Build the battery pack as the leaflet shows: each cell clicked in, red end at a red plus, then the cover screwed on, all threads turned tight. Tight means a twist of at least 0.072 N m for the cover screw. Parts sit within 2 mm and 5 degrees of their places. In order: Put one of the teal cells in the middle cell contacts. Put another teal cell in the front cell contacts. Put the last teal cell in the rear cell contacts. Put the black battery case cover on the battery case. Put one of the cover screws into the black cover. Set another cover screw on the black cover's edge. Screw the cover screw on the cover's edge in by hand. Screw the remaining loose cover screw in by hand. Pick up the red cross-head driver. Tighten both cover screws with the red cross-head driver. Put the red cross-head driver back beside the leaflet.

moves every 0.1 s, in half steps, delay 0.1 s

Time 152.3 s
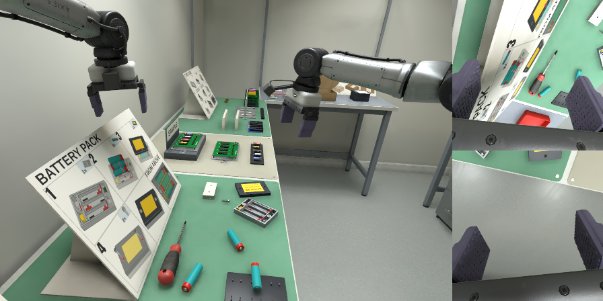C525 R551565429490599505470492595094e614519370 L438550407505600508598493520094e411478329

hold
B504500500
B513500500
B526500500
B539500500
B550500500
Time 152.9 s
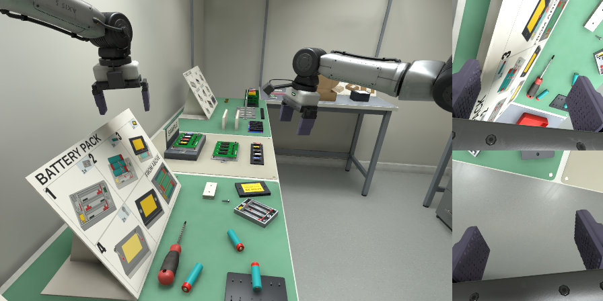C525 R552565436490599505470492595094e614519375 L439551414505600508598493520094e412478334

B558500500
B562500500
B564500501
B563500501
B559500500
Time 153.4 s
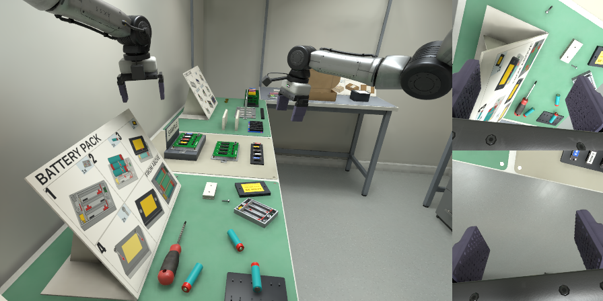C525 R554565468490599505470492595094e617519405 L442550446505599508598493520094e415478365

B553500500
B544500500
B532500500
B518500500
hold
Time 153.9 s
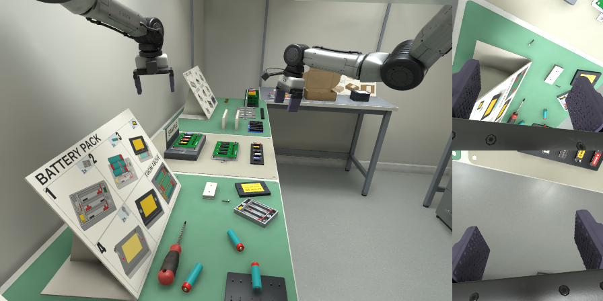C525 R557565492490599505470492595094e620519432 L444550470505599508598493520094e417478391

hold
hold
hold
hold
hold
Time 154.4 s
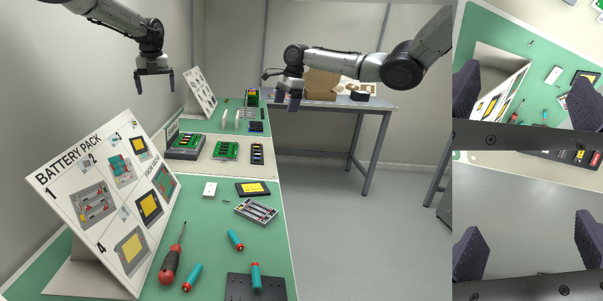C525 R556565492490599505470492595094e620519433 L444550469505599508598493520094e417478392

R500500500
L503502498499498498500
L515510493498496494500
L531520485498490485500e501508494
L552532474496480474500e504514491
L569540463492470465500e504516488
L589546453487462456500e506522484
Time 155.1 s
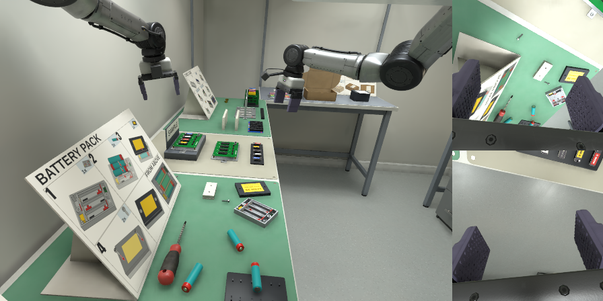C525 R556565492490599505470492595094e620519433 L450554467515599507595483528094e418480391

L602546445481452451500e508528479
L613544435475440445500e511532472
L617540431465430442500e512534466
L618532428456420438500e513534461
L613526428446412437500e514536455
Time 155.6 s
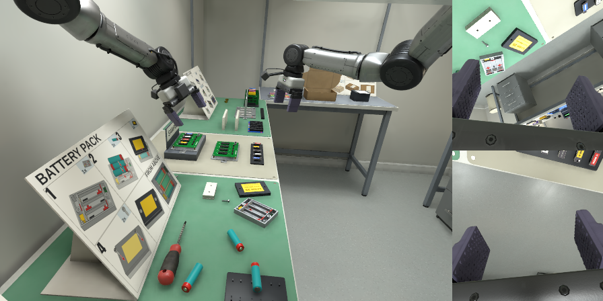C525 R556565492490599505470492595094e620519433 L478566452555583507555458572094e420488385

L602522426434404437500e517534449
L589522427422398441500e520532445
L572526426412394444500e522530441
L558534423406394448500e521526437
L542542414401394456500
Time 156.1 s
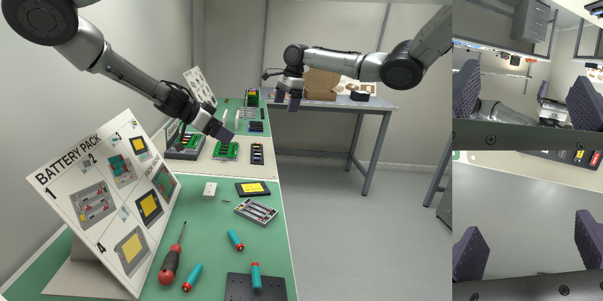C525 R557565492490599505470492595094e620519433 L503573432579554529458512590094e425496371

L532548401397396461500
L524554385394398468500
L520554371396404474500
L519548362398410482500
L521538354403418488500e521500444
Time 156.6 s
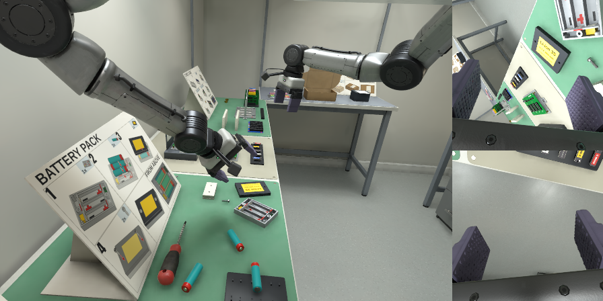C525 R557565492490599505470492595094e620519433 L512586404561567543434573480094e432500353

L523526350409428491500e519496452
L523514357417438496500e517494456
L522502370426448499500e516494462
L523496386437458502500e513494468
L518492406450468503500e512494474
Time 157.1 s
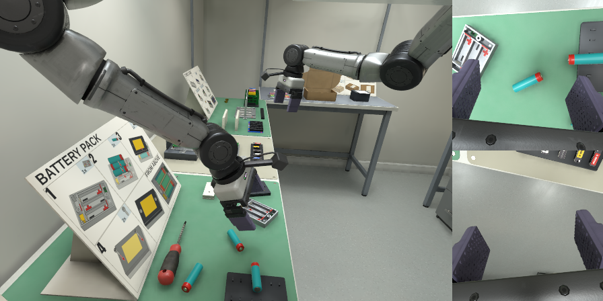C525 R557565492490599505470492595094e620519433 L518592367546588513479525405094e437499340

L515490431462478503500e510496482
L508492457476486503500e505496490
L504496481489494502500
hold
hold
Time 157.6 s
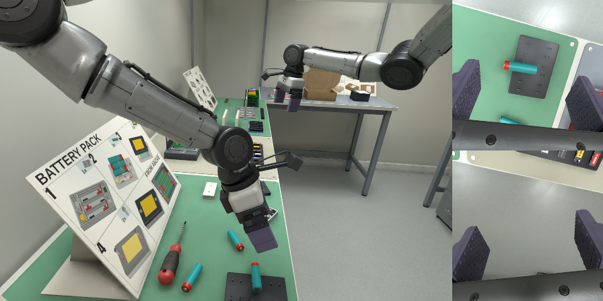C525 R557565492490599505470492595094e620519433 L522590350543590494498495400094e439498335

L499502503502500499488
L503520501
L506542501500500500500
L510562501
L509570499
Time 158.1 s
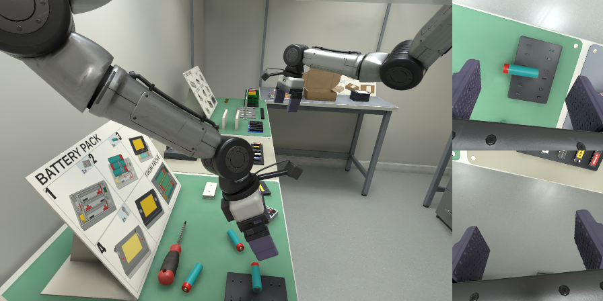C525 R557565492490599505470492595094e620519433 L523596350544590495498495400089e441501335

L507572500
L504570500
L503558501e520536520
L500544500500500500460e515528519
L498530501500500500460
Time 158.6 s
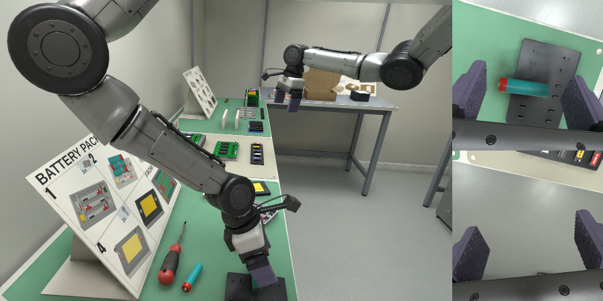C525 R557565492490599505470492595094e620519433 L524613350544590495498495400082e449512338

L500518500500500500460
L500508500500500500460
L499502498500500500460
L499500498500500500490
L499500498500500500490
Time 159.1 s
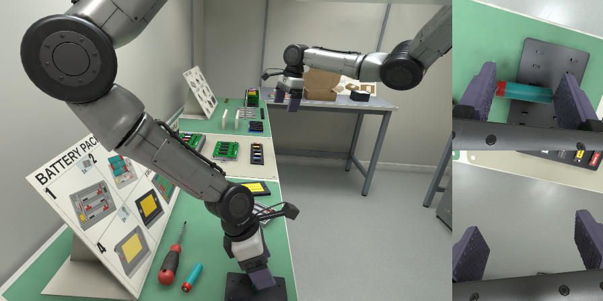C525 R557565492490599505470492595094e620519433 L524617350544590495498495400064e451515340

L500500500498500501490
hold
L500500500500500500500
hold
hold
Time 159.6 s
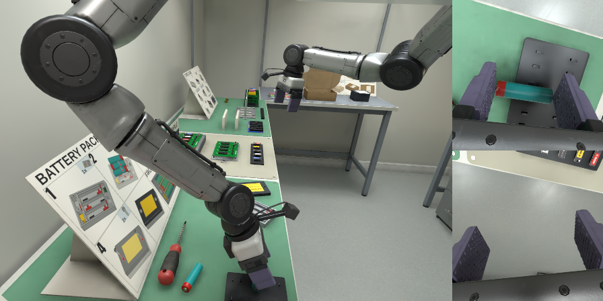C525 R556565492490599505470492595094e620519433 L524617350544590494498495400064e451515340

L500492500
L499480503
L500466512500496500500
L503456527500488500500
L504458552502478499500
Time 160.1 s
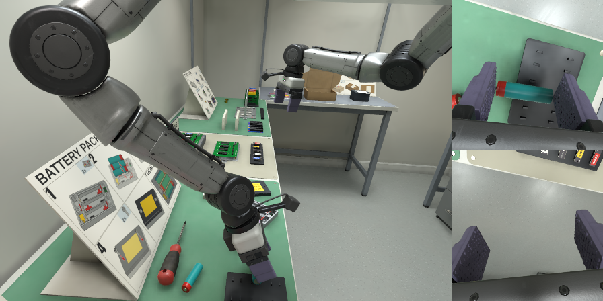C525 R556565492490599505470492595094e620519433 L524612352544590495500495400064e449512339

L507464571503468501500
L509478585503462501500
L511492588503462501500
L507502590503462501500e550522471
L507506590503460501500e568526462
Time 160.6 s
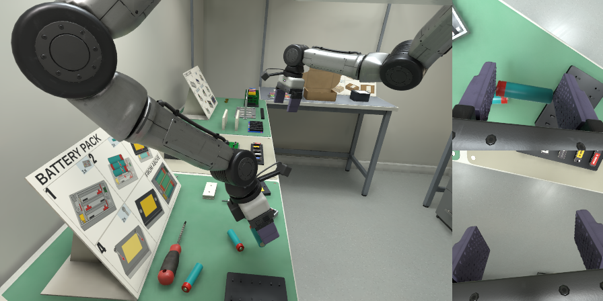C525 R556565492490599505470492595094e620519433 L526605372543590510530496405064e452511334

L507510586503460501500e577530465
L506512588504462502500e589534472
L506512588502462503500e596536479
L508510587501460502500e607536486
L505510582501462502500e617536490
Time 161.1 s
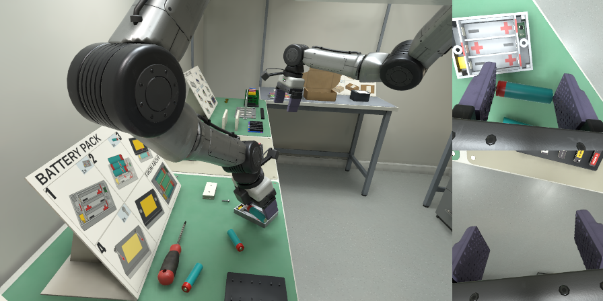C525 R557565492490599505470492595094e620519433 L528608396535590526562498422064e473520326

L504510573502468503500e607532501
L503508553502476503500
L503504534501484502500
L501500516
hold
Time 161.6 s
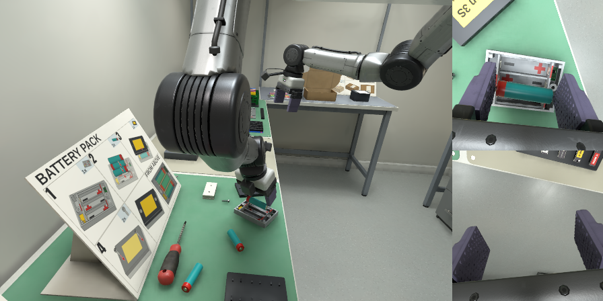C525 R556565492490599505470492595094e620519433 L528610410527590534579500438064e495527327

L498500501
hold
L500502500
L502510499500498500500
L502520499501496502500e526502500
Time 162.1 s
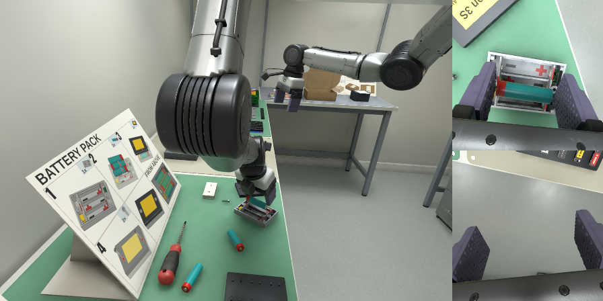C525 R556565492490599505470492595094e620519433 L528611411527590534579500438064e496527327

L502524499e532504501
L502524499500498500500e524506504
L497520499
L497516499
L500514500
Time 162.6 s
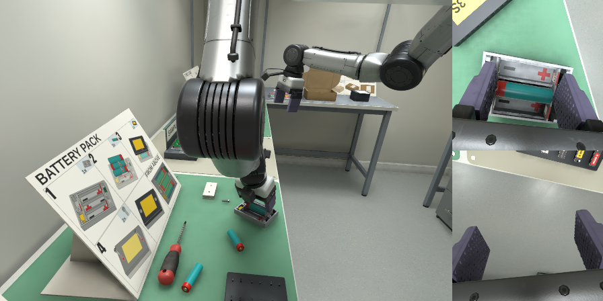C525 R556565492490599505470492595094e620519433 L529616411526590535580501440064e501528328

L500516500
L500514500
L500510500500500500510
L500506500
L500500500
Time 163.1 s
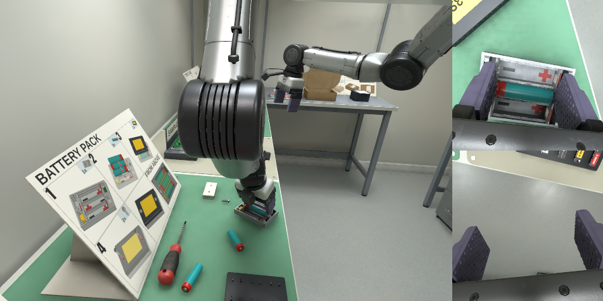C525 R556565492490599505470492595094e620519433 L529618411526590535580501440064e501529329

hold
hold
L498498501
hold
hold
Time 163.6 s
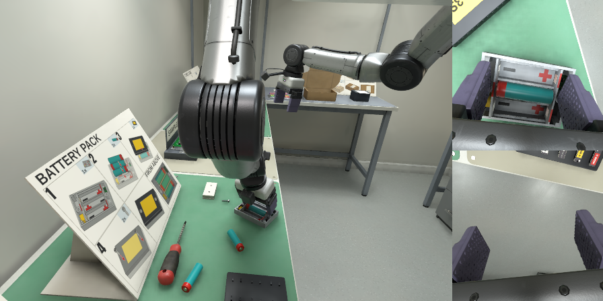C525 R556565492490599505470492595094e620519433 L528617411526590535580501440074e501529329

hold
L501492497
L501486497501500502475
hold
hold
hold
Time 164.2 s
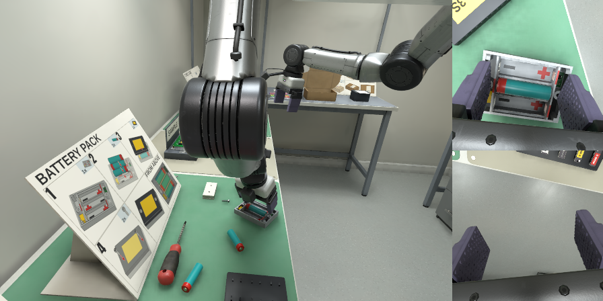C525 R557565492490599505470492595094e620519433 L529616410525590536580502440074e502528328

hold
hold
L500498500
hold
L500502500
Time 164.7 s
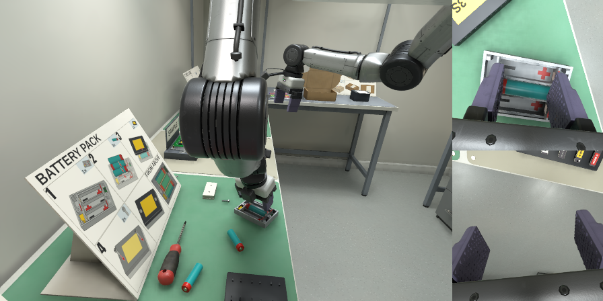C525 R556565492490599505470492595094e620519433 L529615410525590536580502440049e502528328

L500508500
L500514500
L500520500
L500524500500500500500
hold
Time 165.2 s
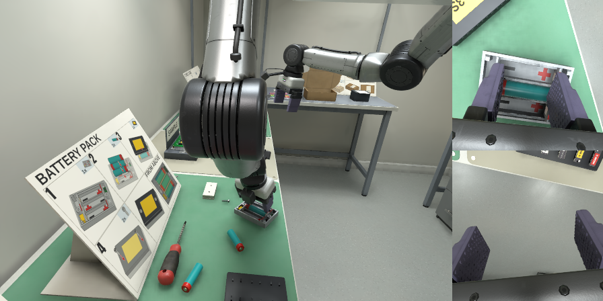C525 R556565492490599505470492595094e620519433 L529617410526590536580501440049e502528329

hold
L499514498
L499502498502500503526
L499494498
L500486500
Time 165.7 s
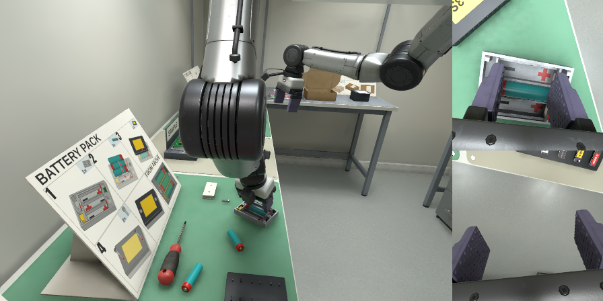C525 R557565492490599505470492595094e620519433 L529617411526590535580500440049e502529329

L501486502
hold
hold
hold
hold
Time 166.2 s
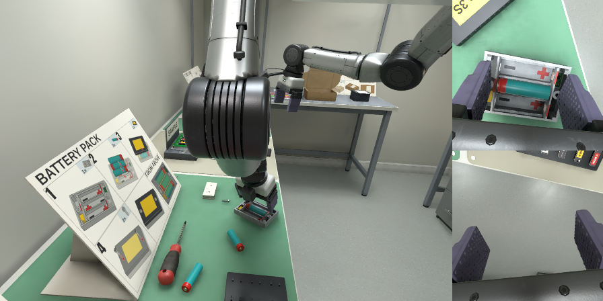C525 R556565492490599505470492595094e620519433 L529615411525590536580502440075e503528327

hold
L500504500
L500506500500500500474
hold
hold
hold
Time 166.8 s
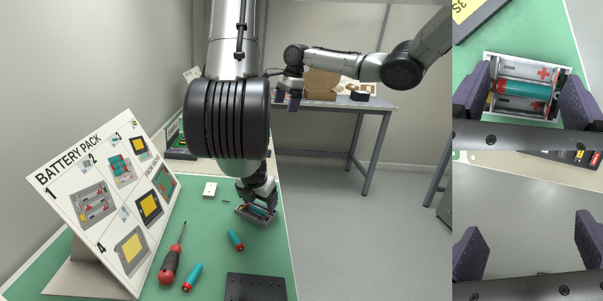C525 R557565492490599505470492595094e620519433 L529615410525590536580502440072e503528328

hold
hold
hold
L500508500e490502506
L500518500e489506512
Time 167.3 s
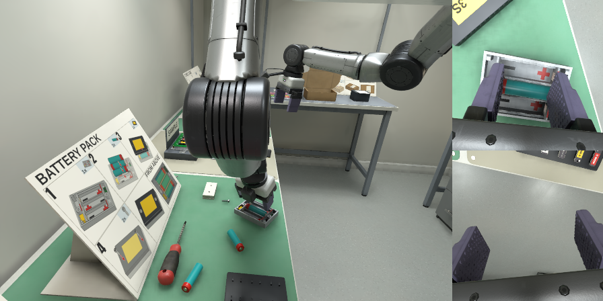C525 R557565492490599505470492595094e620519433 L529615410525590536580502440049e503528328

L498524501e494508513
L499530498e500510514
L499532498e503510512
L499530498e506510510
L499518498
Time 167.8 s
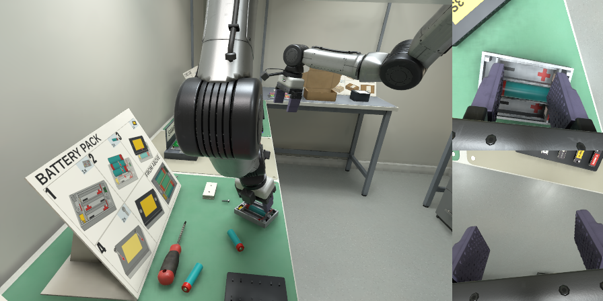C525 R556565492490599505470492595094e620519433 L529617411526590535580500440049e500528329

L499504498501500502526
L499494498
L499486498
hold
L498496501501500502500
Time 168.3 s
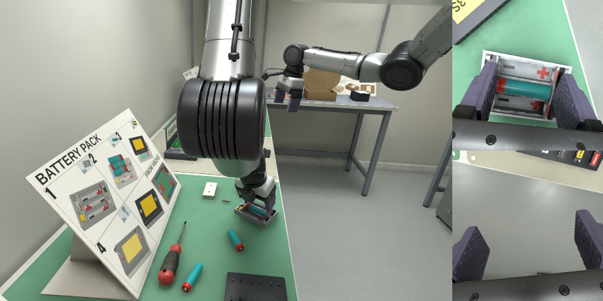C525 R556565492490599505470492595094e620519433 L529615410526590536580500440067e501528328

L500500500
hold
L500500500
hold
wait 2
L500490500
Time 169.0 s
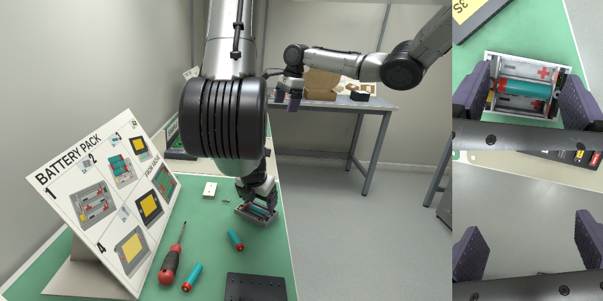C525 R557565492490599505470492595094e620519433 L528615410525590536580501440075e501528328

L499478498500502500500
L496466490500506500500
L489460483500512500507
L479460466500520500500
L469468451498530501500e411468479
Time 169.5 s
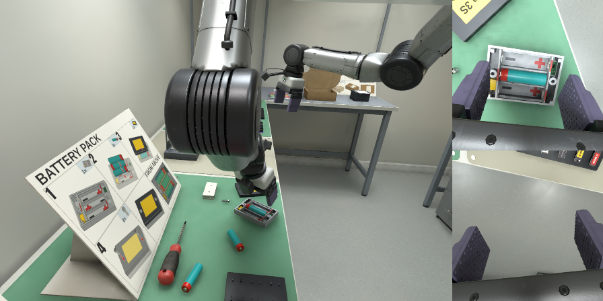C525 R557565492490599505470492595094e620519433 L527607408527590534576501435076e499525324

L464482443498534501500e395464491
L461494442498536501500e396464500
L462500441500538500500
L463504438498538501500
L461506439498536501500
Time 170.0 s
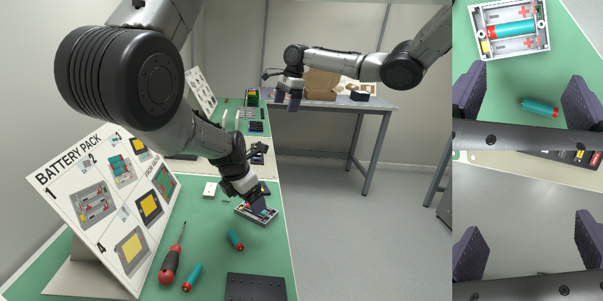C525 R557565492490599505470492595094e620519433 L517604392536591523552501414082e474516321

L460508438498536501500
L459508439498538501500
L459506439498538501500
L460508440500538500500e428466539
L460508438498536501500e436470541
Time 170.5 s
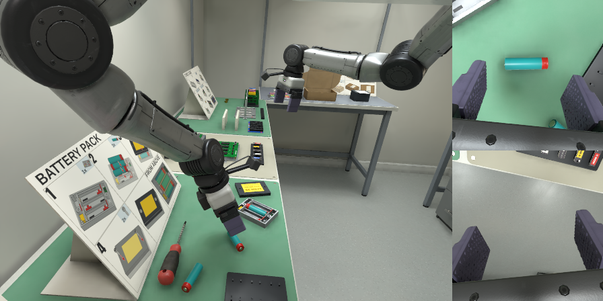C525 R556565492490599505470492595094e620519433 L507606376540591509520501402082e453506327

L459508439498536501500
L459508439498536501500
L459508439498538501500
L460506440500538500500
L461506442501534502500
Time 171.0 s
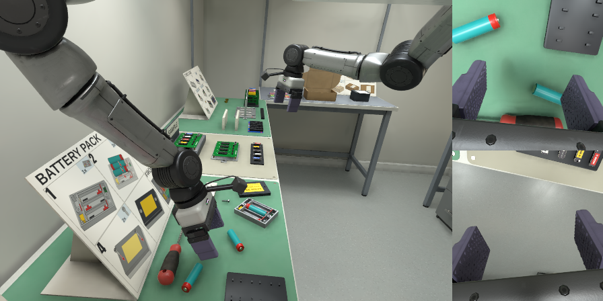C525 R556565492490599505470492595094e620519433 L496608359539592494485500401082e439499337

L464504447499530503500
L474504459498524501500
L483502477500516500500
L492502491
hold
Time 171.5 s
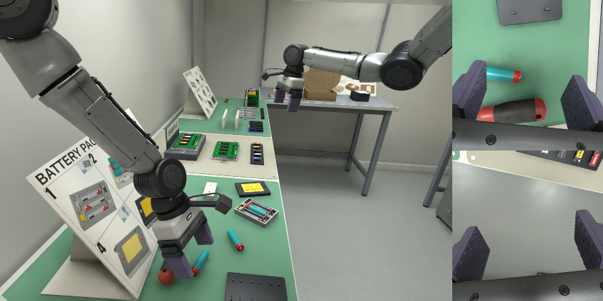C525 R556565492490599505470492595094e620519433 L489609349537592486464500407082e433495342

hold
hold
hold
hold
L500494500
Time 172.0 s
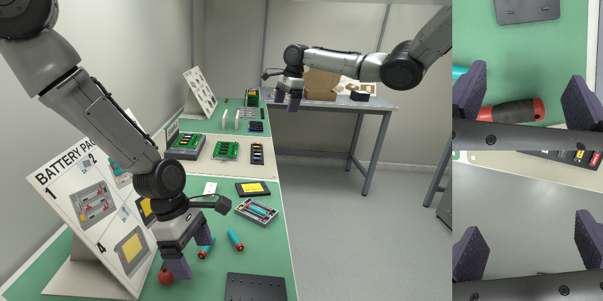C525 R556565492490599505470492595094e620519433 L489609348537592486464500407082e433495342

L502492506
L512494537499500503500
L522498572502500506500
L527504587503500505500
L523510578502500506500e512536523
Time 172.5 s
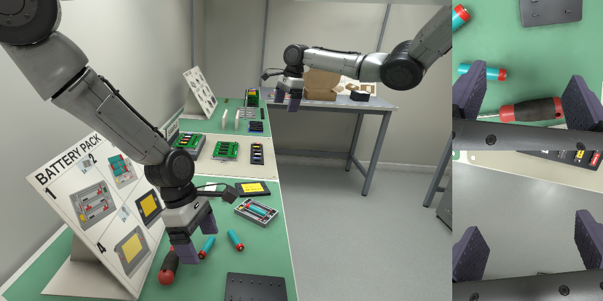C525 R557565492490599505470492595094e620519433 L492608358534593487464500407082e434497343

L514508548
hold
hold
hold
hold
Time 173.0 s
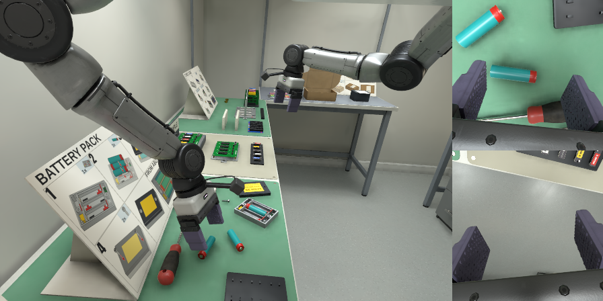C525 R556565492490599505470492595094e620519433 L494609367532594487464499407082e435502346

hold
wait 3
L504508502
L506518506
L511524510
L509526511503500501500
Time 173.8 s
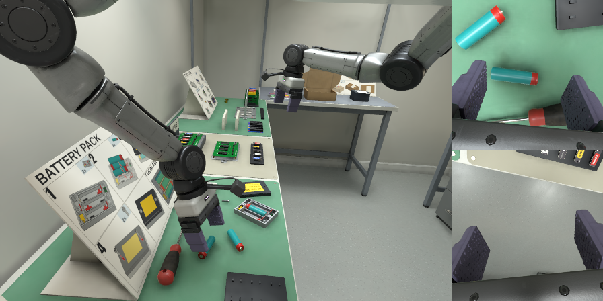C525 R556565492490599505470492595094e620519433 L495611367532594487464499407082e437504346

L508526509
L508524505
L505520504
L501516502500500500460
L498512501500498500460
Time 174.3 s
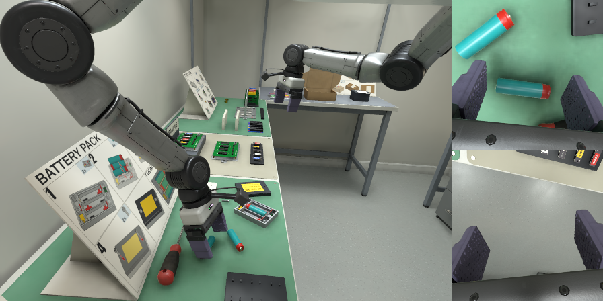C525 R557565492490599505470492595094e620519433 L497617369532594488464500407082e441509347

L498508501500498500460
L500502500500500500460
L500500500500500500460
L500500500500500500490
L500500500500500500490
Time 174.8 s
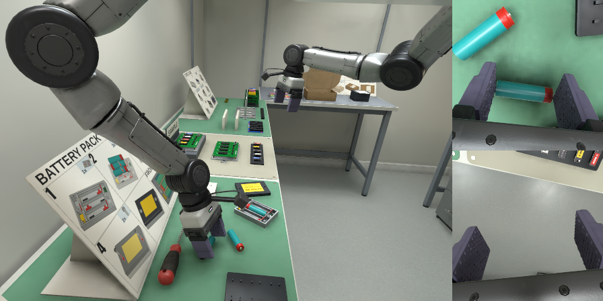C525 R556565492490599505470492595094e620519433 L497619369532594488465500406064e441510347

L500500500500500500490
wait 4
L500490500
L501478502
L503466505500496500500
L509458511499490498500
L519456519499480498500
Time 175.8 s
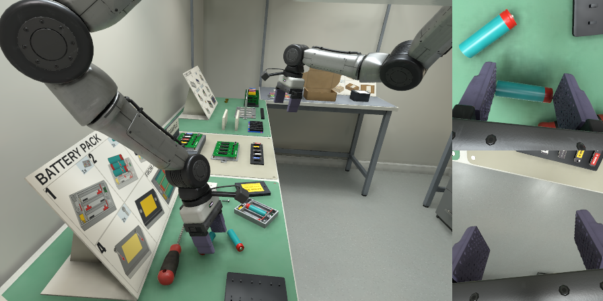C525 R556565492490599505470492595094e620519433 L497615370532594489466500406064e440508346

L525462529501470497500
L531476535501464497500
L531490537501464497500e527514478
L531498537501464497500e532520480
L529500538501464497500e541522474
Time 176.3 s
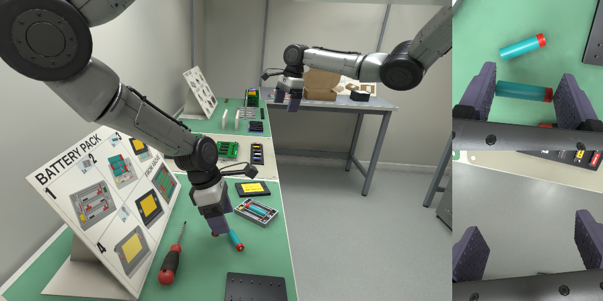C525 R557565492490599505470492595094e620519433 L504607377536593497492500400064e443507340

L530502536500464496500e547524470
L530504536501464497500e552526470
L528506537501464497500
L528506537501464497500
L528506537502464499500
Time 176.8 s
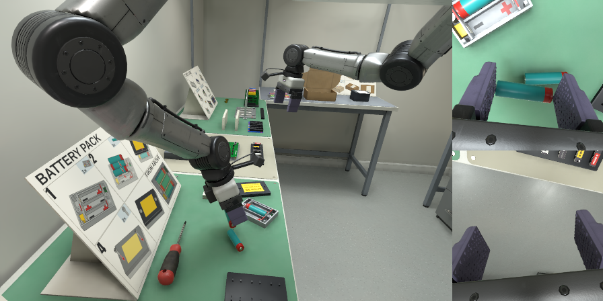C525 R556565492490599505470492595094e620519433 L511608387538592510525500403064e455513332

L528506537502464499500
L527506535501464497500
L527506535502464496500
L528504537503464498500
L527504535502464499500
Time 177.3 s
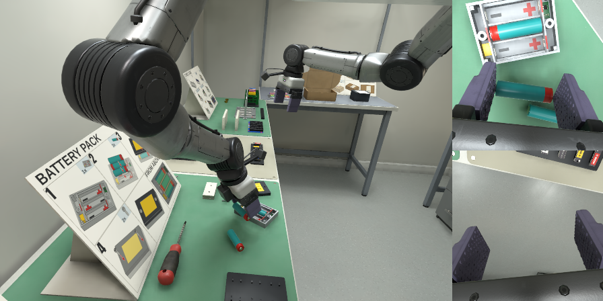C525 R556565492490599505470492595094e620519433 L518609397535591523556500417064e474520326

L526504533502466499500e579516490
L522504531502470499500e571514495
L517502523502478499500e554510496
L510500512502486499500e536506496
L503500505e518502498
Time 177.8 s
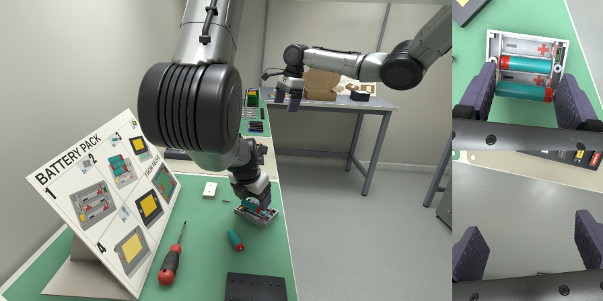C525 R557565492490599505470492595094e620519433 L525610405528590533577500436064e493524324

L501500502501498502500e506500498
hold
hold
L499510498499500498500
L497520499499498498500
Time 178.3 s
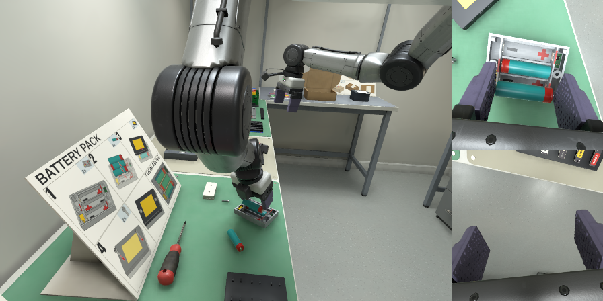C525 R557565492490599505470492595094e620519433 L525610406526590535579501439064e496524324

L498526501
L500524500
L500520500
L500516500
L500514500
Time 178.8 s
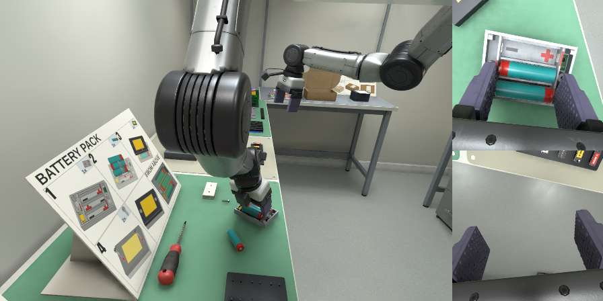C525 R557565492490599505470492595094e620519433 L525616406527590535579500439064e496526326

L500514500
L500514500
L500512500500500500510
L500506500
L499500498
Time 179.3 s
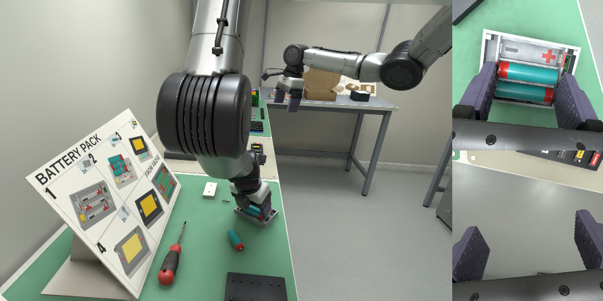C525 R556565492490599505470492595094e620519433 L525618406527590535579500439064e496527327

hold
hold
L501500502
hold
hold
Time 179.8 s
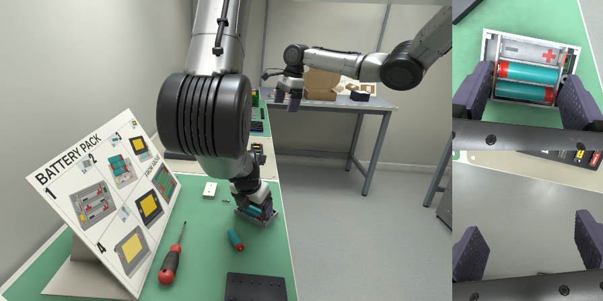C525 R556565492490599505470492595094e620519433 L525618406527590535579500439074e496527327

hold
L500490500
L500482500500500500475
L500486500
hold
hold
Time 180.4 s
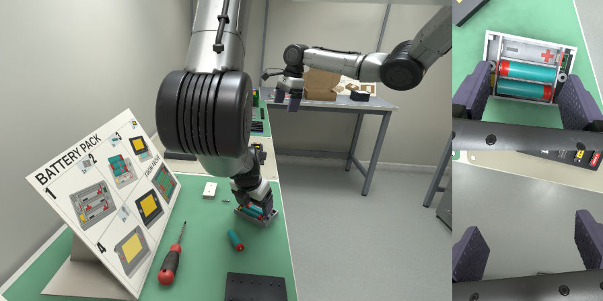C525 R556565492490599505470492595094e620519433 L525615406527590535579500439073e496526326

hold
hold
L502502499
L502508499
L500516500
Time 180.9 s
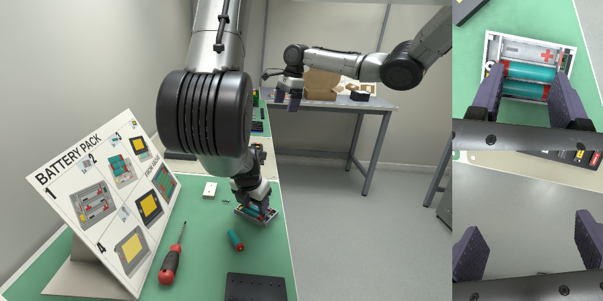C525 R556565492490599505470492595094e620519433 L525615406527590535579500439049e496526326

L500524500
L500528500
L500528500
Le492510517
L500516500
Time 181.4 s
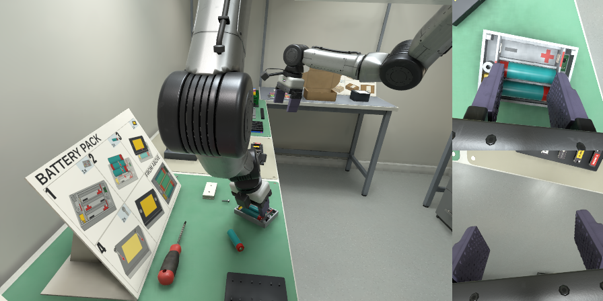C525 R556565492490599505470492595094e620519433 L525617406527590535579500439049e496526326

L500502500500500500526
L500492500
L498484501
L499486503
hold
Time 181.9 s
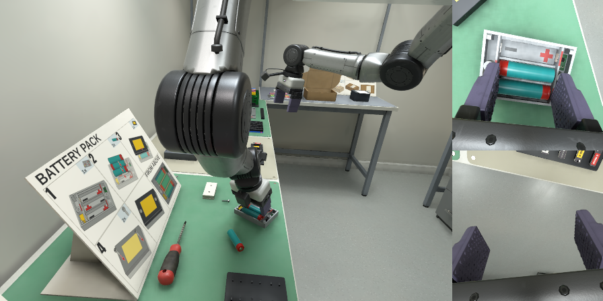C525 R556565492490599505470492595094e620519433 L525615406527590535579500439062e496526326

hold
hold
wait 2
L500490500
L499478498
L496468490500504500500
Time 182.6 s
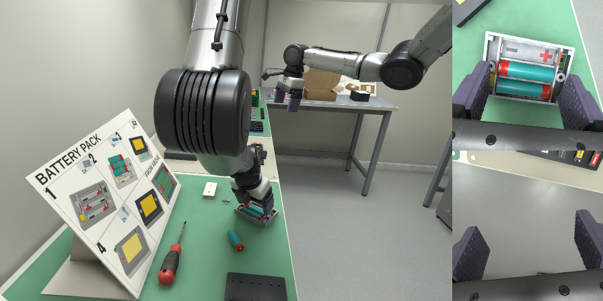C525 R557565492490599505470492595094e620519433 L525614406527590535579500439075e496525325

L491464482500510500507
L484470467500518500500
L476482454500526500500
L472494444500530500500e411470495
L471500443500530500500e411470502
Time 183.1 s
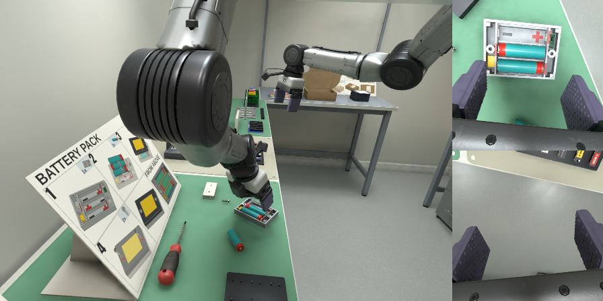C525 R557565492490599505470492595094e620519433 L522606399531590531571500430082e486520320

L470506441500530500500e415468509
L471508440500530500500
L472510444500530500500
L475508450499526498500
L481506462500520500500
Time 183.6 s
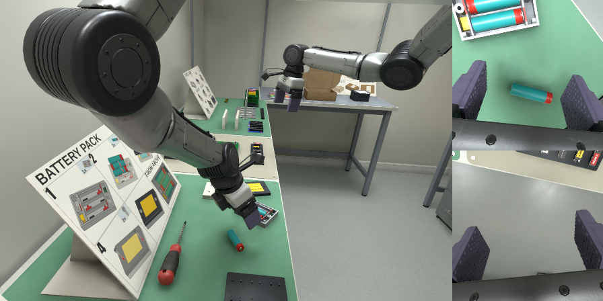C525 R556565492490599505470492595094e620519433 L515607384538590522549500413082e465511322

L488504477500512500500
L496502490500506500500
hold
hold
hold
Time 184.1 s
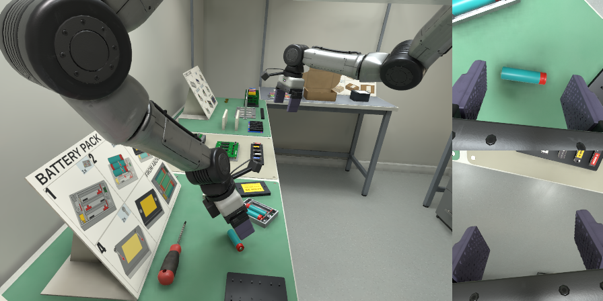C525 R556565492490599505470492595094e620519433 L512608378540590517540500408082e459509324

hold
hold
L501500502
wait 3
L506516501
L511532502
L512536504499500498500
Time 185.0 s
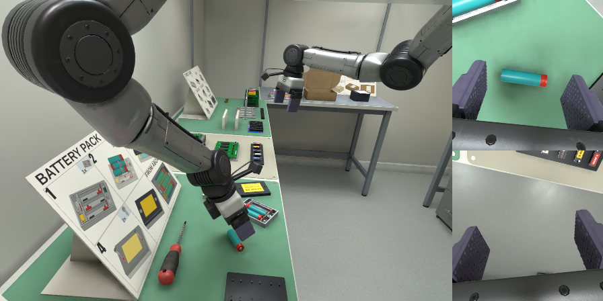C525 R556565492490599505470492595094e620519433 L512611379540590518540500408082e459510325

L509534504
L503526501
L502520499498500501460
L500512500498500501460
L500508500500500500460
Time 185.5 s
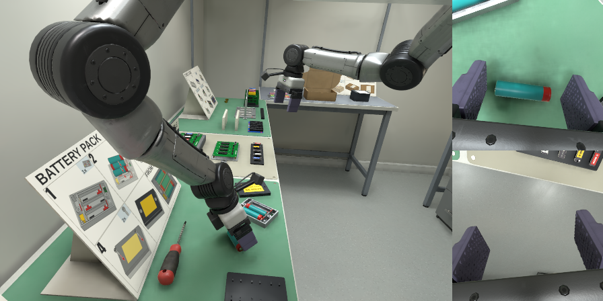C525 R556565492490599505470492595094e620519433 L514618379540590517540499408082e462515328

hold
hold
L498500501500500500460
L498500501500500500460
L500500500500500500490
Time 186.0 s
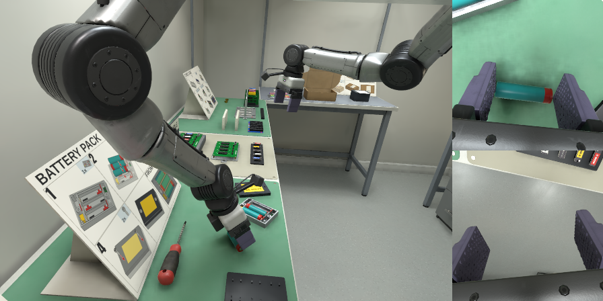C525 R557565492490599505470492595094e620519433 L514619379540590517540499408064e462515329

L500500500500500500490
L500500500500500500490
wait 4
L500490500
L501478502500498500500
L507464515500494500500e504488481
L517458530500488500500e518494477
L531458556500478500500e547510477
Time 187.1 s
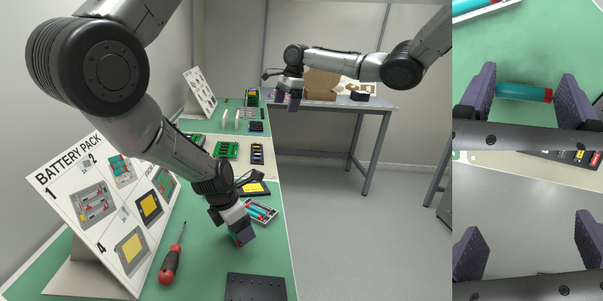C525 R556565492490599505470492595094e620519433 L514614380540590517541499409064e462514326

L543464579500468500500e578528481
L550480594501464502500e602546492
L550496598501462502500e612554509
L547508593500462500500
L544514584500466500500
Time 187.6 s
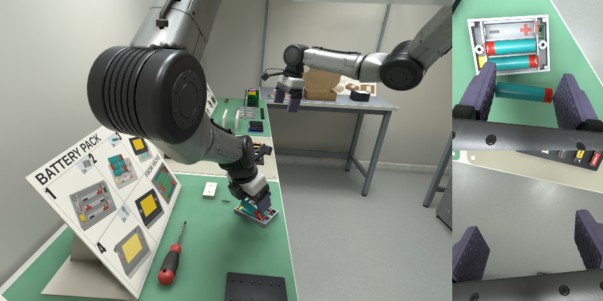C525 R556565492490599505470492595094e620519433 L525607401533590528565500424064e483522324

L531516561500476500500
L519510538500484500500
L505506516
hold
hold
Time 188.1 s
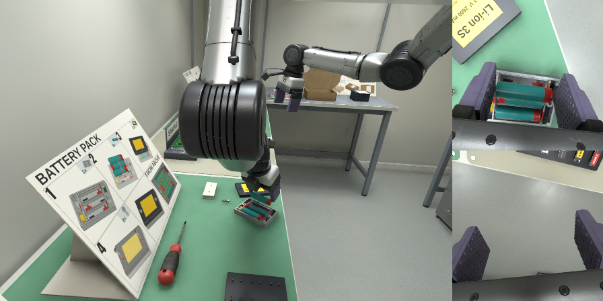C525 R557565492490599505470492595094e620519433 L532610415527590534579499438064e501529330

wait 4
L499500498
hold
hold
hold
L501510502
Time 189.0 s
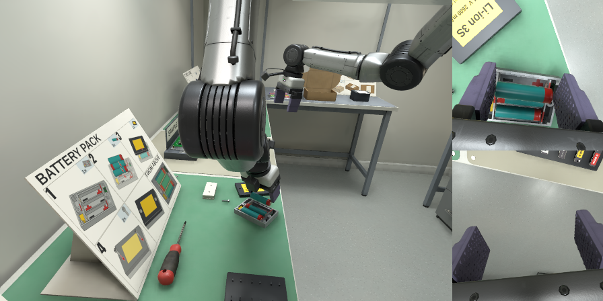C525 R556565492490599505470492595094e620519433 L532610415527590534579499438064e501529330

L501520502
L501524502
L500524500
L500520500
L500516500e495504508
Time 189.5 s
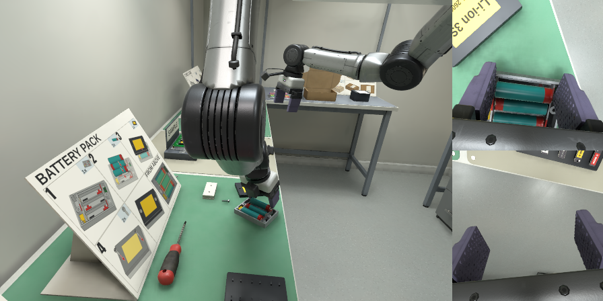C525 R556565492490599505470492595094e620519433 L532616415527590534579499438064e502531332

L500514500501500502500e494504506
L500516500e497504507
L500516500
L500512500500500500510
L500506500
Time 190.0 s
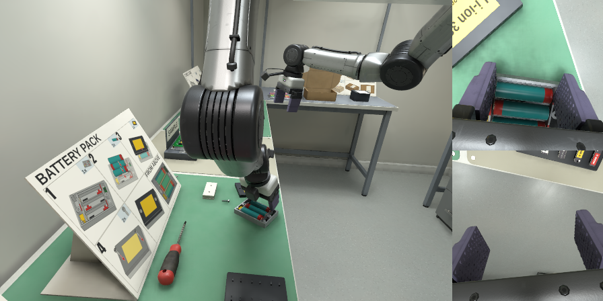C525 R556565492490599505470492595094e620519433 L532618415527590534579500438064e501531333

L500500500
hold
L503498498
hold
hold
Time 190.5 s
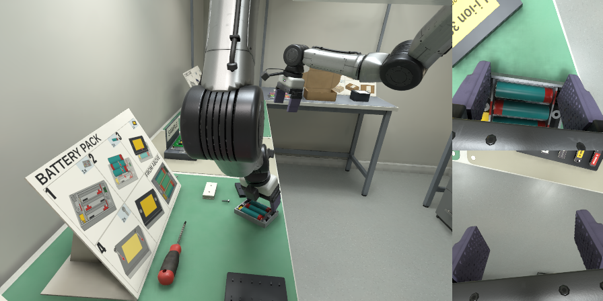C525 R556565492490599505470492595094e620519433 L532617415527590534579500438074e501531333

L500500500
hold
hold
L500492500
L499486498500500500475
L499488498
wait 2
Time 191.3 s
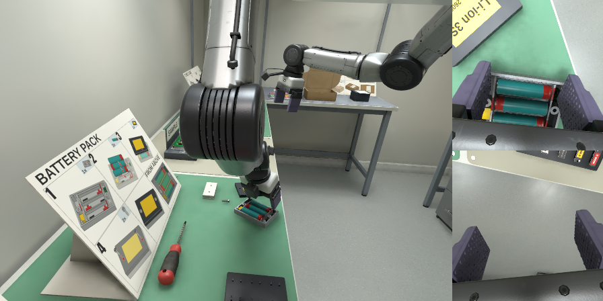C525 R556565492490599505470492595094e620519433 L532615415527590534579500438074e501531332

hold
hold
hold
hold
L500502500
L500508500
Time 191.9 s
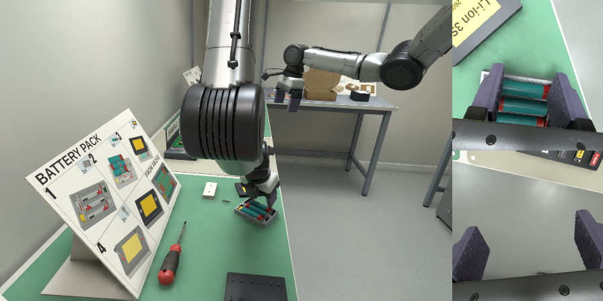C525 R556565492490599505470492595094e620519433 L532615415527590534579500438049e501531332

L500516500
L500524500
L500528500
L500530500
L500528500
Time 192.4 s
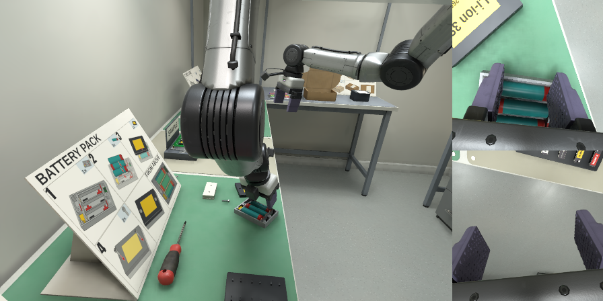C525 R556565492490599505470492595094e620519433 L532617415527590534579500438049e502531333

L500516500
L500504500500500500526
L500494500
L500486500
L500486500
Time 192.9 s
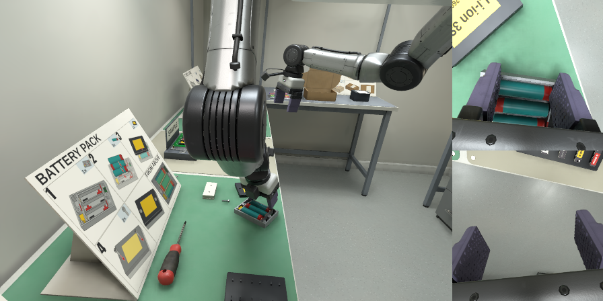C525 R556565492490599505470492595094e620519433 L532616415527590534579500438059e502531332

hold
hold
hold
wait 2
L500492500e492498498
L501482502
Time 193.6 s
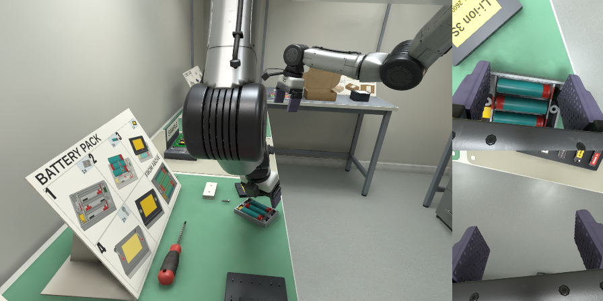C525 R557565492490599505470492595094e620519433 L532615415527590534579500438075e502530332

L499476506500506500500
L499474513500512500519
L496482527500520500500
L495494537500528500500
L494502542500534500500
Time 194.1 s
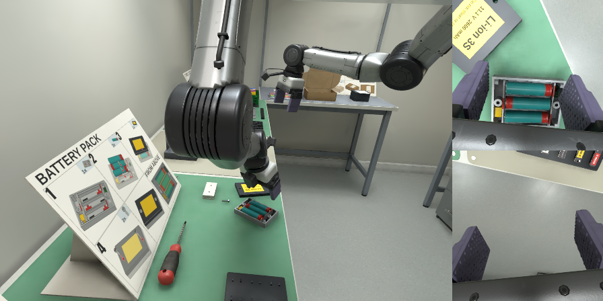C525 R557565492490599505470492595094e620519433 L532609419530590531571500430082e497531333

L492504543499536498500
L492504543499536498500e436516574
L492506543500536500500e441512575
L491506541500536500500
L491506541500534500500
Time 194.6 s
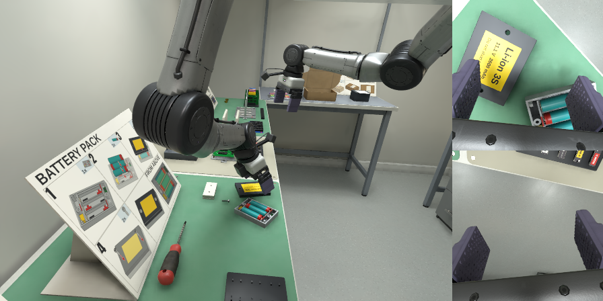C525 R556565492490599505470492595094e620519433 L529610430539590519545500411094e481536351

L490506540500532500500
L492504536502530499500
L496502527500522500500
L496502517500514500500
hold
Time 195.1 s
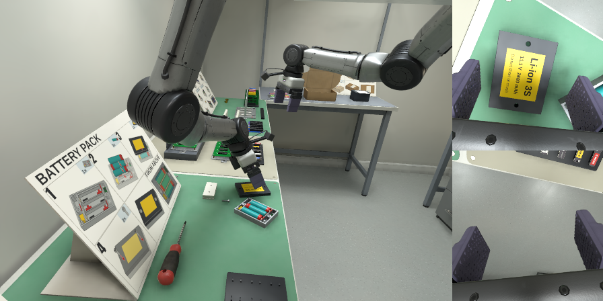C525 R556565492490599505470492595094e620519433 L527611439542590509521500402094e473537368

L498502501499502498500
hold
L500500500
L503502501
L507514500
L511528502501500502500
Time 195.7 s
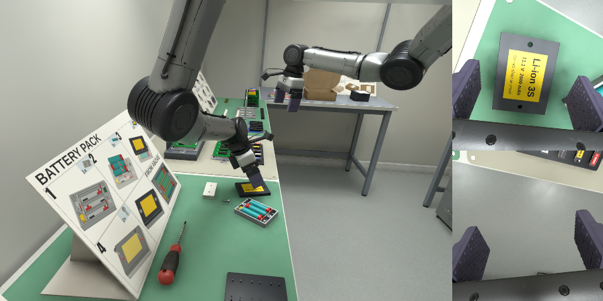C525 R556565492490599505470492595094e620519433 L527612440543590508519500402094e473537370

L511534502
L508532502
L504524500
L502518499500500500460
L500512500500500500460
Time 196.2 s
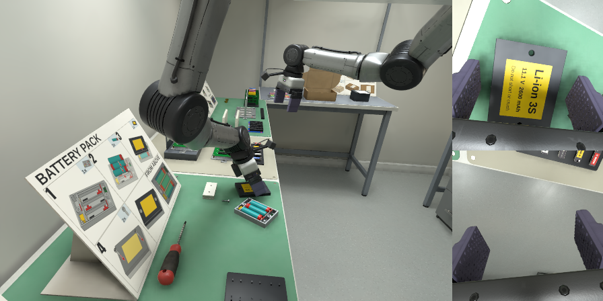C525 R556565492490599505470492595094e620519433 L529619440543590508519500402094e477539372

L499506503500500500460
L498502501500500500460
L500502500500500500460
L500500500500500500460
L500500500500500500490
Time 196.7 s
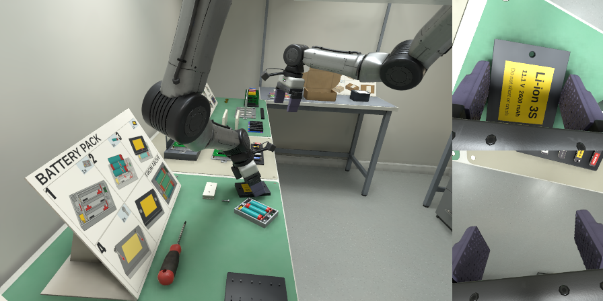C525 R556565492490599505470492595094e620519433 L529621440543590508519500402075e478539373

L500500500500500500490
L500500500500500500490
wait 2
L500492500
L500480500
L499466498500504500500e479494497
L500456496500512500500
L501454490500522500500
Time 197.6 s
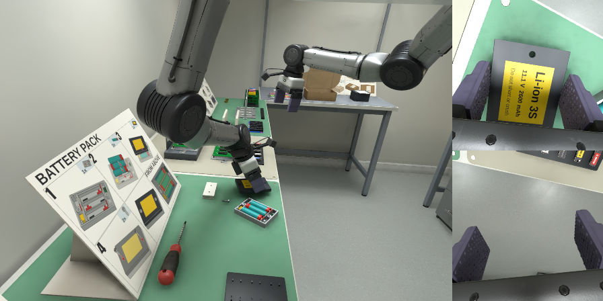C525 R557565492490599505470492595094e620519433 L529616440543590508517500401075e476539372

L500458486500532500500
L500470486498538501500
L500482486497540499500
L500494486499538498500
L499500484500538500500
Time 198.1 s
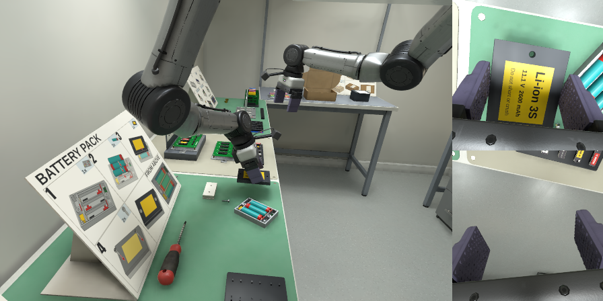C525 R557565492490599505470492595094e620519433 L530608436543590494485500401075e468536376

L498500485500540500500
L499500487500540500500
L498500485500540500500
L499500484499538498500
L498500485500538500500
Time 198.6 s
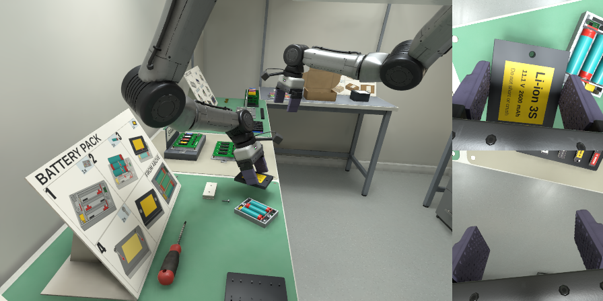C525 R556565492490599505470492595094e620519433 L529608432538590479451500413075e465534383

L496502486498538501500
L496502486498540501500
L496500486500540500500
L496500486500538500500
L497500488500538500500
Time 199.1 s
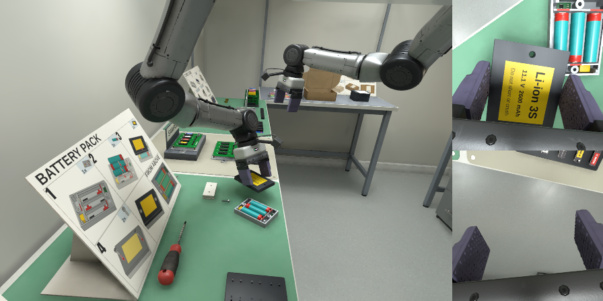C525 R557565492490599505470492595094e620519433 L528608428528590467423500436075e464533389

L497500488500538500500
L497500488500540500500
L496502486498540501500
L496502486498540501500
L497500488499538498500
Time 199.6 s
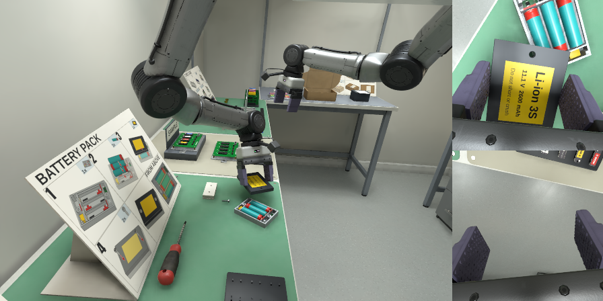C525 R556565492490599505470492595094e620519433 L527609425514590458405499468075e464533395

L495500489499538498500
L494502490500538500500
L495502489500538500500
L495500489500538500500e503496524
L496500490500540500500
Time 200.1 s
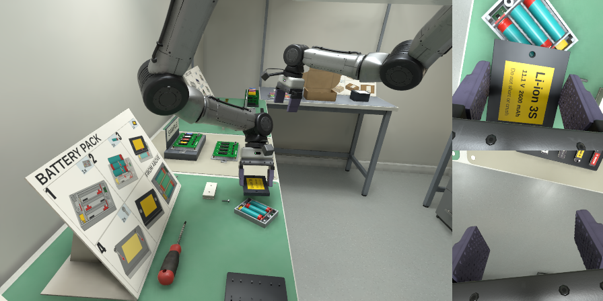C525 R557565492490599505470492595094e620519433 L526609421499590456400500503075e465533400

L495500492500540500500
L496502490500538500500
L496502490500538500500
L496502490498540501500
L496500490500540500500
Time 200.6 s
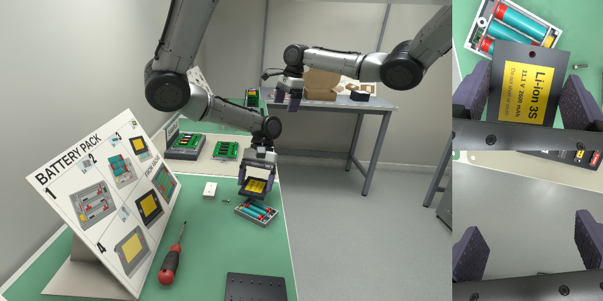C525 R556565492490599505470492595094e620519433 L525609419483590459408500538075e467532404

L496500490500538500500
L495502492500538500500
L496502493500538500500
L497500492500538500500
L497500492500540500500
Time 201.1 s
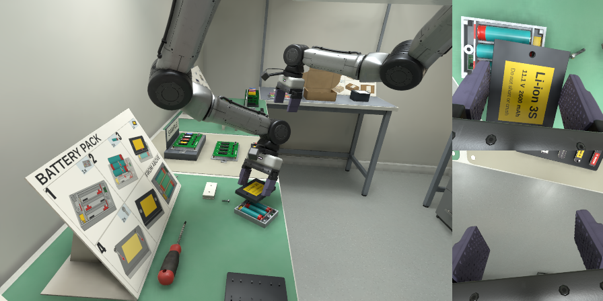C525 R557565492490599505470492595094e620519433 L524610417470590468427500569075e468532408

L498502494500540500500
L497502495500538500500
L497500492498538501500
L497500492498538501500
L498502494500538500500
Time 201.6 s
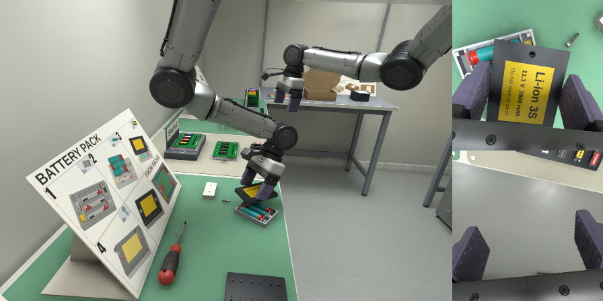C525 R556565492490599505470492595094e620519433 L523610415460589480457500590075e470531410

L498502494500540500500
L500500493500540500500
L501500494500538500500e504494517
L500502496499538498500
L498502494499538498500
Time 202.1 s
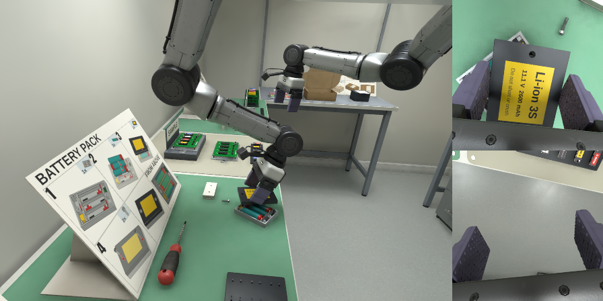C525 R557565492490599505470492595094e620519433 L523610413456589496492500600075e471531414

L500500493500538500500
L500500493500540500500
L501500494500540500500
L501500494500538500500
L503500493500538500500
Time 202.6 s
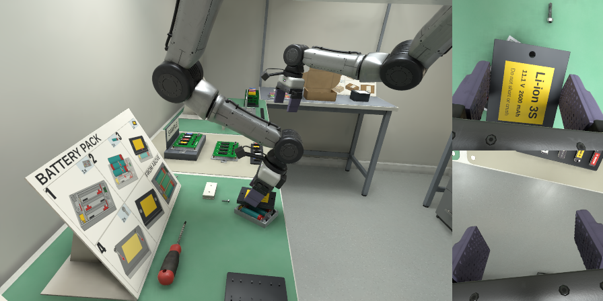C525 R556565492490599505470492595094e620519433 L523611412457590512528501596075e472530416

L502500492500538500500
L500500493500536500500
L501500494500534500500
L502500496500526500500
L501500497500514500500
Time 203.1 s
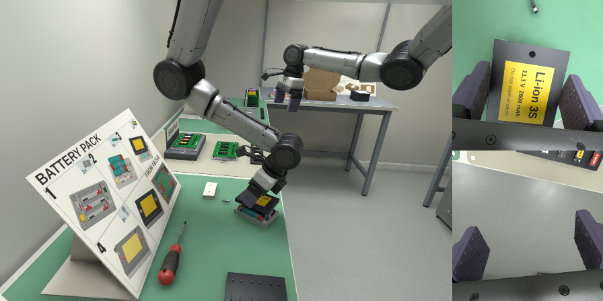C525 R556565492490599505470492595094e620519433 L523611410464590525558501582075e472529419

L500500500500506500500
hold
hold
hold
L500508500e506500506
L500518500501500497500
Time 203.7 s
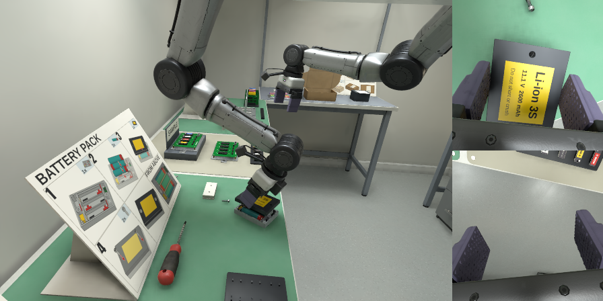C525 R556565492490599505470492595094e620519433 L523611410465590527561501579075e472528419

L500522500
L499520498
L502516499
L502512499
L500510500
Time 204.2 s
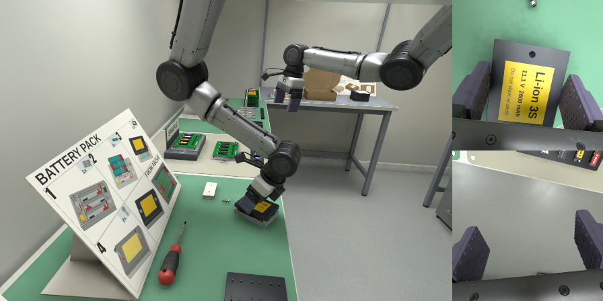C525 R557565492490599505470492595094e620519433 L523616410466590527561500579075e474530419

L499508498
L500506500
L500506500500500500512
hold
hold
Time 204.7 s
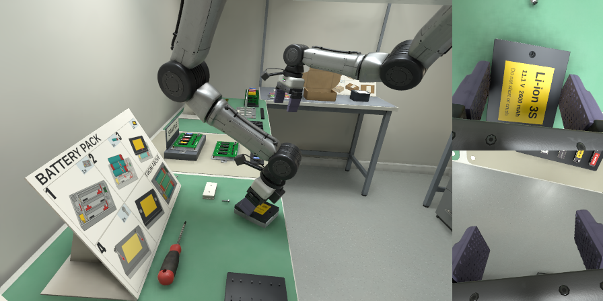C525 R556565492490599505470492595094e620519433 L523617410466590526561500579075e475530418

hold
hold
hold
hold
hold
hold
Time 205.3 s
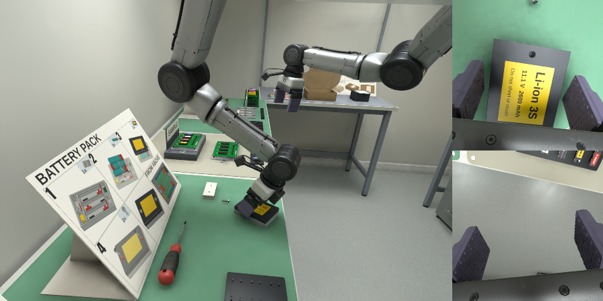C525 R556565492490599505470492595094e620519433 L523618410466590527561500579087e475530418

L500490500
L498478501500502500500
L490466506499506498500
L479460516498512497460
L461460532495520496460
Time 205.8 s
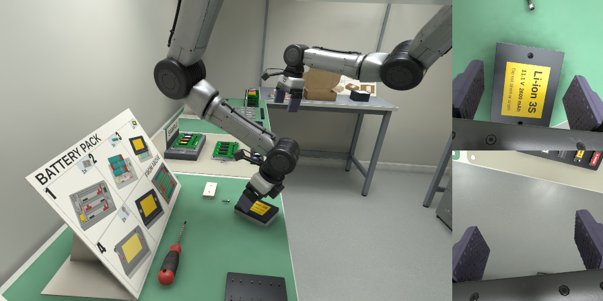C525 R557565492490599505470492595094e620519433 L522612410468591527564500577087e472528419

L447468543493530493460
L438482549490534492500
L436496548490536492460e442436532
L437504550490538492460
L435506551489538493460
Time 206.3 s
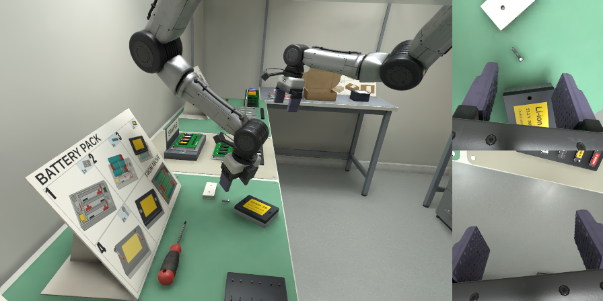C525 R557565492490599505470492595094e620519433 L507607422482594528583500555056e456514427

L436506548488536496465e447448503
L437506550488536496500e451452498
L436508548488536496500e461456501
L438510551488536496500e468458501
L438510549486538497500e476464503
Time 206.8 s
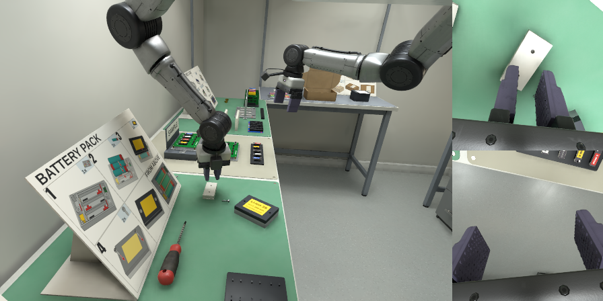C525 R556565492490599505470492595094e620519433 L490609435495598521597500524018e444500430

L437510547487538499500e483468506
L437510547488538500500e488474508
L438510544487536501500e497478514
L438508544487536501500e505478523
L439508546487538501500e513480532
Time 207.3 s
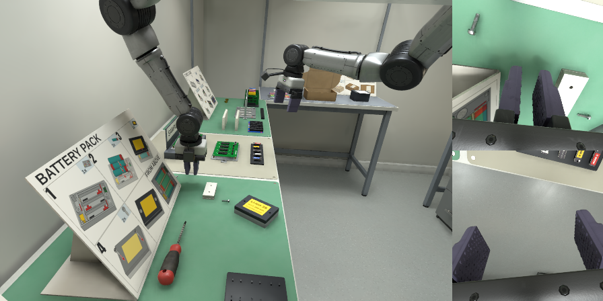C525 R557565492490599505470492595094e620519433 L473612447501600510600500491016e440492432

L442508544488536503500e521484537
L448506538490532504500e525488536
L461502527492524503500e524490530
L474502519494516502500e516496518
Le507500507
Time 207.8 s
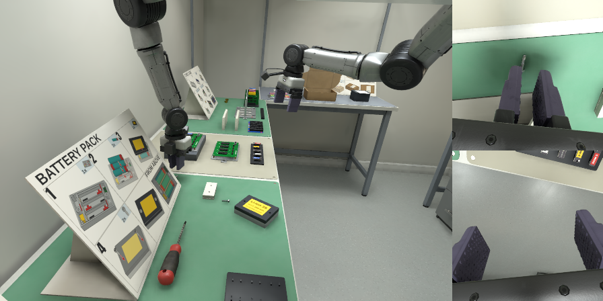C525 R556565492490599505470492595094e620519433 L460613457500600501593500464016e445488440

hold
L500500500
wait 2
L502516499e503516493
L502532499501500502500e508532486
L501538497e510538482
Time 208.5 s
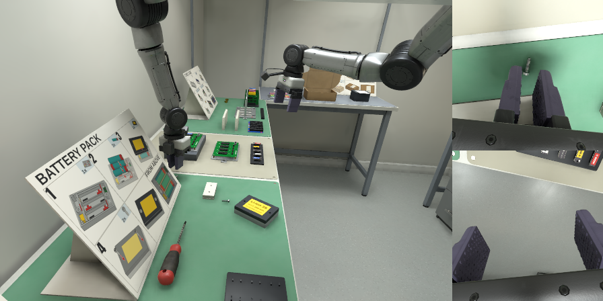C525 R556565492490599505470492595094e620519433 L459614458500600500593500462016e446489441

L499534498e510536482
L497526499e508528486
L499520498500500500484e505520490
L500512500e502514489
L501506502e499510491
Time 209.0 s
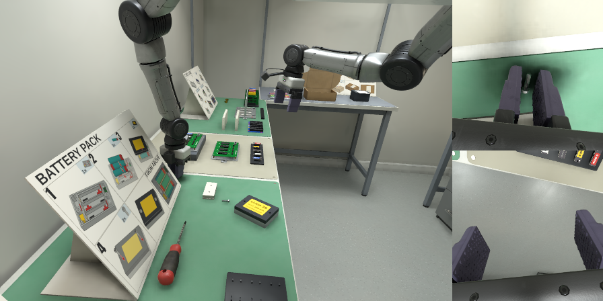C525 R557565492490599505470492595094e620519433 L459623457499600500592501462016e448498437

L498504501
hold
hold
hold
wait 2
L500490500
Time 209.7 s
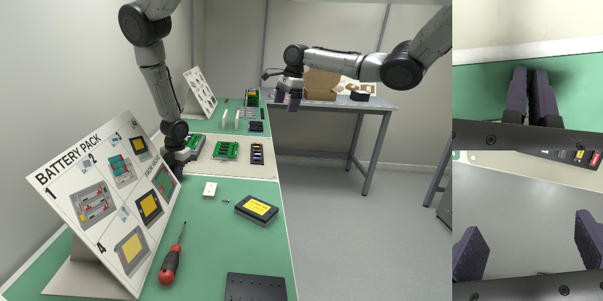C525 R556565492490599505470492595094e620519433 L459624457499600500592501462008e448499436

L502478499500498500500e480484491
L508466497500494500500e469478484
L518462495500488500500e469476484
L535468495500478500500
L550476492500470500500
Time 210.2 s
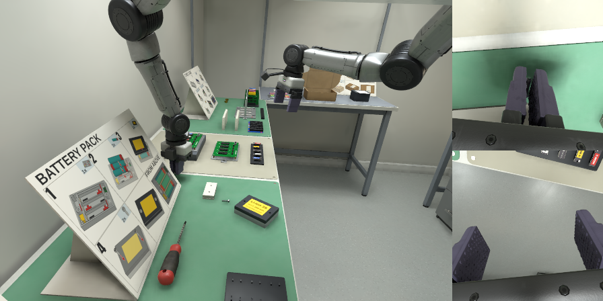C525 R556565492490599505470492595094e620519433 L461617457499600500594501466008e443495433

L561490487500466500500
L562500486500462500500
L562504486499462498500
L564506488499462498500
L564508488500462500500
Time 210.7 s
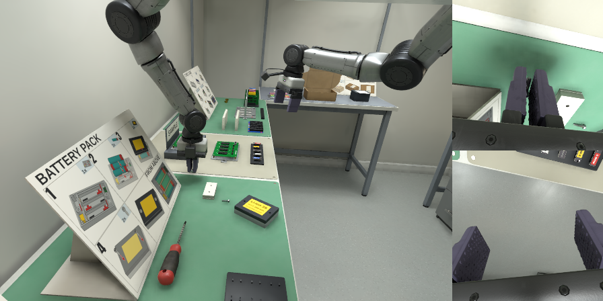C525 R557565492490599505470492595094e620519433 L476615454499600500600501497008e443497431

L564508488500462500500
L562508486502462499500
L561508487502462499500
L562508489500462500500
L562508489500462500500
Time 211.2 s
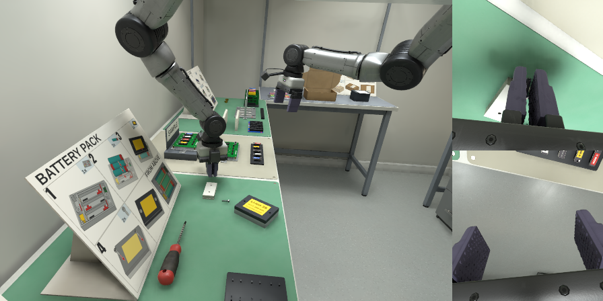C525 R556565492490599505470492595094e620519433 L493617451500600500595500532008e449505430

L559508489500464500500
L553506490500468500500
L539504494500476500500
L524502497500486500500
L509502499500494500500
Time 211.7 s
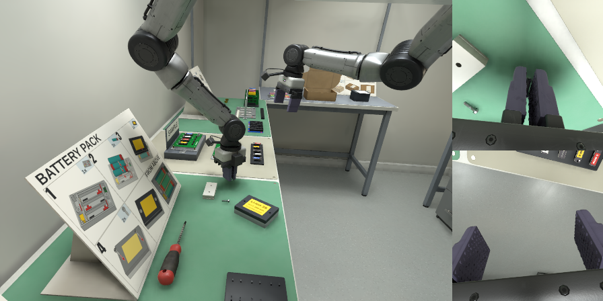C525 R557565492490599505470492595094e620519433 L507618448500600500581500559008e455512428

L503500501
hold
hold
L499512498
L497522499
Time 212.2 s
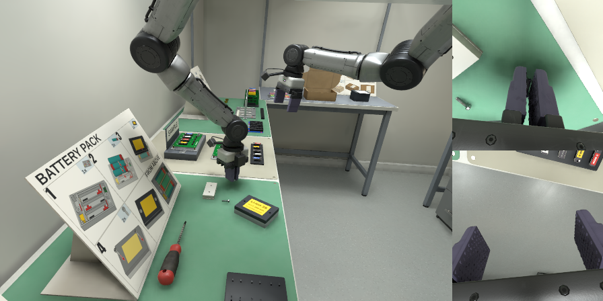C525 R556565492490599505470492595094e620519433 L509619448500600500579500561008e456513428

L500522500
L500516500
L500510500
L499506498500500500512
L500502500
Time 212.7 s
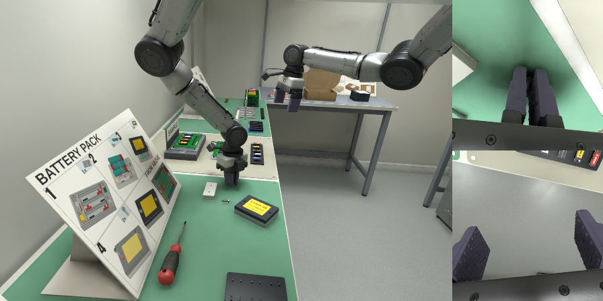C525 R556565492490599505470492595094e620519433 L508623448500600500579500561008e459515428

hold
hold
hold
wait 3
L500494500
L500488500
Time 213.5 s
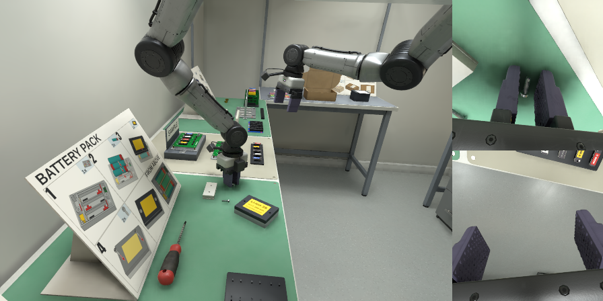C525 R557565492490599505470492595094e620519433 L508623448500600500579500561020e459516428

L500480500
L500476500500492500500
L498484501500458500500
L500496500500424500500
L501500497500406500500
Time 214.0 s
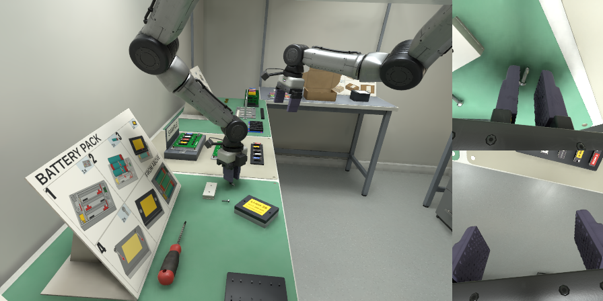C525 R556565492490599505470492595094e620519433 L508619448500600500565500576020e456514427

L499500498500400500500e495516470
L498500501500400500500
L500500500500402500500
L502500499500402500500
L500500500500400500500
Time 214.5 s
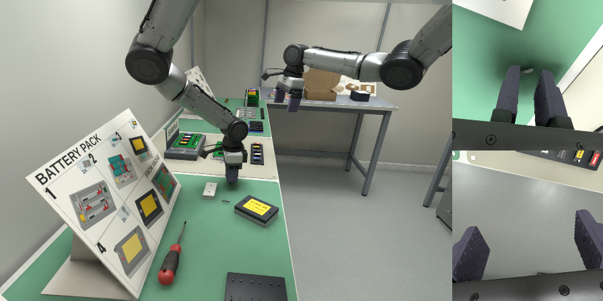C525 R557565492490599505470492595094e620519433 L508619448500600500481500598020e455519418

L500500500500400500500
L500500500500400500500
L502500499500402500500
L500498500500402500500e507518467
L500498500500400500500
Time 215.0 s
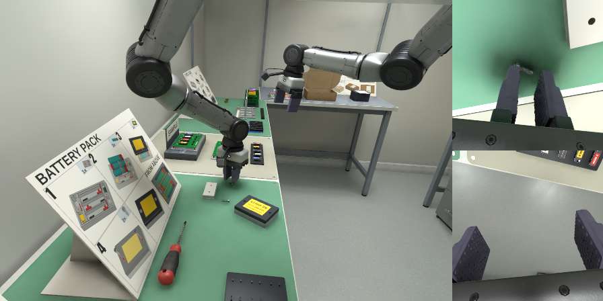C525 R557565492490599505470492595094e620519433 L508619448500600500410500544020e456525408

L500500500500400500500
L502500499500402500500
L502498499501406502500
L504490495501436502500e507510477
L509482487500468500506e496502486
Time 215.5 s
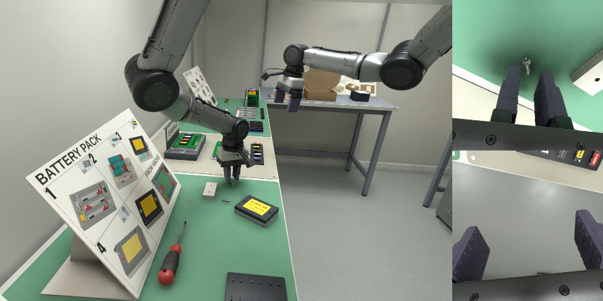C525 R557565492490599505470492595094e620519433 L509618448500600500409500459020e460530397

L512482481500480500500
L519488474500478500500
L520496475500480500500
L512502485500486500500
hold
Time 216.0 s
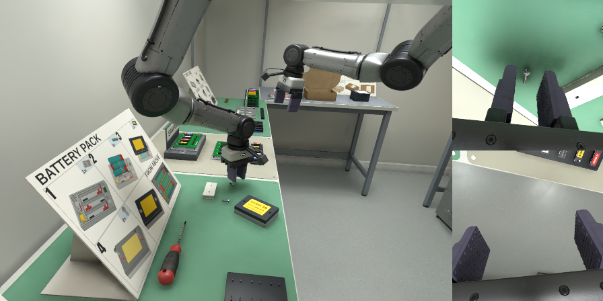C525 R557565492490599505470492595094e620519433 L513615443500600500418500442026e460531392

hold
L500500500
hold
L500502500
L500514500
L502524499
L502528499
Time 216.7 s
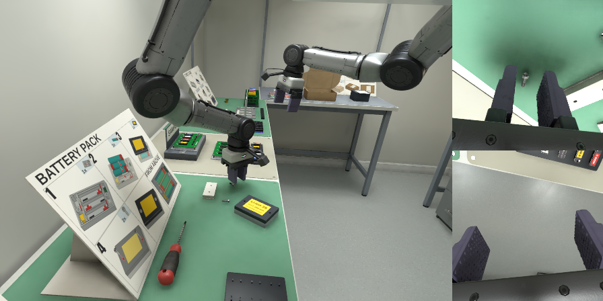C525 R556565492490599505470492595094e620519433 L513616442500600500419500441026e461532391

L500528500
L500522500
L502516499500500500474
L500510500
L498506501
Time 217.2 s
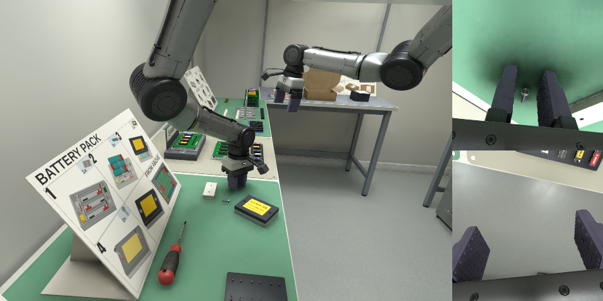C525 R557565492490599505470492595094e620519433 L513623442500600500419500441026e465534392

hold
hold
hold
hold
hold
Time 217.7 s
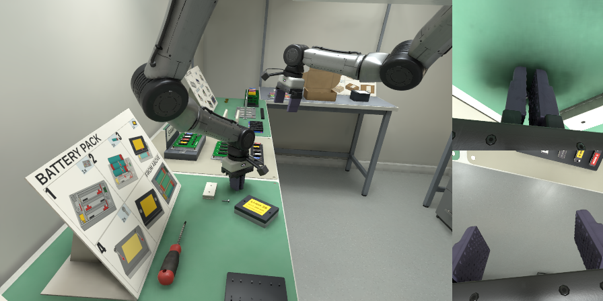C525 R556565492490599505470492595094e620519433 L513624442500600500419500441008e465534392

L500490500
L499480498
L499466498
L501458497500502500500
L500458496496508498500
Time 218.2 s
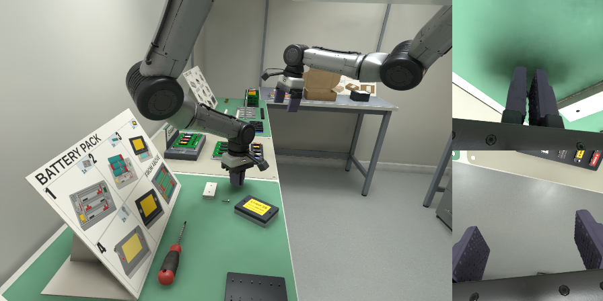C525 R556565492490599505470492595094e620519433 L513618442500600500419500441008e463533391

L498464489491514494500
L498474485486522492500
L497486481482528490500
L498492478479530490500
L495494477480530491500e487486525
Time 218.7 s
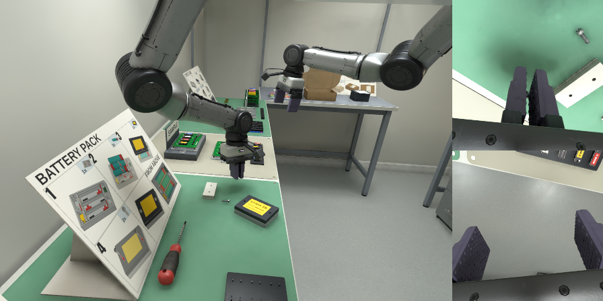C525 R557565492490599505470492595094e620519433 L512611438505599488410500457008e457529393

L496494479480530494500
L495494482478532495500
L495494482478532495500
L495492482478530495500
L496492483477530498500
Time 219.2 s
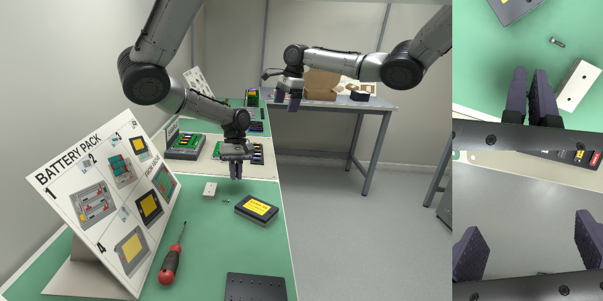C525 R557565492490599505470492595094e620519433 L511609433505595468401500484008e455527399

L496494483478530500500
L498494485478530500500
L495494484478530502500
L499494487478532502500
L500494486477532505500
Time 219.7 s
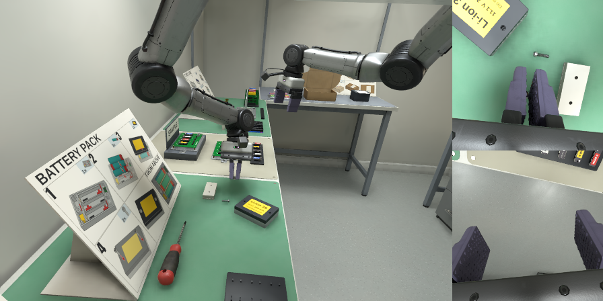C525 R556565492490599505470492595094e620519433 L510608428493586449401499513008e459527405

L499494487478530507500
L498494489478530507500
L500496488478530507500
L502494489479530508500
L501494487480530510500
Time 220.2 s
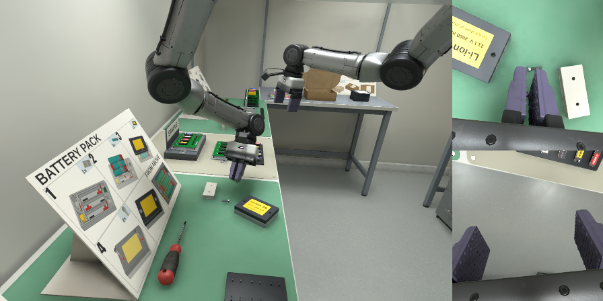C525 R556565492490599505470492595094e620519433 L510606425473573438408500540008e466529412

L501494490481532512500
L502496489481532512500e536504527
L505496490482530513500e536498539
L505496490484530515500e540494544
L505496490485530514500e544492543
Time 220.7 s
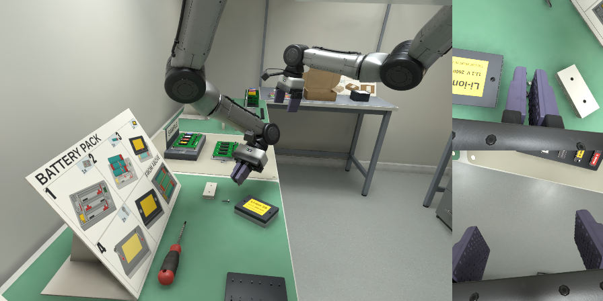C525 R556565492490599505470492595094e620519433 L511605422447558438424499565008e475530419

L507496489485530514500e549492540
L505496490485530517500e554494537
L508496490486530519500e559496534
L510496489488530519500e562496527
L509498487490530518500e565496520
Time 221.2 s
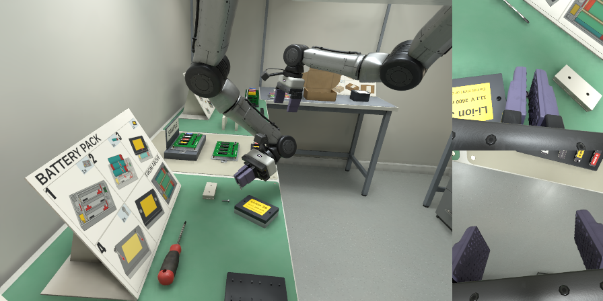C525 R556565492490599505470492595094e620519433 L512604419423540450445499584008e489528429

L509498487490532518500e571498514
L510500486491532520500e574502505
L512504485491530520500e572508490
L510510486493528519500e568514476
L510512486495526518500e565516468
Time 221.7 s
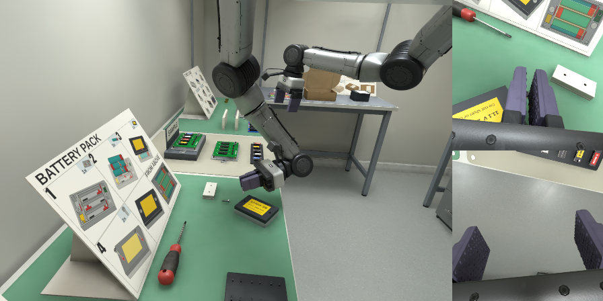C525 R557565492490599505470492595094e620519433 L515604415407521472471500596008e507529432

L508512490497520514500e551512472
L506508494498512508500e535508480
L502504499
hold
hold
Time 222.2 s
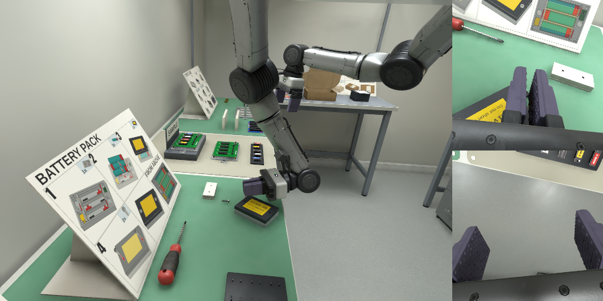C525 R556565492490599505470492595094e620519433 L516606414402512483483500599008e519531426

hold
L500504500498500501500
L502508499
L502508499498500501500
L500508500
L498508501
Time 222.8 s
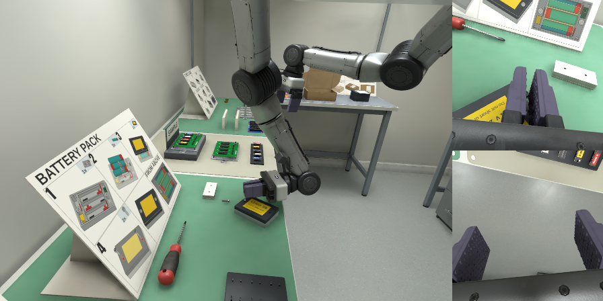C525 R557565492490599505470492595094e620519433 L517608414402511483483501599008e521532424

L500508500
L500510500
L500510500
L502508499
L500508500
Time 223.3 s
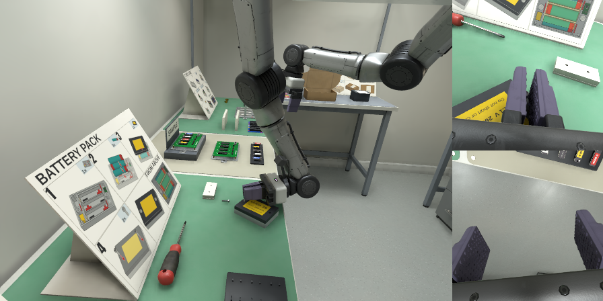C525 R557565492490599505470492595094e620519433 L516610414402511483483501599008e523533421

hold
L500504500
hold
L502502499500500500510
L500502500
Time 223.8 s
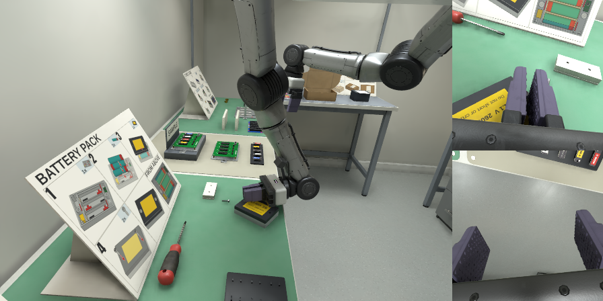C525 R557565492490599505470492595094e620519433 L517611414402511483483501599008e524534419

hold
hold
hold
hold
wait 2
L500492500
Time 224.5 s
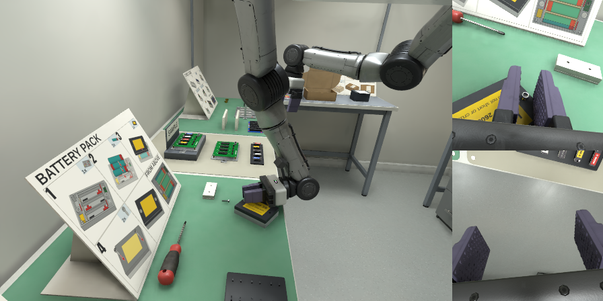C525 R556565492490599505470492595094e620519433 L517612414402511483483501599018e524534419

L500482500
L498474501
L498472501499496498497
L498480501501488494500e474484538
L495490503502480492500
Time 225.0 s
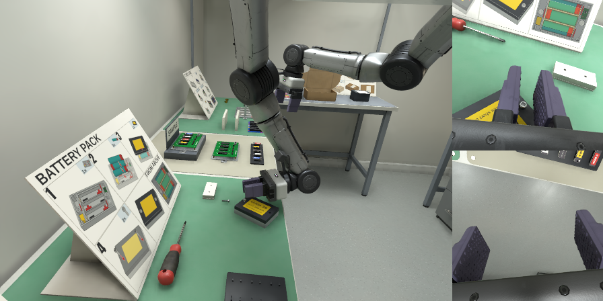C525 R556565492490599505470492595094e620519433 L516606414403513481481501598017e519532425

L494498502504474488500
L493500500505468485500
L491500501506466484500
L492502503506464484500
L493502500508464486500
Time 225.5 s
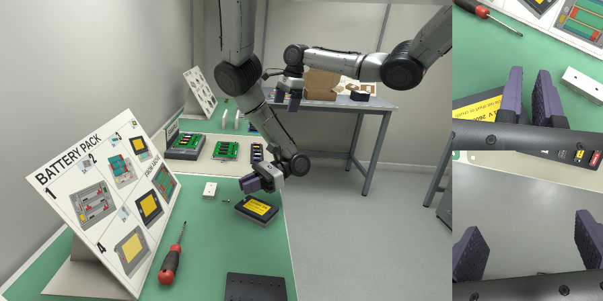C525 R557565492490599505470492595094e620519433 L515606414413526458456501590015e509528433

L493500500509466485500
L493500500510466486500
L493502500510466486500
L496502498511466488500e449484509
L496502500512466490500
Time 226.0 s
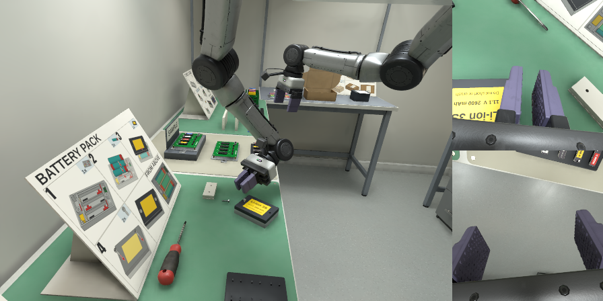C525 R557565492490599505470492595094e620519433 L513606414435541436430501572015e494524436

L496502500512466490500
L494502499514464489500
L496500498515464490500
L497500499514466491500
L497502499515466493500
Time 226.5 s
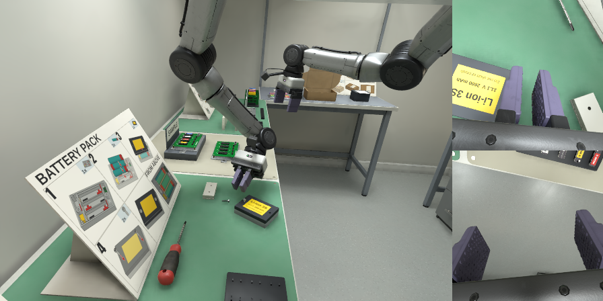C525 R556565492490599505470492595094e620519433 L512606414462554425411500546015e479520436

L497504499516466495500
L496502500516466495500
L498502501516466495500
L497502499517466496500
L499502498518466498500e454482484
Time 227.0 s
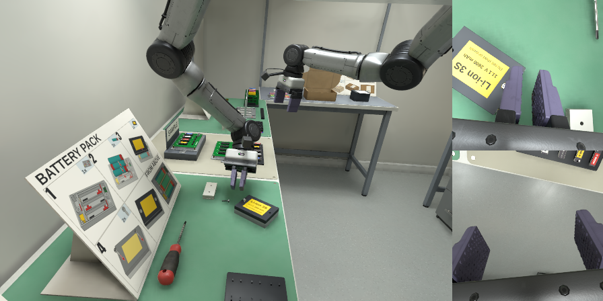C525 R556565492490599505470492595094e620519433 L511607414488567426401500516015e465517431

L498502501518466498500
L499502503517466501500
L498502501517466501500
L500502500517466501500
L499502503517466504500
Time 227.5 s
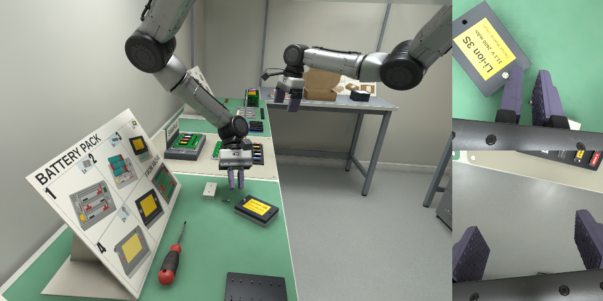C525 R557565492490599505470492595094e620519433 L511607414510578438401500485015e454513426

L500502504517466504500
L501502502517466504500
L499502503516466506500
L499504503515466509500
L500504504515466509500
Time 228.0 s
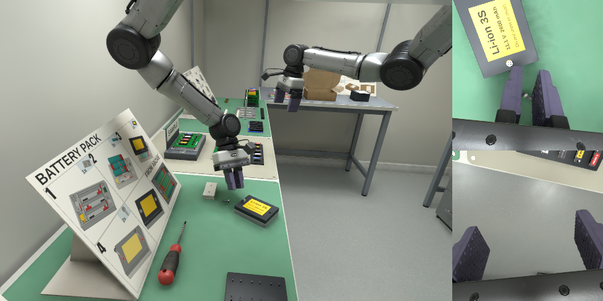C525 R556565492490599505470492595094e620519433 L511608415522587456411500455015e446510419

L500502504515466509500
L500502504514466510500
L500504504514466510500
L500504507512466511500
L500502507512466511500e494504480
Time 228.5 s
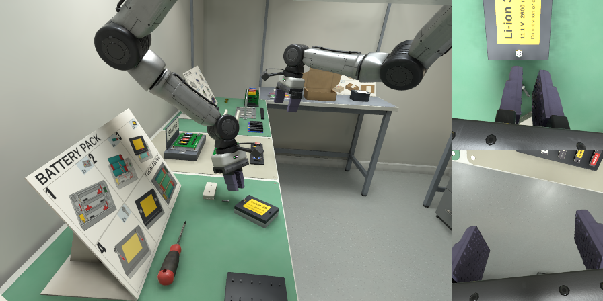C525 R557565492490599505470492595094e620519433 L511609416525594475429500429015e442510413

L500502507511466514500
L500502507510466515500
L499504506510466515500
L497504507509466514500
L498504508507466515500
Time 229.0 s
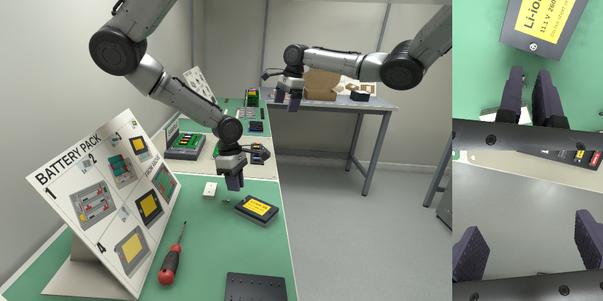C525 R557565492490599505470492595094e620519433 L511610418517598491454500411015e441513406

L498508508506466517500
L498514508506466517500
L497520507505468516500
L495522508502472515500
L499518506502478511500e520522483
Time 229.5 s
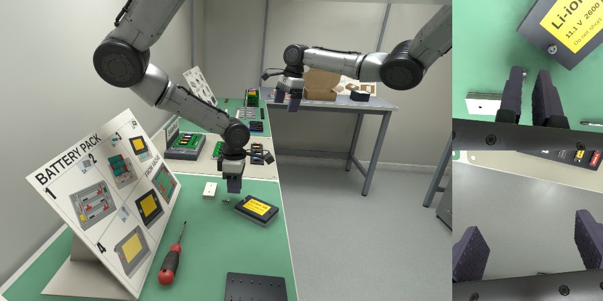C525 R556565492490599505470492595094e620519433 L510613420504600499484500401015e445518401

L499514503502486506500e514518481
L498508501e507510489
L498502501
hold
hold
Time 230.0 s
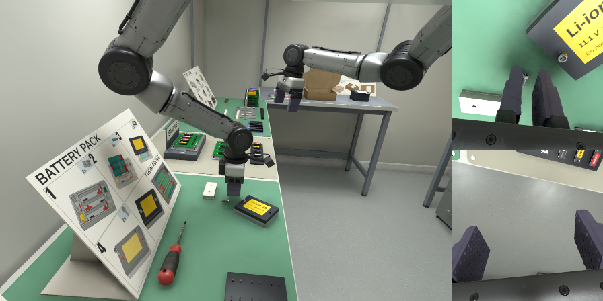C525 R556565492490599505470492595094e620519433 L510615421500600500492500400015e448522398

L501512497498502501500
L500526500498504501500
L502530499500506500500
L502526499
L499520498501502502500
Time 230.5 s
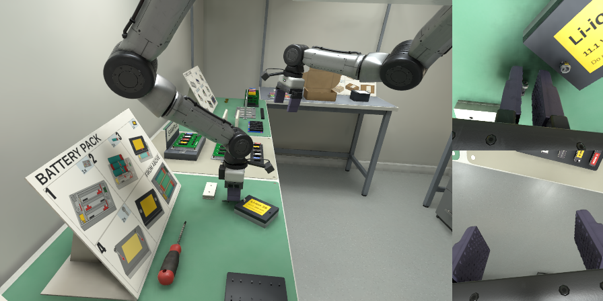C525 R557565492490599505470492595094e620519433 L510620421500600499489499401015e450523398

L500516500500502500485
L500510500500500500500
L500506500
hold
hold
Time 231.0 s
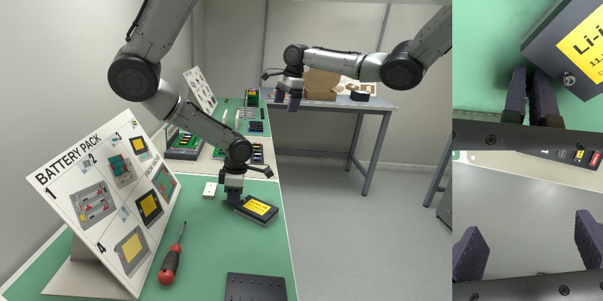C525 R556565492490599505470492595094e620519433 L510624421499600500489500401008e452525397

hold
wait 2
L500490500
L500478500
L500466500
L502460499499500498500
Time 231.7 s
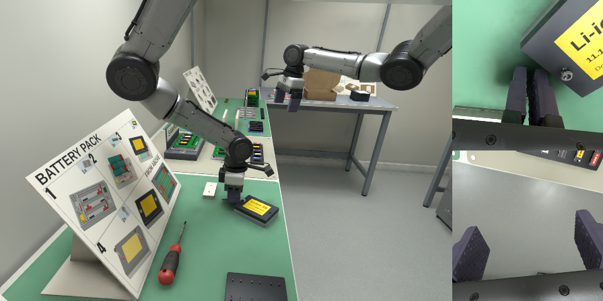C525 R557565492490599505470492595094e620519433 L510621421499600500489500401008e451524397

L508456497499496491500e476478503
L511460495498492485500e475478497
L517472494498486478500e477486479
L524482489498482471500e482494464
L526488488500482467500e485494457
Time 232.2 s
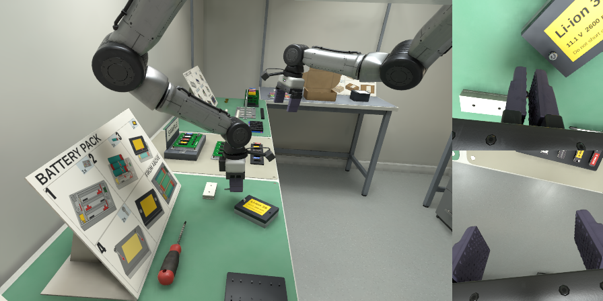C525 R556565492490599505470492595094e620519433 L512611420510600499495499400008e445520395

L524490489502482466500e489496453
L523490488502482466500e489496457
L523490488503482467500e492496458
L521490489505482466500e495498456
L522492486505482466500e495496463
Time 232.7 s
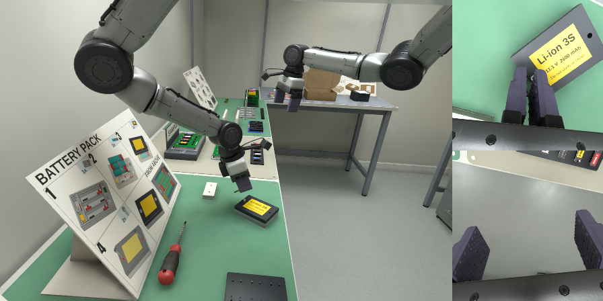C525 R556565492490599505470492595094e620519433 L519608417539592504511499401008e442518384

L520492487507480467500e495496473
L520492487508480469500
L519492485508482469500
L518492484508482469500
L518492487510482467500
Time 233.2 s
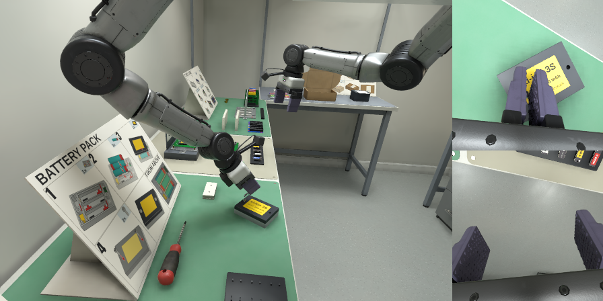C525 R556565492490599505470492595094e620519433 L525606413563576518528500404008e441517376

L518494484513482468500
L518494484514482470500e507508503
L519494481514482470500
L518494484514482470500
L519494481514482470500
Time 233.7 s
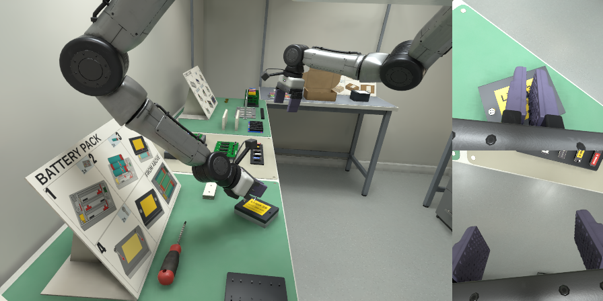C525 R556565492490599505470492595094e620519433 L529604409577552538544500410008e442519376

L518498479517480470500
L518504479518480472500
L519510481517482475500
L517512482517484478500
L512510485514488484500
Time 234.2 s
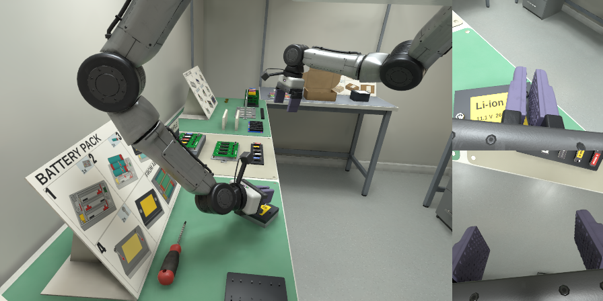C525 R556565492490599505470492595094e620519433 L534605404579524557559499419008e451526372

L506508491508492490500
L502504496
L500502500502500499500
L500500500
hold
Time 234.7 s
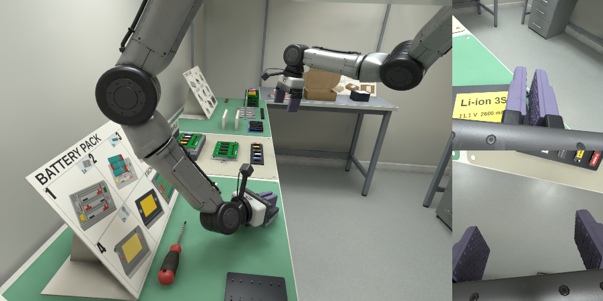C525 R556565492490599505470492595094e620519433 L536606401576513563564500423008e458530369

hold
hold
L498504501
L499508503
L501508502
L500506500
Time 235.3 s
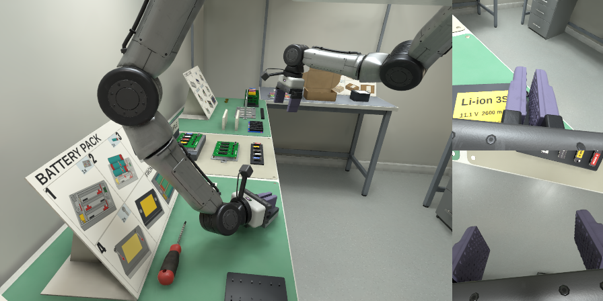C525 R556565492490599505470492595094e620519433 L536607402577513563563500423008e459531370

L499506498
L500508500
L501510502
L500514500
L500516500498500501500
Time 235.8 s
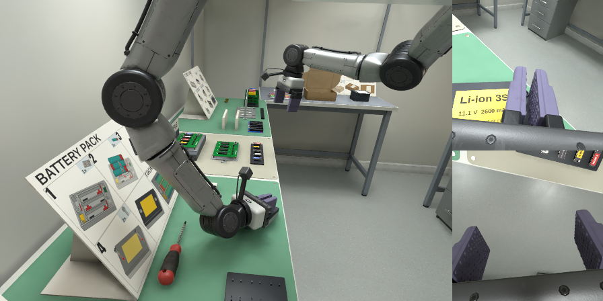C525 R556565492490599505470492595094e620519433 L536608402577512563564500423008e460532370

L499518498
L495518496
L492518495
L497508499
L498506501498500501510
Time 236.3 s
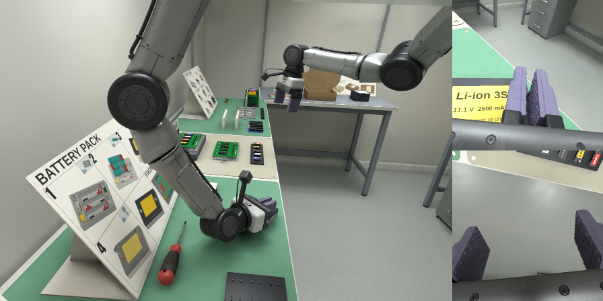C525 R556565492490599505470492595094e620520433 L536611402577513563564499423008e462533370

L498508501
hold
hold
hold
hold
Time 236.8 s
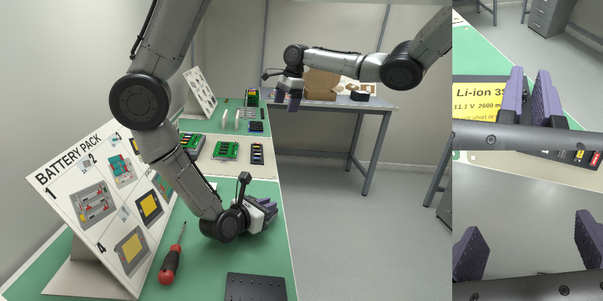C525 R556565492490599505470492595094e620519433 L535612402577513563564499423018e463533370

hold
hold
L503500501500500500494
L507500503
hold
hold
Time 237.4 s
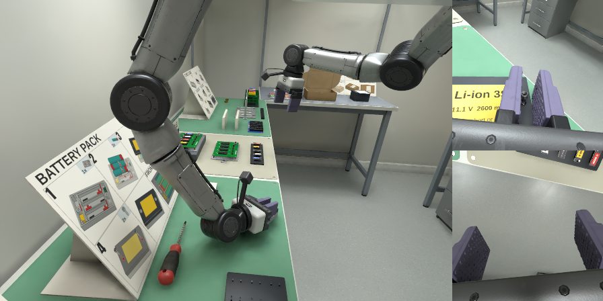C525 R557565492490599505470492595094e620519433 L536612402577513563564499423012e463533371

L502500499
L502500496
L504500495
hold
L499500503
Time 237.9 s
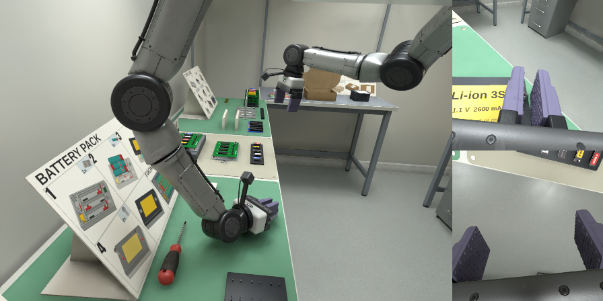C525 R556565492490599505470492595094e620519433 L537612402577513563564499423012e463533370

L496500505
L494500506
L496500505
L498500504
L498500501500500500506
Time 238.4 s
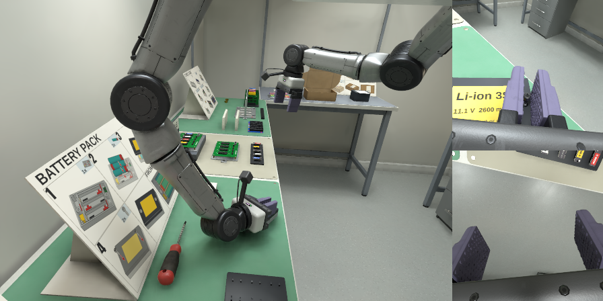C525 R556565492490599505470492595094e620519433 L536612403577513563564499423012e463533371

hold
L502500496
L504500495
hold
hold
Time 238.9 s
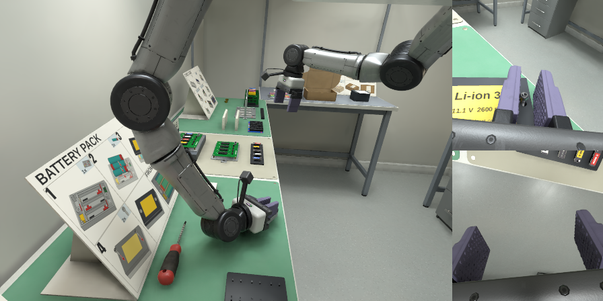C525 R557565492490599505470492595094e620519433 L536612402577513563564499423018e463533371

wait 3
L501500502500500500494
L502500503
hold
hold
L501500497
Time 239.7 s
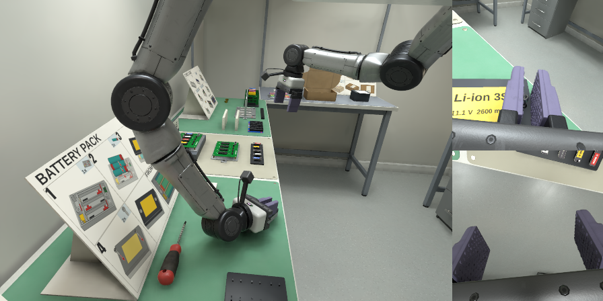C525 R557565492490599505470492595094e620519433 L537612403577513563564499423012e463533371

L502500496
L504500495
hold
L498500501
L496500505
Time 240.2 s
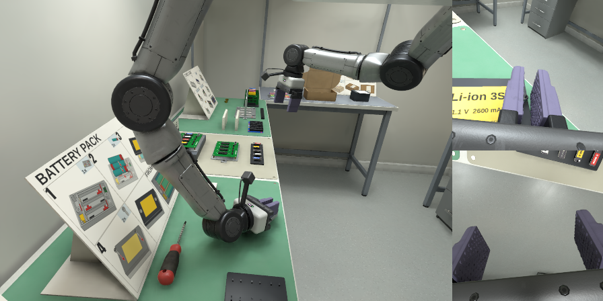C525 R557565492490599505470492595094e620519433 L537612402577513563564499423012e464534370

L495500508
L496500505
L498500504
L498500501500500500506
L500500500
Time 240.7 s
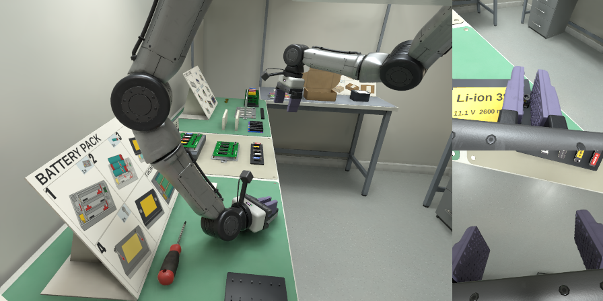C525 R556565492490599505470492595094e620519433 L536612403577513563564499423012e463533371

L502500496
L504500495
hold
hold
hold
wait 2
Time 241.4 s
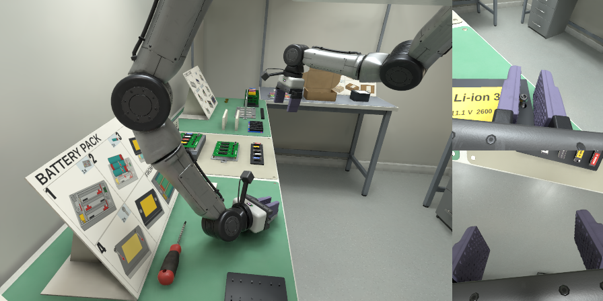C525 R556565492490599505470492595094e620519433 L537612403577513563564499423018e463533371

L501500502500500500494
hold
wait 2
L502500499
L505500497
hold
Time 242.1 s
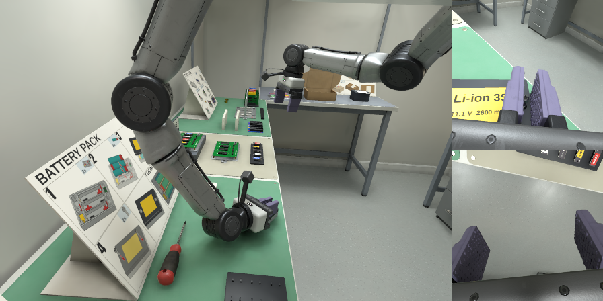C525 R556565492490599505470492595094e620519433 L537612403577513563564499423012e464533371

L502500496
L498500501
L496500505
L494500506
L494500506
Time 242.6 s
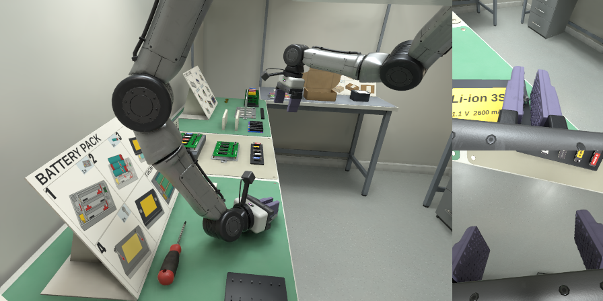C525 R557565492490599505470492595094e620519433 L537612403577513563564499423012e464534371

hold
L499500503500500500506
L502500499
L502500496
L504500495
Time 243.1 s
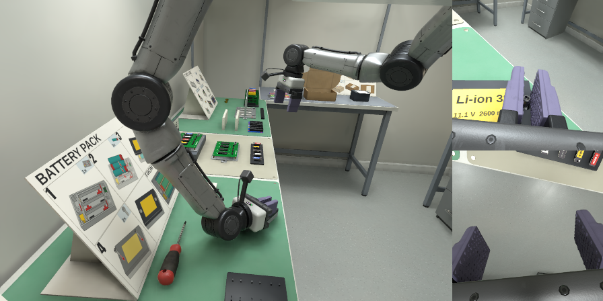C525 R556565492490599505470492595094e620519433 L537612404577513563564499423012e463533371

hold
hold
hold
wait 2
L500492500
L500482500
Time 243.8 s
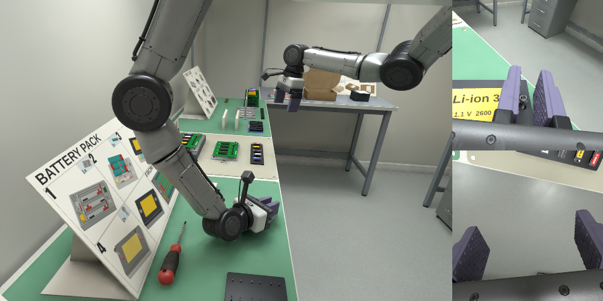C525 R556565492490599505470492595094e620519433 L537612403577513563564499423018e464534371

L497476499498502504500
L498476501495506508503
L499484503491512515500
L499494503485518521500
L498500501484522524500
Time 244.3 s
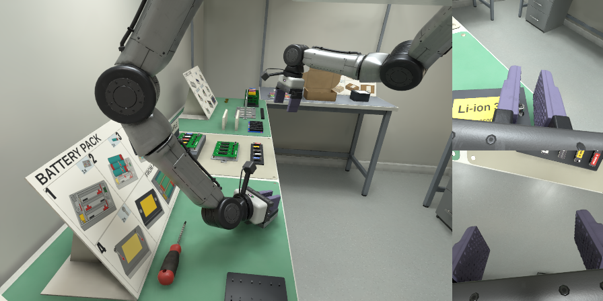C525 R556565492490599505470492595094e620519433 L537607403578520559560500420018e456529371

L498502501484522527500
L498502501484522527500
L500502500486522526500
L500502500487522527500
L499502498488522529500
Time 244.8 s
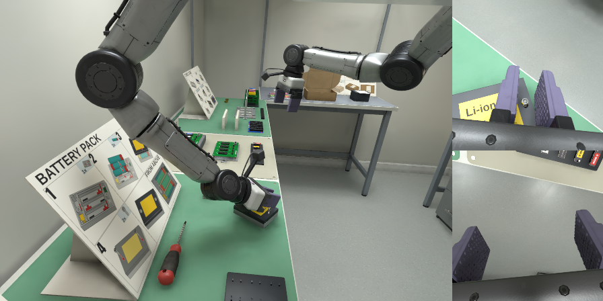C525 R556565492490599505470492595094e620519433 L537607403580547538543500410021e448524375

L499504498490522530500
L501504497490522530500
L501504497490520530500
L498506497493520530500e516508473
L496506498494522532500
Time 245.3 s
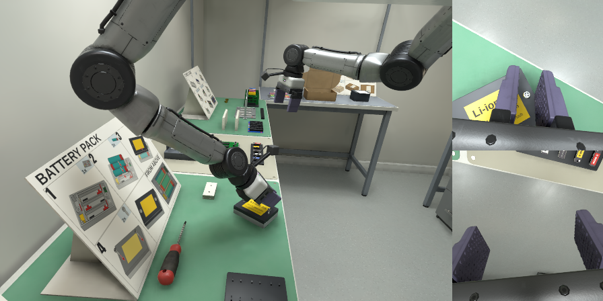C525 R557565492490599505470492595094e620519433 L537608403569570517524500403021e448523369

L497504499494522532500
L498506497496522531500
L498506497499520532500
L498506497499520532500
L498504497500522531500
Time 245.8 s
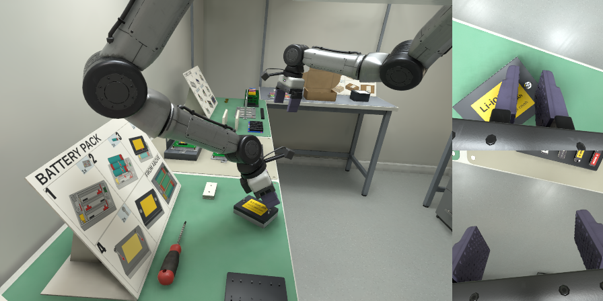C525 R556565492490599505470492595094e620519433 L536610402548588502505500400021e453526367

L497506495501522532500
L497506495503522531500
L497506495503522531500e524516516
L495504496505522530500
L493504497507520529500
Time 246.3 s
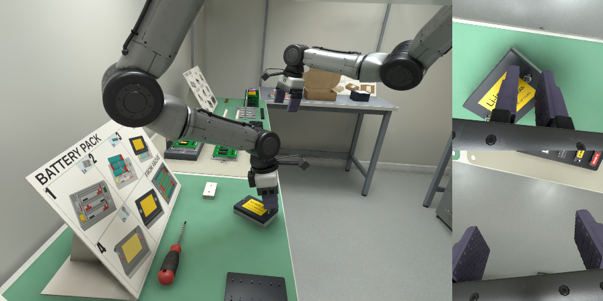C525 R557565492490599505470492595094e620519433 L535611401521598497485500401021e459531370

L495504496507518526500
L498504497506512520500
L497502499503508512500
hold
hold
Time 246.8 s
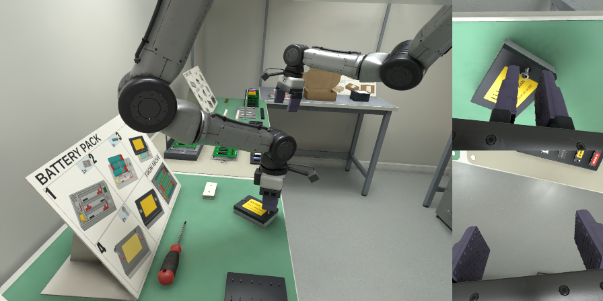C525 R557565492490599505470492595094e620519433 L534612400500600500471500404021e464534371

L500502500
hold
hold
L500506500
L502512499
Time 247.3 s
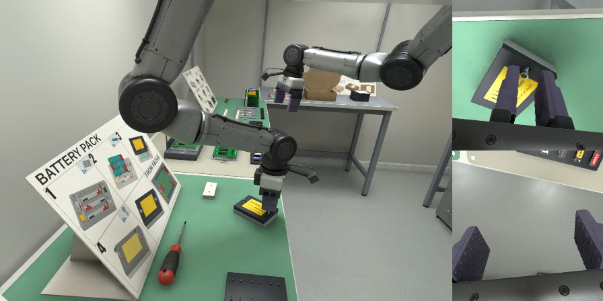C525 R556565492490599505470492595094e620519433 L534612400500600500470500404021e464534371

L502514499498500501500
L502514499
L500510500
L500506500
hold
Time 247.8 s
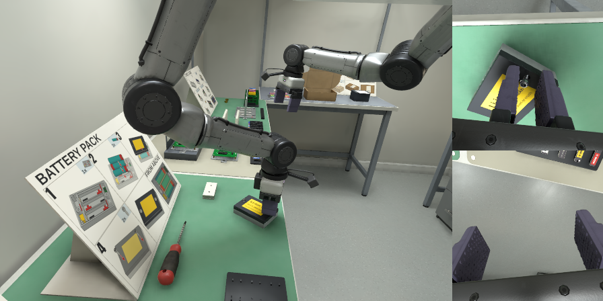C525 R557565492490599505470492595094e620519433 L534615400499600499470499404021e466535372

hold
L500500500500500500487
hold
hold
hold
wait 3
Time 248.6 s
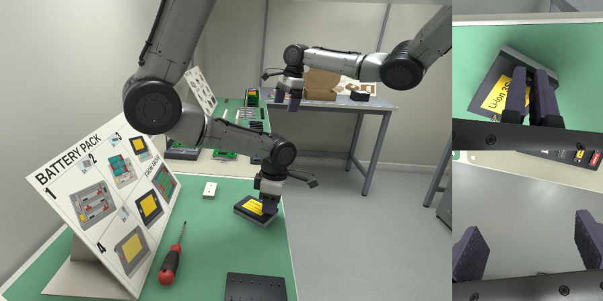C525 R556565492490599505470492595094e620519433 L534616400499600500470499404009e466535372

L500498500
hold
hold
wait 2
L500502500500508500500e496500512
L501502502500546500500e489498538
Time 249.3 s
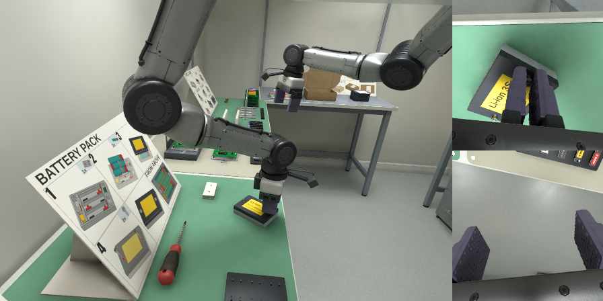C525 R556565492490599505470492595094e620519433 L534616400499600499470499405008e466535372

L501502502500588500500
L500504500500608500500e484492572
L500504500500612500500
L498504501497612499500
L500502500497612499500e497488573
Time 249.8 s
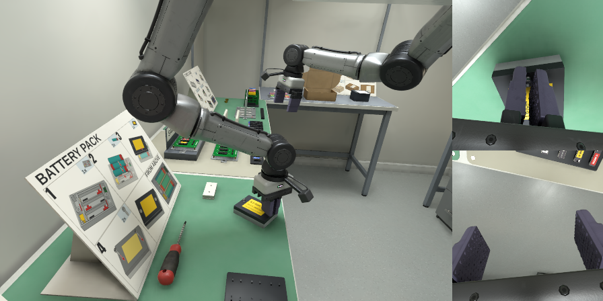C525 R556565492490599505470492595094e620519433 L534616400499600500409499459008e463533386

L500502500500612500500
L500502500500612500500e507488571
L501502497497612499500
L500502500498612501500
L498500501500612500500e520484568
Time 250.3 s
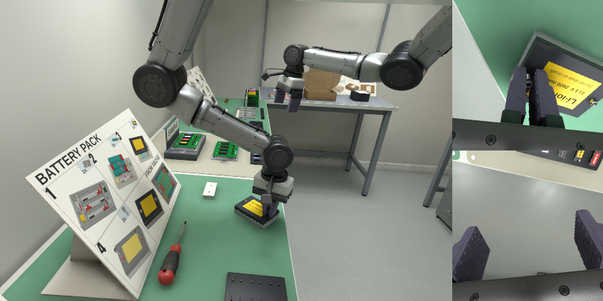C525 R557565492490599505470492595094e620519433 L534617400500600500418500558008e463530405

L501500502500610500500
L499500503498610501500
L500500500498612501500e535480570
L501500502500612500500
L500500504500612500500e535482556
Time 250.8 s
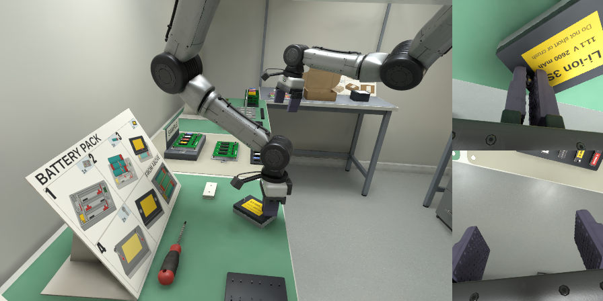C525 R556565492490599505470492595094e620519433 L534617400499600500507500600008e470526422

L500500500498610501500e522490531
L500500500498612501500e506496510
L500500500499612498500e502498503
L500500500499610498500e501500502
L501500502500612500500e501500502
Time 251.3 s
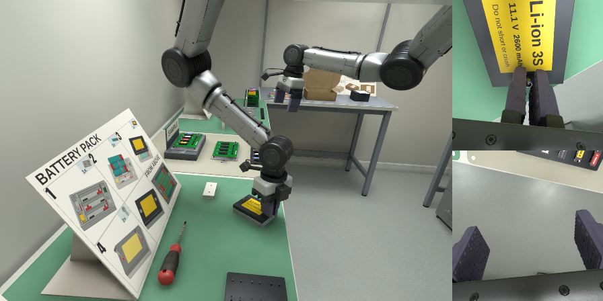C525 R556565492490599505470492595094e620519433 L534617400500600500589500545008e475523430

L503500501500612500500e497502495
L503500501500612500500e498502497
L500500500500612500500e502500503
L500500500500612500500e502498503
L500500500500604500510e499500498
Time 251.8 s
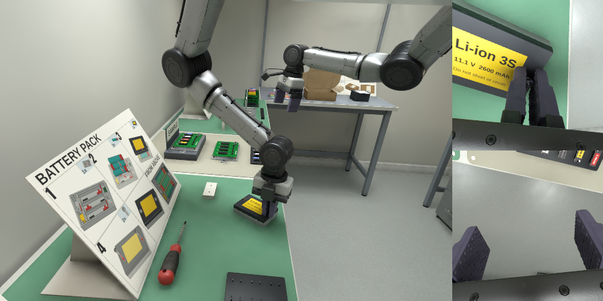C525 R556565492490599505470492595094e620519433 L534617400499600500585501447008e475523430

L502500499500566500500e498500497
hold
L502500499499504498500
hold
hold
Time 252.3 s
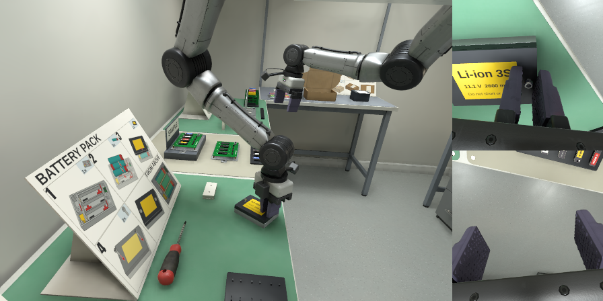C525 R557565492490599505470492595094e620519433 L534617400500600500557500418018e475523430

hold
hold
L500500500500456500500
L502498499500414500500
L498500497501396502500
L500500500501394502500
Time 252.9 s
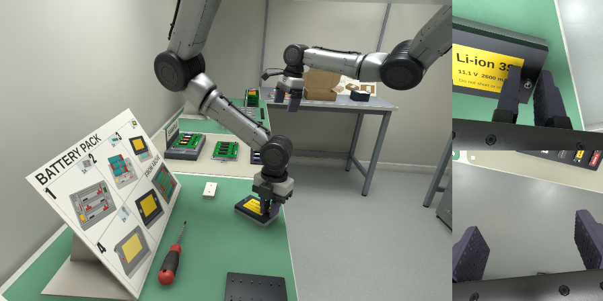C525 R556565492490599505470492595094e620519433 L534617400500600500585500447018e471525425

L501500502500394500500
L500500500500396500500
L500500500502396499500
L500500500503396501500
L500500500501394502500
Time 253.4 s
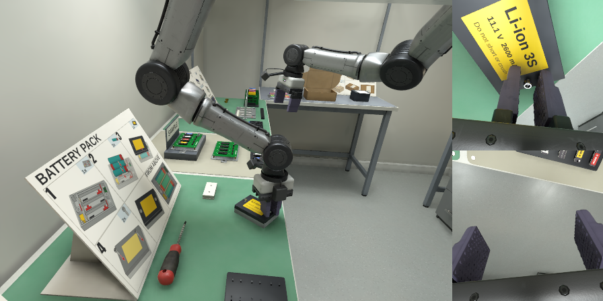C525 R557565492490599505470492595094e620519433 L534617400500600500591500541018e464529408

L500500500500394500500
L500500500502394499500
L499500498503396501500
L502500499500396500500
L502500499500396500500
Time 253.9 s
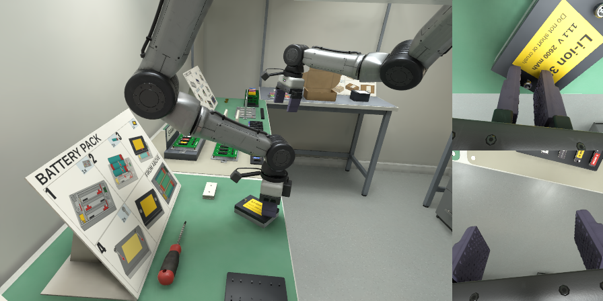C525 R556565492490599505470492595094e620519433 L534617400499600500518500598018e463533390

L500500500503396501500e511508439
L500500500503396501500
L501500502500394500500
L502500499500394500500
L502500499501396502500
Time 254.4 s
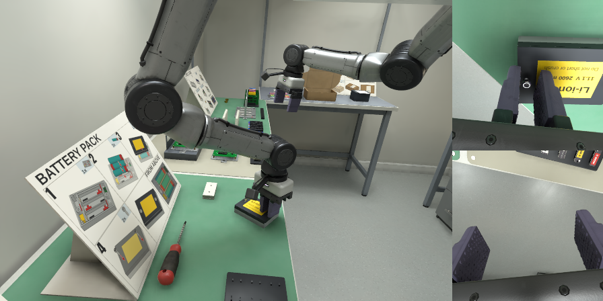C525 R556565492490599505470492595094e620519433 L534617401500600499429500570018e466535373

L502500499503396501500
L500500500502396499500
L500500500500396500500
L500500500501394502500e555498434
L500500500501396502500
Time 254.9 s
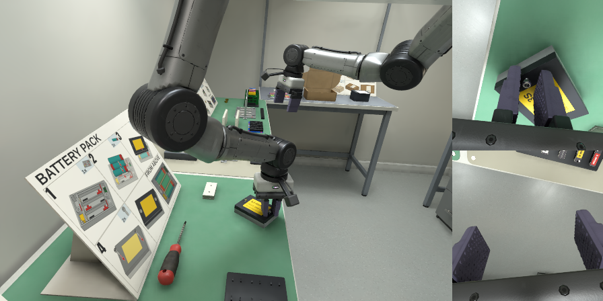C525 R556565492490599505470492595094e620519433 L534617400500600499402499481018e478535353

L500500500503396501500
L501500502503396501500
L502500499500396500500
L500498500500396500500e588486456
L501498502501394502500
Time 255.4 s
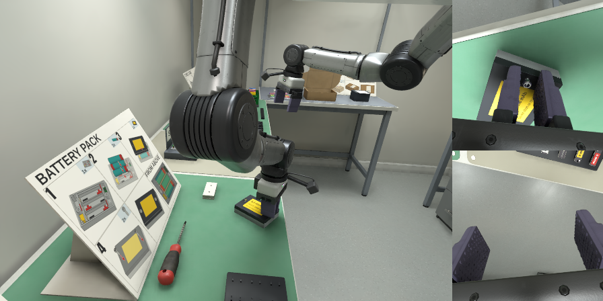C525 R557565492490599505470492595094e620519433 L534617400500600499460499408018e498533338

L501500502501402502500e590484474
L502500499500438500500
L500500500
L498500501501498502500
L502500499501502502490
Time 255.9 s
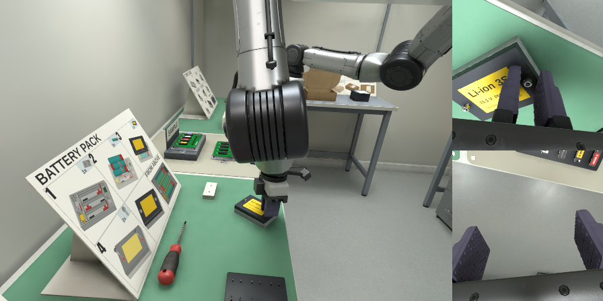C525 R556565492490599505470492595094e620519433 L534617400500600499516499401018e515530332

hold
L500500500500500500500
hold
hold
L500500500500500500497
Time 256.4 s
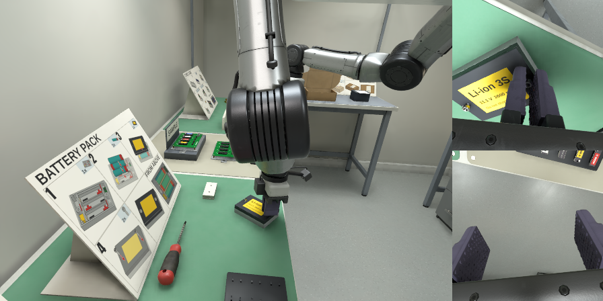C525 R556565492490599505470492595094e620519433 L534617400499600500516500401009e515530332

L500500500500508500500
L501500502500544500500
L501500502500582500500
L498500501499600498500e401518534
L498500501499606498500
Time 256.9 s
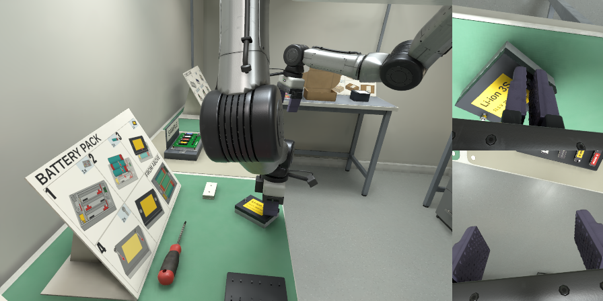C525 R557565492490599505470492595094e620519433 L534617400499600500476500403008e508532334

L498500501500606500500
L500500500500606500500e415510556
L500500500499606498500
L498500501497604499500
L500500500498604501500
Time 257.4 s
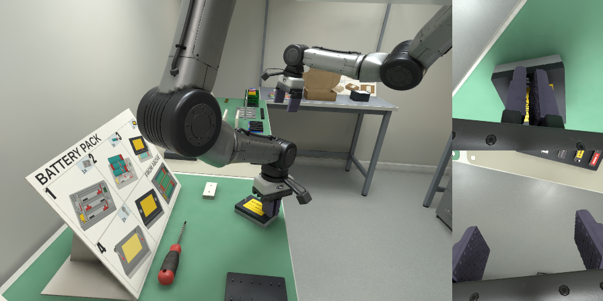C525 R556565492490599505470492595094e620519433 L534617400500600500406500465008e484535347

L501500502500606500500
L500500500499606498500e447500576
L498500501499604498500
L499500503500604500500
L501500502500604500500
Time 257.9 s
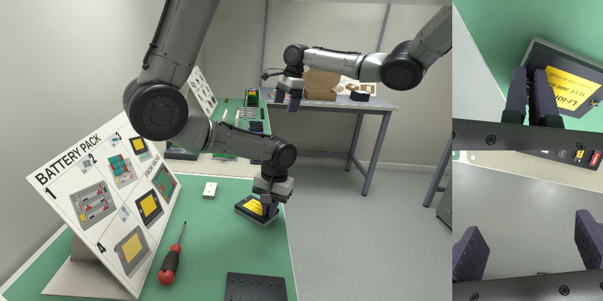C525 R557565492490599505470492595094e620519433 L534617400500600500418500558008e469535366

L501500502500606500500
L501500502500606500500
L501500502500604500500
L501500502499604498500
L501500502497604499500e495488574
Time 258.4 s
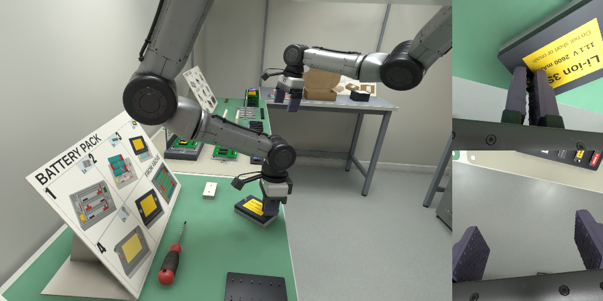C525 R556565492490599505470492595094e620519433 L534617400499600500502500600008e463534384

L501500502500606500500
L501500502500606500500
L501500502500604500500
L501500502500604500500
L501500502500606500500
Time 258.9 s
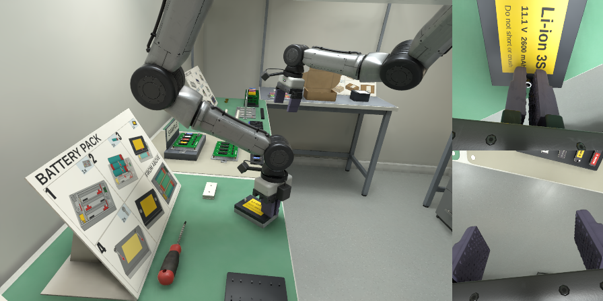C525 R557565492490599505470492595094e620519433 L534617400499600500583500555008e463531402

L501500502500606500500
L502500503500604500500
L502500503500604500500
L502500503500606500500
L503500501500606500500e541480571
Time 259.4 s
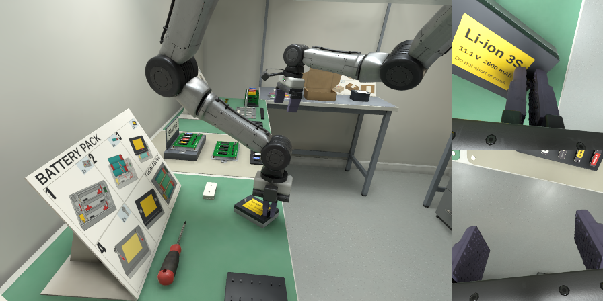C525 R557565492490599505470492595094e620519433 L534617400499600500593501462008e468527418

L503500501498598501510
L503500501498562501500
hold
L503500501
L503500501499500498500
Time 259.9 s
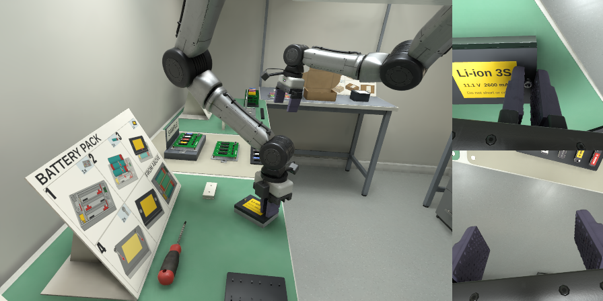C525 R556565492490599505470492595094e620519433 L534617400499600500558501418016e475523431

hold
hold
hold
L502500499500456500500
L502500499500414500500
L496500498501396502500
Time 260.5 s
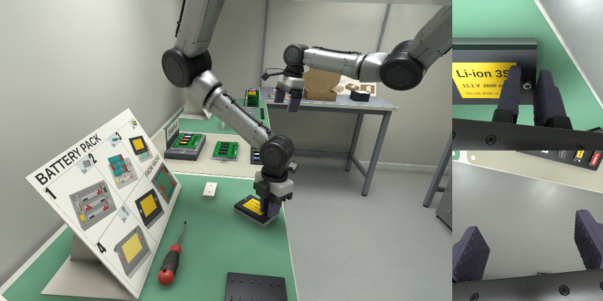C525 R557565493490599505470492595094e620519433 L535617401500600499567500425018e474524429

L498500501503394501500
L501500502503394501500
L500500500500394500500
L500500500500396500500
L500500500502396499500
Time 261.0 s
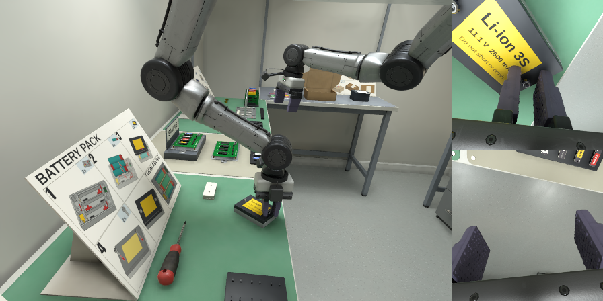C525 R557565492490599505470492595094e620519433 L534617400499600499599501513018e465529412

L502500499503396501500
L499500498501394502500
L500500500500394500500
L500500500502396499500
L502500499503396501500
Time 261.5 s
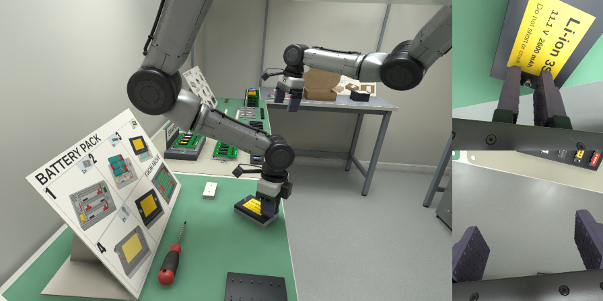C525 R557565492490599505470492595094e620519433 L534617400499600499545501589018e463532394

L502500499501396502500
L502500499500396500500
L498500501502396499500e514506437
L500500500503396501500
L500500500501394502500
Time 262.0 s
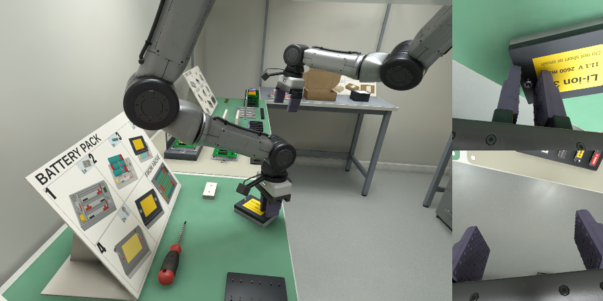C525 R556565492490599505470492595094e620519433 L534617400500600500452500588018e465535376

L502500499500394500500
L500500500502396499500
L500498500503396501500
L500498500501394502500e548500434
L502500499500396500500
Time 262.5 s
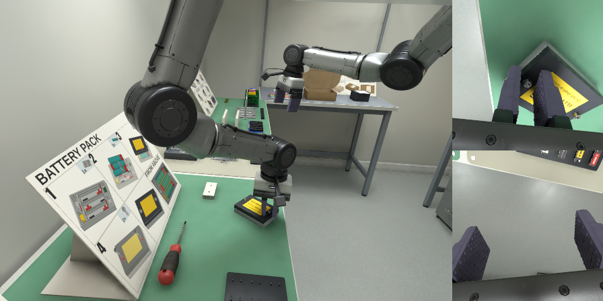C525 R556565492490599505470492595094e620519433 L534617400500600500400500510018e475535357

L501500502502396499500
L502500499500396500500
L502500499501396502500
L500500500501396502500e584488449
L500500500501396502500
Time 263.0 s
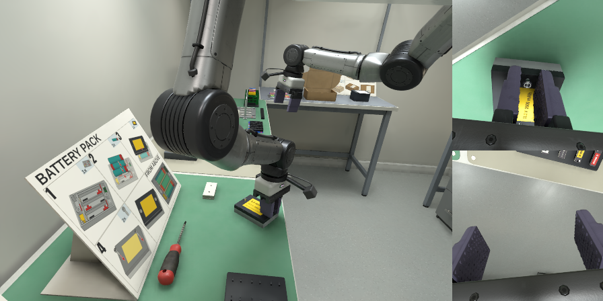C525 R556565492490599505470492595094e620519433 L534617400500600499435499424018e493534340

L500500500501394502500
L502500499503402501500e591484471
L502500499500438500500
L499498503500478500500
L499498503
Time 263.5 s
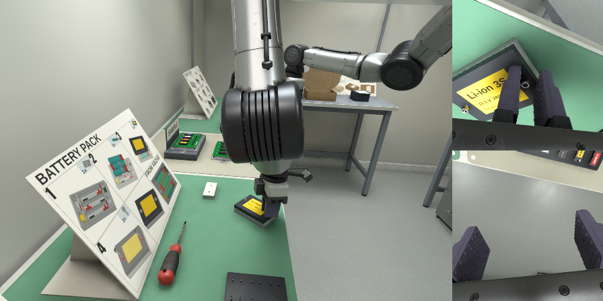C525 R557565492490599505470492595094e620519433 L534617400500600499515499401018e514530332

L500500500501502502490
hold
hold
hold
hold
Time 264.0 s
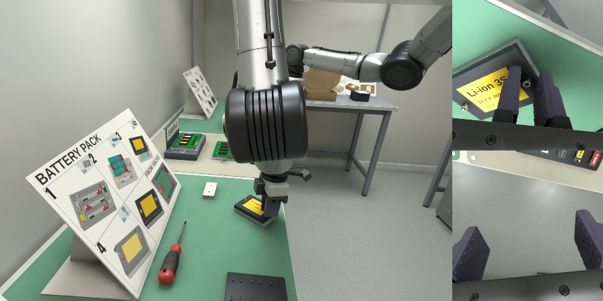C525 R556565492490599505470492595094e620519433 L534617400499600500516500401017e515530332

hold
L500500500500506500500
L501500502499542498500
L501500502499582498500
L498500501500602500500e401516534
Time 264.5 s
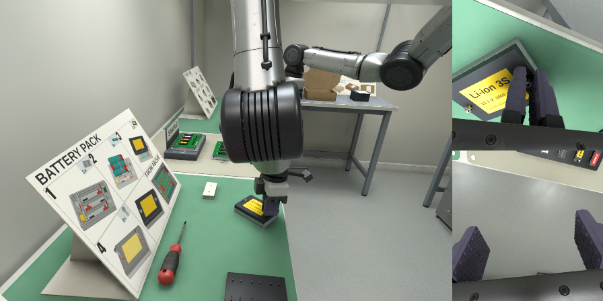C525 R557565492490599505470492595094e620519433 L534617400499600500503500400008e512531332

L498500501500606500500
L498500501499606498500
L500500500499606498500
L500500500500606500500e418510564
L500500500500606500500
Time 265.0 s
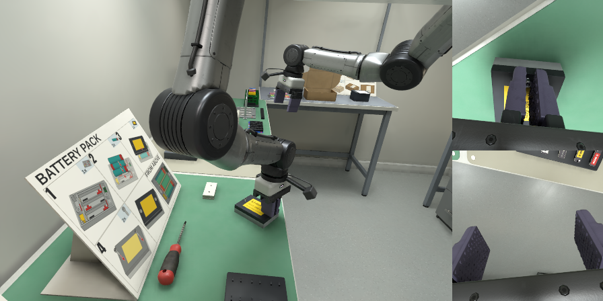C525 R557565492490599505470492595094e620519433 L534617400500600500420500439008e488535343

L498500501500606500500
L501500502500606500500
L501500502498606501500
L501500502497606499500
L499500503499606498500
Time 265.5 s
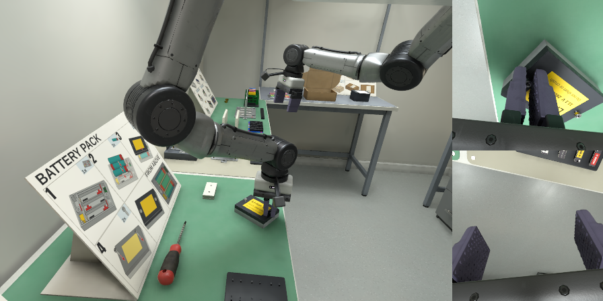C525 R556565492490599505470492595094e620519433 L534617400499600500405499532008e472536362

L498500501500606500500e468494577
L500500500500604500500
L501500502500604500500
L501500502499604498500
L501500502500604500500
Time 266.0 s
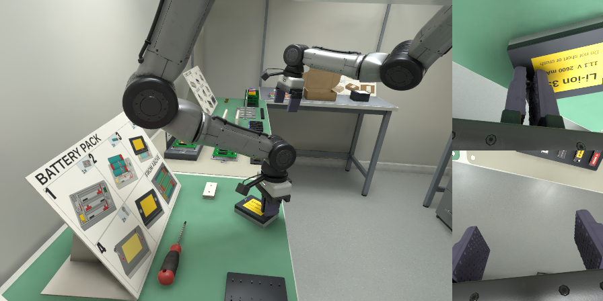C525 R556565492490599505470492595094e620519433 L534617400499600500473500596008e464534381

L501500502500606500500
L501500502500606500500
L501500502498604501500
L501500502498604501500
L501500502499606498500e512486571
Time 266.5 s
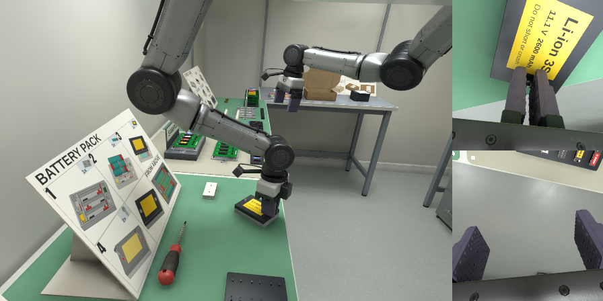C525 R556565492490599505470492595094e620519433 L534617400499600500564501577008e463532398

L501500502499606498500
L501500502500604500500
L501500502500604500500
L501500502500606500500
L501500502500606500500
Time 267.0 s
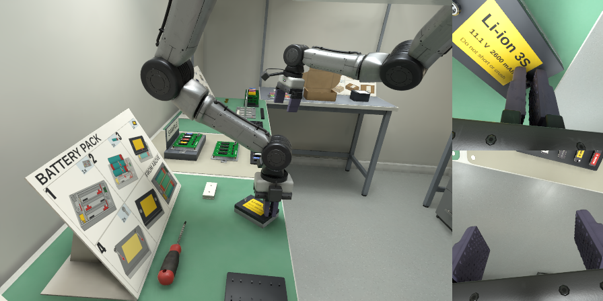C525 R556565492490599505470492595094e620519433 L534617400499600500600501491008e466528415

L500500500499604498500
L500500500499596498510
L501500502500562500500
L503500501500524500500
hold
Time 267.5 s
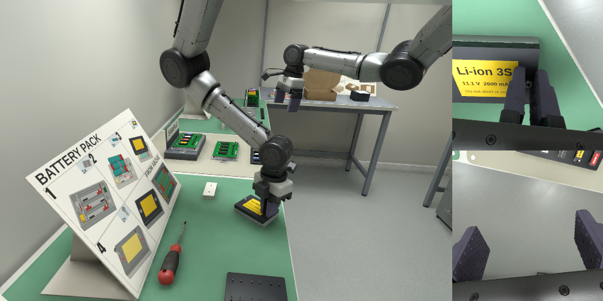C525 R557565492490599505470492595094e620519433 L534617400500600500559500419014e474523430

hold
hold
L500500500
hold
L500500500500476500500
L500500500501436502500
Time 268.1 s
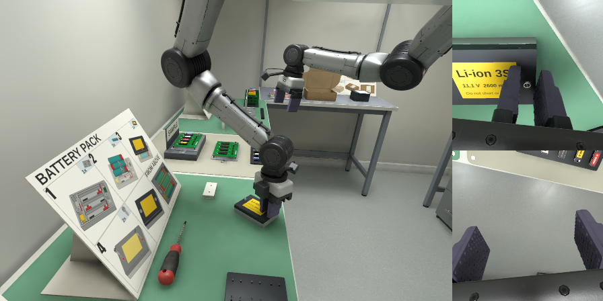C525 R557565492490599505470492595094e620519433 L534617400500600500559500419018e475523430

L499500498501406502500
L499500498500396500500
L500500500500396500500
L500500500502394499500
L500500500503396501500
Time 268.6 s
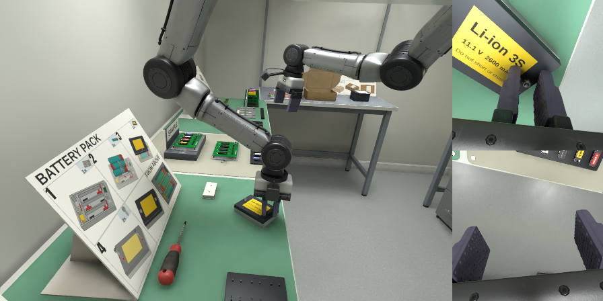C525 R556565492490599505470492595094e620519433 L534617400499600499600501493018e467527416

L497500499501396502500
L500500500500396500500
L500500500502394499500
L500500500502394499500e494510442
L500500500501396502500
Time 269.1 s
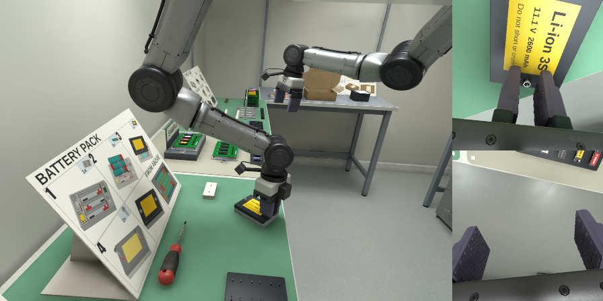C525 R556565492490599505470492595094e620519433 L534617400500600500562500579018e463531399

L501500502501396502500
L501500497500396500500
L501500497502396499500
L500500500503396501500
L500500500501394502500
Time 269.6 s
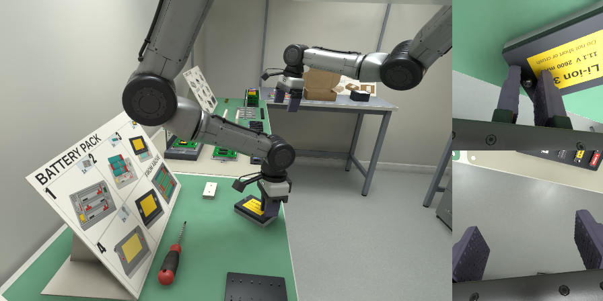C525 R556565492490599505470492595094e620519433 L534617400500600500470500595018e463534382

L502500499500394500500
L500500500502396499500
L500500500503396501500e531504433
L500500500501396502500
L503500501500396500500
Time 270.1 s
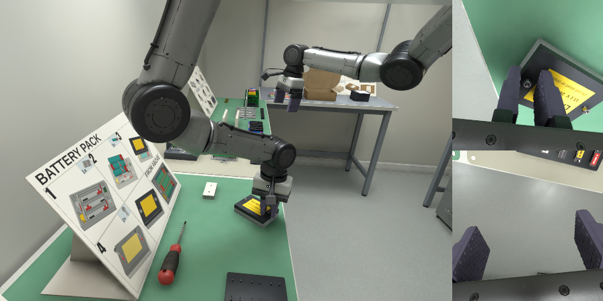C525 R556565492490599505470492595094e620519433 L534617400499600500404499529018e470535363

L502500499502396499500
L500500500501394502500
L500500500501394502500
L500500500501396502500e572492442
L500500500503396501500
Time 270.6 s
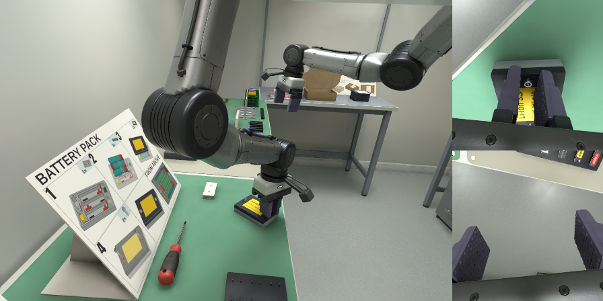C525 R557565492490599505470492595094e620519433 L534617400499600500422499437018e486535345

L500498500503396501500
L502500499500396500500e592484458
L502500499500396500500
L501500502501418502500
L502500499501460502500
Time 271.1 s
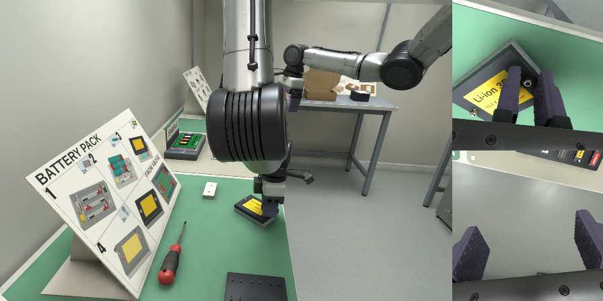C525 R556565492490599505470492595094e620519433 L534617400500600499506499400018e509531333

hold
L498498501500500500500
L503498501500500500490
hold
hold
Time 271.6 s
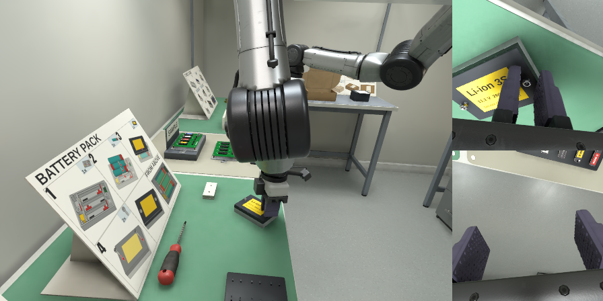C525 R557565492490599505470492595094e620519433 L534617400499600500516500401018e515530332

hold
hold
hold
L500500500500524500497e468508506
L500500500499566498500
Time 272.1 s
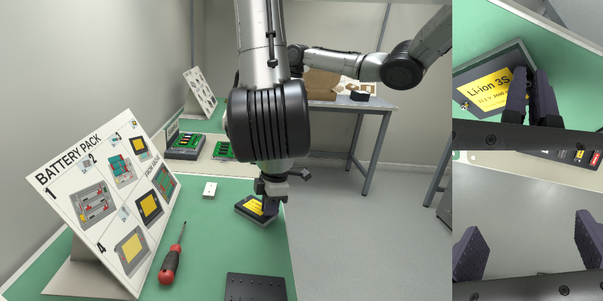C525 R557565492490599505470492595094e620519433 L534617400499600500514500401008e515530332

L498500501499594498500
L498500501500604500500
L498500501500608500500e403514549
L498500501499608498500
L498500501499606498500
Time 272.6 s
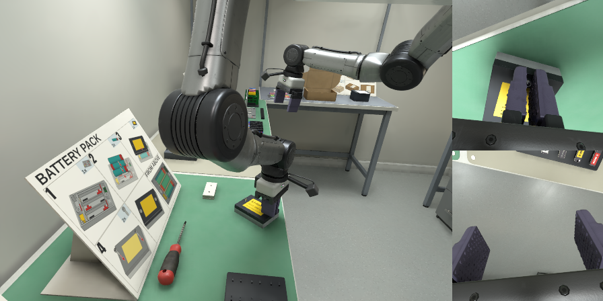C525 R557565492490599505470492595094e620519433 L534617400499600500433499425007e494534339

L501500502500606500500
L501500502500606500500e430506573
L500500500500606500500
L498500501500606500500
L500500500497604499500
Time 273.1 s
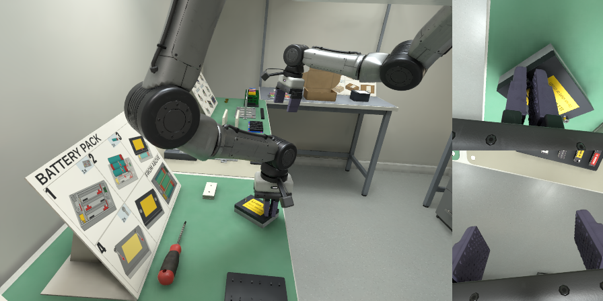C525 R556565492490599505470492595094e620519433 L534617400499600500401499513007e475535356

L501500502497604499500
L501500502500606500500
L501500502500606500500
L501500502500604500500
L501500502500604500500
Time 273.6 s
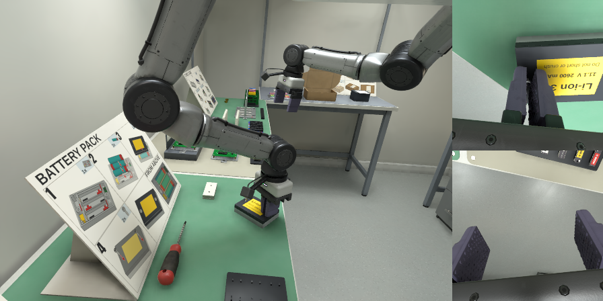C525 R556565492490599505470492595094e620519433 L534617400499600500455500589007e465535375

L500500500499604498500e488490574
L500502500497604499500
L501502502500606500500
L501500502500606500500
L501500502500604500500
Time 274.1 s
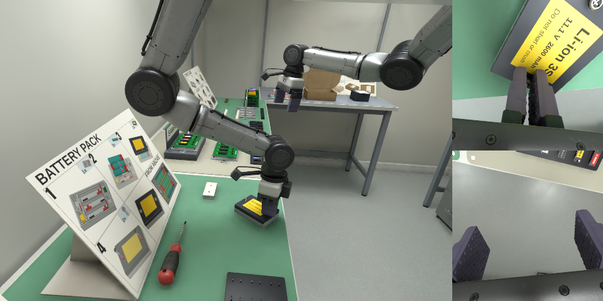C525 R556565492490599505470492595094e620519433 L534617400500600500548500587007e462532393

L501500502500604500500
L500502500500604500500
L500502500500604500500
L500500500500604500500
L500500500500606500500
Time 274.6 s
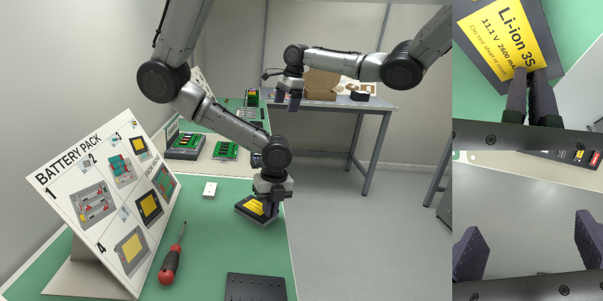C525 R557565492490599505470492595094e620519433 L534617400500600500600500510007e464529410

L500502500498606501500e532482570
L500502500498606501500
L501502502500604500500
L499500503500580500510
L498500501500540500500
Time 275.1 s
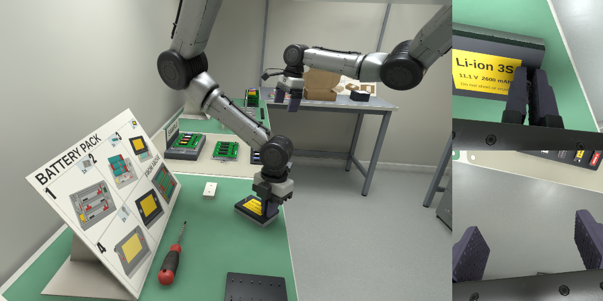C525 R557565492490599505470492595094e620519433 L534617400499600500566500424007e473524427

L500500500
hold
hold
hold
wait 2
L502500499500458500500
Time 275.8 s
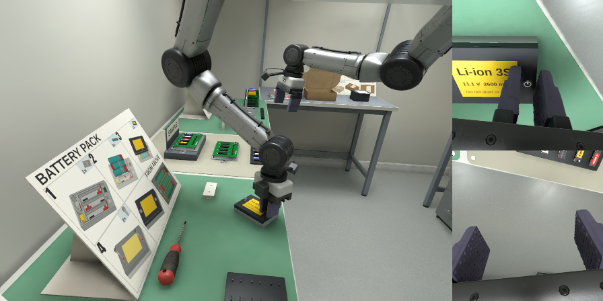C525 R556565492490599505470492595094e620519433 L534617400499600500558500418017e475523430

L500500500500414500500
L497500499500396500500
L500500500502396499500
L500500500502396499500
L499500498500394500500
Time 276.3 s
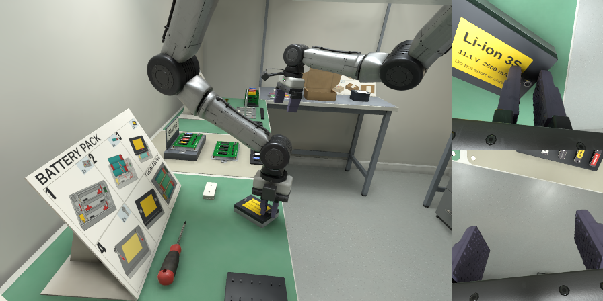C525 R556565492490599505470492595094e620519433 L534617400499600500597500474017e467527418

L500500500501394502500
L503500501501396502500
L502502499502396499500
L497500499502394499500
L497500499501394502500
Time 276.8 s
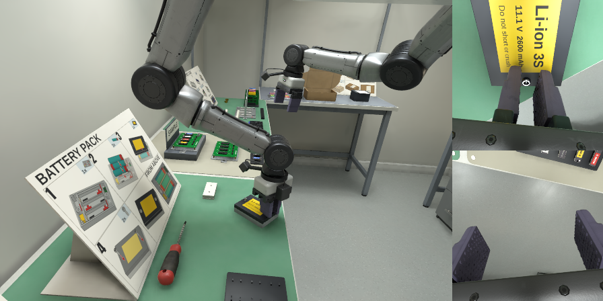C525 R557565492490599505470492595094e620519433 L534617400500600500576501565017e463531401

L501500502501396502500e501510442
L503500501502396499500
L500500500502396499500
L501500497500396500500
L502500499501394502500
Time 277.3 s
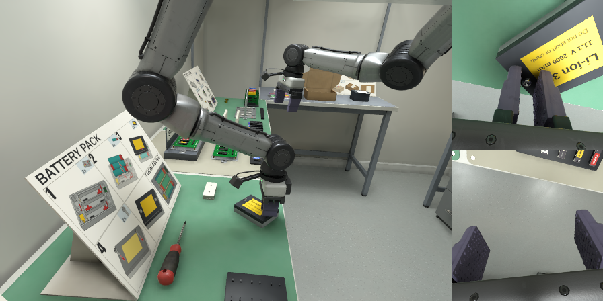C525 R556565492490599505470492595094e620519433 L534617400500600500489500599017e463533384

L500500500501394502500
L500500500502396499500
L500500500502396499500
L502500499501396502500e535504433
L502500499501396502500
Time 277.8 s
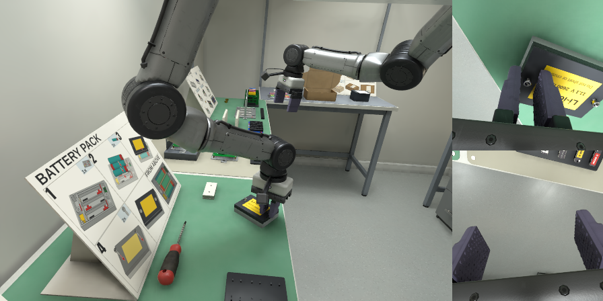C525 R556565492490599505470492595094e620519433 L534617400500600500412500547017e469535365

L501500502500396500500
L500500500500396500500
L500500500503396501500
L502500499503394501500e569492437
L502500499501394502500
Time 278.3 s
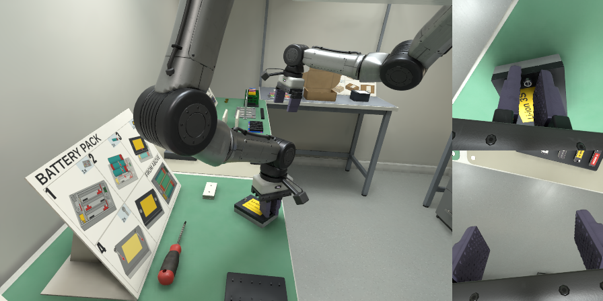C525 R556565492490599505470492595094e620519433 L534617400500600500411500454017e484535346

L501500502500396500500
L500500500500396500500
L500500500501396502500e592484463
L500498500501402502500
L500498500501438502500
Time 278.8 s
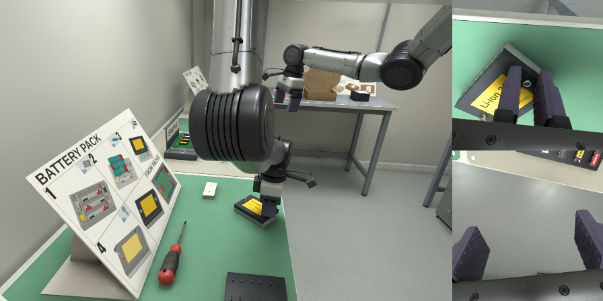C525 R556565492490599505470492595094e620519433 L534617400500600499488499401017e507532334

L500500500
hold
L500500500500502500490
hold
hold
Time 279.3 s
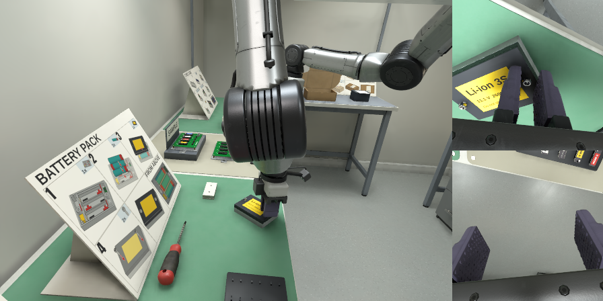C525 R556565492490599505470492595094e620519433 L534617400499600500516500401017e514530332

hold
L500500500500506500500
L501500502500542500500
L501500502500582500500e417516522
L498500501500602500500
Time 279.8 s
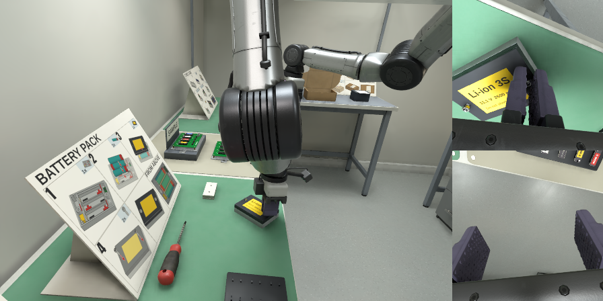C525 R557565492490599505470492595094e620519433 L534617400499600500503500400008e511531332

L498500501500606500500
L500500500499606498500e407512552
L500500500499606498500
L498500501500606500500
L499500503500606500500
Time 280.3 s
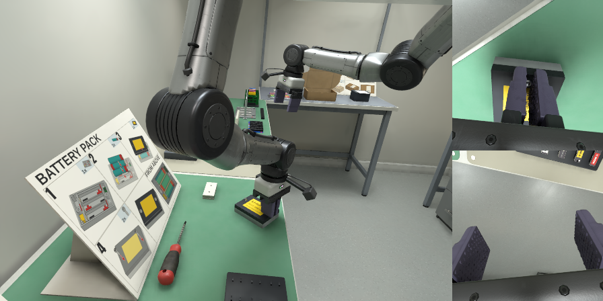C525 R556565492490599505470492595094e620519433 L534617400500600500420500440008e487534344

L499500503498606501500
L498500501498606501500e442502577
L500500500499604498500
L501500502499604498500
L501500502500606500500
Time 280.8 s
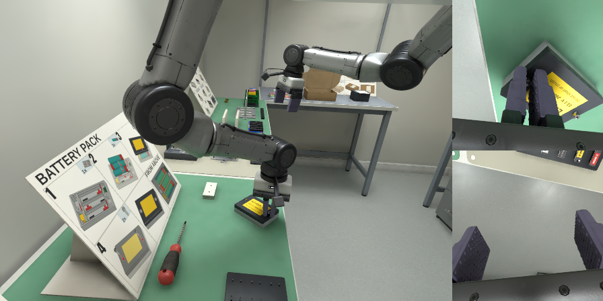C525 R557565492490599505470492595094e620519433 L534617400500600500405500532008e471535362

L501500502500606500500
L501500502500604500500
L501500502500604500500
L501500502500606500500
L501500502500606500500
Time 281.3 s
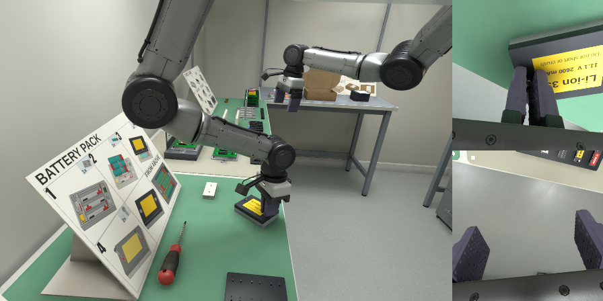C525 R556565492490599505470492595094e620519433 L534617400499600500473500596008e464534380

L501500502500604500500e495490574
L501500502500604500500
L501500502498604501500
L501500502498604501500
L501500502499606498500
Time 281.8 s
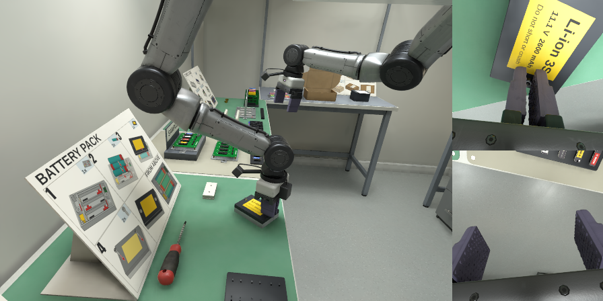C525 R556565492490599505470492595094e620519433 L534617400499600500564500577008e462531399

L501500502499606498500
L501500502500604500500
L501500502500604500500
L501500502500606500500
L501500502500606500500
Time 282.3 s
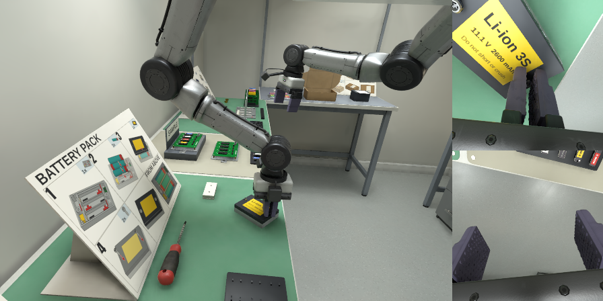C525 R557565492490599505470492595094e620519433 L534617400499600500600500491008e466528415

L501500502500604500500
L500500500500598500510
L500500500500562500500
L500500500500524500500
L502500499
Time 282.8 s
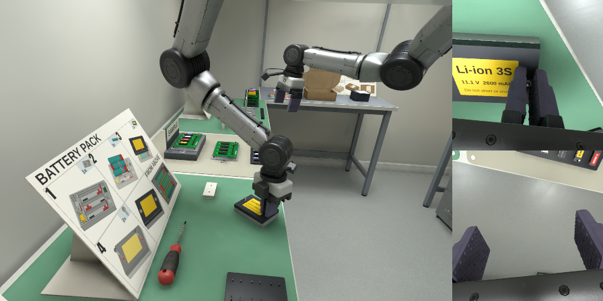C525 R557565492490599505470492595094e620519433 L533617400499600500559500419009e474523430

hold
hold
hold
L500500500500460500500
L500500500500420500500
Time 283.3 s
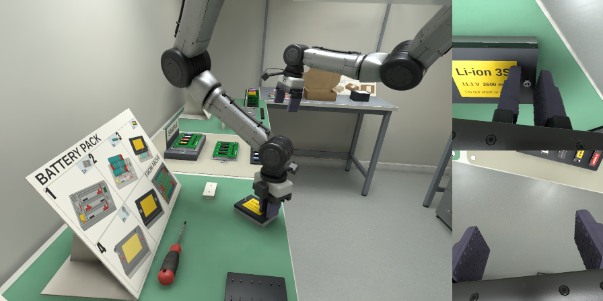C525 R556565492490599505470492595094e620519433 L534617400499600500557500418018e475523430

L499500498500402500500
L500500500500402500500
L500500500500402500500
L500500500502402499500
L500500500503404501500e483512447
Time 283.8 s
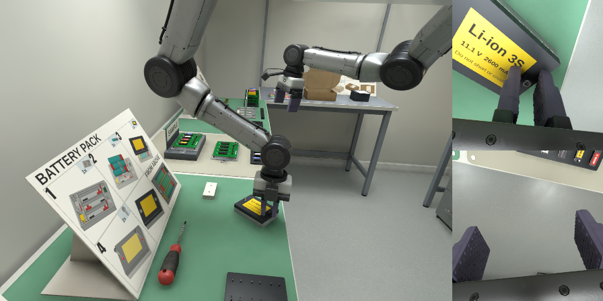C525 R557565492490599505470492595094e620519433 L534617400499600499599500487018e466527416

L500498500501404502500
L500498500500402500500
L499500498500408500500
L499502498500444500500
L501500502502480499500
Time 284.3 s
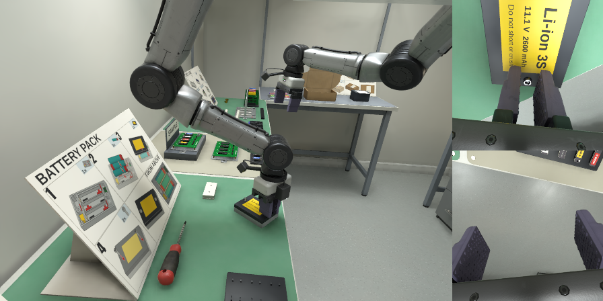C525 R556565492490599505470492595094e620519433 L533617400499600499573501568018e463531401

hold
L500500500500500500490
hold
hold
hold
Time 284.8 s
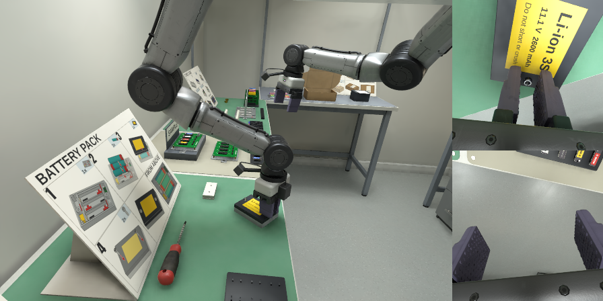C525 R557565492490599505470492595094e620519433 L534617400500600500566501575018e462531399

hold
hold
L500500500500506500500
L500500500500540500500
L500500500500576500500
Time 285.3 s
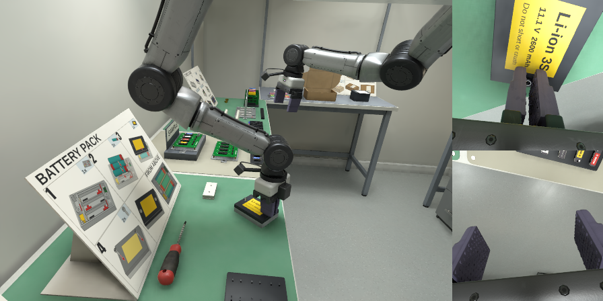C525 R556565492490599505470492595094e620519433 L534617400500600500570501571008e462531399

L500500500500594500500
L500500500500598500500
L501500502500598500500
L501500502500596500500
L501500502500596500500
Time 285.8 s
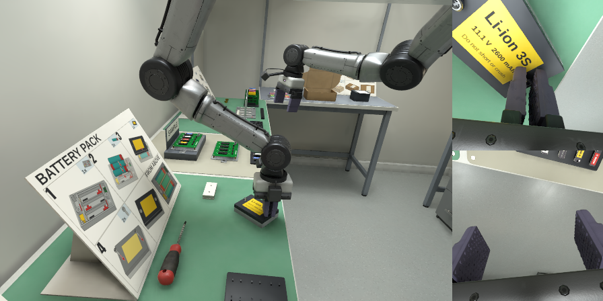C525 R556565492490599505470492595094e620519433 L534617400499600500600501493008e465528413

L500500500500598500500
L500500500498598501500
L500500500498590501510e540482560
L500500500500556500500
L500500500500522500500
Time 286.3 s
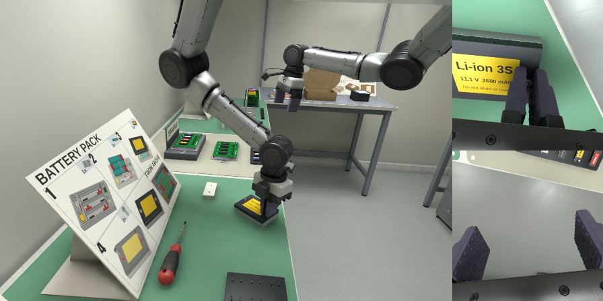C525 R557565492490599505470492595094e620519433 L533617400499600500561500420008e473524429

hold
hold
hold
L500500500500458500500
L500500500500420500500
L499500498500404500500
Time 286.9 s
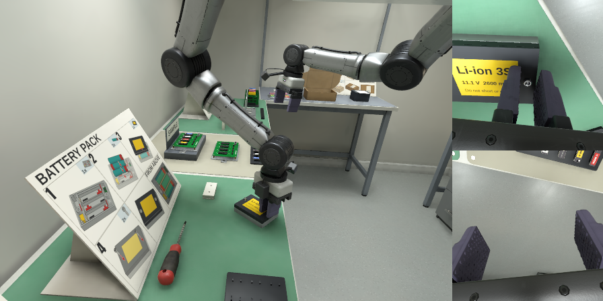C525 R557565492490599505470492595094e620519433 L534617400499600500566500425018e474524429

L502500499502402499500
L501500502502402499500
L500500500500404500500
L500500500501404502500
L500500500503402501500
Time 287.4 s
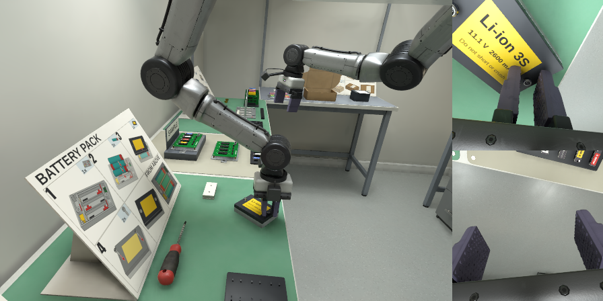C525 R556565492490599505470492595094e620519433 L534617400500600499600500505018e465528413

L500500500502402499500
L500500500500410500500
L500500500500444500500
hold
hold
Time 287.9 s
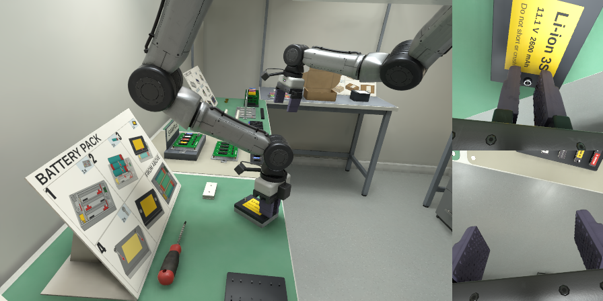C525 R557565492490599505470492595094e620519433 L534617400499600499567501574018e462531399

L501500502500500500490
hold
L500500500
hold
hold
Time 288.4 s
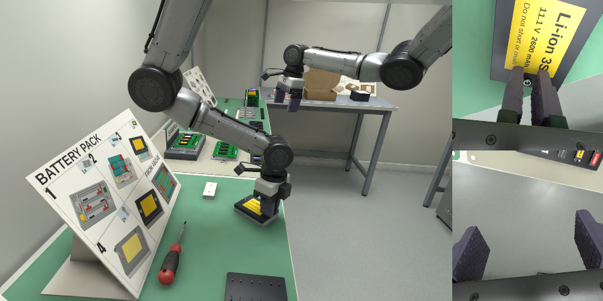C525 R557565492490599505470492595094e620519433 L534617400500600499566501575009e462531399

hold
L500500500500506500500
L500500500500540500500
L500500500500576500500
L500500500500594500497
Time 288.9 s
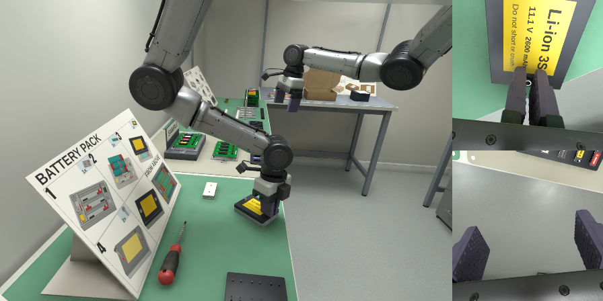C525 R556565492490599505470492595094e620519433 L534617400500600500580501560008e463531401

L500500500500598500507
L501500502500598500500e520484565
L501500502500598500500
L501500502500598500500
L500500500497596499500
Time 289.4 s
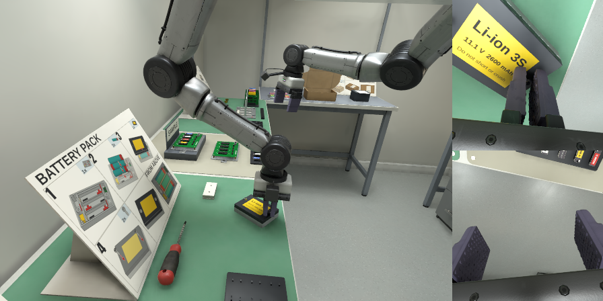C525 R556565492490599505470492595094e620519433 L534617400499600500597501475008e467527417

L500500500497596499500
L500502500500590500510
L500500500500558500500
hold
hold
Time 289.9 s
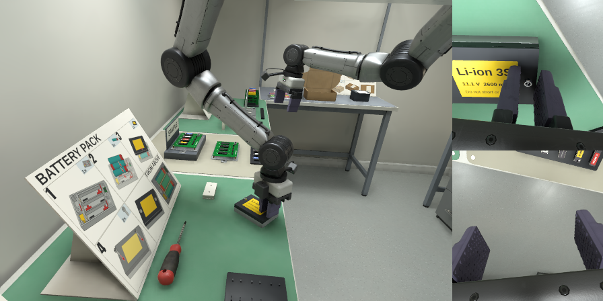C525 R557565492490599505470492595094e620519433 L534617400500600500558500418018e474523430

L500500500500500500500
hold
hold
L500494500
L500488500
L500480500
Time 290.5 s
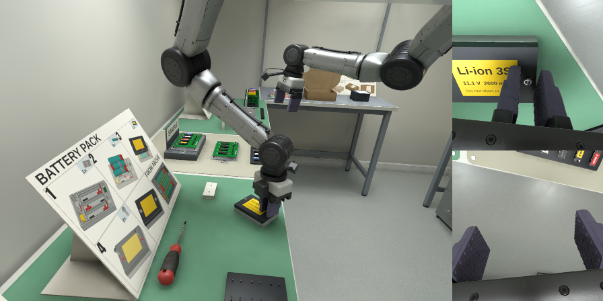C525 R557565492490599505470492595094e620519433 L534616400500600500557500418018e474523430

L500476500500492500500
L502484499500460500500
L502494499500424500500
L499500498500406500500
L499500498501402502500
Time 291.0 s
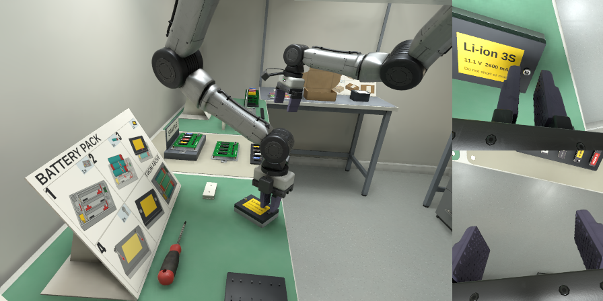C525 R557565492490599505470492595094e620519433 L534612400500600500584500445018e470523426

L498500501501402502500
L500500500500402500500
L500500500502402499500
L500500500503402501500
L500498500500402500500
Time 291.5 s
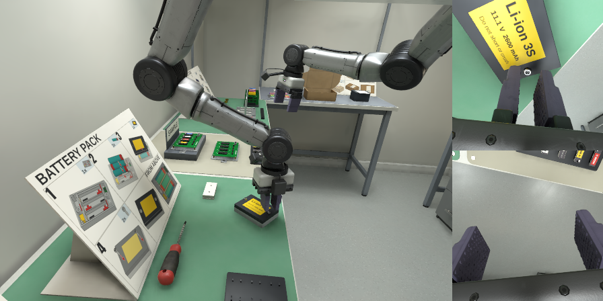C525 R556565492490599505470492595094e620519433 L534612400499600500595501533018e463527410

L500498500500404500500
L500500500503404501500
L500500500503408501500
L493496507500438500500e492502472
L481492519500468500503e483492499
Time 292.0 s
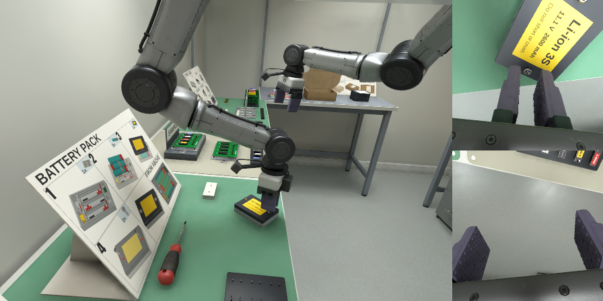C525 R557565492490599505470492595094e620519433 L534612400499600500537500593018e460531394

L464490537500476500500
L453490546500472500500
L448498552500470500500
L451506550502470499500
L464510537502478499500
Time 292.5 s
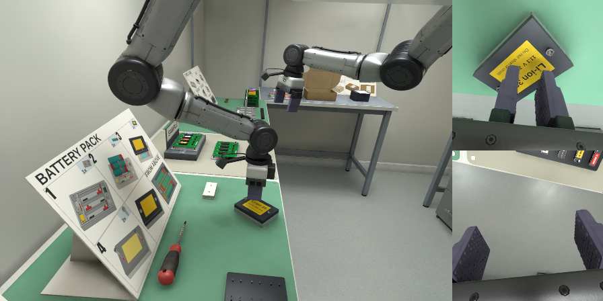C525 R556565492490599505470492595094e620519433 L523610411499600500512500599021e453526395

L478508521500486500500
L489506509
L496502505500498500500
hold
hold
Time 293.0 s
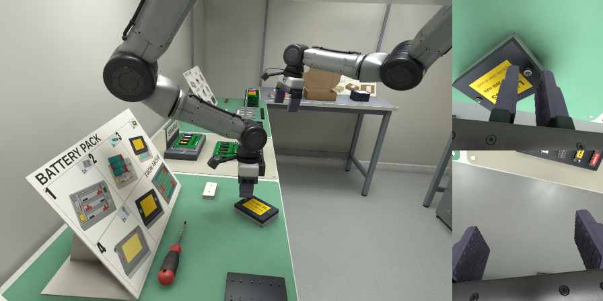C525 R556565492490599505470492595094e620519433 L518612415500600500503500600021e451525395

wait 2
L502510499
L502520499
L501522497
L499518498
L498512501
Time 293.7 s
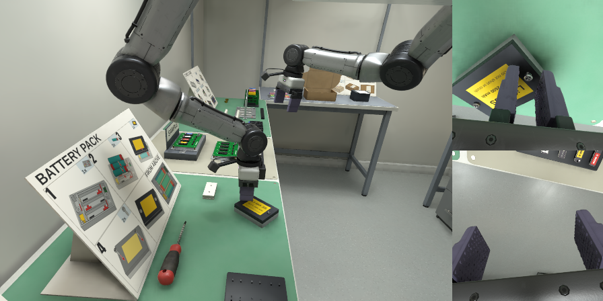C525 R557565492490599505470492595094e620519433 L519615415500600500503500600021e452526395

L500508500
hold
L500500500
L500500500500500500487
hold
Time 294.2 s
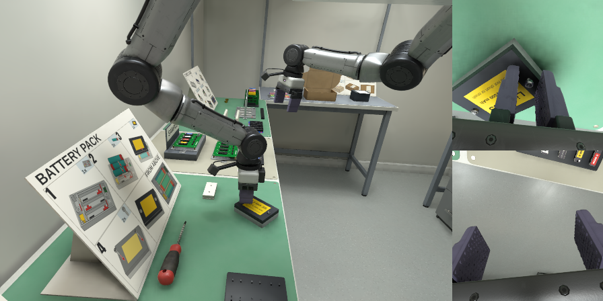C525 R556565492490599505470492595094e620519433 L519617415500600500503500600021e453526395

L500500500
hold
hold
L500500500500500500497
hold
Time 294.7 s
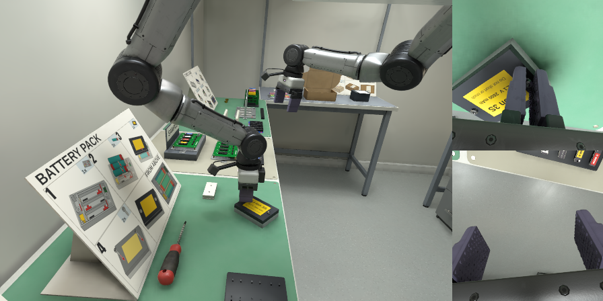C525 R556565492490599505470492595094e620519433 L519617415500600500503500600008e453526395

hold
L500500500500506500500
L500500500500542500500
L500500500500580500500
L500500500500598500500
L501500502500602500500
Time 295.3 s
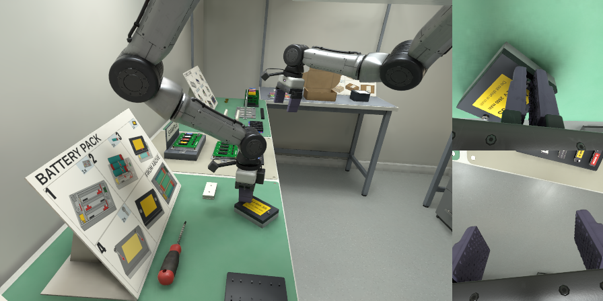C525 R556565492490599505470492595094e620519433 L519617415500600500532500595008e453525399

L501500502500602500500
L501500502500602500500
L500500500500602500500
L500500500500600500500
L500500500500600500500
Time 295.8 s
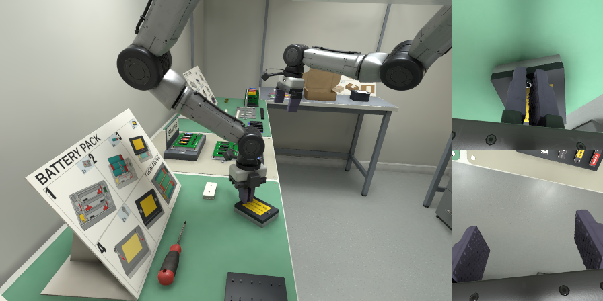C525 R556565492490599505470492595094e620519433 L519617415500600500595500530008e454521413

L500500500500602500500
L501500502500602500500e524480560
L501500502500602500500
L501500502500602500500
L500500500500596500510
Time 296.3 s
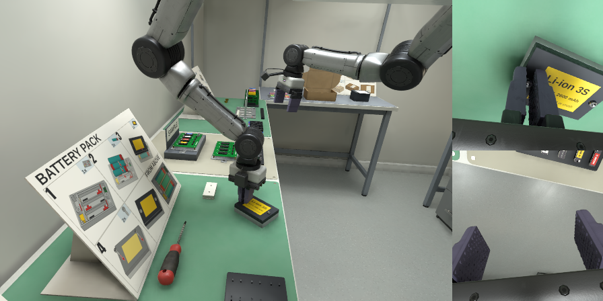C525 R556565492490599505470492595094e620519433 L518617415500600500581500441008e459516427

L500500500498560501500
hold
L502500499500502500500
hold
hold
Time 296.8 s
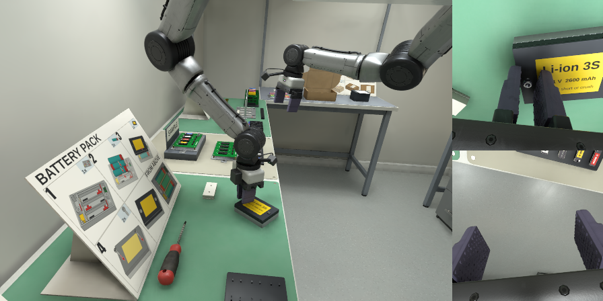C525 R556565492490599505470492595094e620519433 L518617415500600500546500411018e464514435

hold
hold
L500500500500454500500
L500500500500408500500
L496500498500390500500
L498500501500390500500
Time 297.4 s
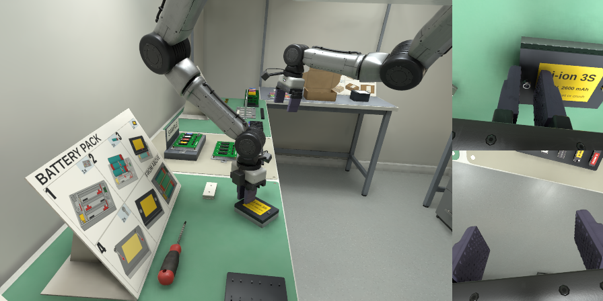C525 R557565492490599505470492595094e620519433 L519617415500600500572500431018e460516429

L501500502500390500500
L500500500500390500500
L499500498501388502500
L500500500501388502500
L501500502502390499500
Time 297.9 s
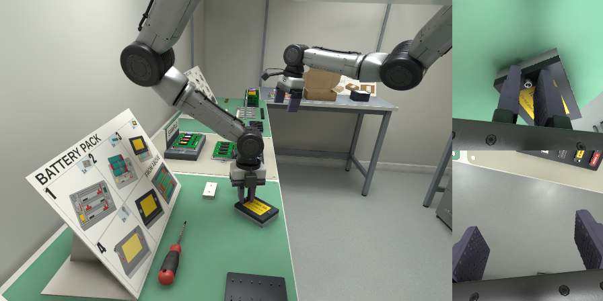C525 R556565492490599505470492595094e620519433 L518617415500600499597500525018e454521414

L498500501502390499500
L499500498500390500500
L502500499500390500500
L503500501501390502500
L500500500501390502500
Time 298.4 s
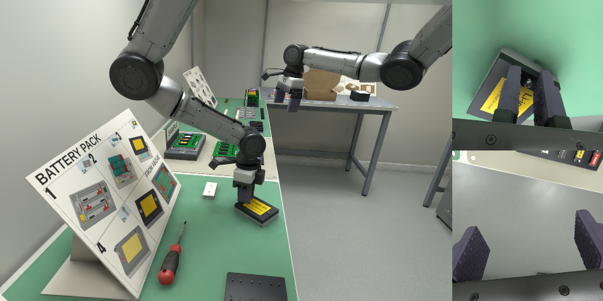C525 R557565492490599505470492595094e620519433 L519617415500600500529500596018e453525398

L500500500500388500500
L500500500500390500500
L500500500500390500500e518514443
L502500499500390500500
L500500500501388502500
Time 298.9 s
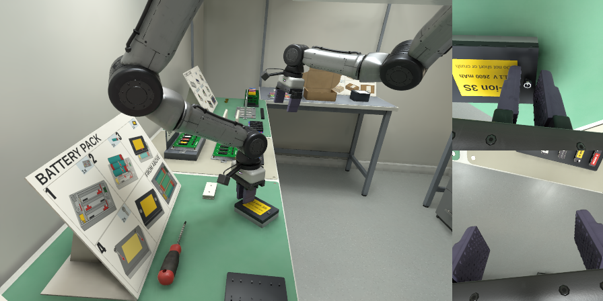C525 R557565492490599505470492595094e620519433 L519617415500600499433501575018e456529382

L500502500501388502500
L502500499503390501500
L500500500500390500500
L500500500500390500500e551514439
L501500502501390502500
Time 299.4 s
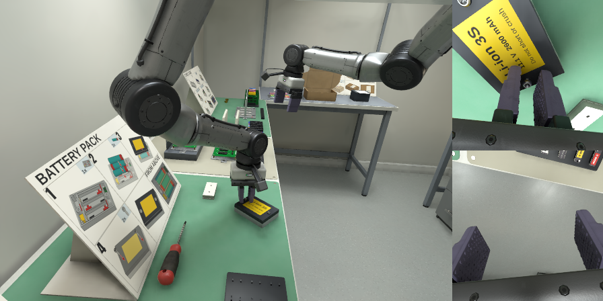C525 R556565492490599505470492595094e620519433 L518617415500600499402500481018e466534364

L501500502501390502500
L502500499500390500500
L500500500500390500500e584506446
L500500500501398502500
L500500500501436502500
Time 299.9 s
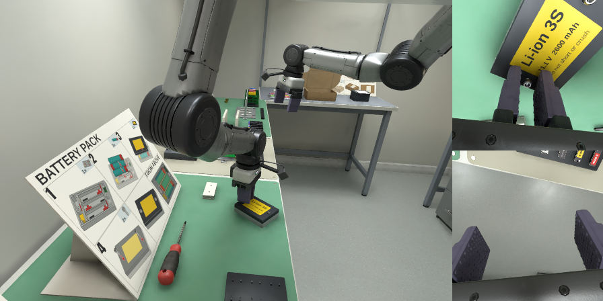C525 R557565492490599505470492595094e620519433 L518617415500600499465499406018e486536349

L502500499501476502500
hold
L501500502500500500490
hold
L500500500
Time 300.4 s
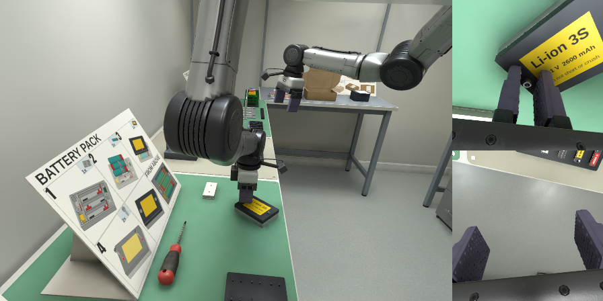C525 R557565492490599505470492595094e620519433 L519617415500600500493500400018e494537345

hold
hold
hold
L500500500500508500500
L500500500500546500500e452498518
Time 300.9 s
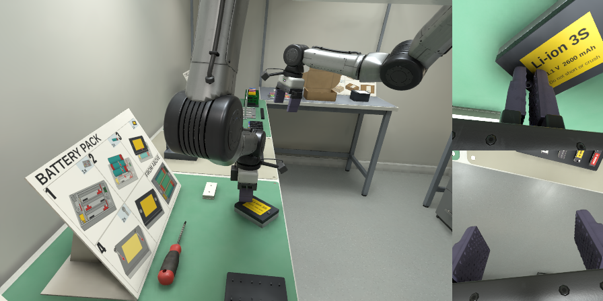C525 R556565492490599505470492595094e620519433 L518617415500600500493500400008e494537346

L500500500500588500500
L498500501500608500500
L498500501499612498500
L498500501499612498500e419490566
L498500501500612500500
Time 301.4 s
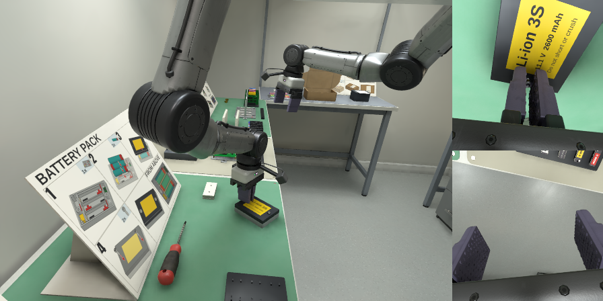C525 R556565492490599505470492595094e620519433 L519617415500600500428500430008e476536355

L498500501500610500500
L500500500500610500500
L500500500500612500500
L500500500500612500500
L500500500500612500500
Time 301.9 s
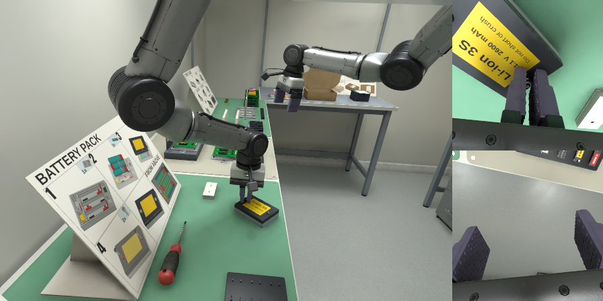C525 R556565492490599505470492595094e620519433 L519617415500600500403500525008e461532372

L500500500500612500500
L500500500500610500500
L500500500498610501500e483482570
L500500500498610501500
L500500500500610500500
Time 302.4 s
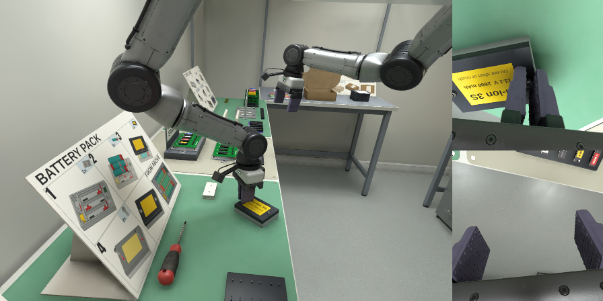C525 R556565492490599505470492595094e620519433 L519617415500600500471500596008e454528390

L500500500499610498500
L500500500500610500500
L500500500500612500500
L500500500500612500500
L501500502500610500500
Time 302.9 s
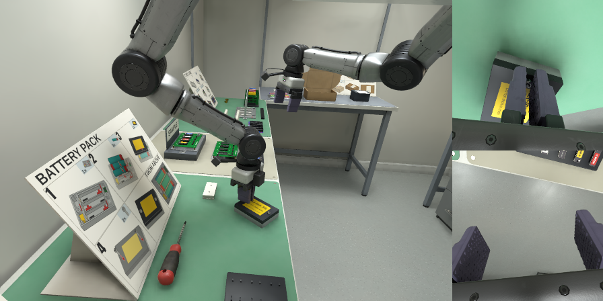C525 R556565492490599505470492595094e620519433 L519617415500600500567500574008e453523405

L501500502500610500500
L501500502500612500500
L501500502500612500500
L501500502500610500500
L500500500500610500500
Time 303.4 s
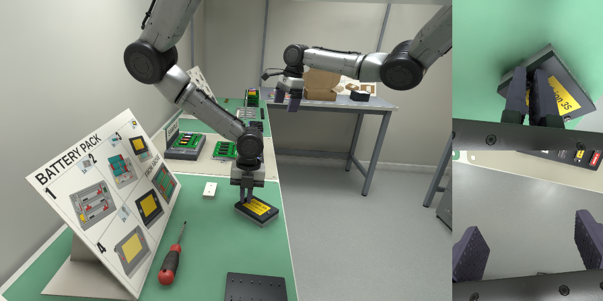C525 R557565492490599505470492595094e620519433 L519617415500600500598500481008e456519420

L500500500500610500500e534478564
L500500500500604500510
L500500500500566500500
hold
hold
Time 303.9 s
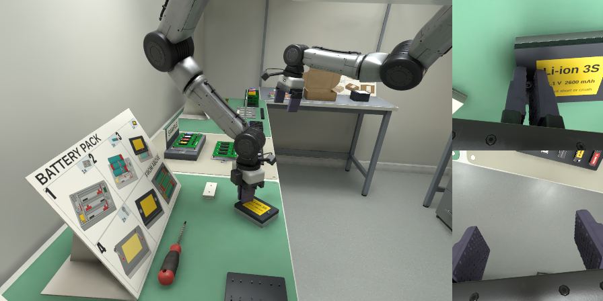C525 R557565492490599505470492595094e620519433 L518617415500600500547500412008e463514434

hold
hold
hold
hold
L500500500500454500500
L501498502500410500500
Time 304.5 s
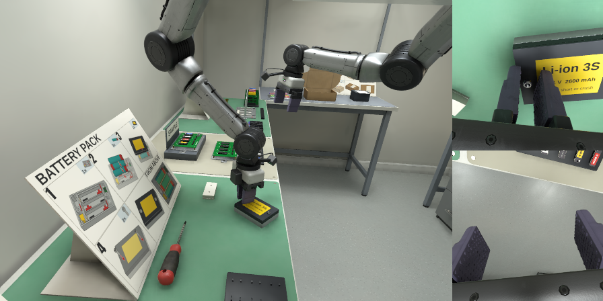C525 R556565492490599505470492595094e620519433 L518617415500600500546500411018e463514435

L497500499500390500500
L500500500500388500500
L500500500500388500500
L500500500500390500500
L500500500500390500500
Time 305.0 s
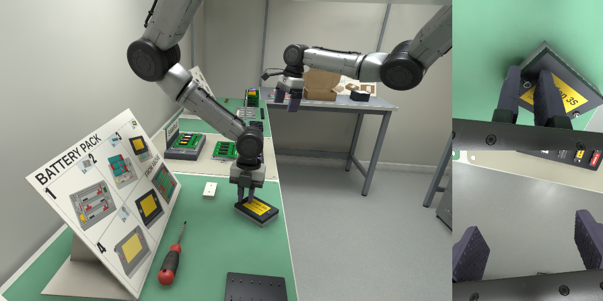C525 R557565492490599505470492595094e620519433 L519617415500600500599500485018e456519420

L500500500501390502500
L500500500501390502500
L500500500502388499500
L500500500502388499500
L500500500500390500500
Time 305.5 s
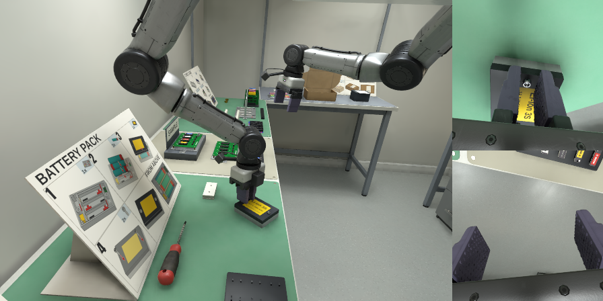C525 R557565492490599505470492595094e620519433 L519617415500600500564500577018e453523405

L502500499500390500500
L500500500501390502500
L500500500501388502500
L503500501500390500500
L500500500500390500500e517514444
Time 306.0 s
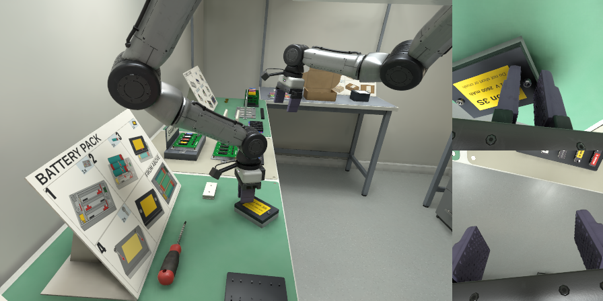C525 R556565492490599505470492595094e620519433 L519617416500600500468500595018e454528389

L500500500500388500500
L500500500501390502500
L501500497501390502500
L502500499502390499500
L500500500502390499500
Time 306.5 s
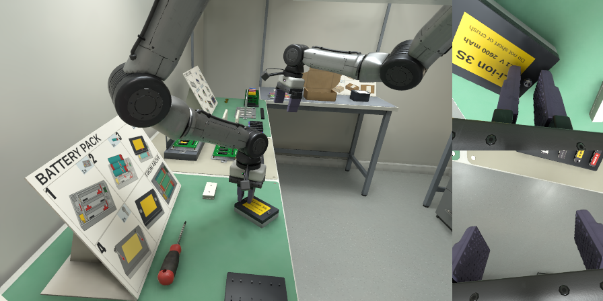C525 R557565492490599505470492595094e620519433 L519617415500600499403500522018e461532372

L500500500501390502500e554514435
L502500499501390502500
L501500502500388500500
L500500500500388500500
L500500500501390502500e584506449
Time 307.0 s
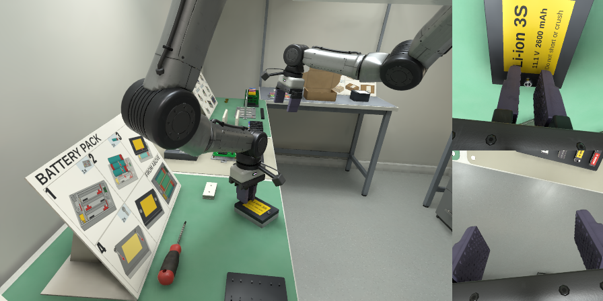C525 R556565492490599505470492595094e620519433 L519617415500600500431500428018e477536355

L502500499501398502500
L500500500500436500500
hold
L498500501501498502500
L501500502501500502490
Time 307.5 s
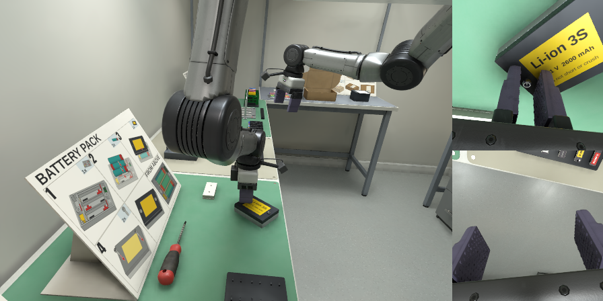C525 R557565492490599505470492595094e620519433 L518617415500600499493499400018e493536346

hold
hold
hold
hold
L500500500500500500497
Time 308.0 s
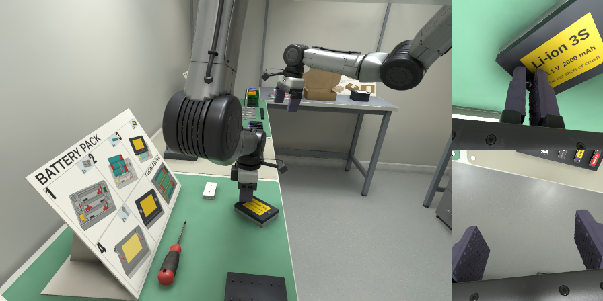C525 R556565492490599505470492595094e620519433 L519617415499600500493500400008e493536346

L500500500500508500500
L500500500500546500500
L501500502500588500500e422498538
L500500500499608498500
L500500500499610498500
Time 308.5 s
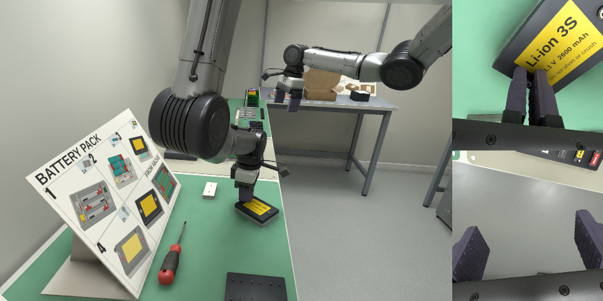C525 R556565492490599505470492595094e620519433 L519617415499600500461500408008e485536349

L500500500500610500500
L500500500500610500500e430488568
L500500500500612500500
L500500500500612500500
L500500500500610500500
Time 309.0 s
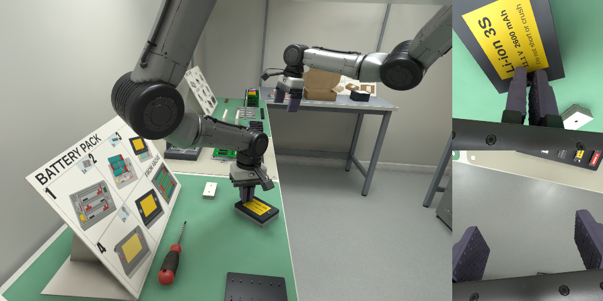C525 R556565492490599505470492595094e620519433 L519617415500600500401500485008e465534366

L500500500500610500500
L500500500500610500500
L500500500498610501500
L500500500498612501500
L500500500500610500500
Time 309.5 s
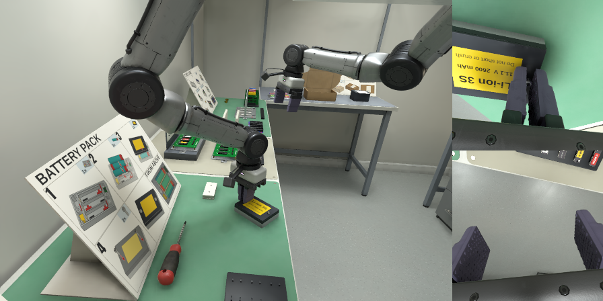C525 R556565492490599505470492595094e620519433 L519617415500600500436500577008e456529383

L500500500500610500500
L500500500500610500500e492482566
L500500500500612500500
L500500500500612500500
L500500500498610501500
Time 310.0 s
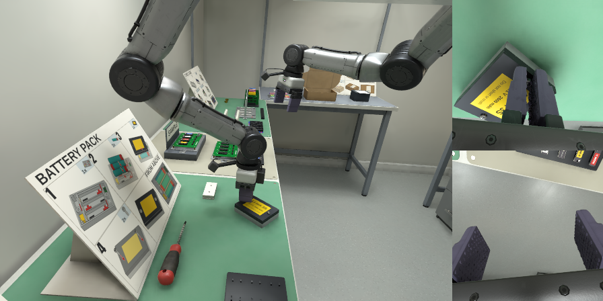C525 R556565492490599505470492595094e620519433 L519617415500600500532500595008e453525400

L500500500498610501500
L500500500500610500500
L500502500500610500500
L500502500500612500500
L500500500500612500500
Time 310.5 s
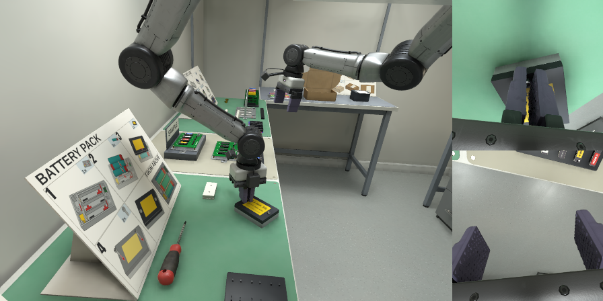C525 R556565492490599505470492595094e620519433 L519617415500600500597500523008e454520414

L500500500500610500500
L500502500500610500500
L500502500500610500500
L500502500498604501510
L500500500498566501500
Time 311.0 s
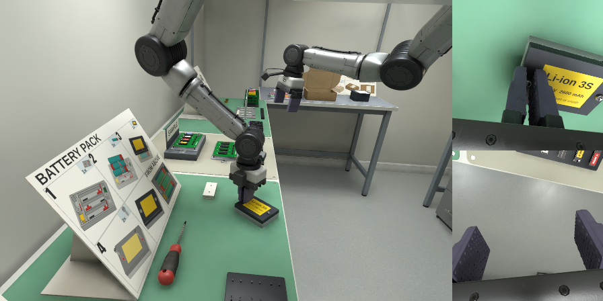C525 R556565492490599505470492595094e620519433 L519617415500600500570500428008e460515430

hold
hold
hold
hold
hold
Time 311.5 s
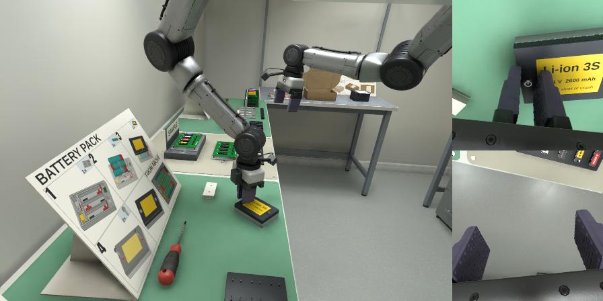C525 R557565492490599505470492595094e620519433 L519617415499600500546500411018e463514434

hold
L500500500500456500500
L500500500502410499500
L497500499500390500500
L500500500500388500500
L501500502500388500500
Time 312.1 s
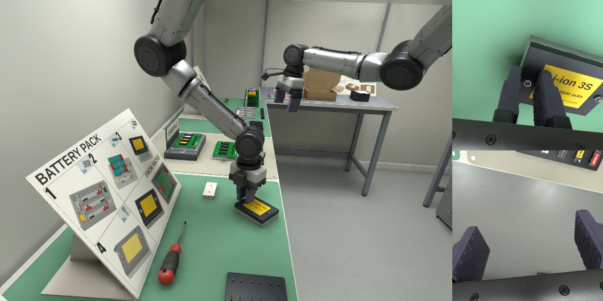C525 R556565492490599505470492595094e620519433 L519617415500600500584500446018e458517426

L500500500500390500500
L499500498501390502500
L500500500503390501500
L500502500502390499500
L498500501500390500500
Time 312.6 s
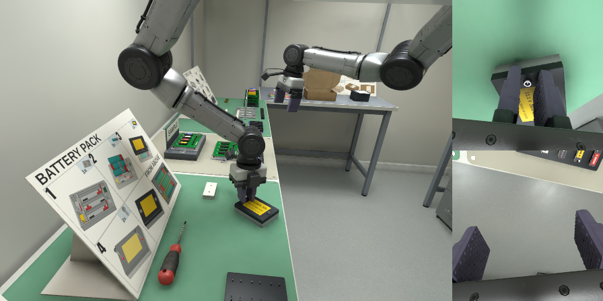C525 R557565492490599505470492595094e620519433 L519617415500600500590500544018e453522410

L500500500500390500500
L502500499500390500500e501516450
L502500499501388502500
L501500502501390502500
L502500499500390500500
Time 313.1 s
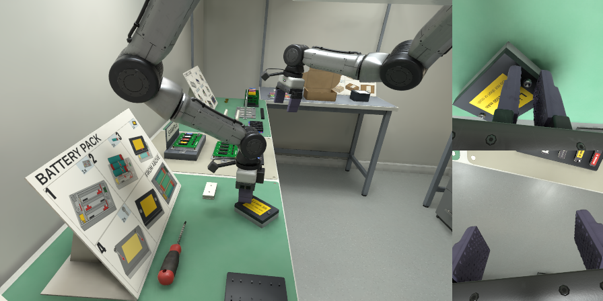C525 R556565492490599505470492595094e620519433 L518617416500600500508500600018e453526396

L500500500502390499500
L500500500501390502500
L502500499500388500500
L502500499500388500500
L499500498500390500500e531514437
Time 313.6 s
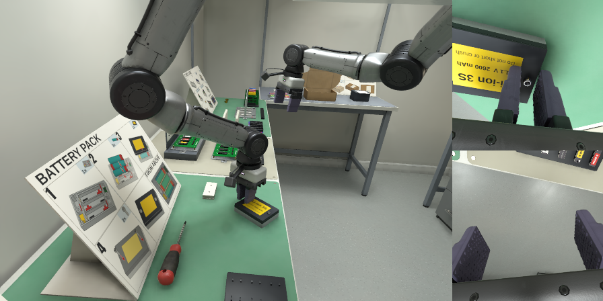C525 R557565492490599505470492595094e620519433 L519617416500600500419500559018e458531379

L500500500501390502500
L501500502501390502500
L502502499501390502500
L500502500500390500500
L500500500500388500500e566510439
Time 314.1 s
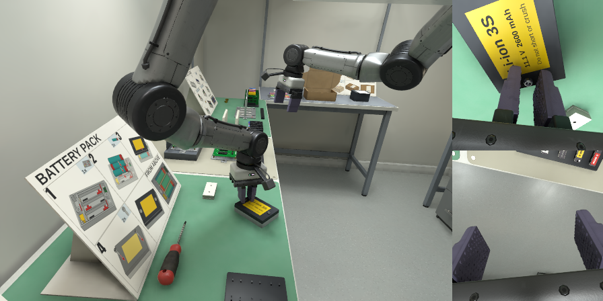C525 R557565492490599505470492595094e620519433 L519617415500600500407500462018e469535362

L500500500501390502500
L501500502501390502500
L502500499501398502500
L500500500501436502500
L500500500
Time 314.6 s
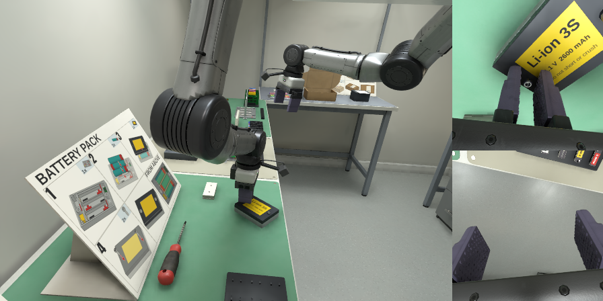C525 R557565492490599505470492595094e620519433 L519617415500600499483499402018e491537347

hold
L500500500500500500490
hold
hold
hold
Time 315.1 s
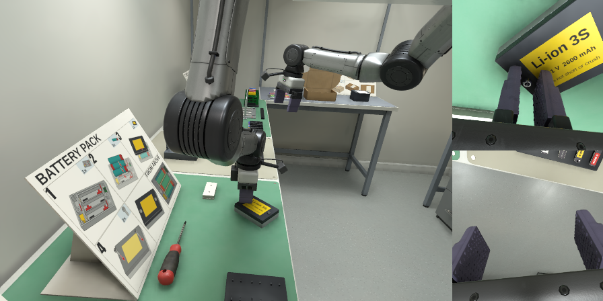C525 R557565492490599505470492595094e620519433 L518617415500600500493500400016e494537346

hold
hold
L503498501500508500500e486500504
L503498501500546500500e453498520
L500500500500586500500
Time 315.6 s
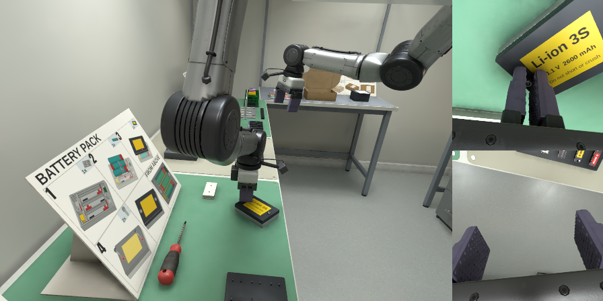C525 R557565492490599505470492595094e620519433 L519617415500600500487500401008e492537346

L496500500500608500500
L498500501499612498500
L500500500499612498500e419490566
L500500500500610500500
L500500500500610500500
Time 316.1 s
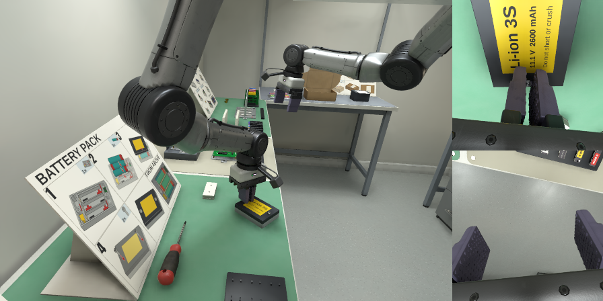C525 R556565492490599505470492595094e620519433 L519617415500600500410500456008e472535359

L500500500499612498500
L500500500499612498500
L498500501500610500500
L498500501500610500500
L498500501500610500500
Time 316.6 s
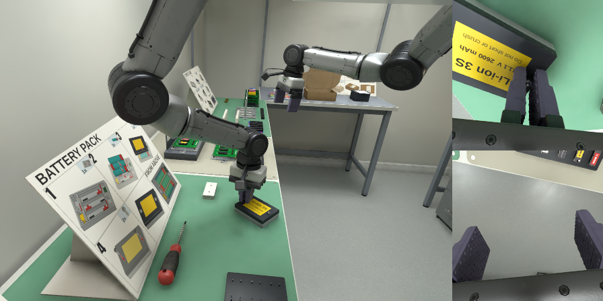C525 R557565492490599505470492595094e620519433 L519617415500600500415500553008e459531376

L498500501500610500500
L501500502500612500500e485482569
L501500502500612500500
L501500502500610500500
L501500502500610500500
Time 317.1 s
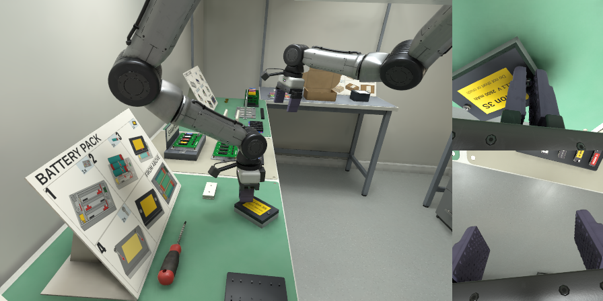C525 R556565492490599505470492595094e620519433 L519617415500600500502500600008e453527394

L501500502500610500500
L501500502500610500500
L501500502500612500500
L501500502500612500500
L501500502500612500500
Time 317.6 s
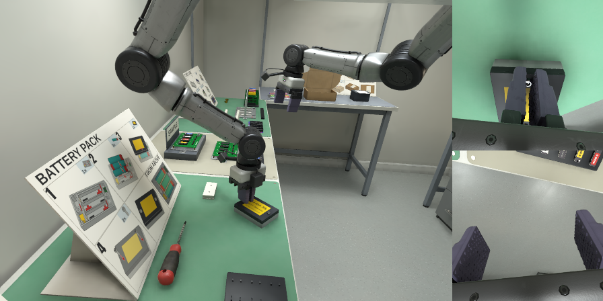C525 R557565492490599505470492595094e620519433 L519617415500600500586500551008e453522408

L502500503500610500500
L502500503499610498500
L502500503499610498500e524480563
L502500503500612500500
L504500502502612499500
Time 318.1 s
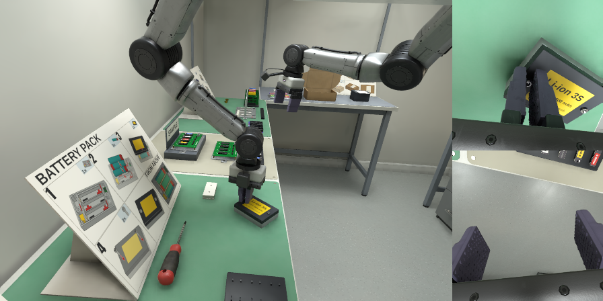C525 R556565492490599505470492595094e620519433 L518617415500600499588500453008e457517424

L503500501500602500510
L503500501500564500500e517490527
L503498501500524500500
hold
hold
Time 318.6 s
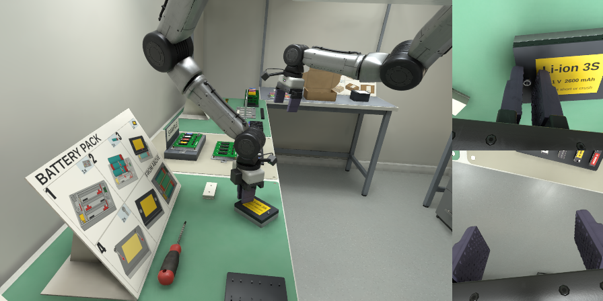C525 R556565492490599505470492595094e620519433 L518617415499600500546500411018e463514434

hold
hold
hold
L500500500500456500500
L500500500500410500500
L498502497500390500500
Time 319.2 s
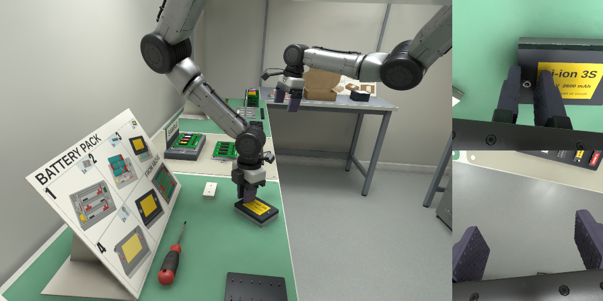C525 R557565492490599505470492595094e620519433 L519617416499600500564500423018e462515432

L500500500502388499500
L501500502502390499500
L500500500500390500500
L500500500500390500500
L500500500500390500500
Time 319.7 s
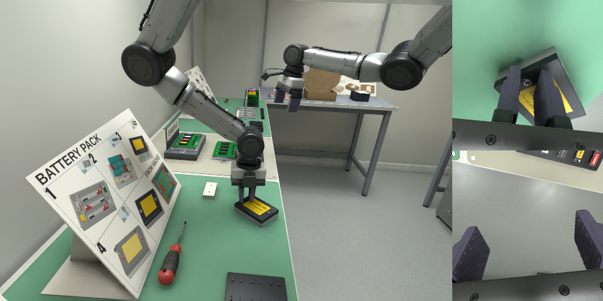C525 R556565492490599505470492595094e620519433 L519617415500600499599500515018e455520416

L500500500500390500500
L500500500501388502500
L500500500501388502500
L500500500502390499500
L500500500502390499500
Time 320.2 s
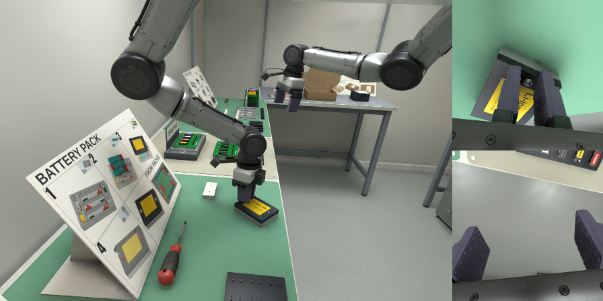C525 R557565492490599505470492595094e620519433 L519617416500600499538501592018e453525401

L502500499500390500500
L502500499500390500500
L500502500501390502500
L500500500501388502500
L502500499500388500500
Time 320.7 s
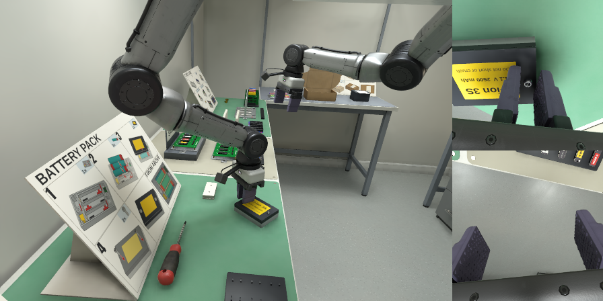C525 R556565492490599505470492595094e620519433 L519617416500600500441500581018e456529385

L500500500500390500500e528514440
L500500500500390500500
L501500502501390502500
L502500499501390502500
L500500500503390501500
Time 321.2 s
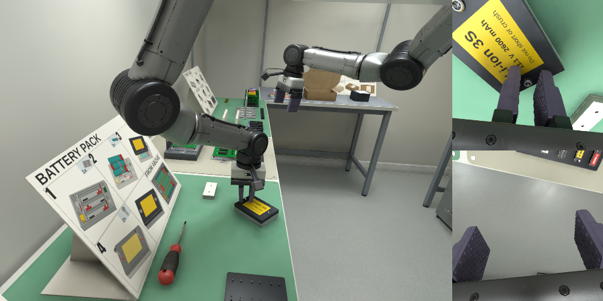C525 R556565492490599505470492595094e620519433 L519617416500600499400500492018e465533367

L500500500502390499500e562510437
L500500500500390500500
L501500502500390500500
L503500501501390502500e587506450
L500500500501396502500
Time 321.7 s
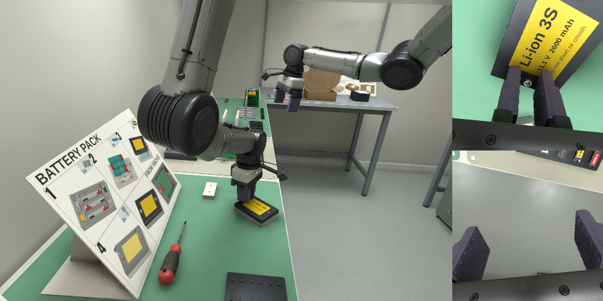C525 R557565492490599505470492595094e620519433 L519617416500600500455500411018e483536351

L500500500500434500500
L500500500500476500500
L498500501
L500500500501502502490
hold
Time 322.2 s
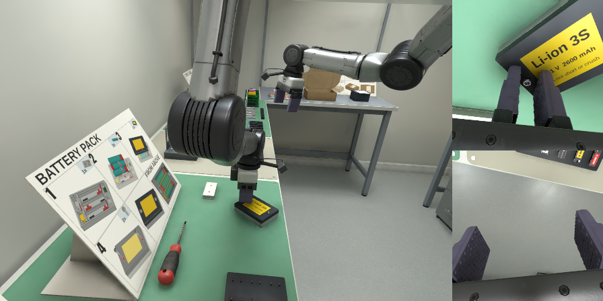C525 R556565492490599505470492595094e620519433 L519617416500600500493500400018e495537345

hold
hold
hold
L500500500500500500497
hold
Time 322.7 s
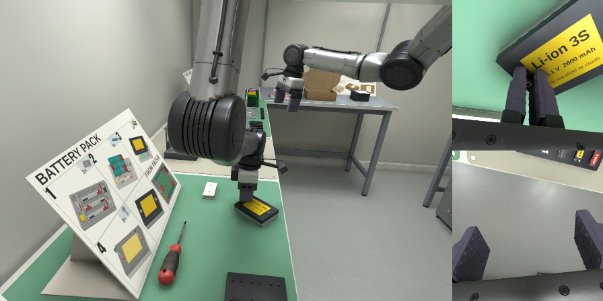C525 R556565492490599505470492595094e620519433 L519617415499600500493500400008e495536345

hold
L501500502500508500500
L501500502499546498500
L501500502499586498500
L498500501500606500500e408496549
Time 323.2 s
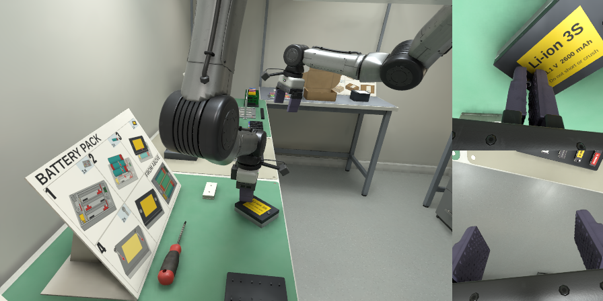C525 R557565492490599505470492595094e620519433 L519617416500600500471500404008e492537347

L498500501500610500500
L498500501500612500500
L500500500500612500500
L500500500500612500500
L500500500500612500500e440484574
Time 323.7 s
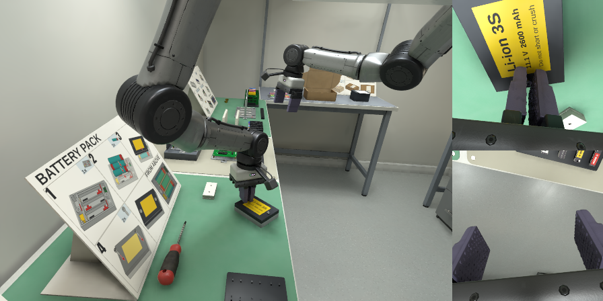C525 R556565492490599505470492595094e620519433 L519617416500600500403500474008e470535361

L500500500500610500500
L497500499500610500500
L500500500498610501500
L500500500498612501500
L500500500500612500500
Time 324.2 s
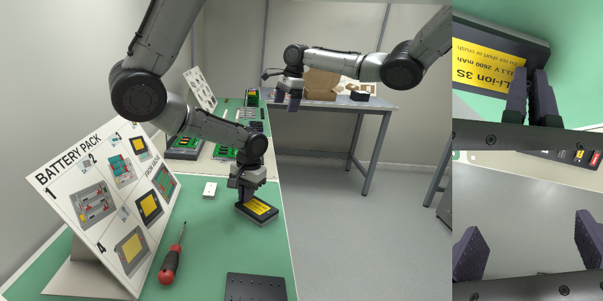C525 R556565492490599505470492595094e620519433 L519617416500600500428500569008e458531379

L500500500500610500500
L500500500500610500500
L500500500500610500500
L500500500498610501500
L502500499498610501500
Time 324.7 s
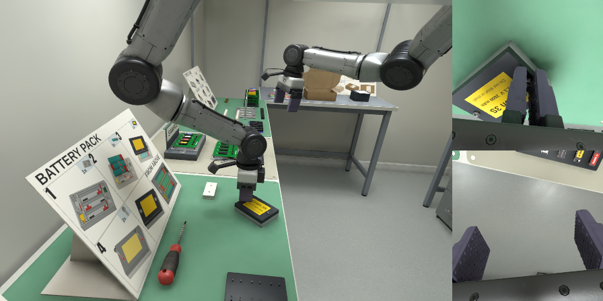C525 R556565492490599505470492595094e620519433 L519617416500600500522500598008e453526395

L502500499500610500500
L502500499499612498500
L501500497500612500500
L499500498500610500500
L499500498500610500500e514480562
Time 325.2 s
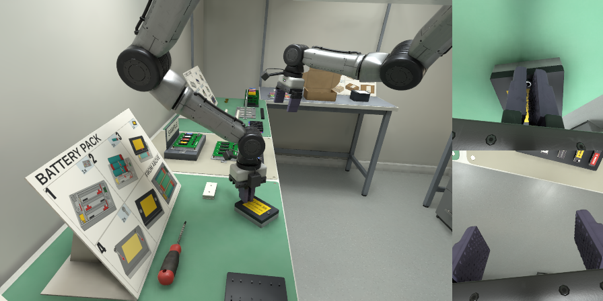C525 R557565492490599505470492595094e620519433 L519617416500600500595500532008e454522410

L500500500498610501500
L500500500498612501500
L500500500500610500500
L500500500500610500500
L500500500500604500510
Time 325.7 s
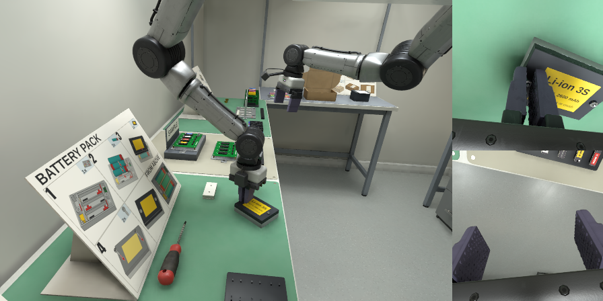C525 R557565492490599505470492595094e620519433 L519617416500600500577500436008e458517426

L501500502500566500500
L500500500500524500500
L499500498
hold
hold
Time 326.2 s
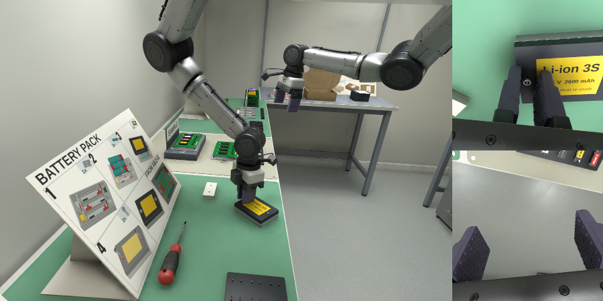C525 R556565492490599505470492595094e620519433 L519617415500600500546500411018e463514434

hold
hold
L500494500
L500486500
L498480501
L500476500500494500500
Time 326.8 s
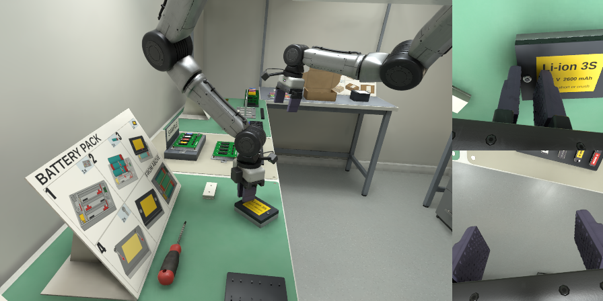C525 R556565492490599505470492595094e620519433 L519615416500600500546500411018e462513434

L500484500500460500500
L502494499500422500500
L499500498499402498500
L500500500500400500500
L498500501500400500500
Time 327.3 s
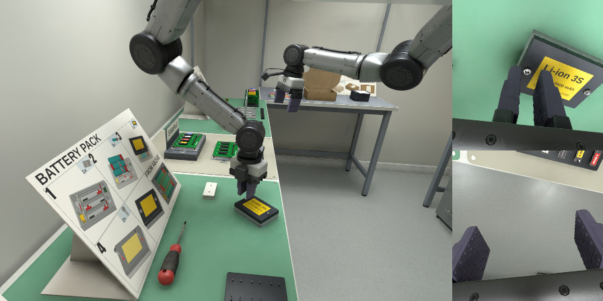C525 R557565492490599505470492595094e620519433 L519612416500600500587500450018e457514427

L500500500500400500500
L499500498500400500500
L500500500500400500500
L502500499500400500500
L500500500501400502500
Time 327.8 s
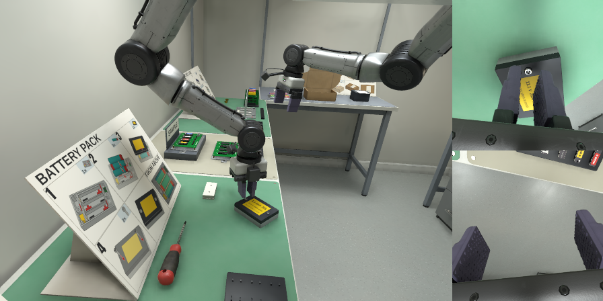C525 R557565492490599505470492595094e620519433 L519612416500600499592500539018e452519413

L500500500501400502500
L500500500502400499500
L500500500502402499500
L500498500500402500500
L503498501500400500500
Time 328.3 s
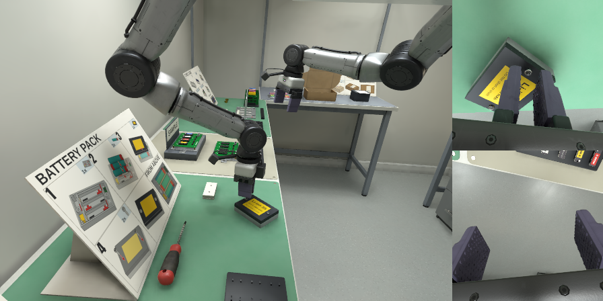C525 R556565492490599505470492595094e620519433 L519612416500600500525500597018e451523400

L502500499500400500500
L502500499500400500500
L496498498501406502500e509512454
L490490488501438502500
L480482472500468500523
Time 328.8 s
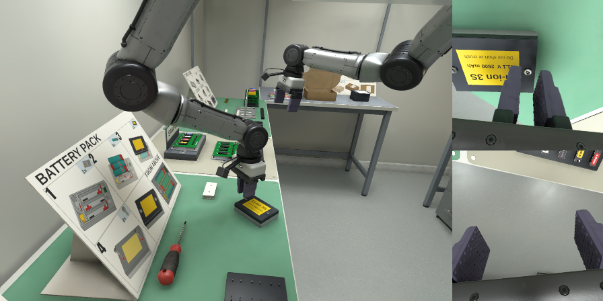C525 R557565492490599505470492595094e620519433 L518612415500600500441500581018e453527386

L461474449500476500500
L446472430500472500500
L436480418500468500500
L435492413500466500500
L434502411500466500500
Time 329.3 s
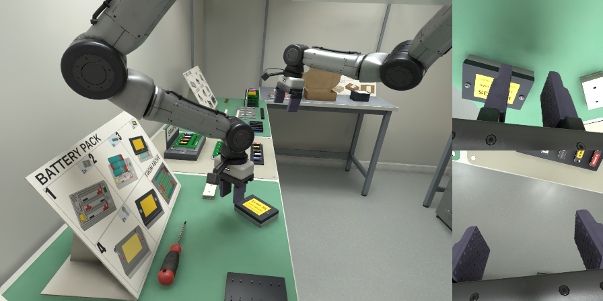C525 R556565492490599505470492595094e620519433 L506606399500600500421500562039e443519374

L434506411500466500500
L433508412500466500500
L434510411500466500500
L435512413500464500500
L435512413500464500500
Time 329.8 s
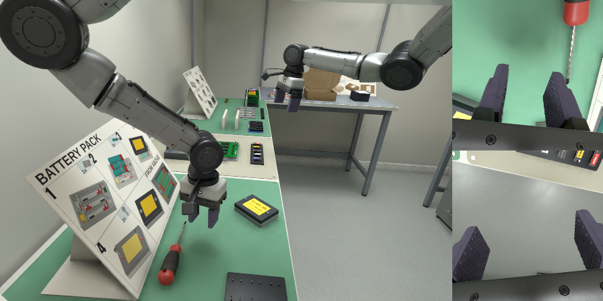C525 R556565492490599505470492595094e620519433 L489608375500600500406500534041e434506358

L439510418500468500500
L444508427498472501500e492466465
L460506447498478501500e497478476
L475506468500486500500e499486484
L489504486
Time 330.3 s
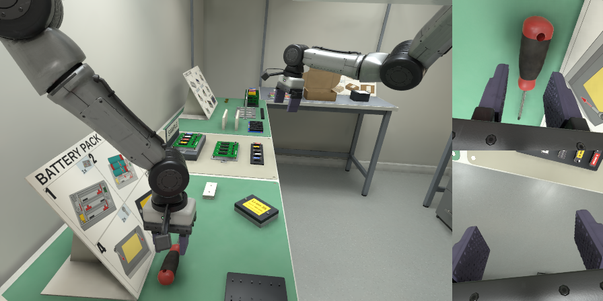C525 R556565492490599505470492595094e620519433 L475610357500600499400500509041e431496347

hold
hold
hold
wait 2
L502520499501498502500
L502538499
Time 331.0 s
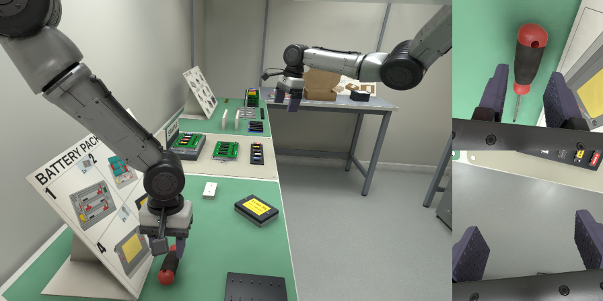C525 R556565492490599505470492595094e620519433 L474610356500600499400500507041e431495346

L503546498
L500542500
L500534500
L500524500500498500460
L499516498
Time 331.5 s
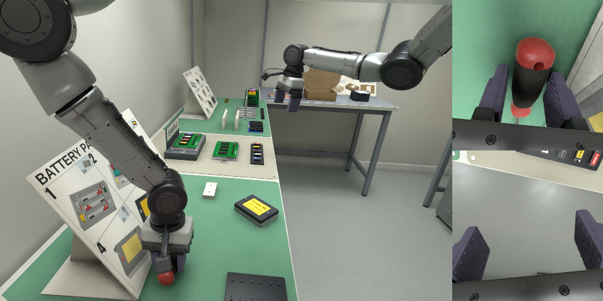C525 R556565492490599505470492595094e620519433 L474621356499600500400500506041e437503345

L499510498500500500500
L500504500
hold
hold
hold
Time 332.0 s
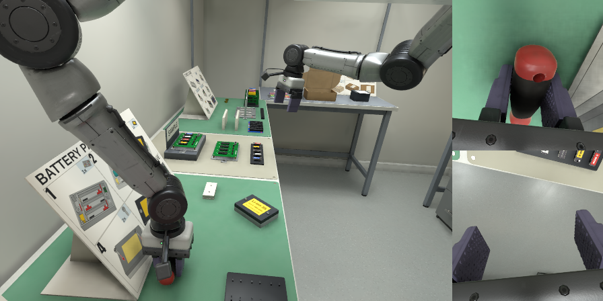C525 R556565492490599505470492595094e620519433 L474623355500600500400500506032e438504345

hold
L500490500
L503478501
L509462499498496501500
L521448499496490500500
L539438501490480499500
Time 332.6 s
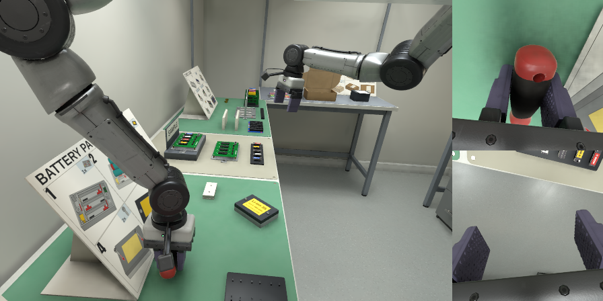C525 R557565492490599505470492595094e620519433 L475617355499600499400499504032e436502344

L557436504485472498500e487486506
L566446508482470497500e497502507
L570458510482468497500e510514501
L570468513481466496500
L568474518482466495500
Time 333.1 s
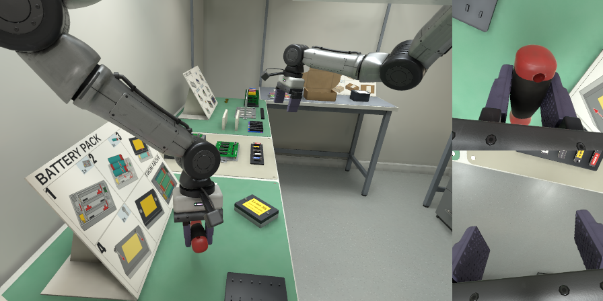C525 R556565492490599505470492595094e620519433 L491603357503599484403500478032e434499345

L564476523482468495500
L564476523483468492500
L562476527483466492500
L559476529485466491500
L556478533484466489500
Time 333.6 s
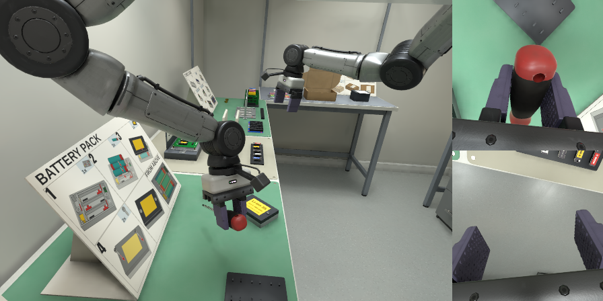C525 R556565492490599505470492595094e620519433 L508596364517594471414500449032e440507344

L553478535485468488500
L548478538487468487500
L546478539487466487500
L542480540487466487500
L540480541488468484500
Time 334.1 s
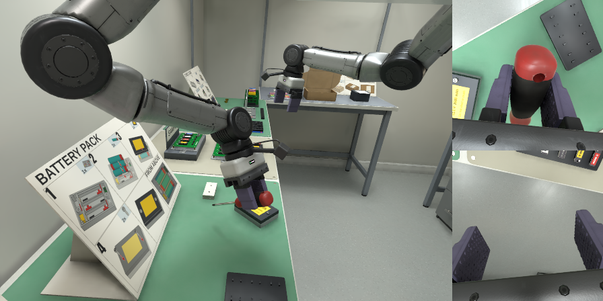C525 R556565492490599505470492595094e620519433 L522591373537587467434500425032e446513344

L536482541489468483500
L533482541490466485500
L530482540492466484500
L526482541494466483500
L521484541494466483500
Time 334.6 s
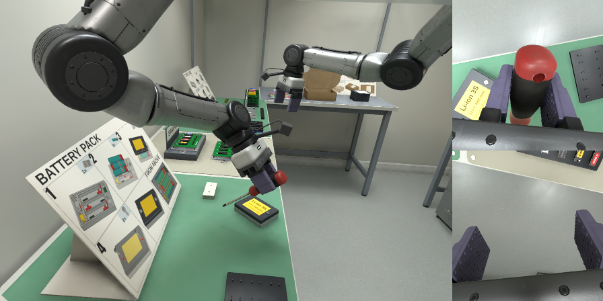C525 R557565492490599505470492595094e620519433 L531586384559577474460500409032e451516344

L519484540494468483500
L515484538495468482500
L511484536497466481500
L509486532497466481500
L509488532500466481500
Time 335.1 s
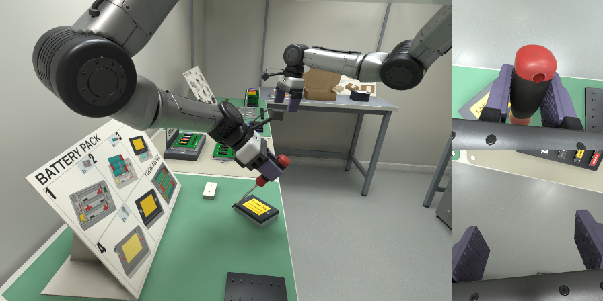C525 R556565492490599505470492595094e620519433 L535581395576564492490500401032e454517340

L505488530500466481500
L501488528500466481500
L499488524503468482500
L500490522504466481500
L499490517505466482500
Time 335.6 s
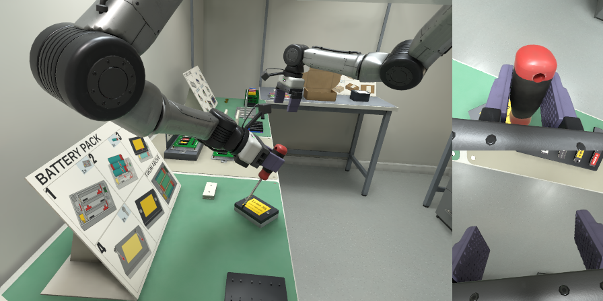C525 R556565492490599505470492595094e620519433 L535578402585550517520500402032e459516333

L497490514505466482500
L496492512507466481500
L496492509508466483500
L498492504509468485500
L497494502511468484500
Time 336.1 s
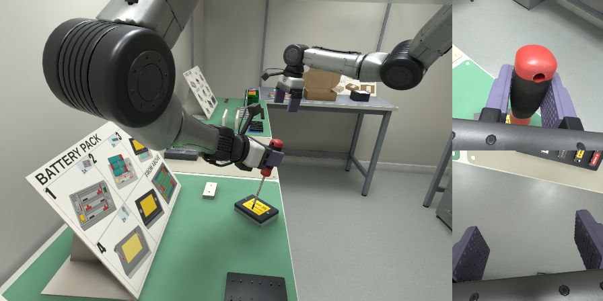C525 R557565492490599505470492595094e620519433 L535576406582534546549500413032e471515322

L497494499511466484500
L498496497512466485500
L500496493513466487500
L501496490513468487500
L504496488513468487500
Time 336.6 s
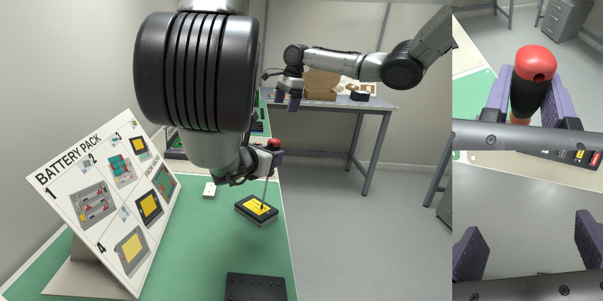C525 R556565492490599505470492595094e620519433 L534575405567517573574500432032e496513311

L502498489512472490500
L504498491510480494500
L503500493507488496500
L501500497503494498500
hold
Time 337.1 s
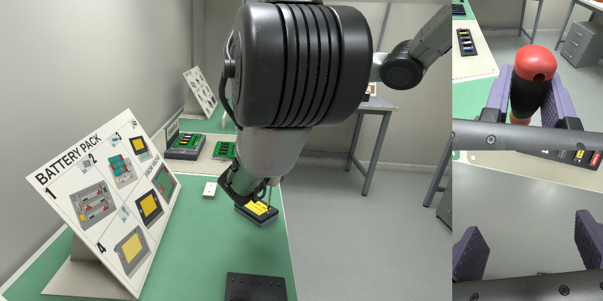C525 R556565492490599505470492595094e620519433 L535574402552505585585500448032e515510309

hold
hold
hold
L501504502
L501508502499500498500
L500508500
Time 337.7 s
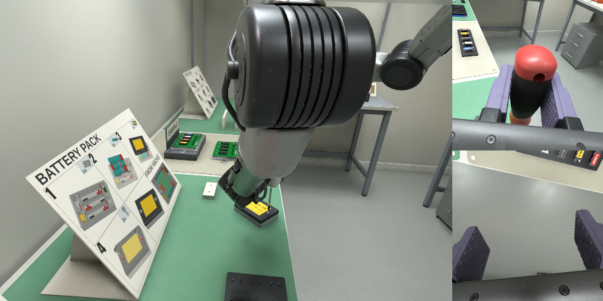C525 R556565492490599505470492595094e620519433 L535575402552505585585500448032e515511309

L500508500498500501500
L500508500
L500506500
L500506500
L500506500
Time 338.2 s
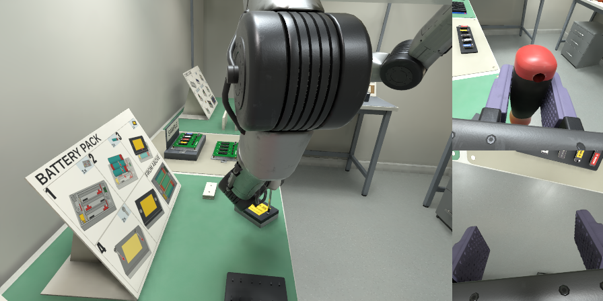C525 R557565492490599505470492595094e620519433 L535577402552506585585500448032e515512310

L500506500
hold
hold
L502502499499506498500
L502502499499514498500
L503502498499524498500
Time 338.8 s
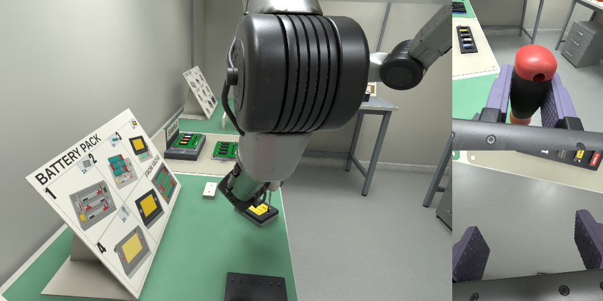C525 R556565492490599505470492595094e620519433 L535577402553506585585500447032e515512311

L505502497500530500500
L504502495500532500500
L502502496500532500500
L502502496499534498500
L502502496499534498500
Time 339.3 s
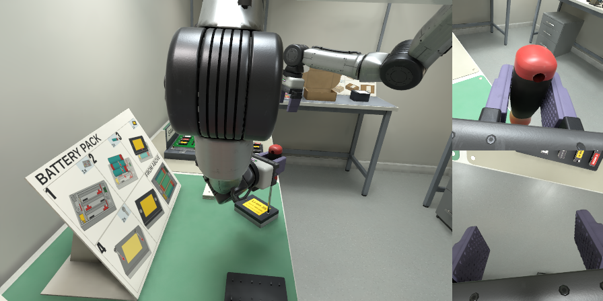C525 R556565492490599505470492595094e620519433 L535577402573506568569500427032e499516314

L504502495500534500500
L504502495500534500500
L504502495500534500500
L504502495500534500500
L504502495500534500500
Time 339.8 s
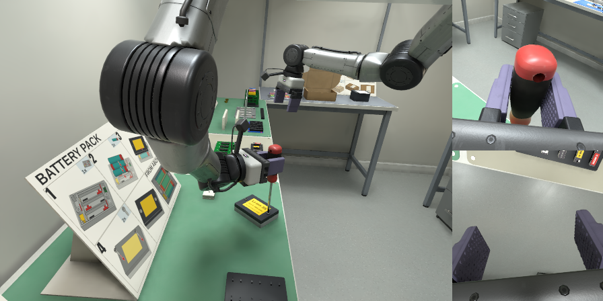C525 R556565492490599505470492595094e620519433 L536577401590505544544499410032e483520322

L501502494500534500500
L501502494500534500500
L501502494500534500500
L501502494500532500500
L501502497500526500500
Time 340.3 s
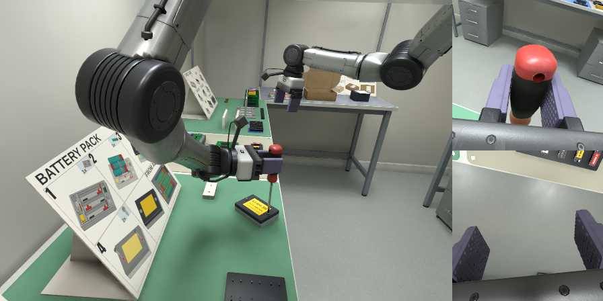C525 R556565492490599505470492595094e620519433 L536577400599505516516499401032e471523333

L501502497501520502500
L501502497501514502500
L499502498
hold
hold
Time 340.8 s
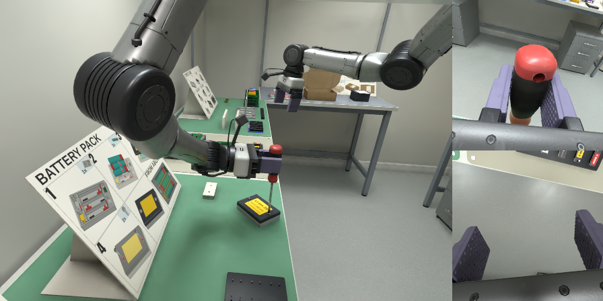C525 R556565492490599505470492595094e620519433 L536577400600505501501499400032e467525339

L500502500501492502500
L498500501501484502500
L498492501501486502500
L498482501500496500500
L498474504500504500500
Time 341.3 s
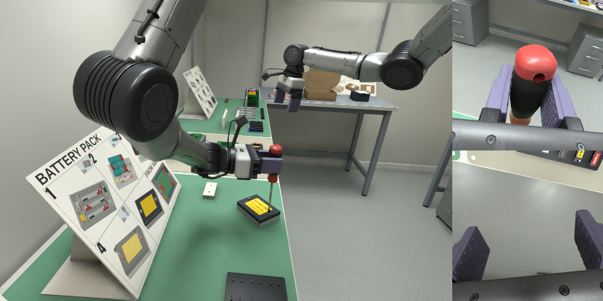C525 R557565492490599505470492595094e620519433 L536577400599505509509499400032e469524335

L496474505500512500500
L494484509500522500500
L490494514500530500500
L488500515500534500500
L486502516500536500500
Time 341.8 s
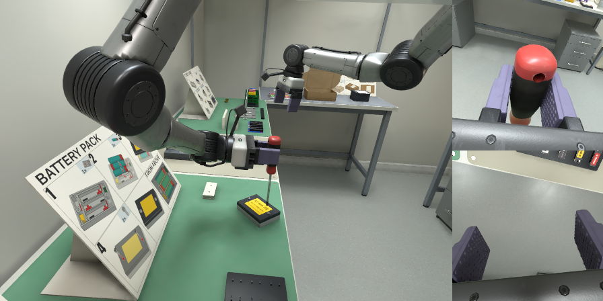C525 R556565492490599505470492595094e620519433 L535572402600506494494499400032e463524342

L486502516500536500500
L485502517500536500500
L486504516500536500500
L486502516500538500500
L486502516500538500500
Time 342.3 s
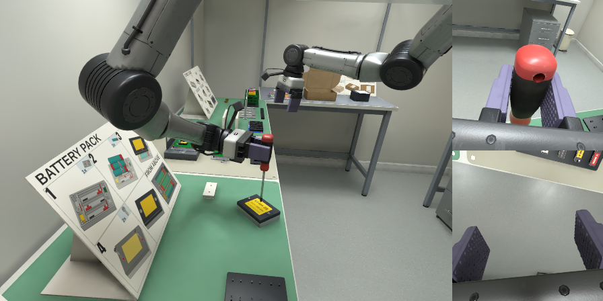C525 R556565492490599505470492595094e620519433 L531573406592505462462499407032e458528361

L485502517500536500500
L485504517500536500500
L485504517502536499500
L485502517501538497500e506506569
L486502516500536500500e501498575
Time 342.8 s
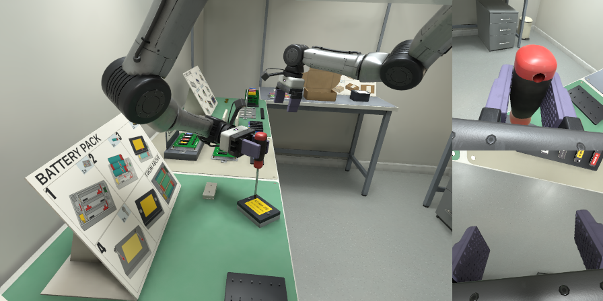C525 R557565492490599505470492595094e620519433 L527574410574505433433500425032e459531379

L485502517500534500500e498492575
L484500515500530500500e501490568
L489500512500524500500e502492551
L494500506500514500500e500494533
L498502501500506500500
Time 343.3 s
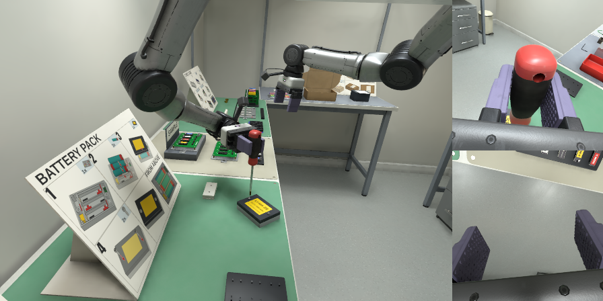C525 R556565492490599505470492595094e620519433 L523574414552505415415500448032e459529396

hold
L500500500
hold
hold
L500504500
L500508500501500502500e498496511
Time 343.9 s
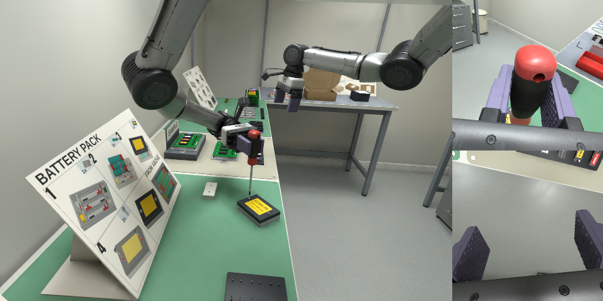C525 R556565492490599505470492595094e620519433 L523574414550505413413500450032e459529398

L500510500e495494515
L498508501e495494515
L500506500e499496513
L500506500e499496513
L500508500e499496513
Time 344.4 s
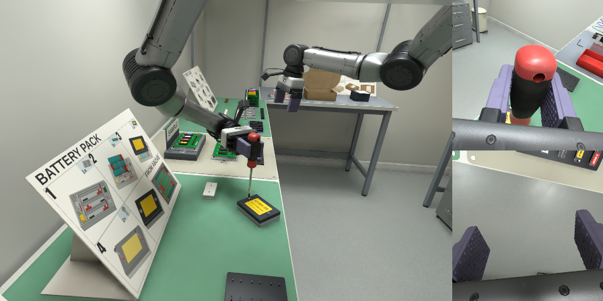C525 R556565492490599505470492595094e620519433 L523576414550506413413499450032e458528401

L500508500e500496512
Le500498507
hold
hold
hold
L499504498500508500500
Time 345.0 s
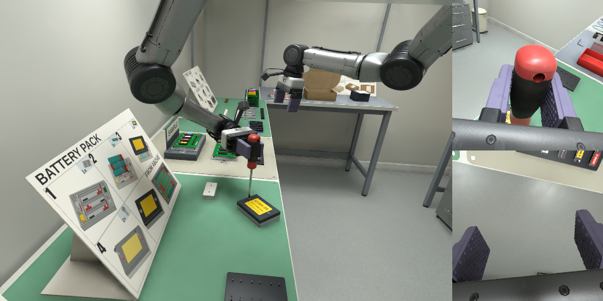C525 R556565492490599505470492595094e620519433 L523577415550505413413500450032e458527403

L499504498501516502500
L499504498501524502500e516500533
L496504498500530500500e520494547
L496504498500534500500e523492552
L496502498501536502500e525492550
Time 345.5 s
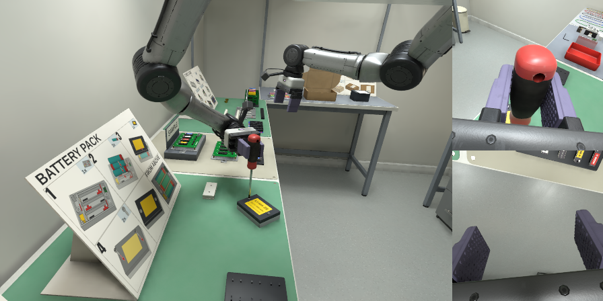C525 R556565492490599505470492595094e620519433 L522577414535505406406500465032e461527410

L496502498503536501500e527492549
L494502499502536499500e528490548
L496502500500536500500e531490549
L497502499501536502500e532490546
L497502499503536501500e532490543
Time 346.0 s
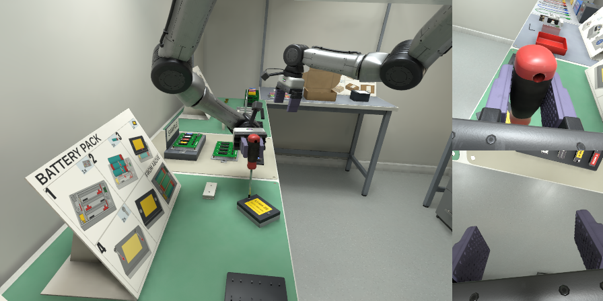C525 R556565492490599505470492595094e620519433 L521577414504505400400500496032e468524423

L496502500502536499500e536488541
L496502500500536500500e536490539
L497502499502536499500e540488541
L497502499502536499500e541484543
L496502500502536499500e543482541
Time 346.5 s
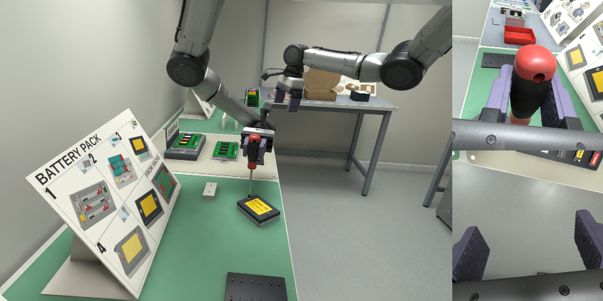C525 R557565492490599505470492595094e620519433 L521577414473505404404500527032e477522434

L497502502500532500500e541486535
L497502502502528499500e537488529
L497502499502522499500
L501502497502514499500e521496510
L502502499
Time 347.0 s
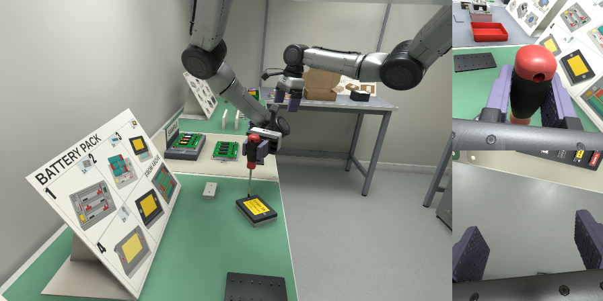C525 R556565492490599505470492595094e620519433 L520577415449505414414499551032e486518442

hold
L502502499500502500500
hold
hold
L501502497501492497500e494494506
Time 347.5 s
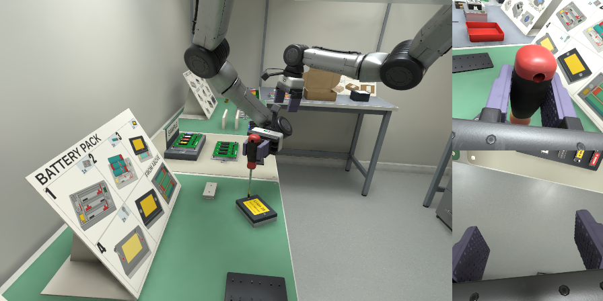C525 R556565492490599505470492595094e620519433 L520577415447505415415499553032e487518442

L502500496502484499500
L503490498500486500500
L501480497500494500500
L493470493503498498500
L484466482508496495500
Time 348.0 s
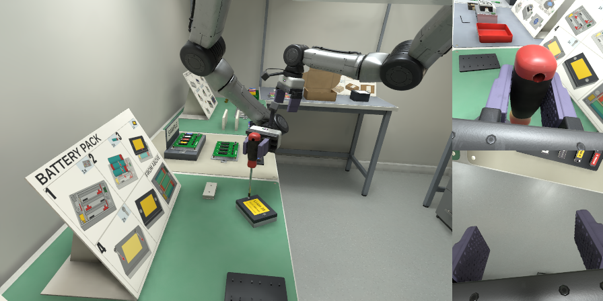C525 R557565492490599505470492595094e620519433 L520576414454506411411499546032e484516443

L468476464518494491500
L453490449525492487500
L446504442529490486500
L447512439531490485500e416470473
L450518437534490486500
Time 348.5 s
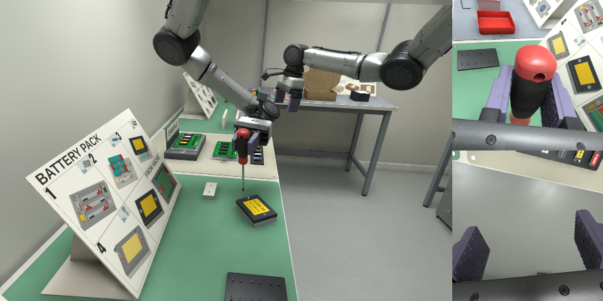C525 R556565492490599505470492595094e620519433 L511571404460526412409499541032e465509441

L451522438534490486500
L453526440532490487500
L455530441533490489500
L458534441533490489500
L459536443533490489500
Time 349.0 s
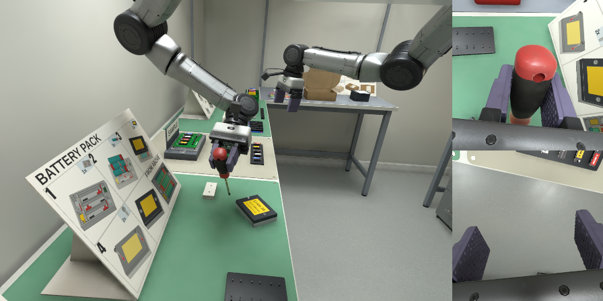C525 R556565492490599505470492595094e620519433 L498578388473556422405499533032e446503429

L460538445534490490500
L462540448536490489500
L466544450535492492500
L467546452535492492500
L469548455535490492500
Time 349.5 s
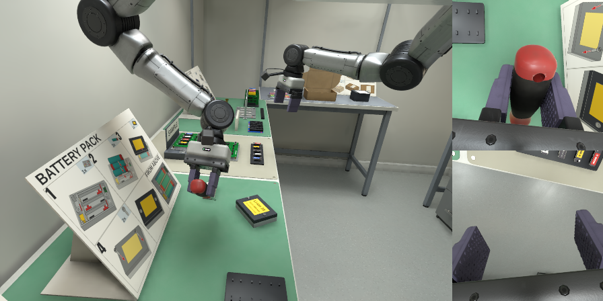C525 R556565492490599505470492595094e620519433 L488588373485580441403499524032e434499414

L467548459535490492500
L471548462536490494500
L472550463536492494500
L474550467536492494500
L475550471537490495500e501516445
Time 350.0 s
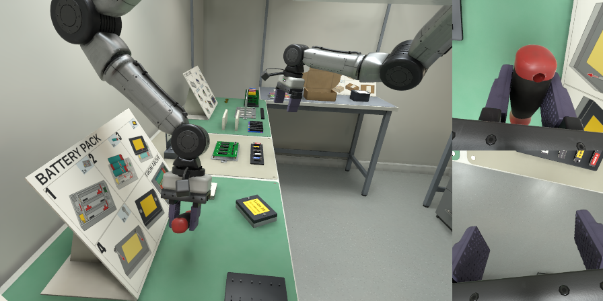C525 R557565492490599505470492595094e620519433 L480601362495595469401499515032e429500399

L478548476536490496500
L481544481531492497500
L484532486522496498500
L491518494515498498500
L496508500
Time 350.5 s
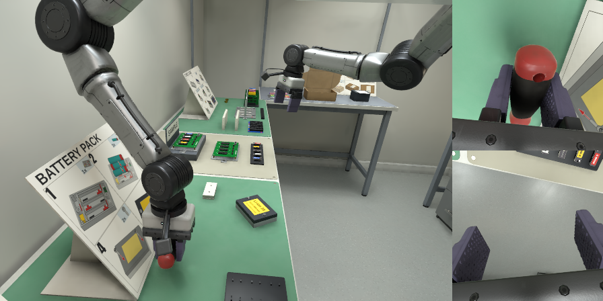C525 R556565492490599505470492595094e620519433 L474613355499600496400499507032e430505385

hold
hold
hold
L502514499
L502530499501498502500
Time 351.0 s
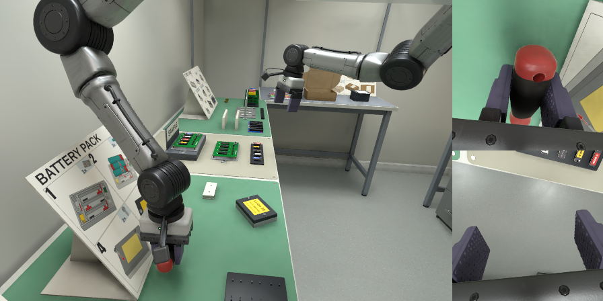C525 R556565492490599505470492595094e620519433 L474615355500600499400500507032e430505384

L503534498
L502528499
L500522500
L501516502
L500508500
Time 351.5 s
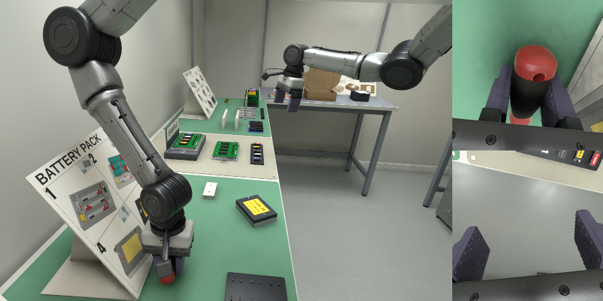C525 R557565492490599505470492595094e620519433 L474622355499600500400499506032e434510383

L500504500502500499510
L500502500502500499508
L500500500
hold
hold
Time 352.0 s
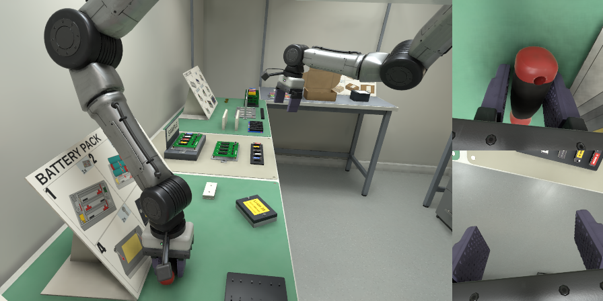C525 R557565492490599505470492595094e620519433 L474623355499600500400499506042e435511382

hold
hold
hold
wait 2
L500492500
L501482502497500499500e491490513
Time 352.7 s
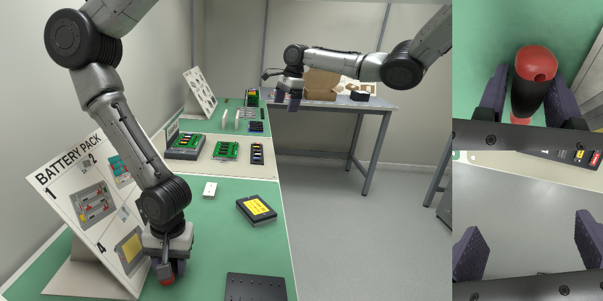C525 R556565492490599505470492595094e620519433 L474623355499600500400499506040e435511382

L505466504493500500500e485482521
L511454510489500502540e481476526
L524444516482500502540e483472537
L536436522472500501540
L543432527468500501540
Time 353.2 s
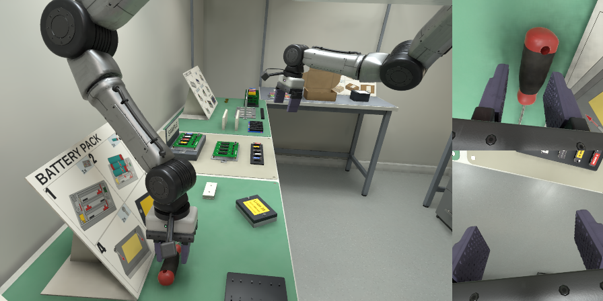C525 R556565492490599505470492595094e620519433 L477613357499600492400499506040e431506388

L542432525466500503540
L541438524465500501536
L537446524469500500500
L526460519477500501500
L518474510484500501500
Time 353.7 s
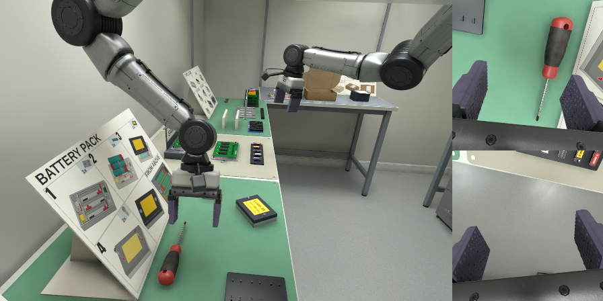C525 R556565492490599505470492595094e620519433 L487596364498593464400500506085e430500401

L508488505
L504496502
hold
L500500500
hold
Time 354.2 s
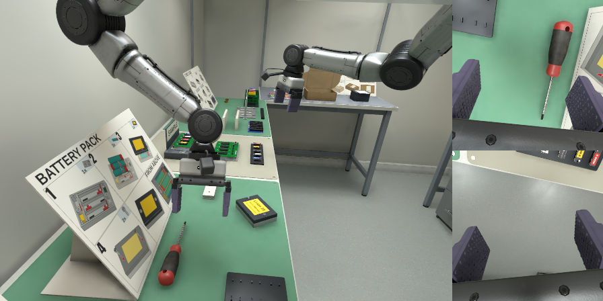C525 R556565492490599505470492595094e620519433 L490593365498590457400500506094e430500403

hold
hold
hold
hold
hold
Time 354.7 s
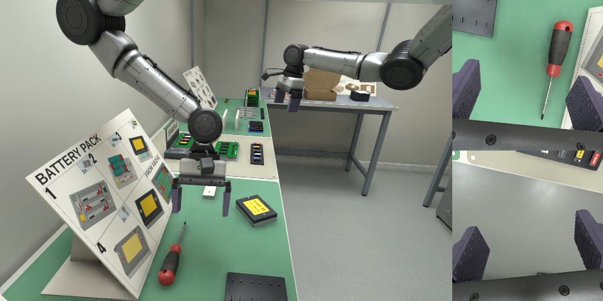C525 R556565492490599505470492595094e620519433 L490593365498590457400500506094e430500403

done
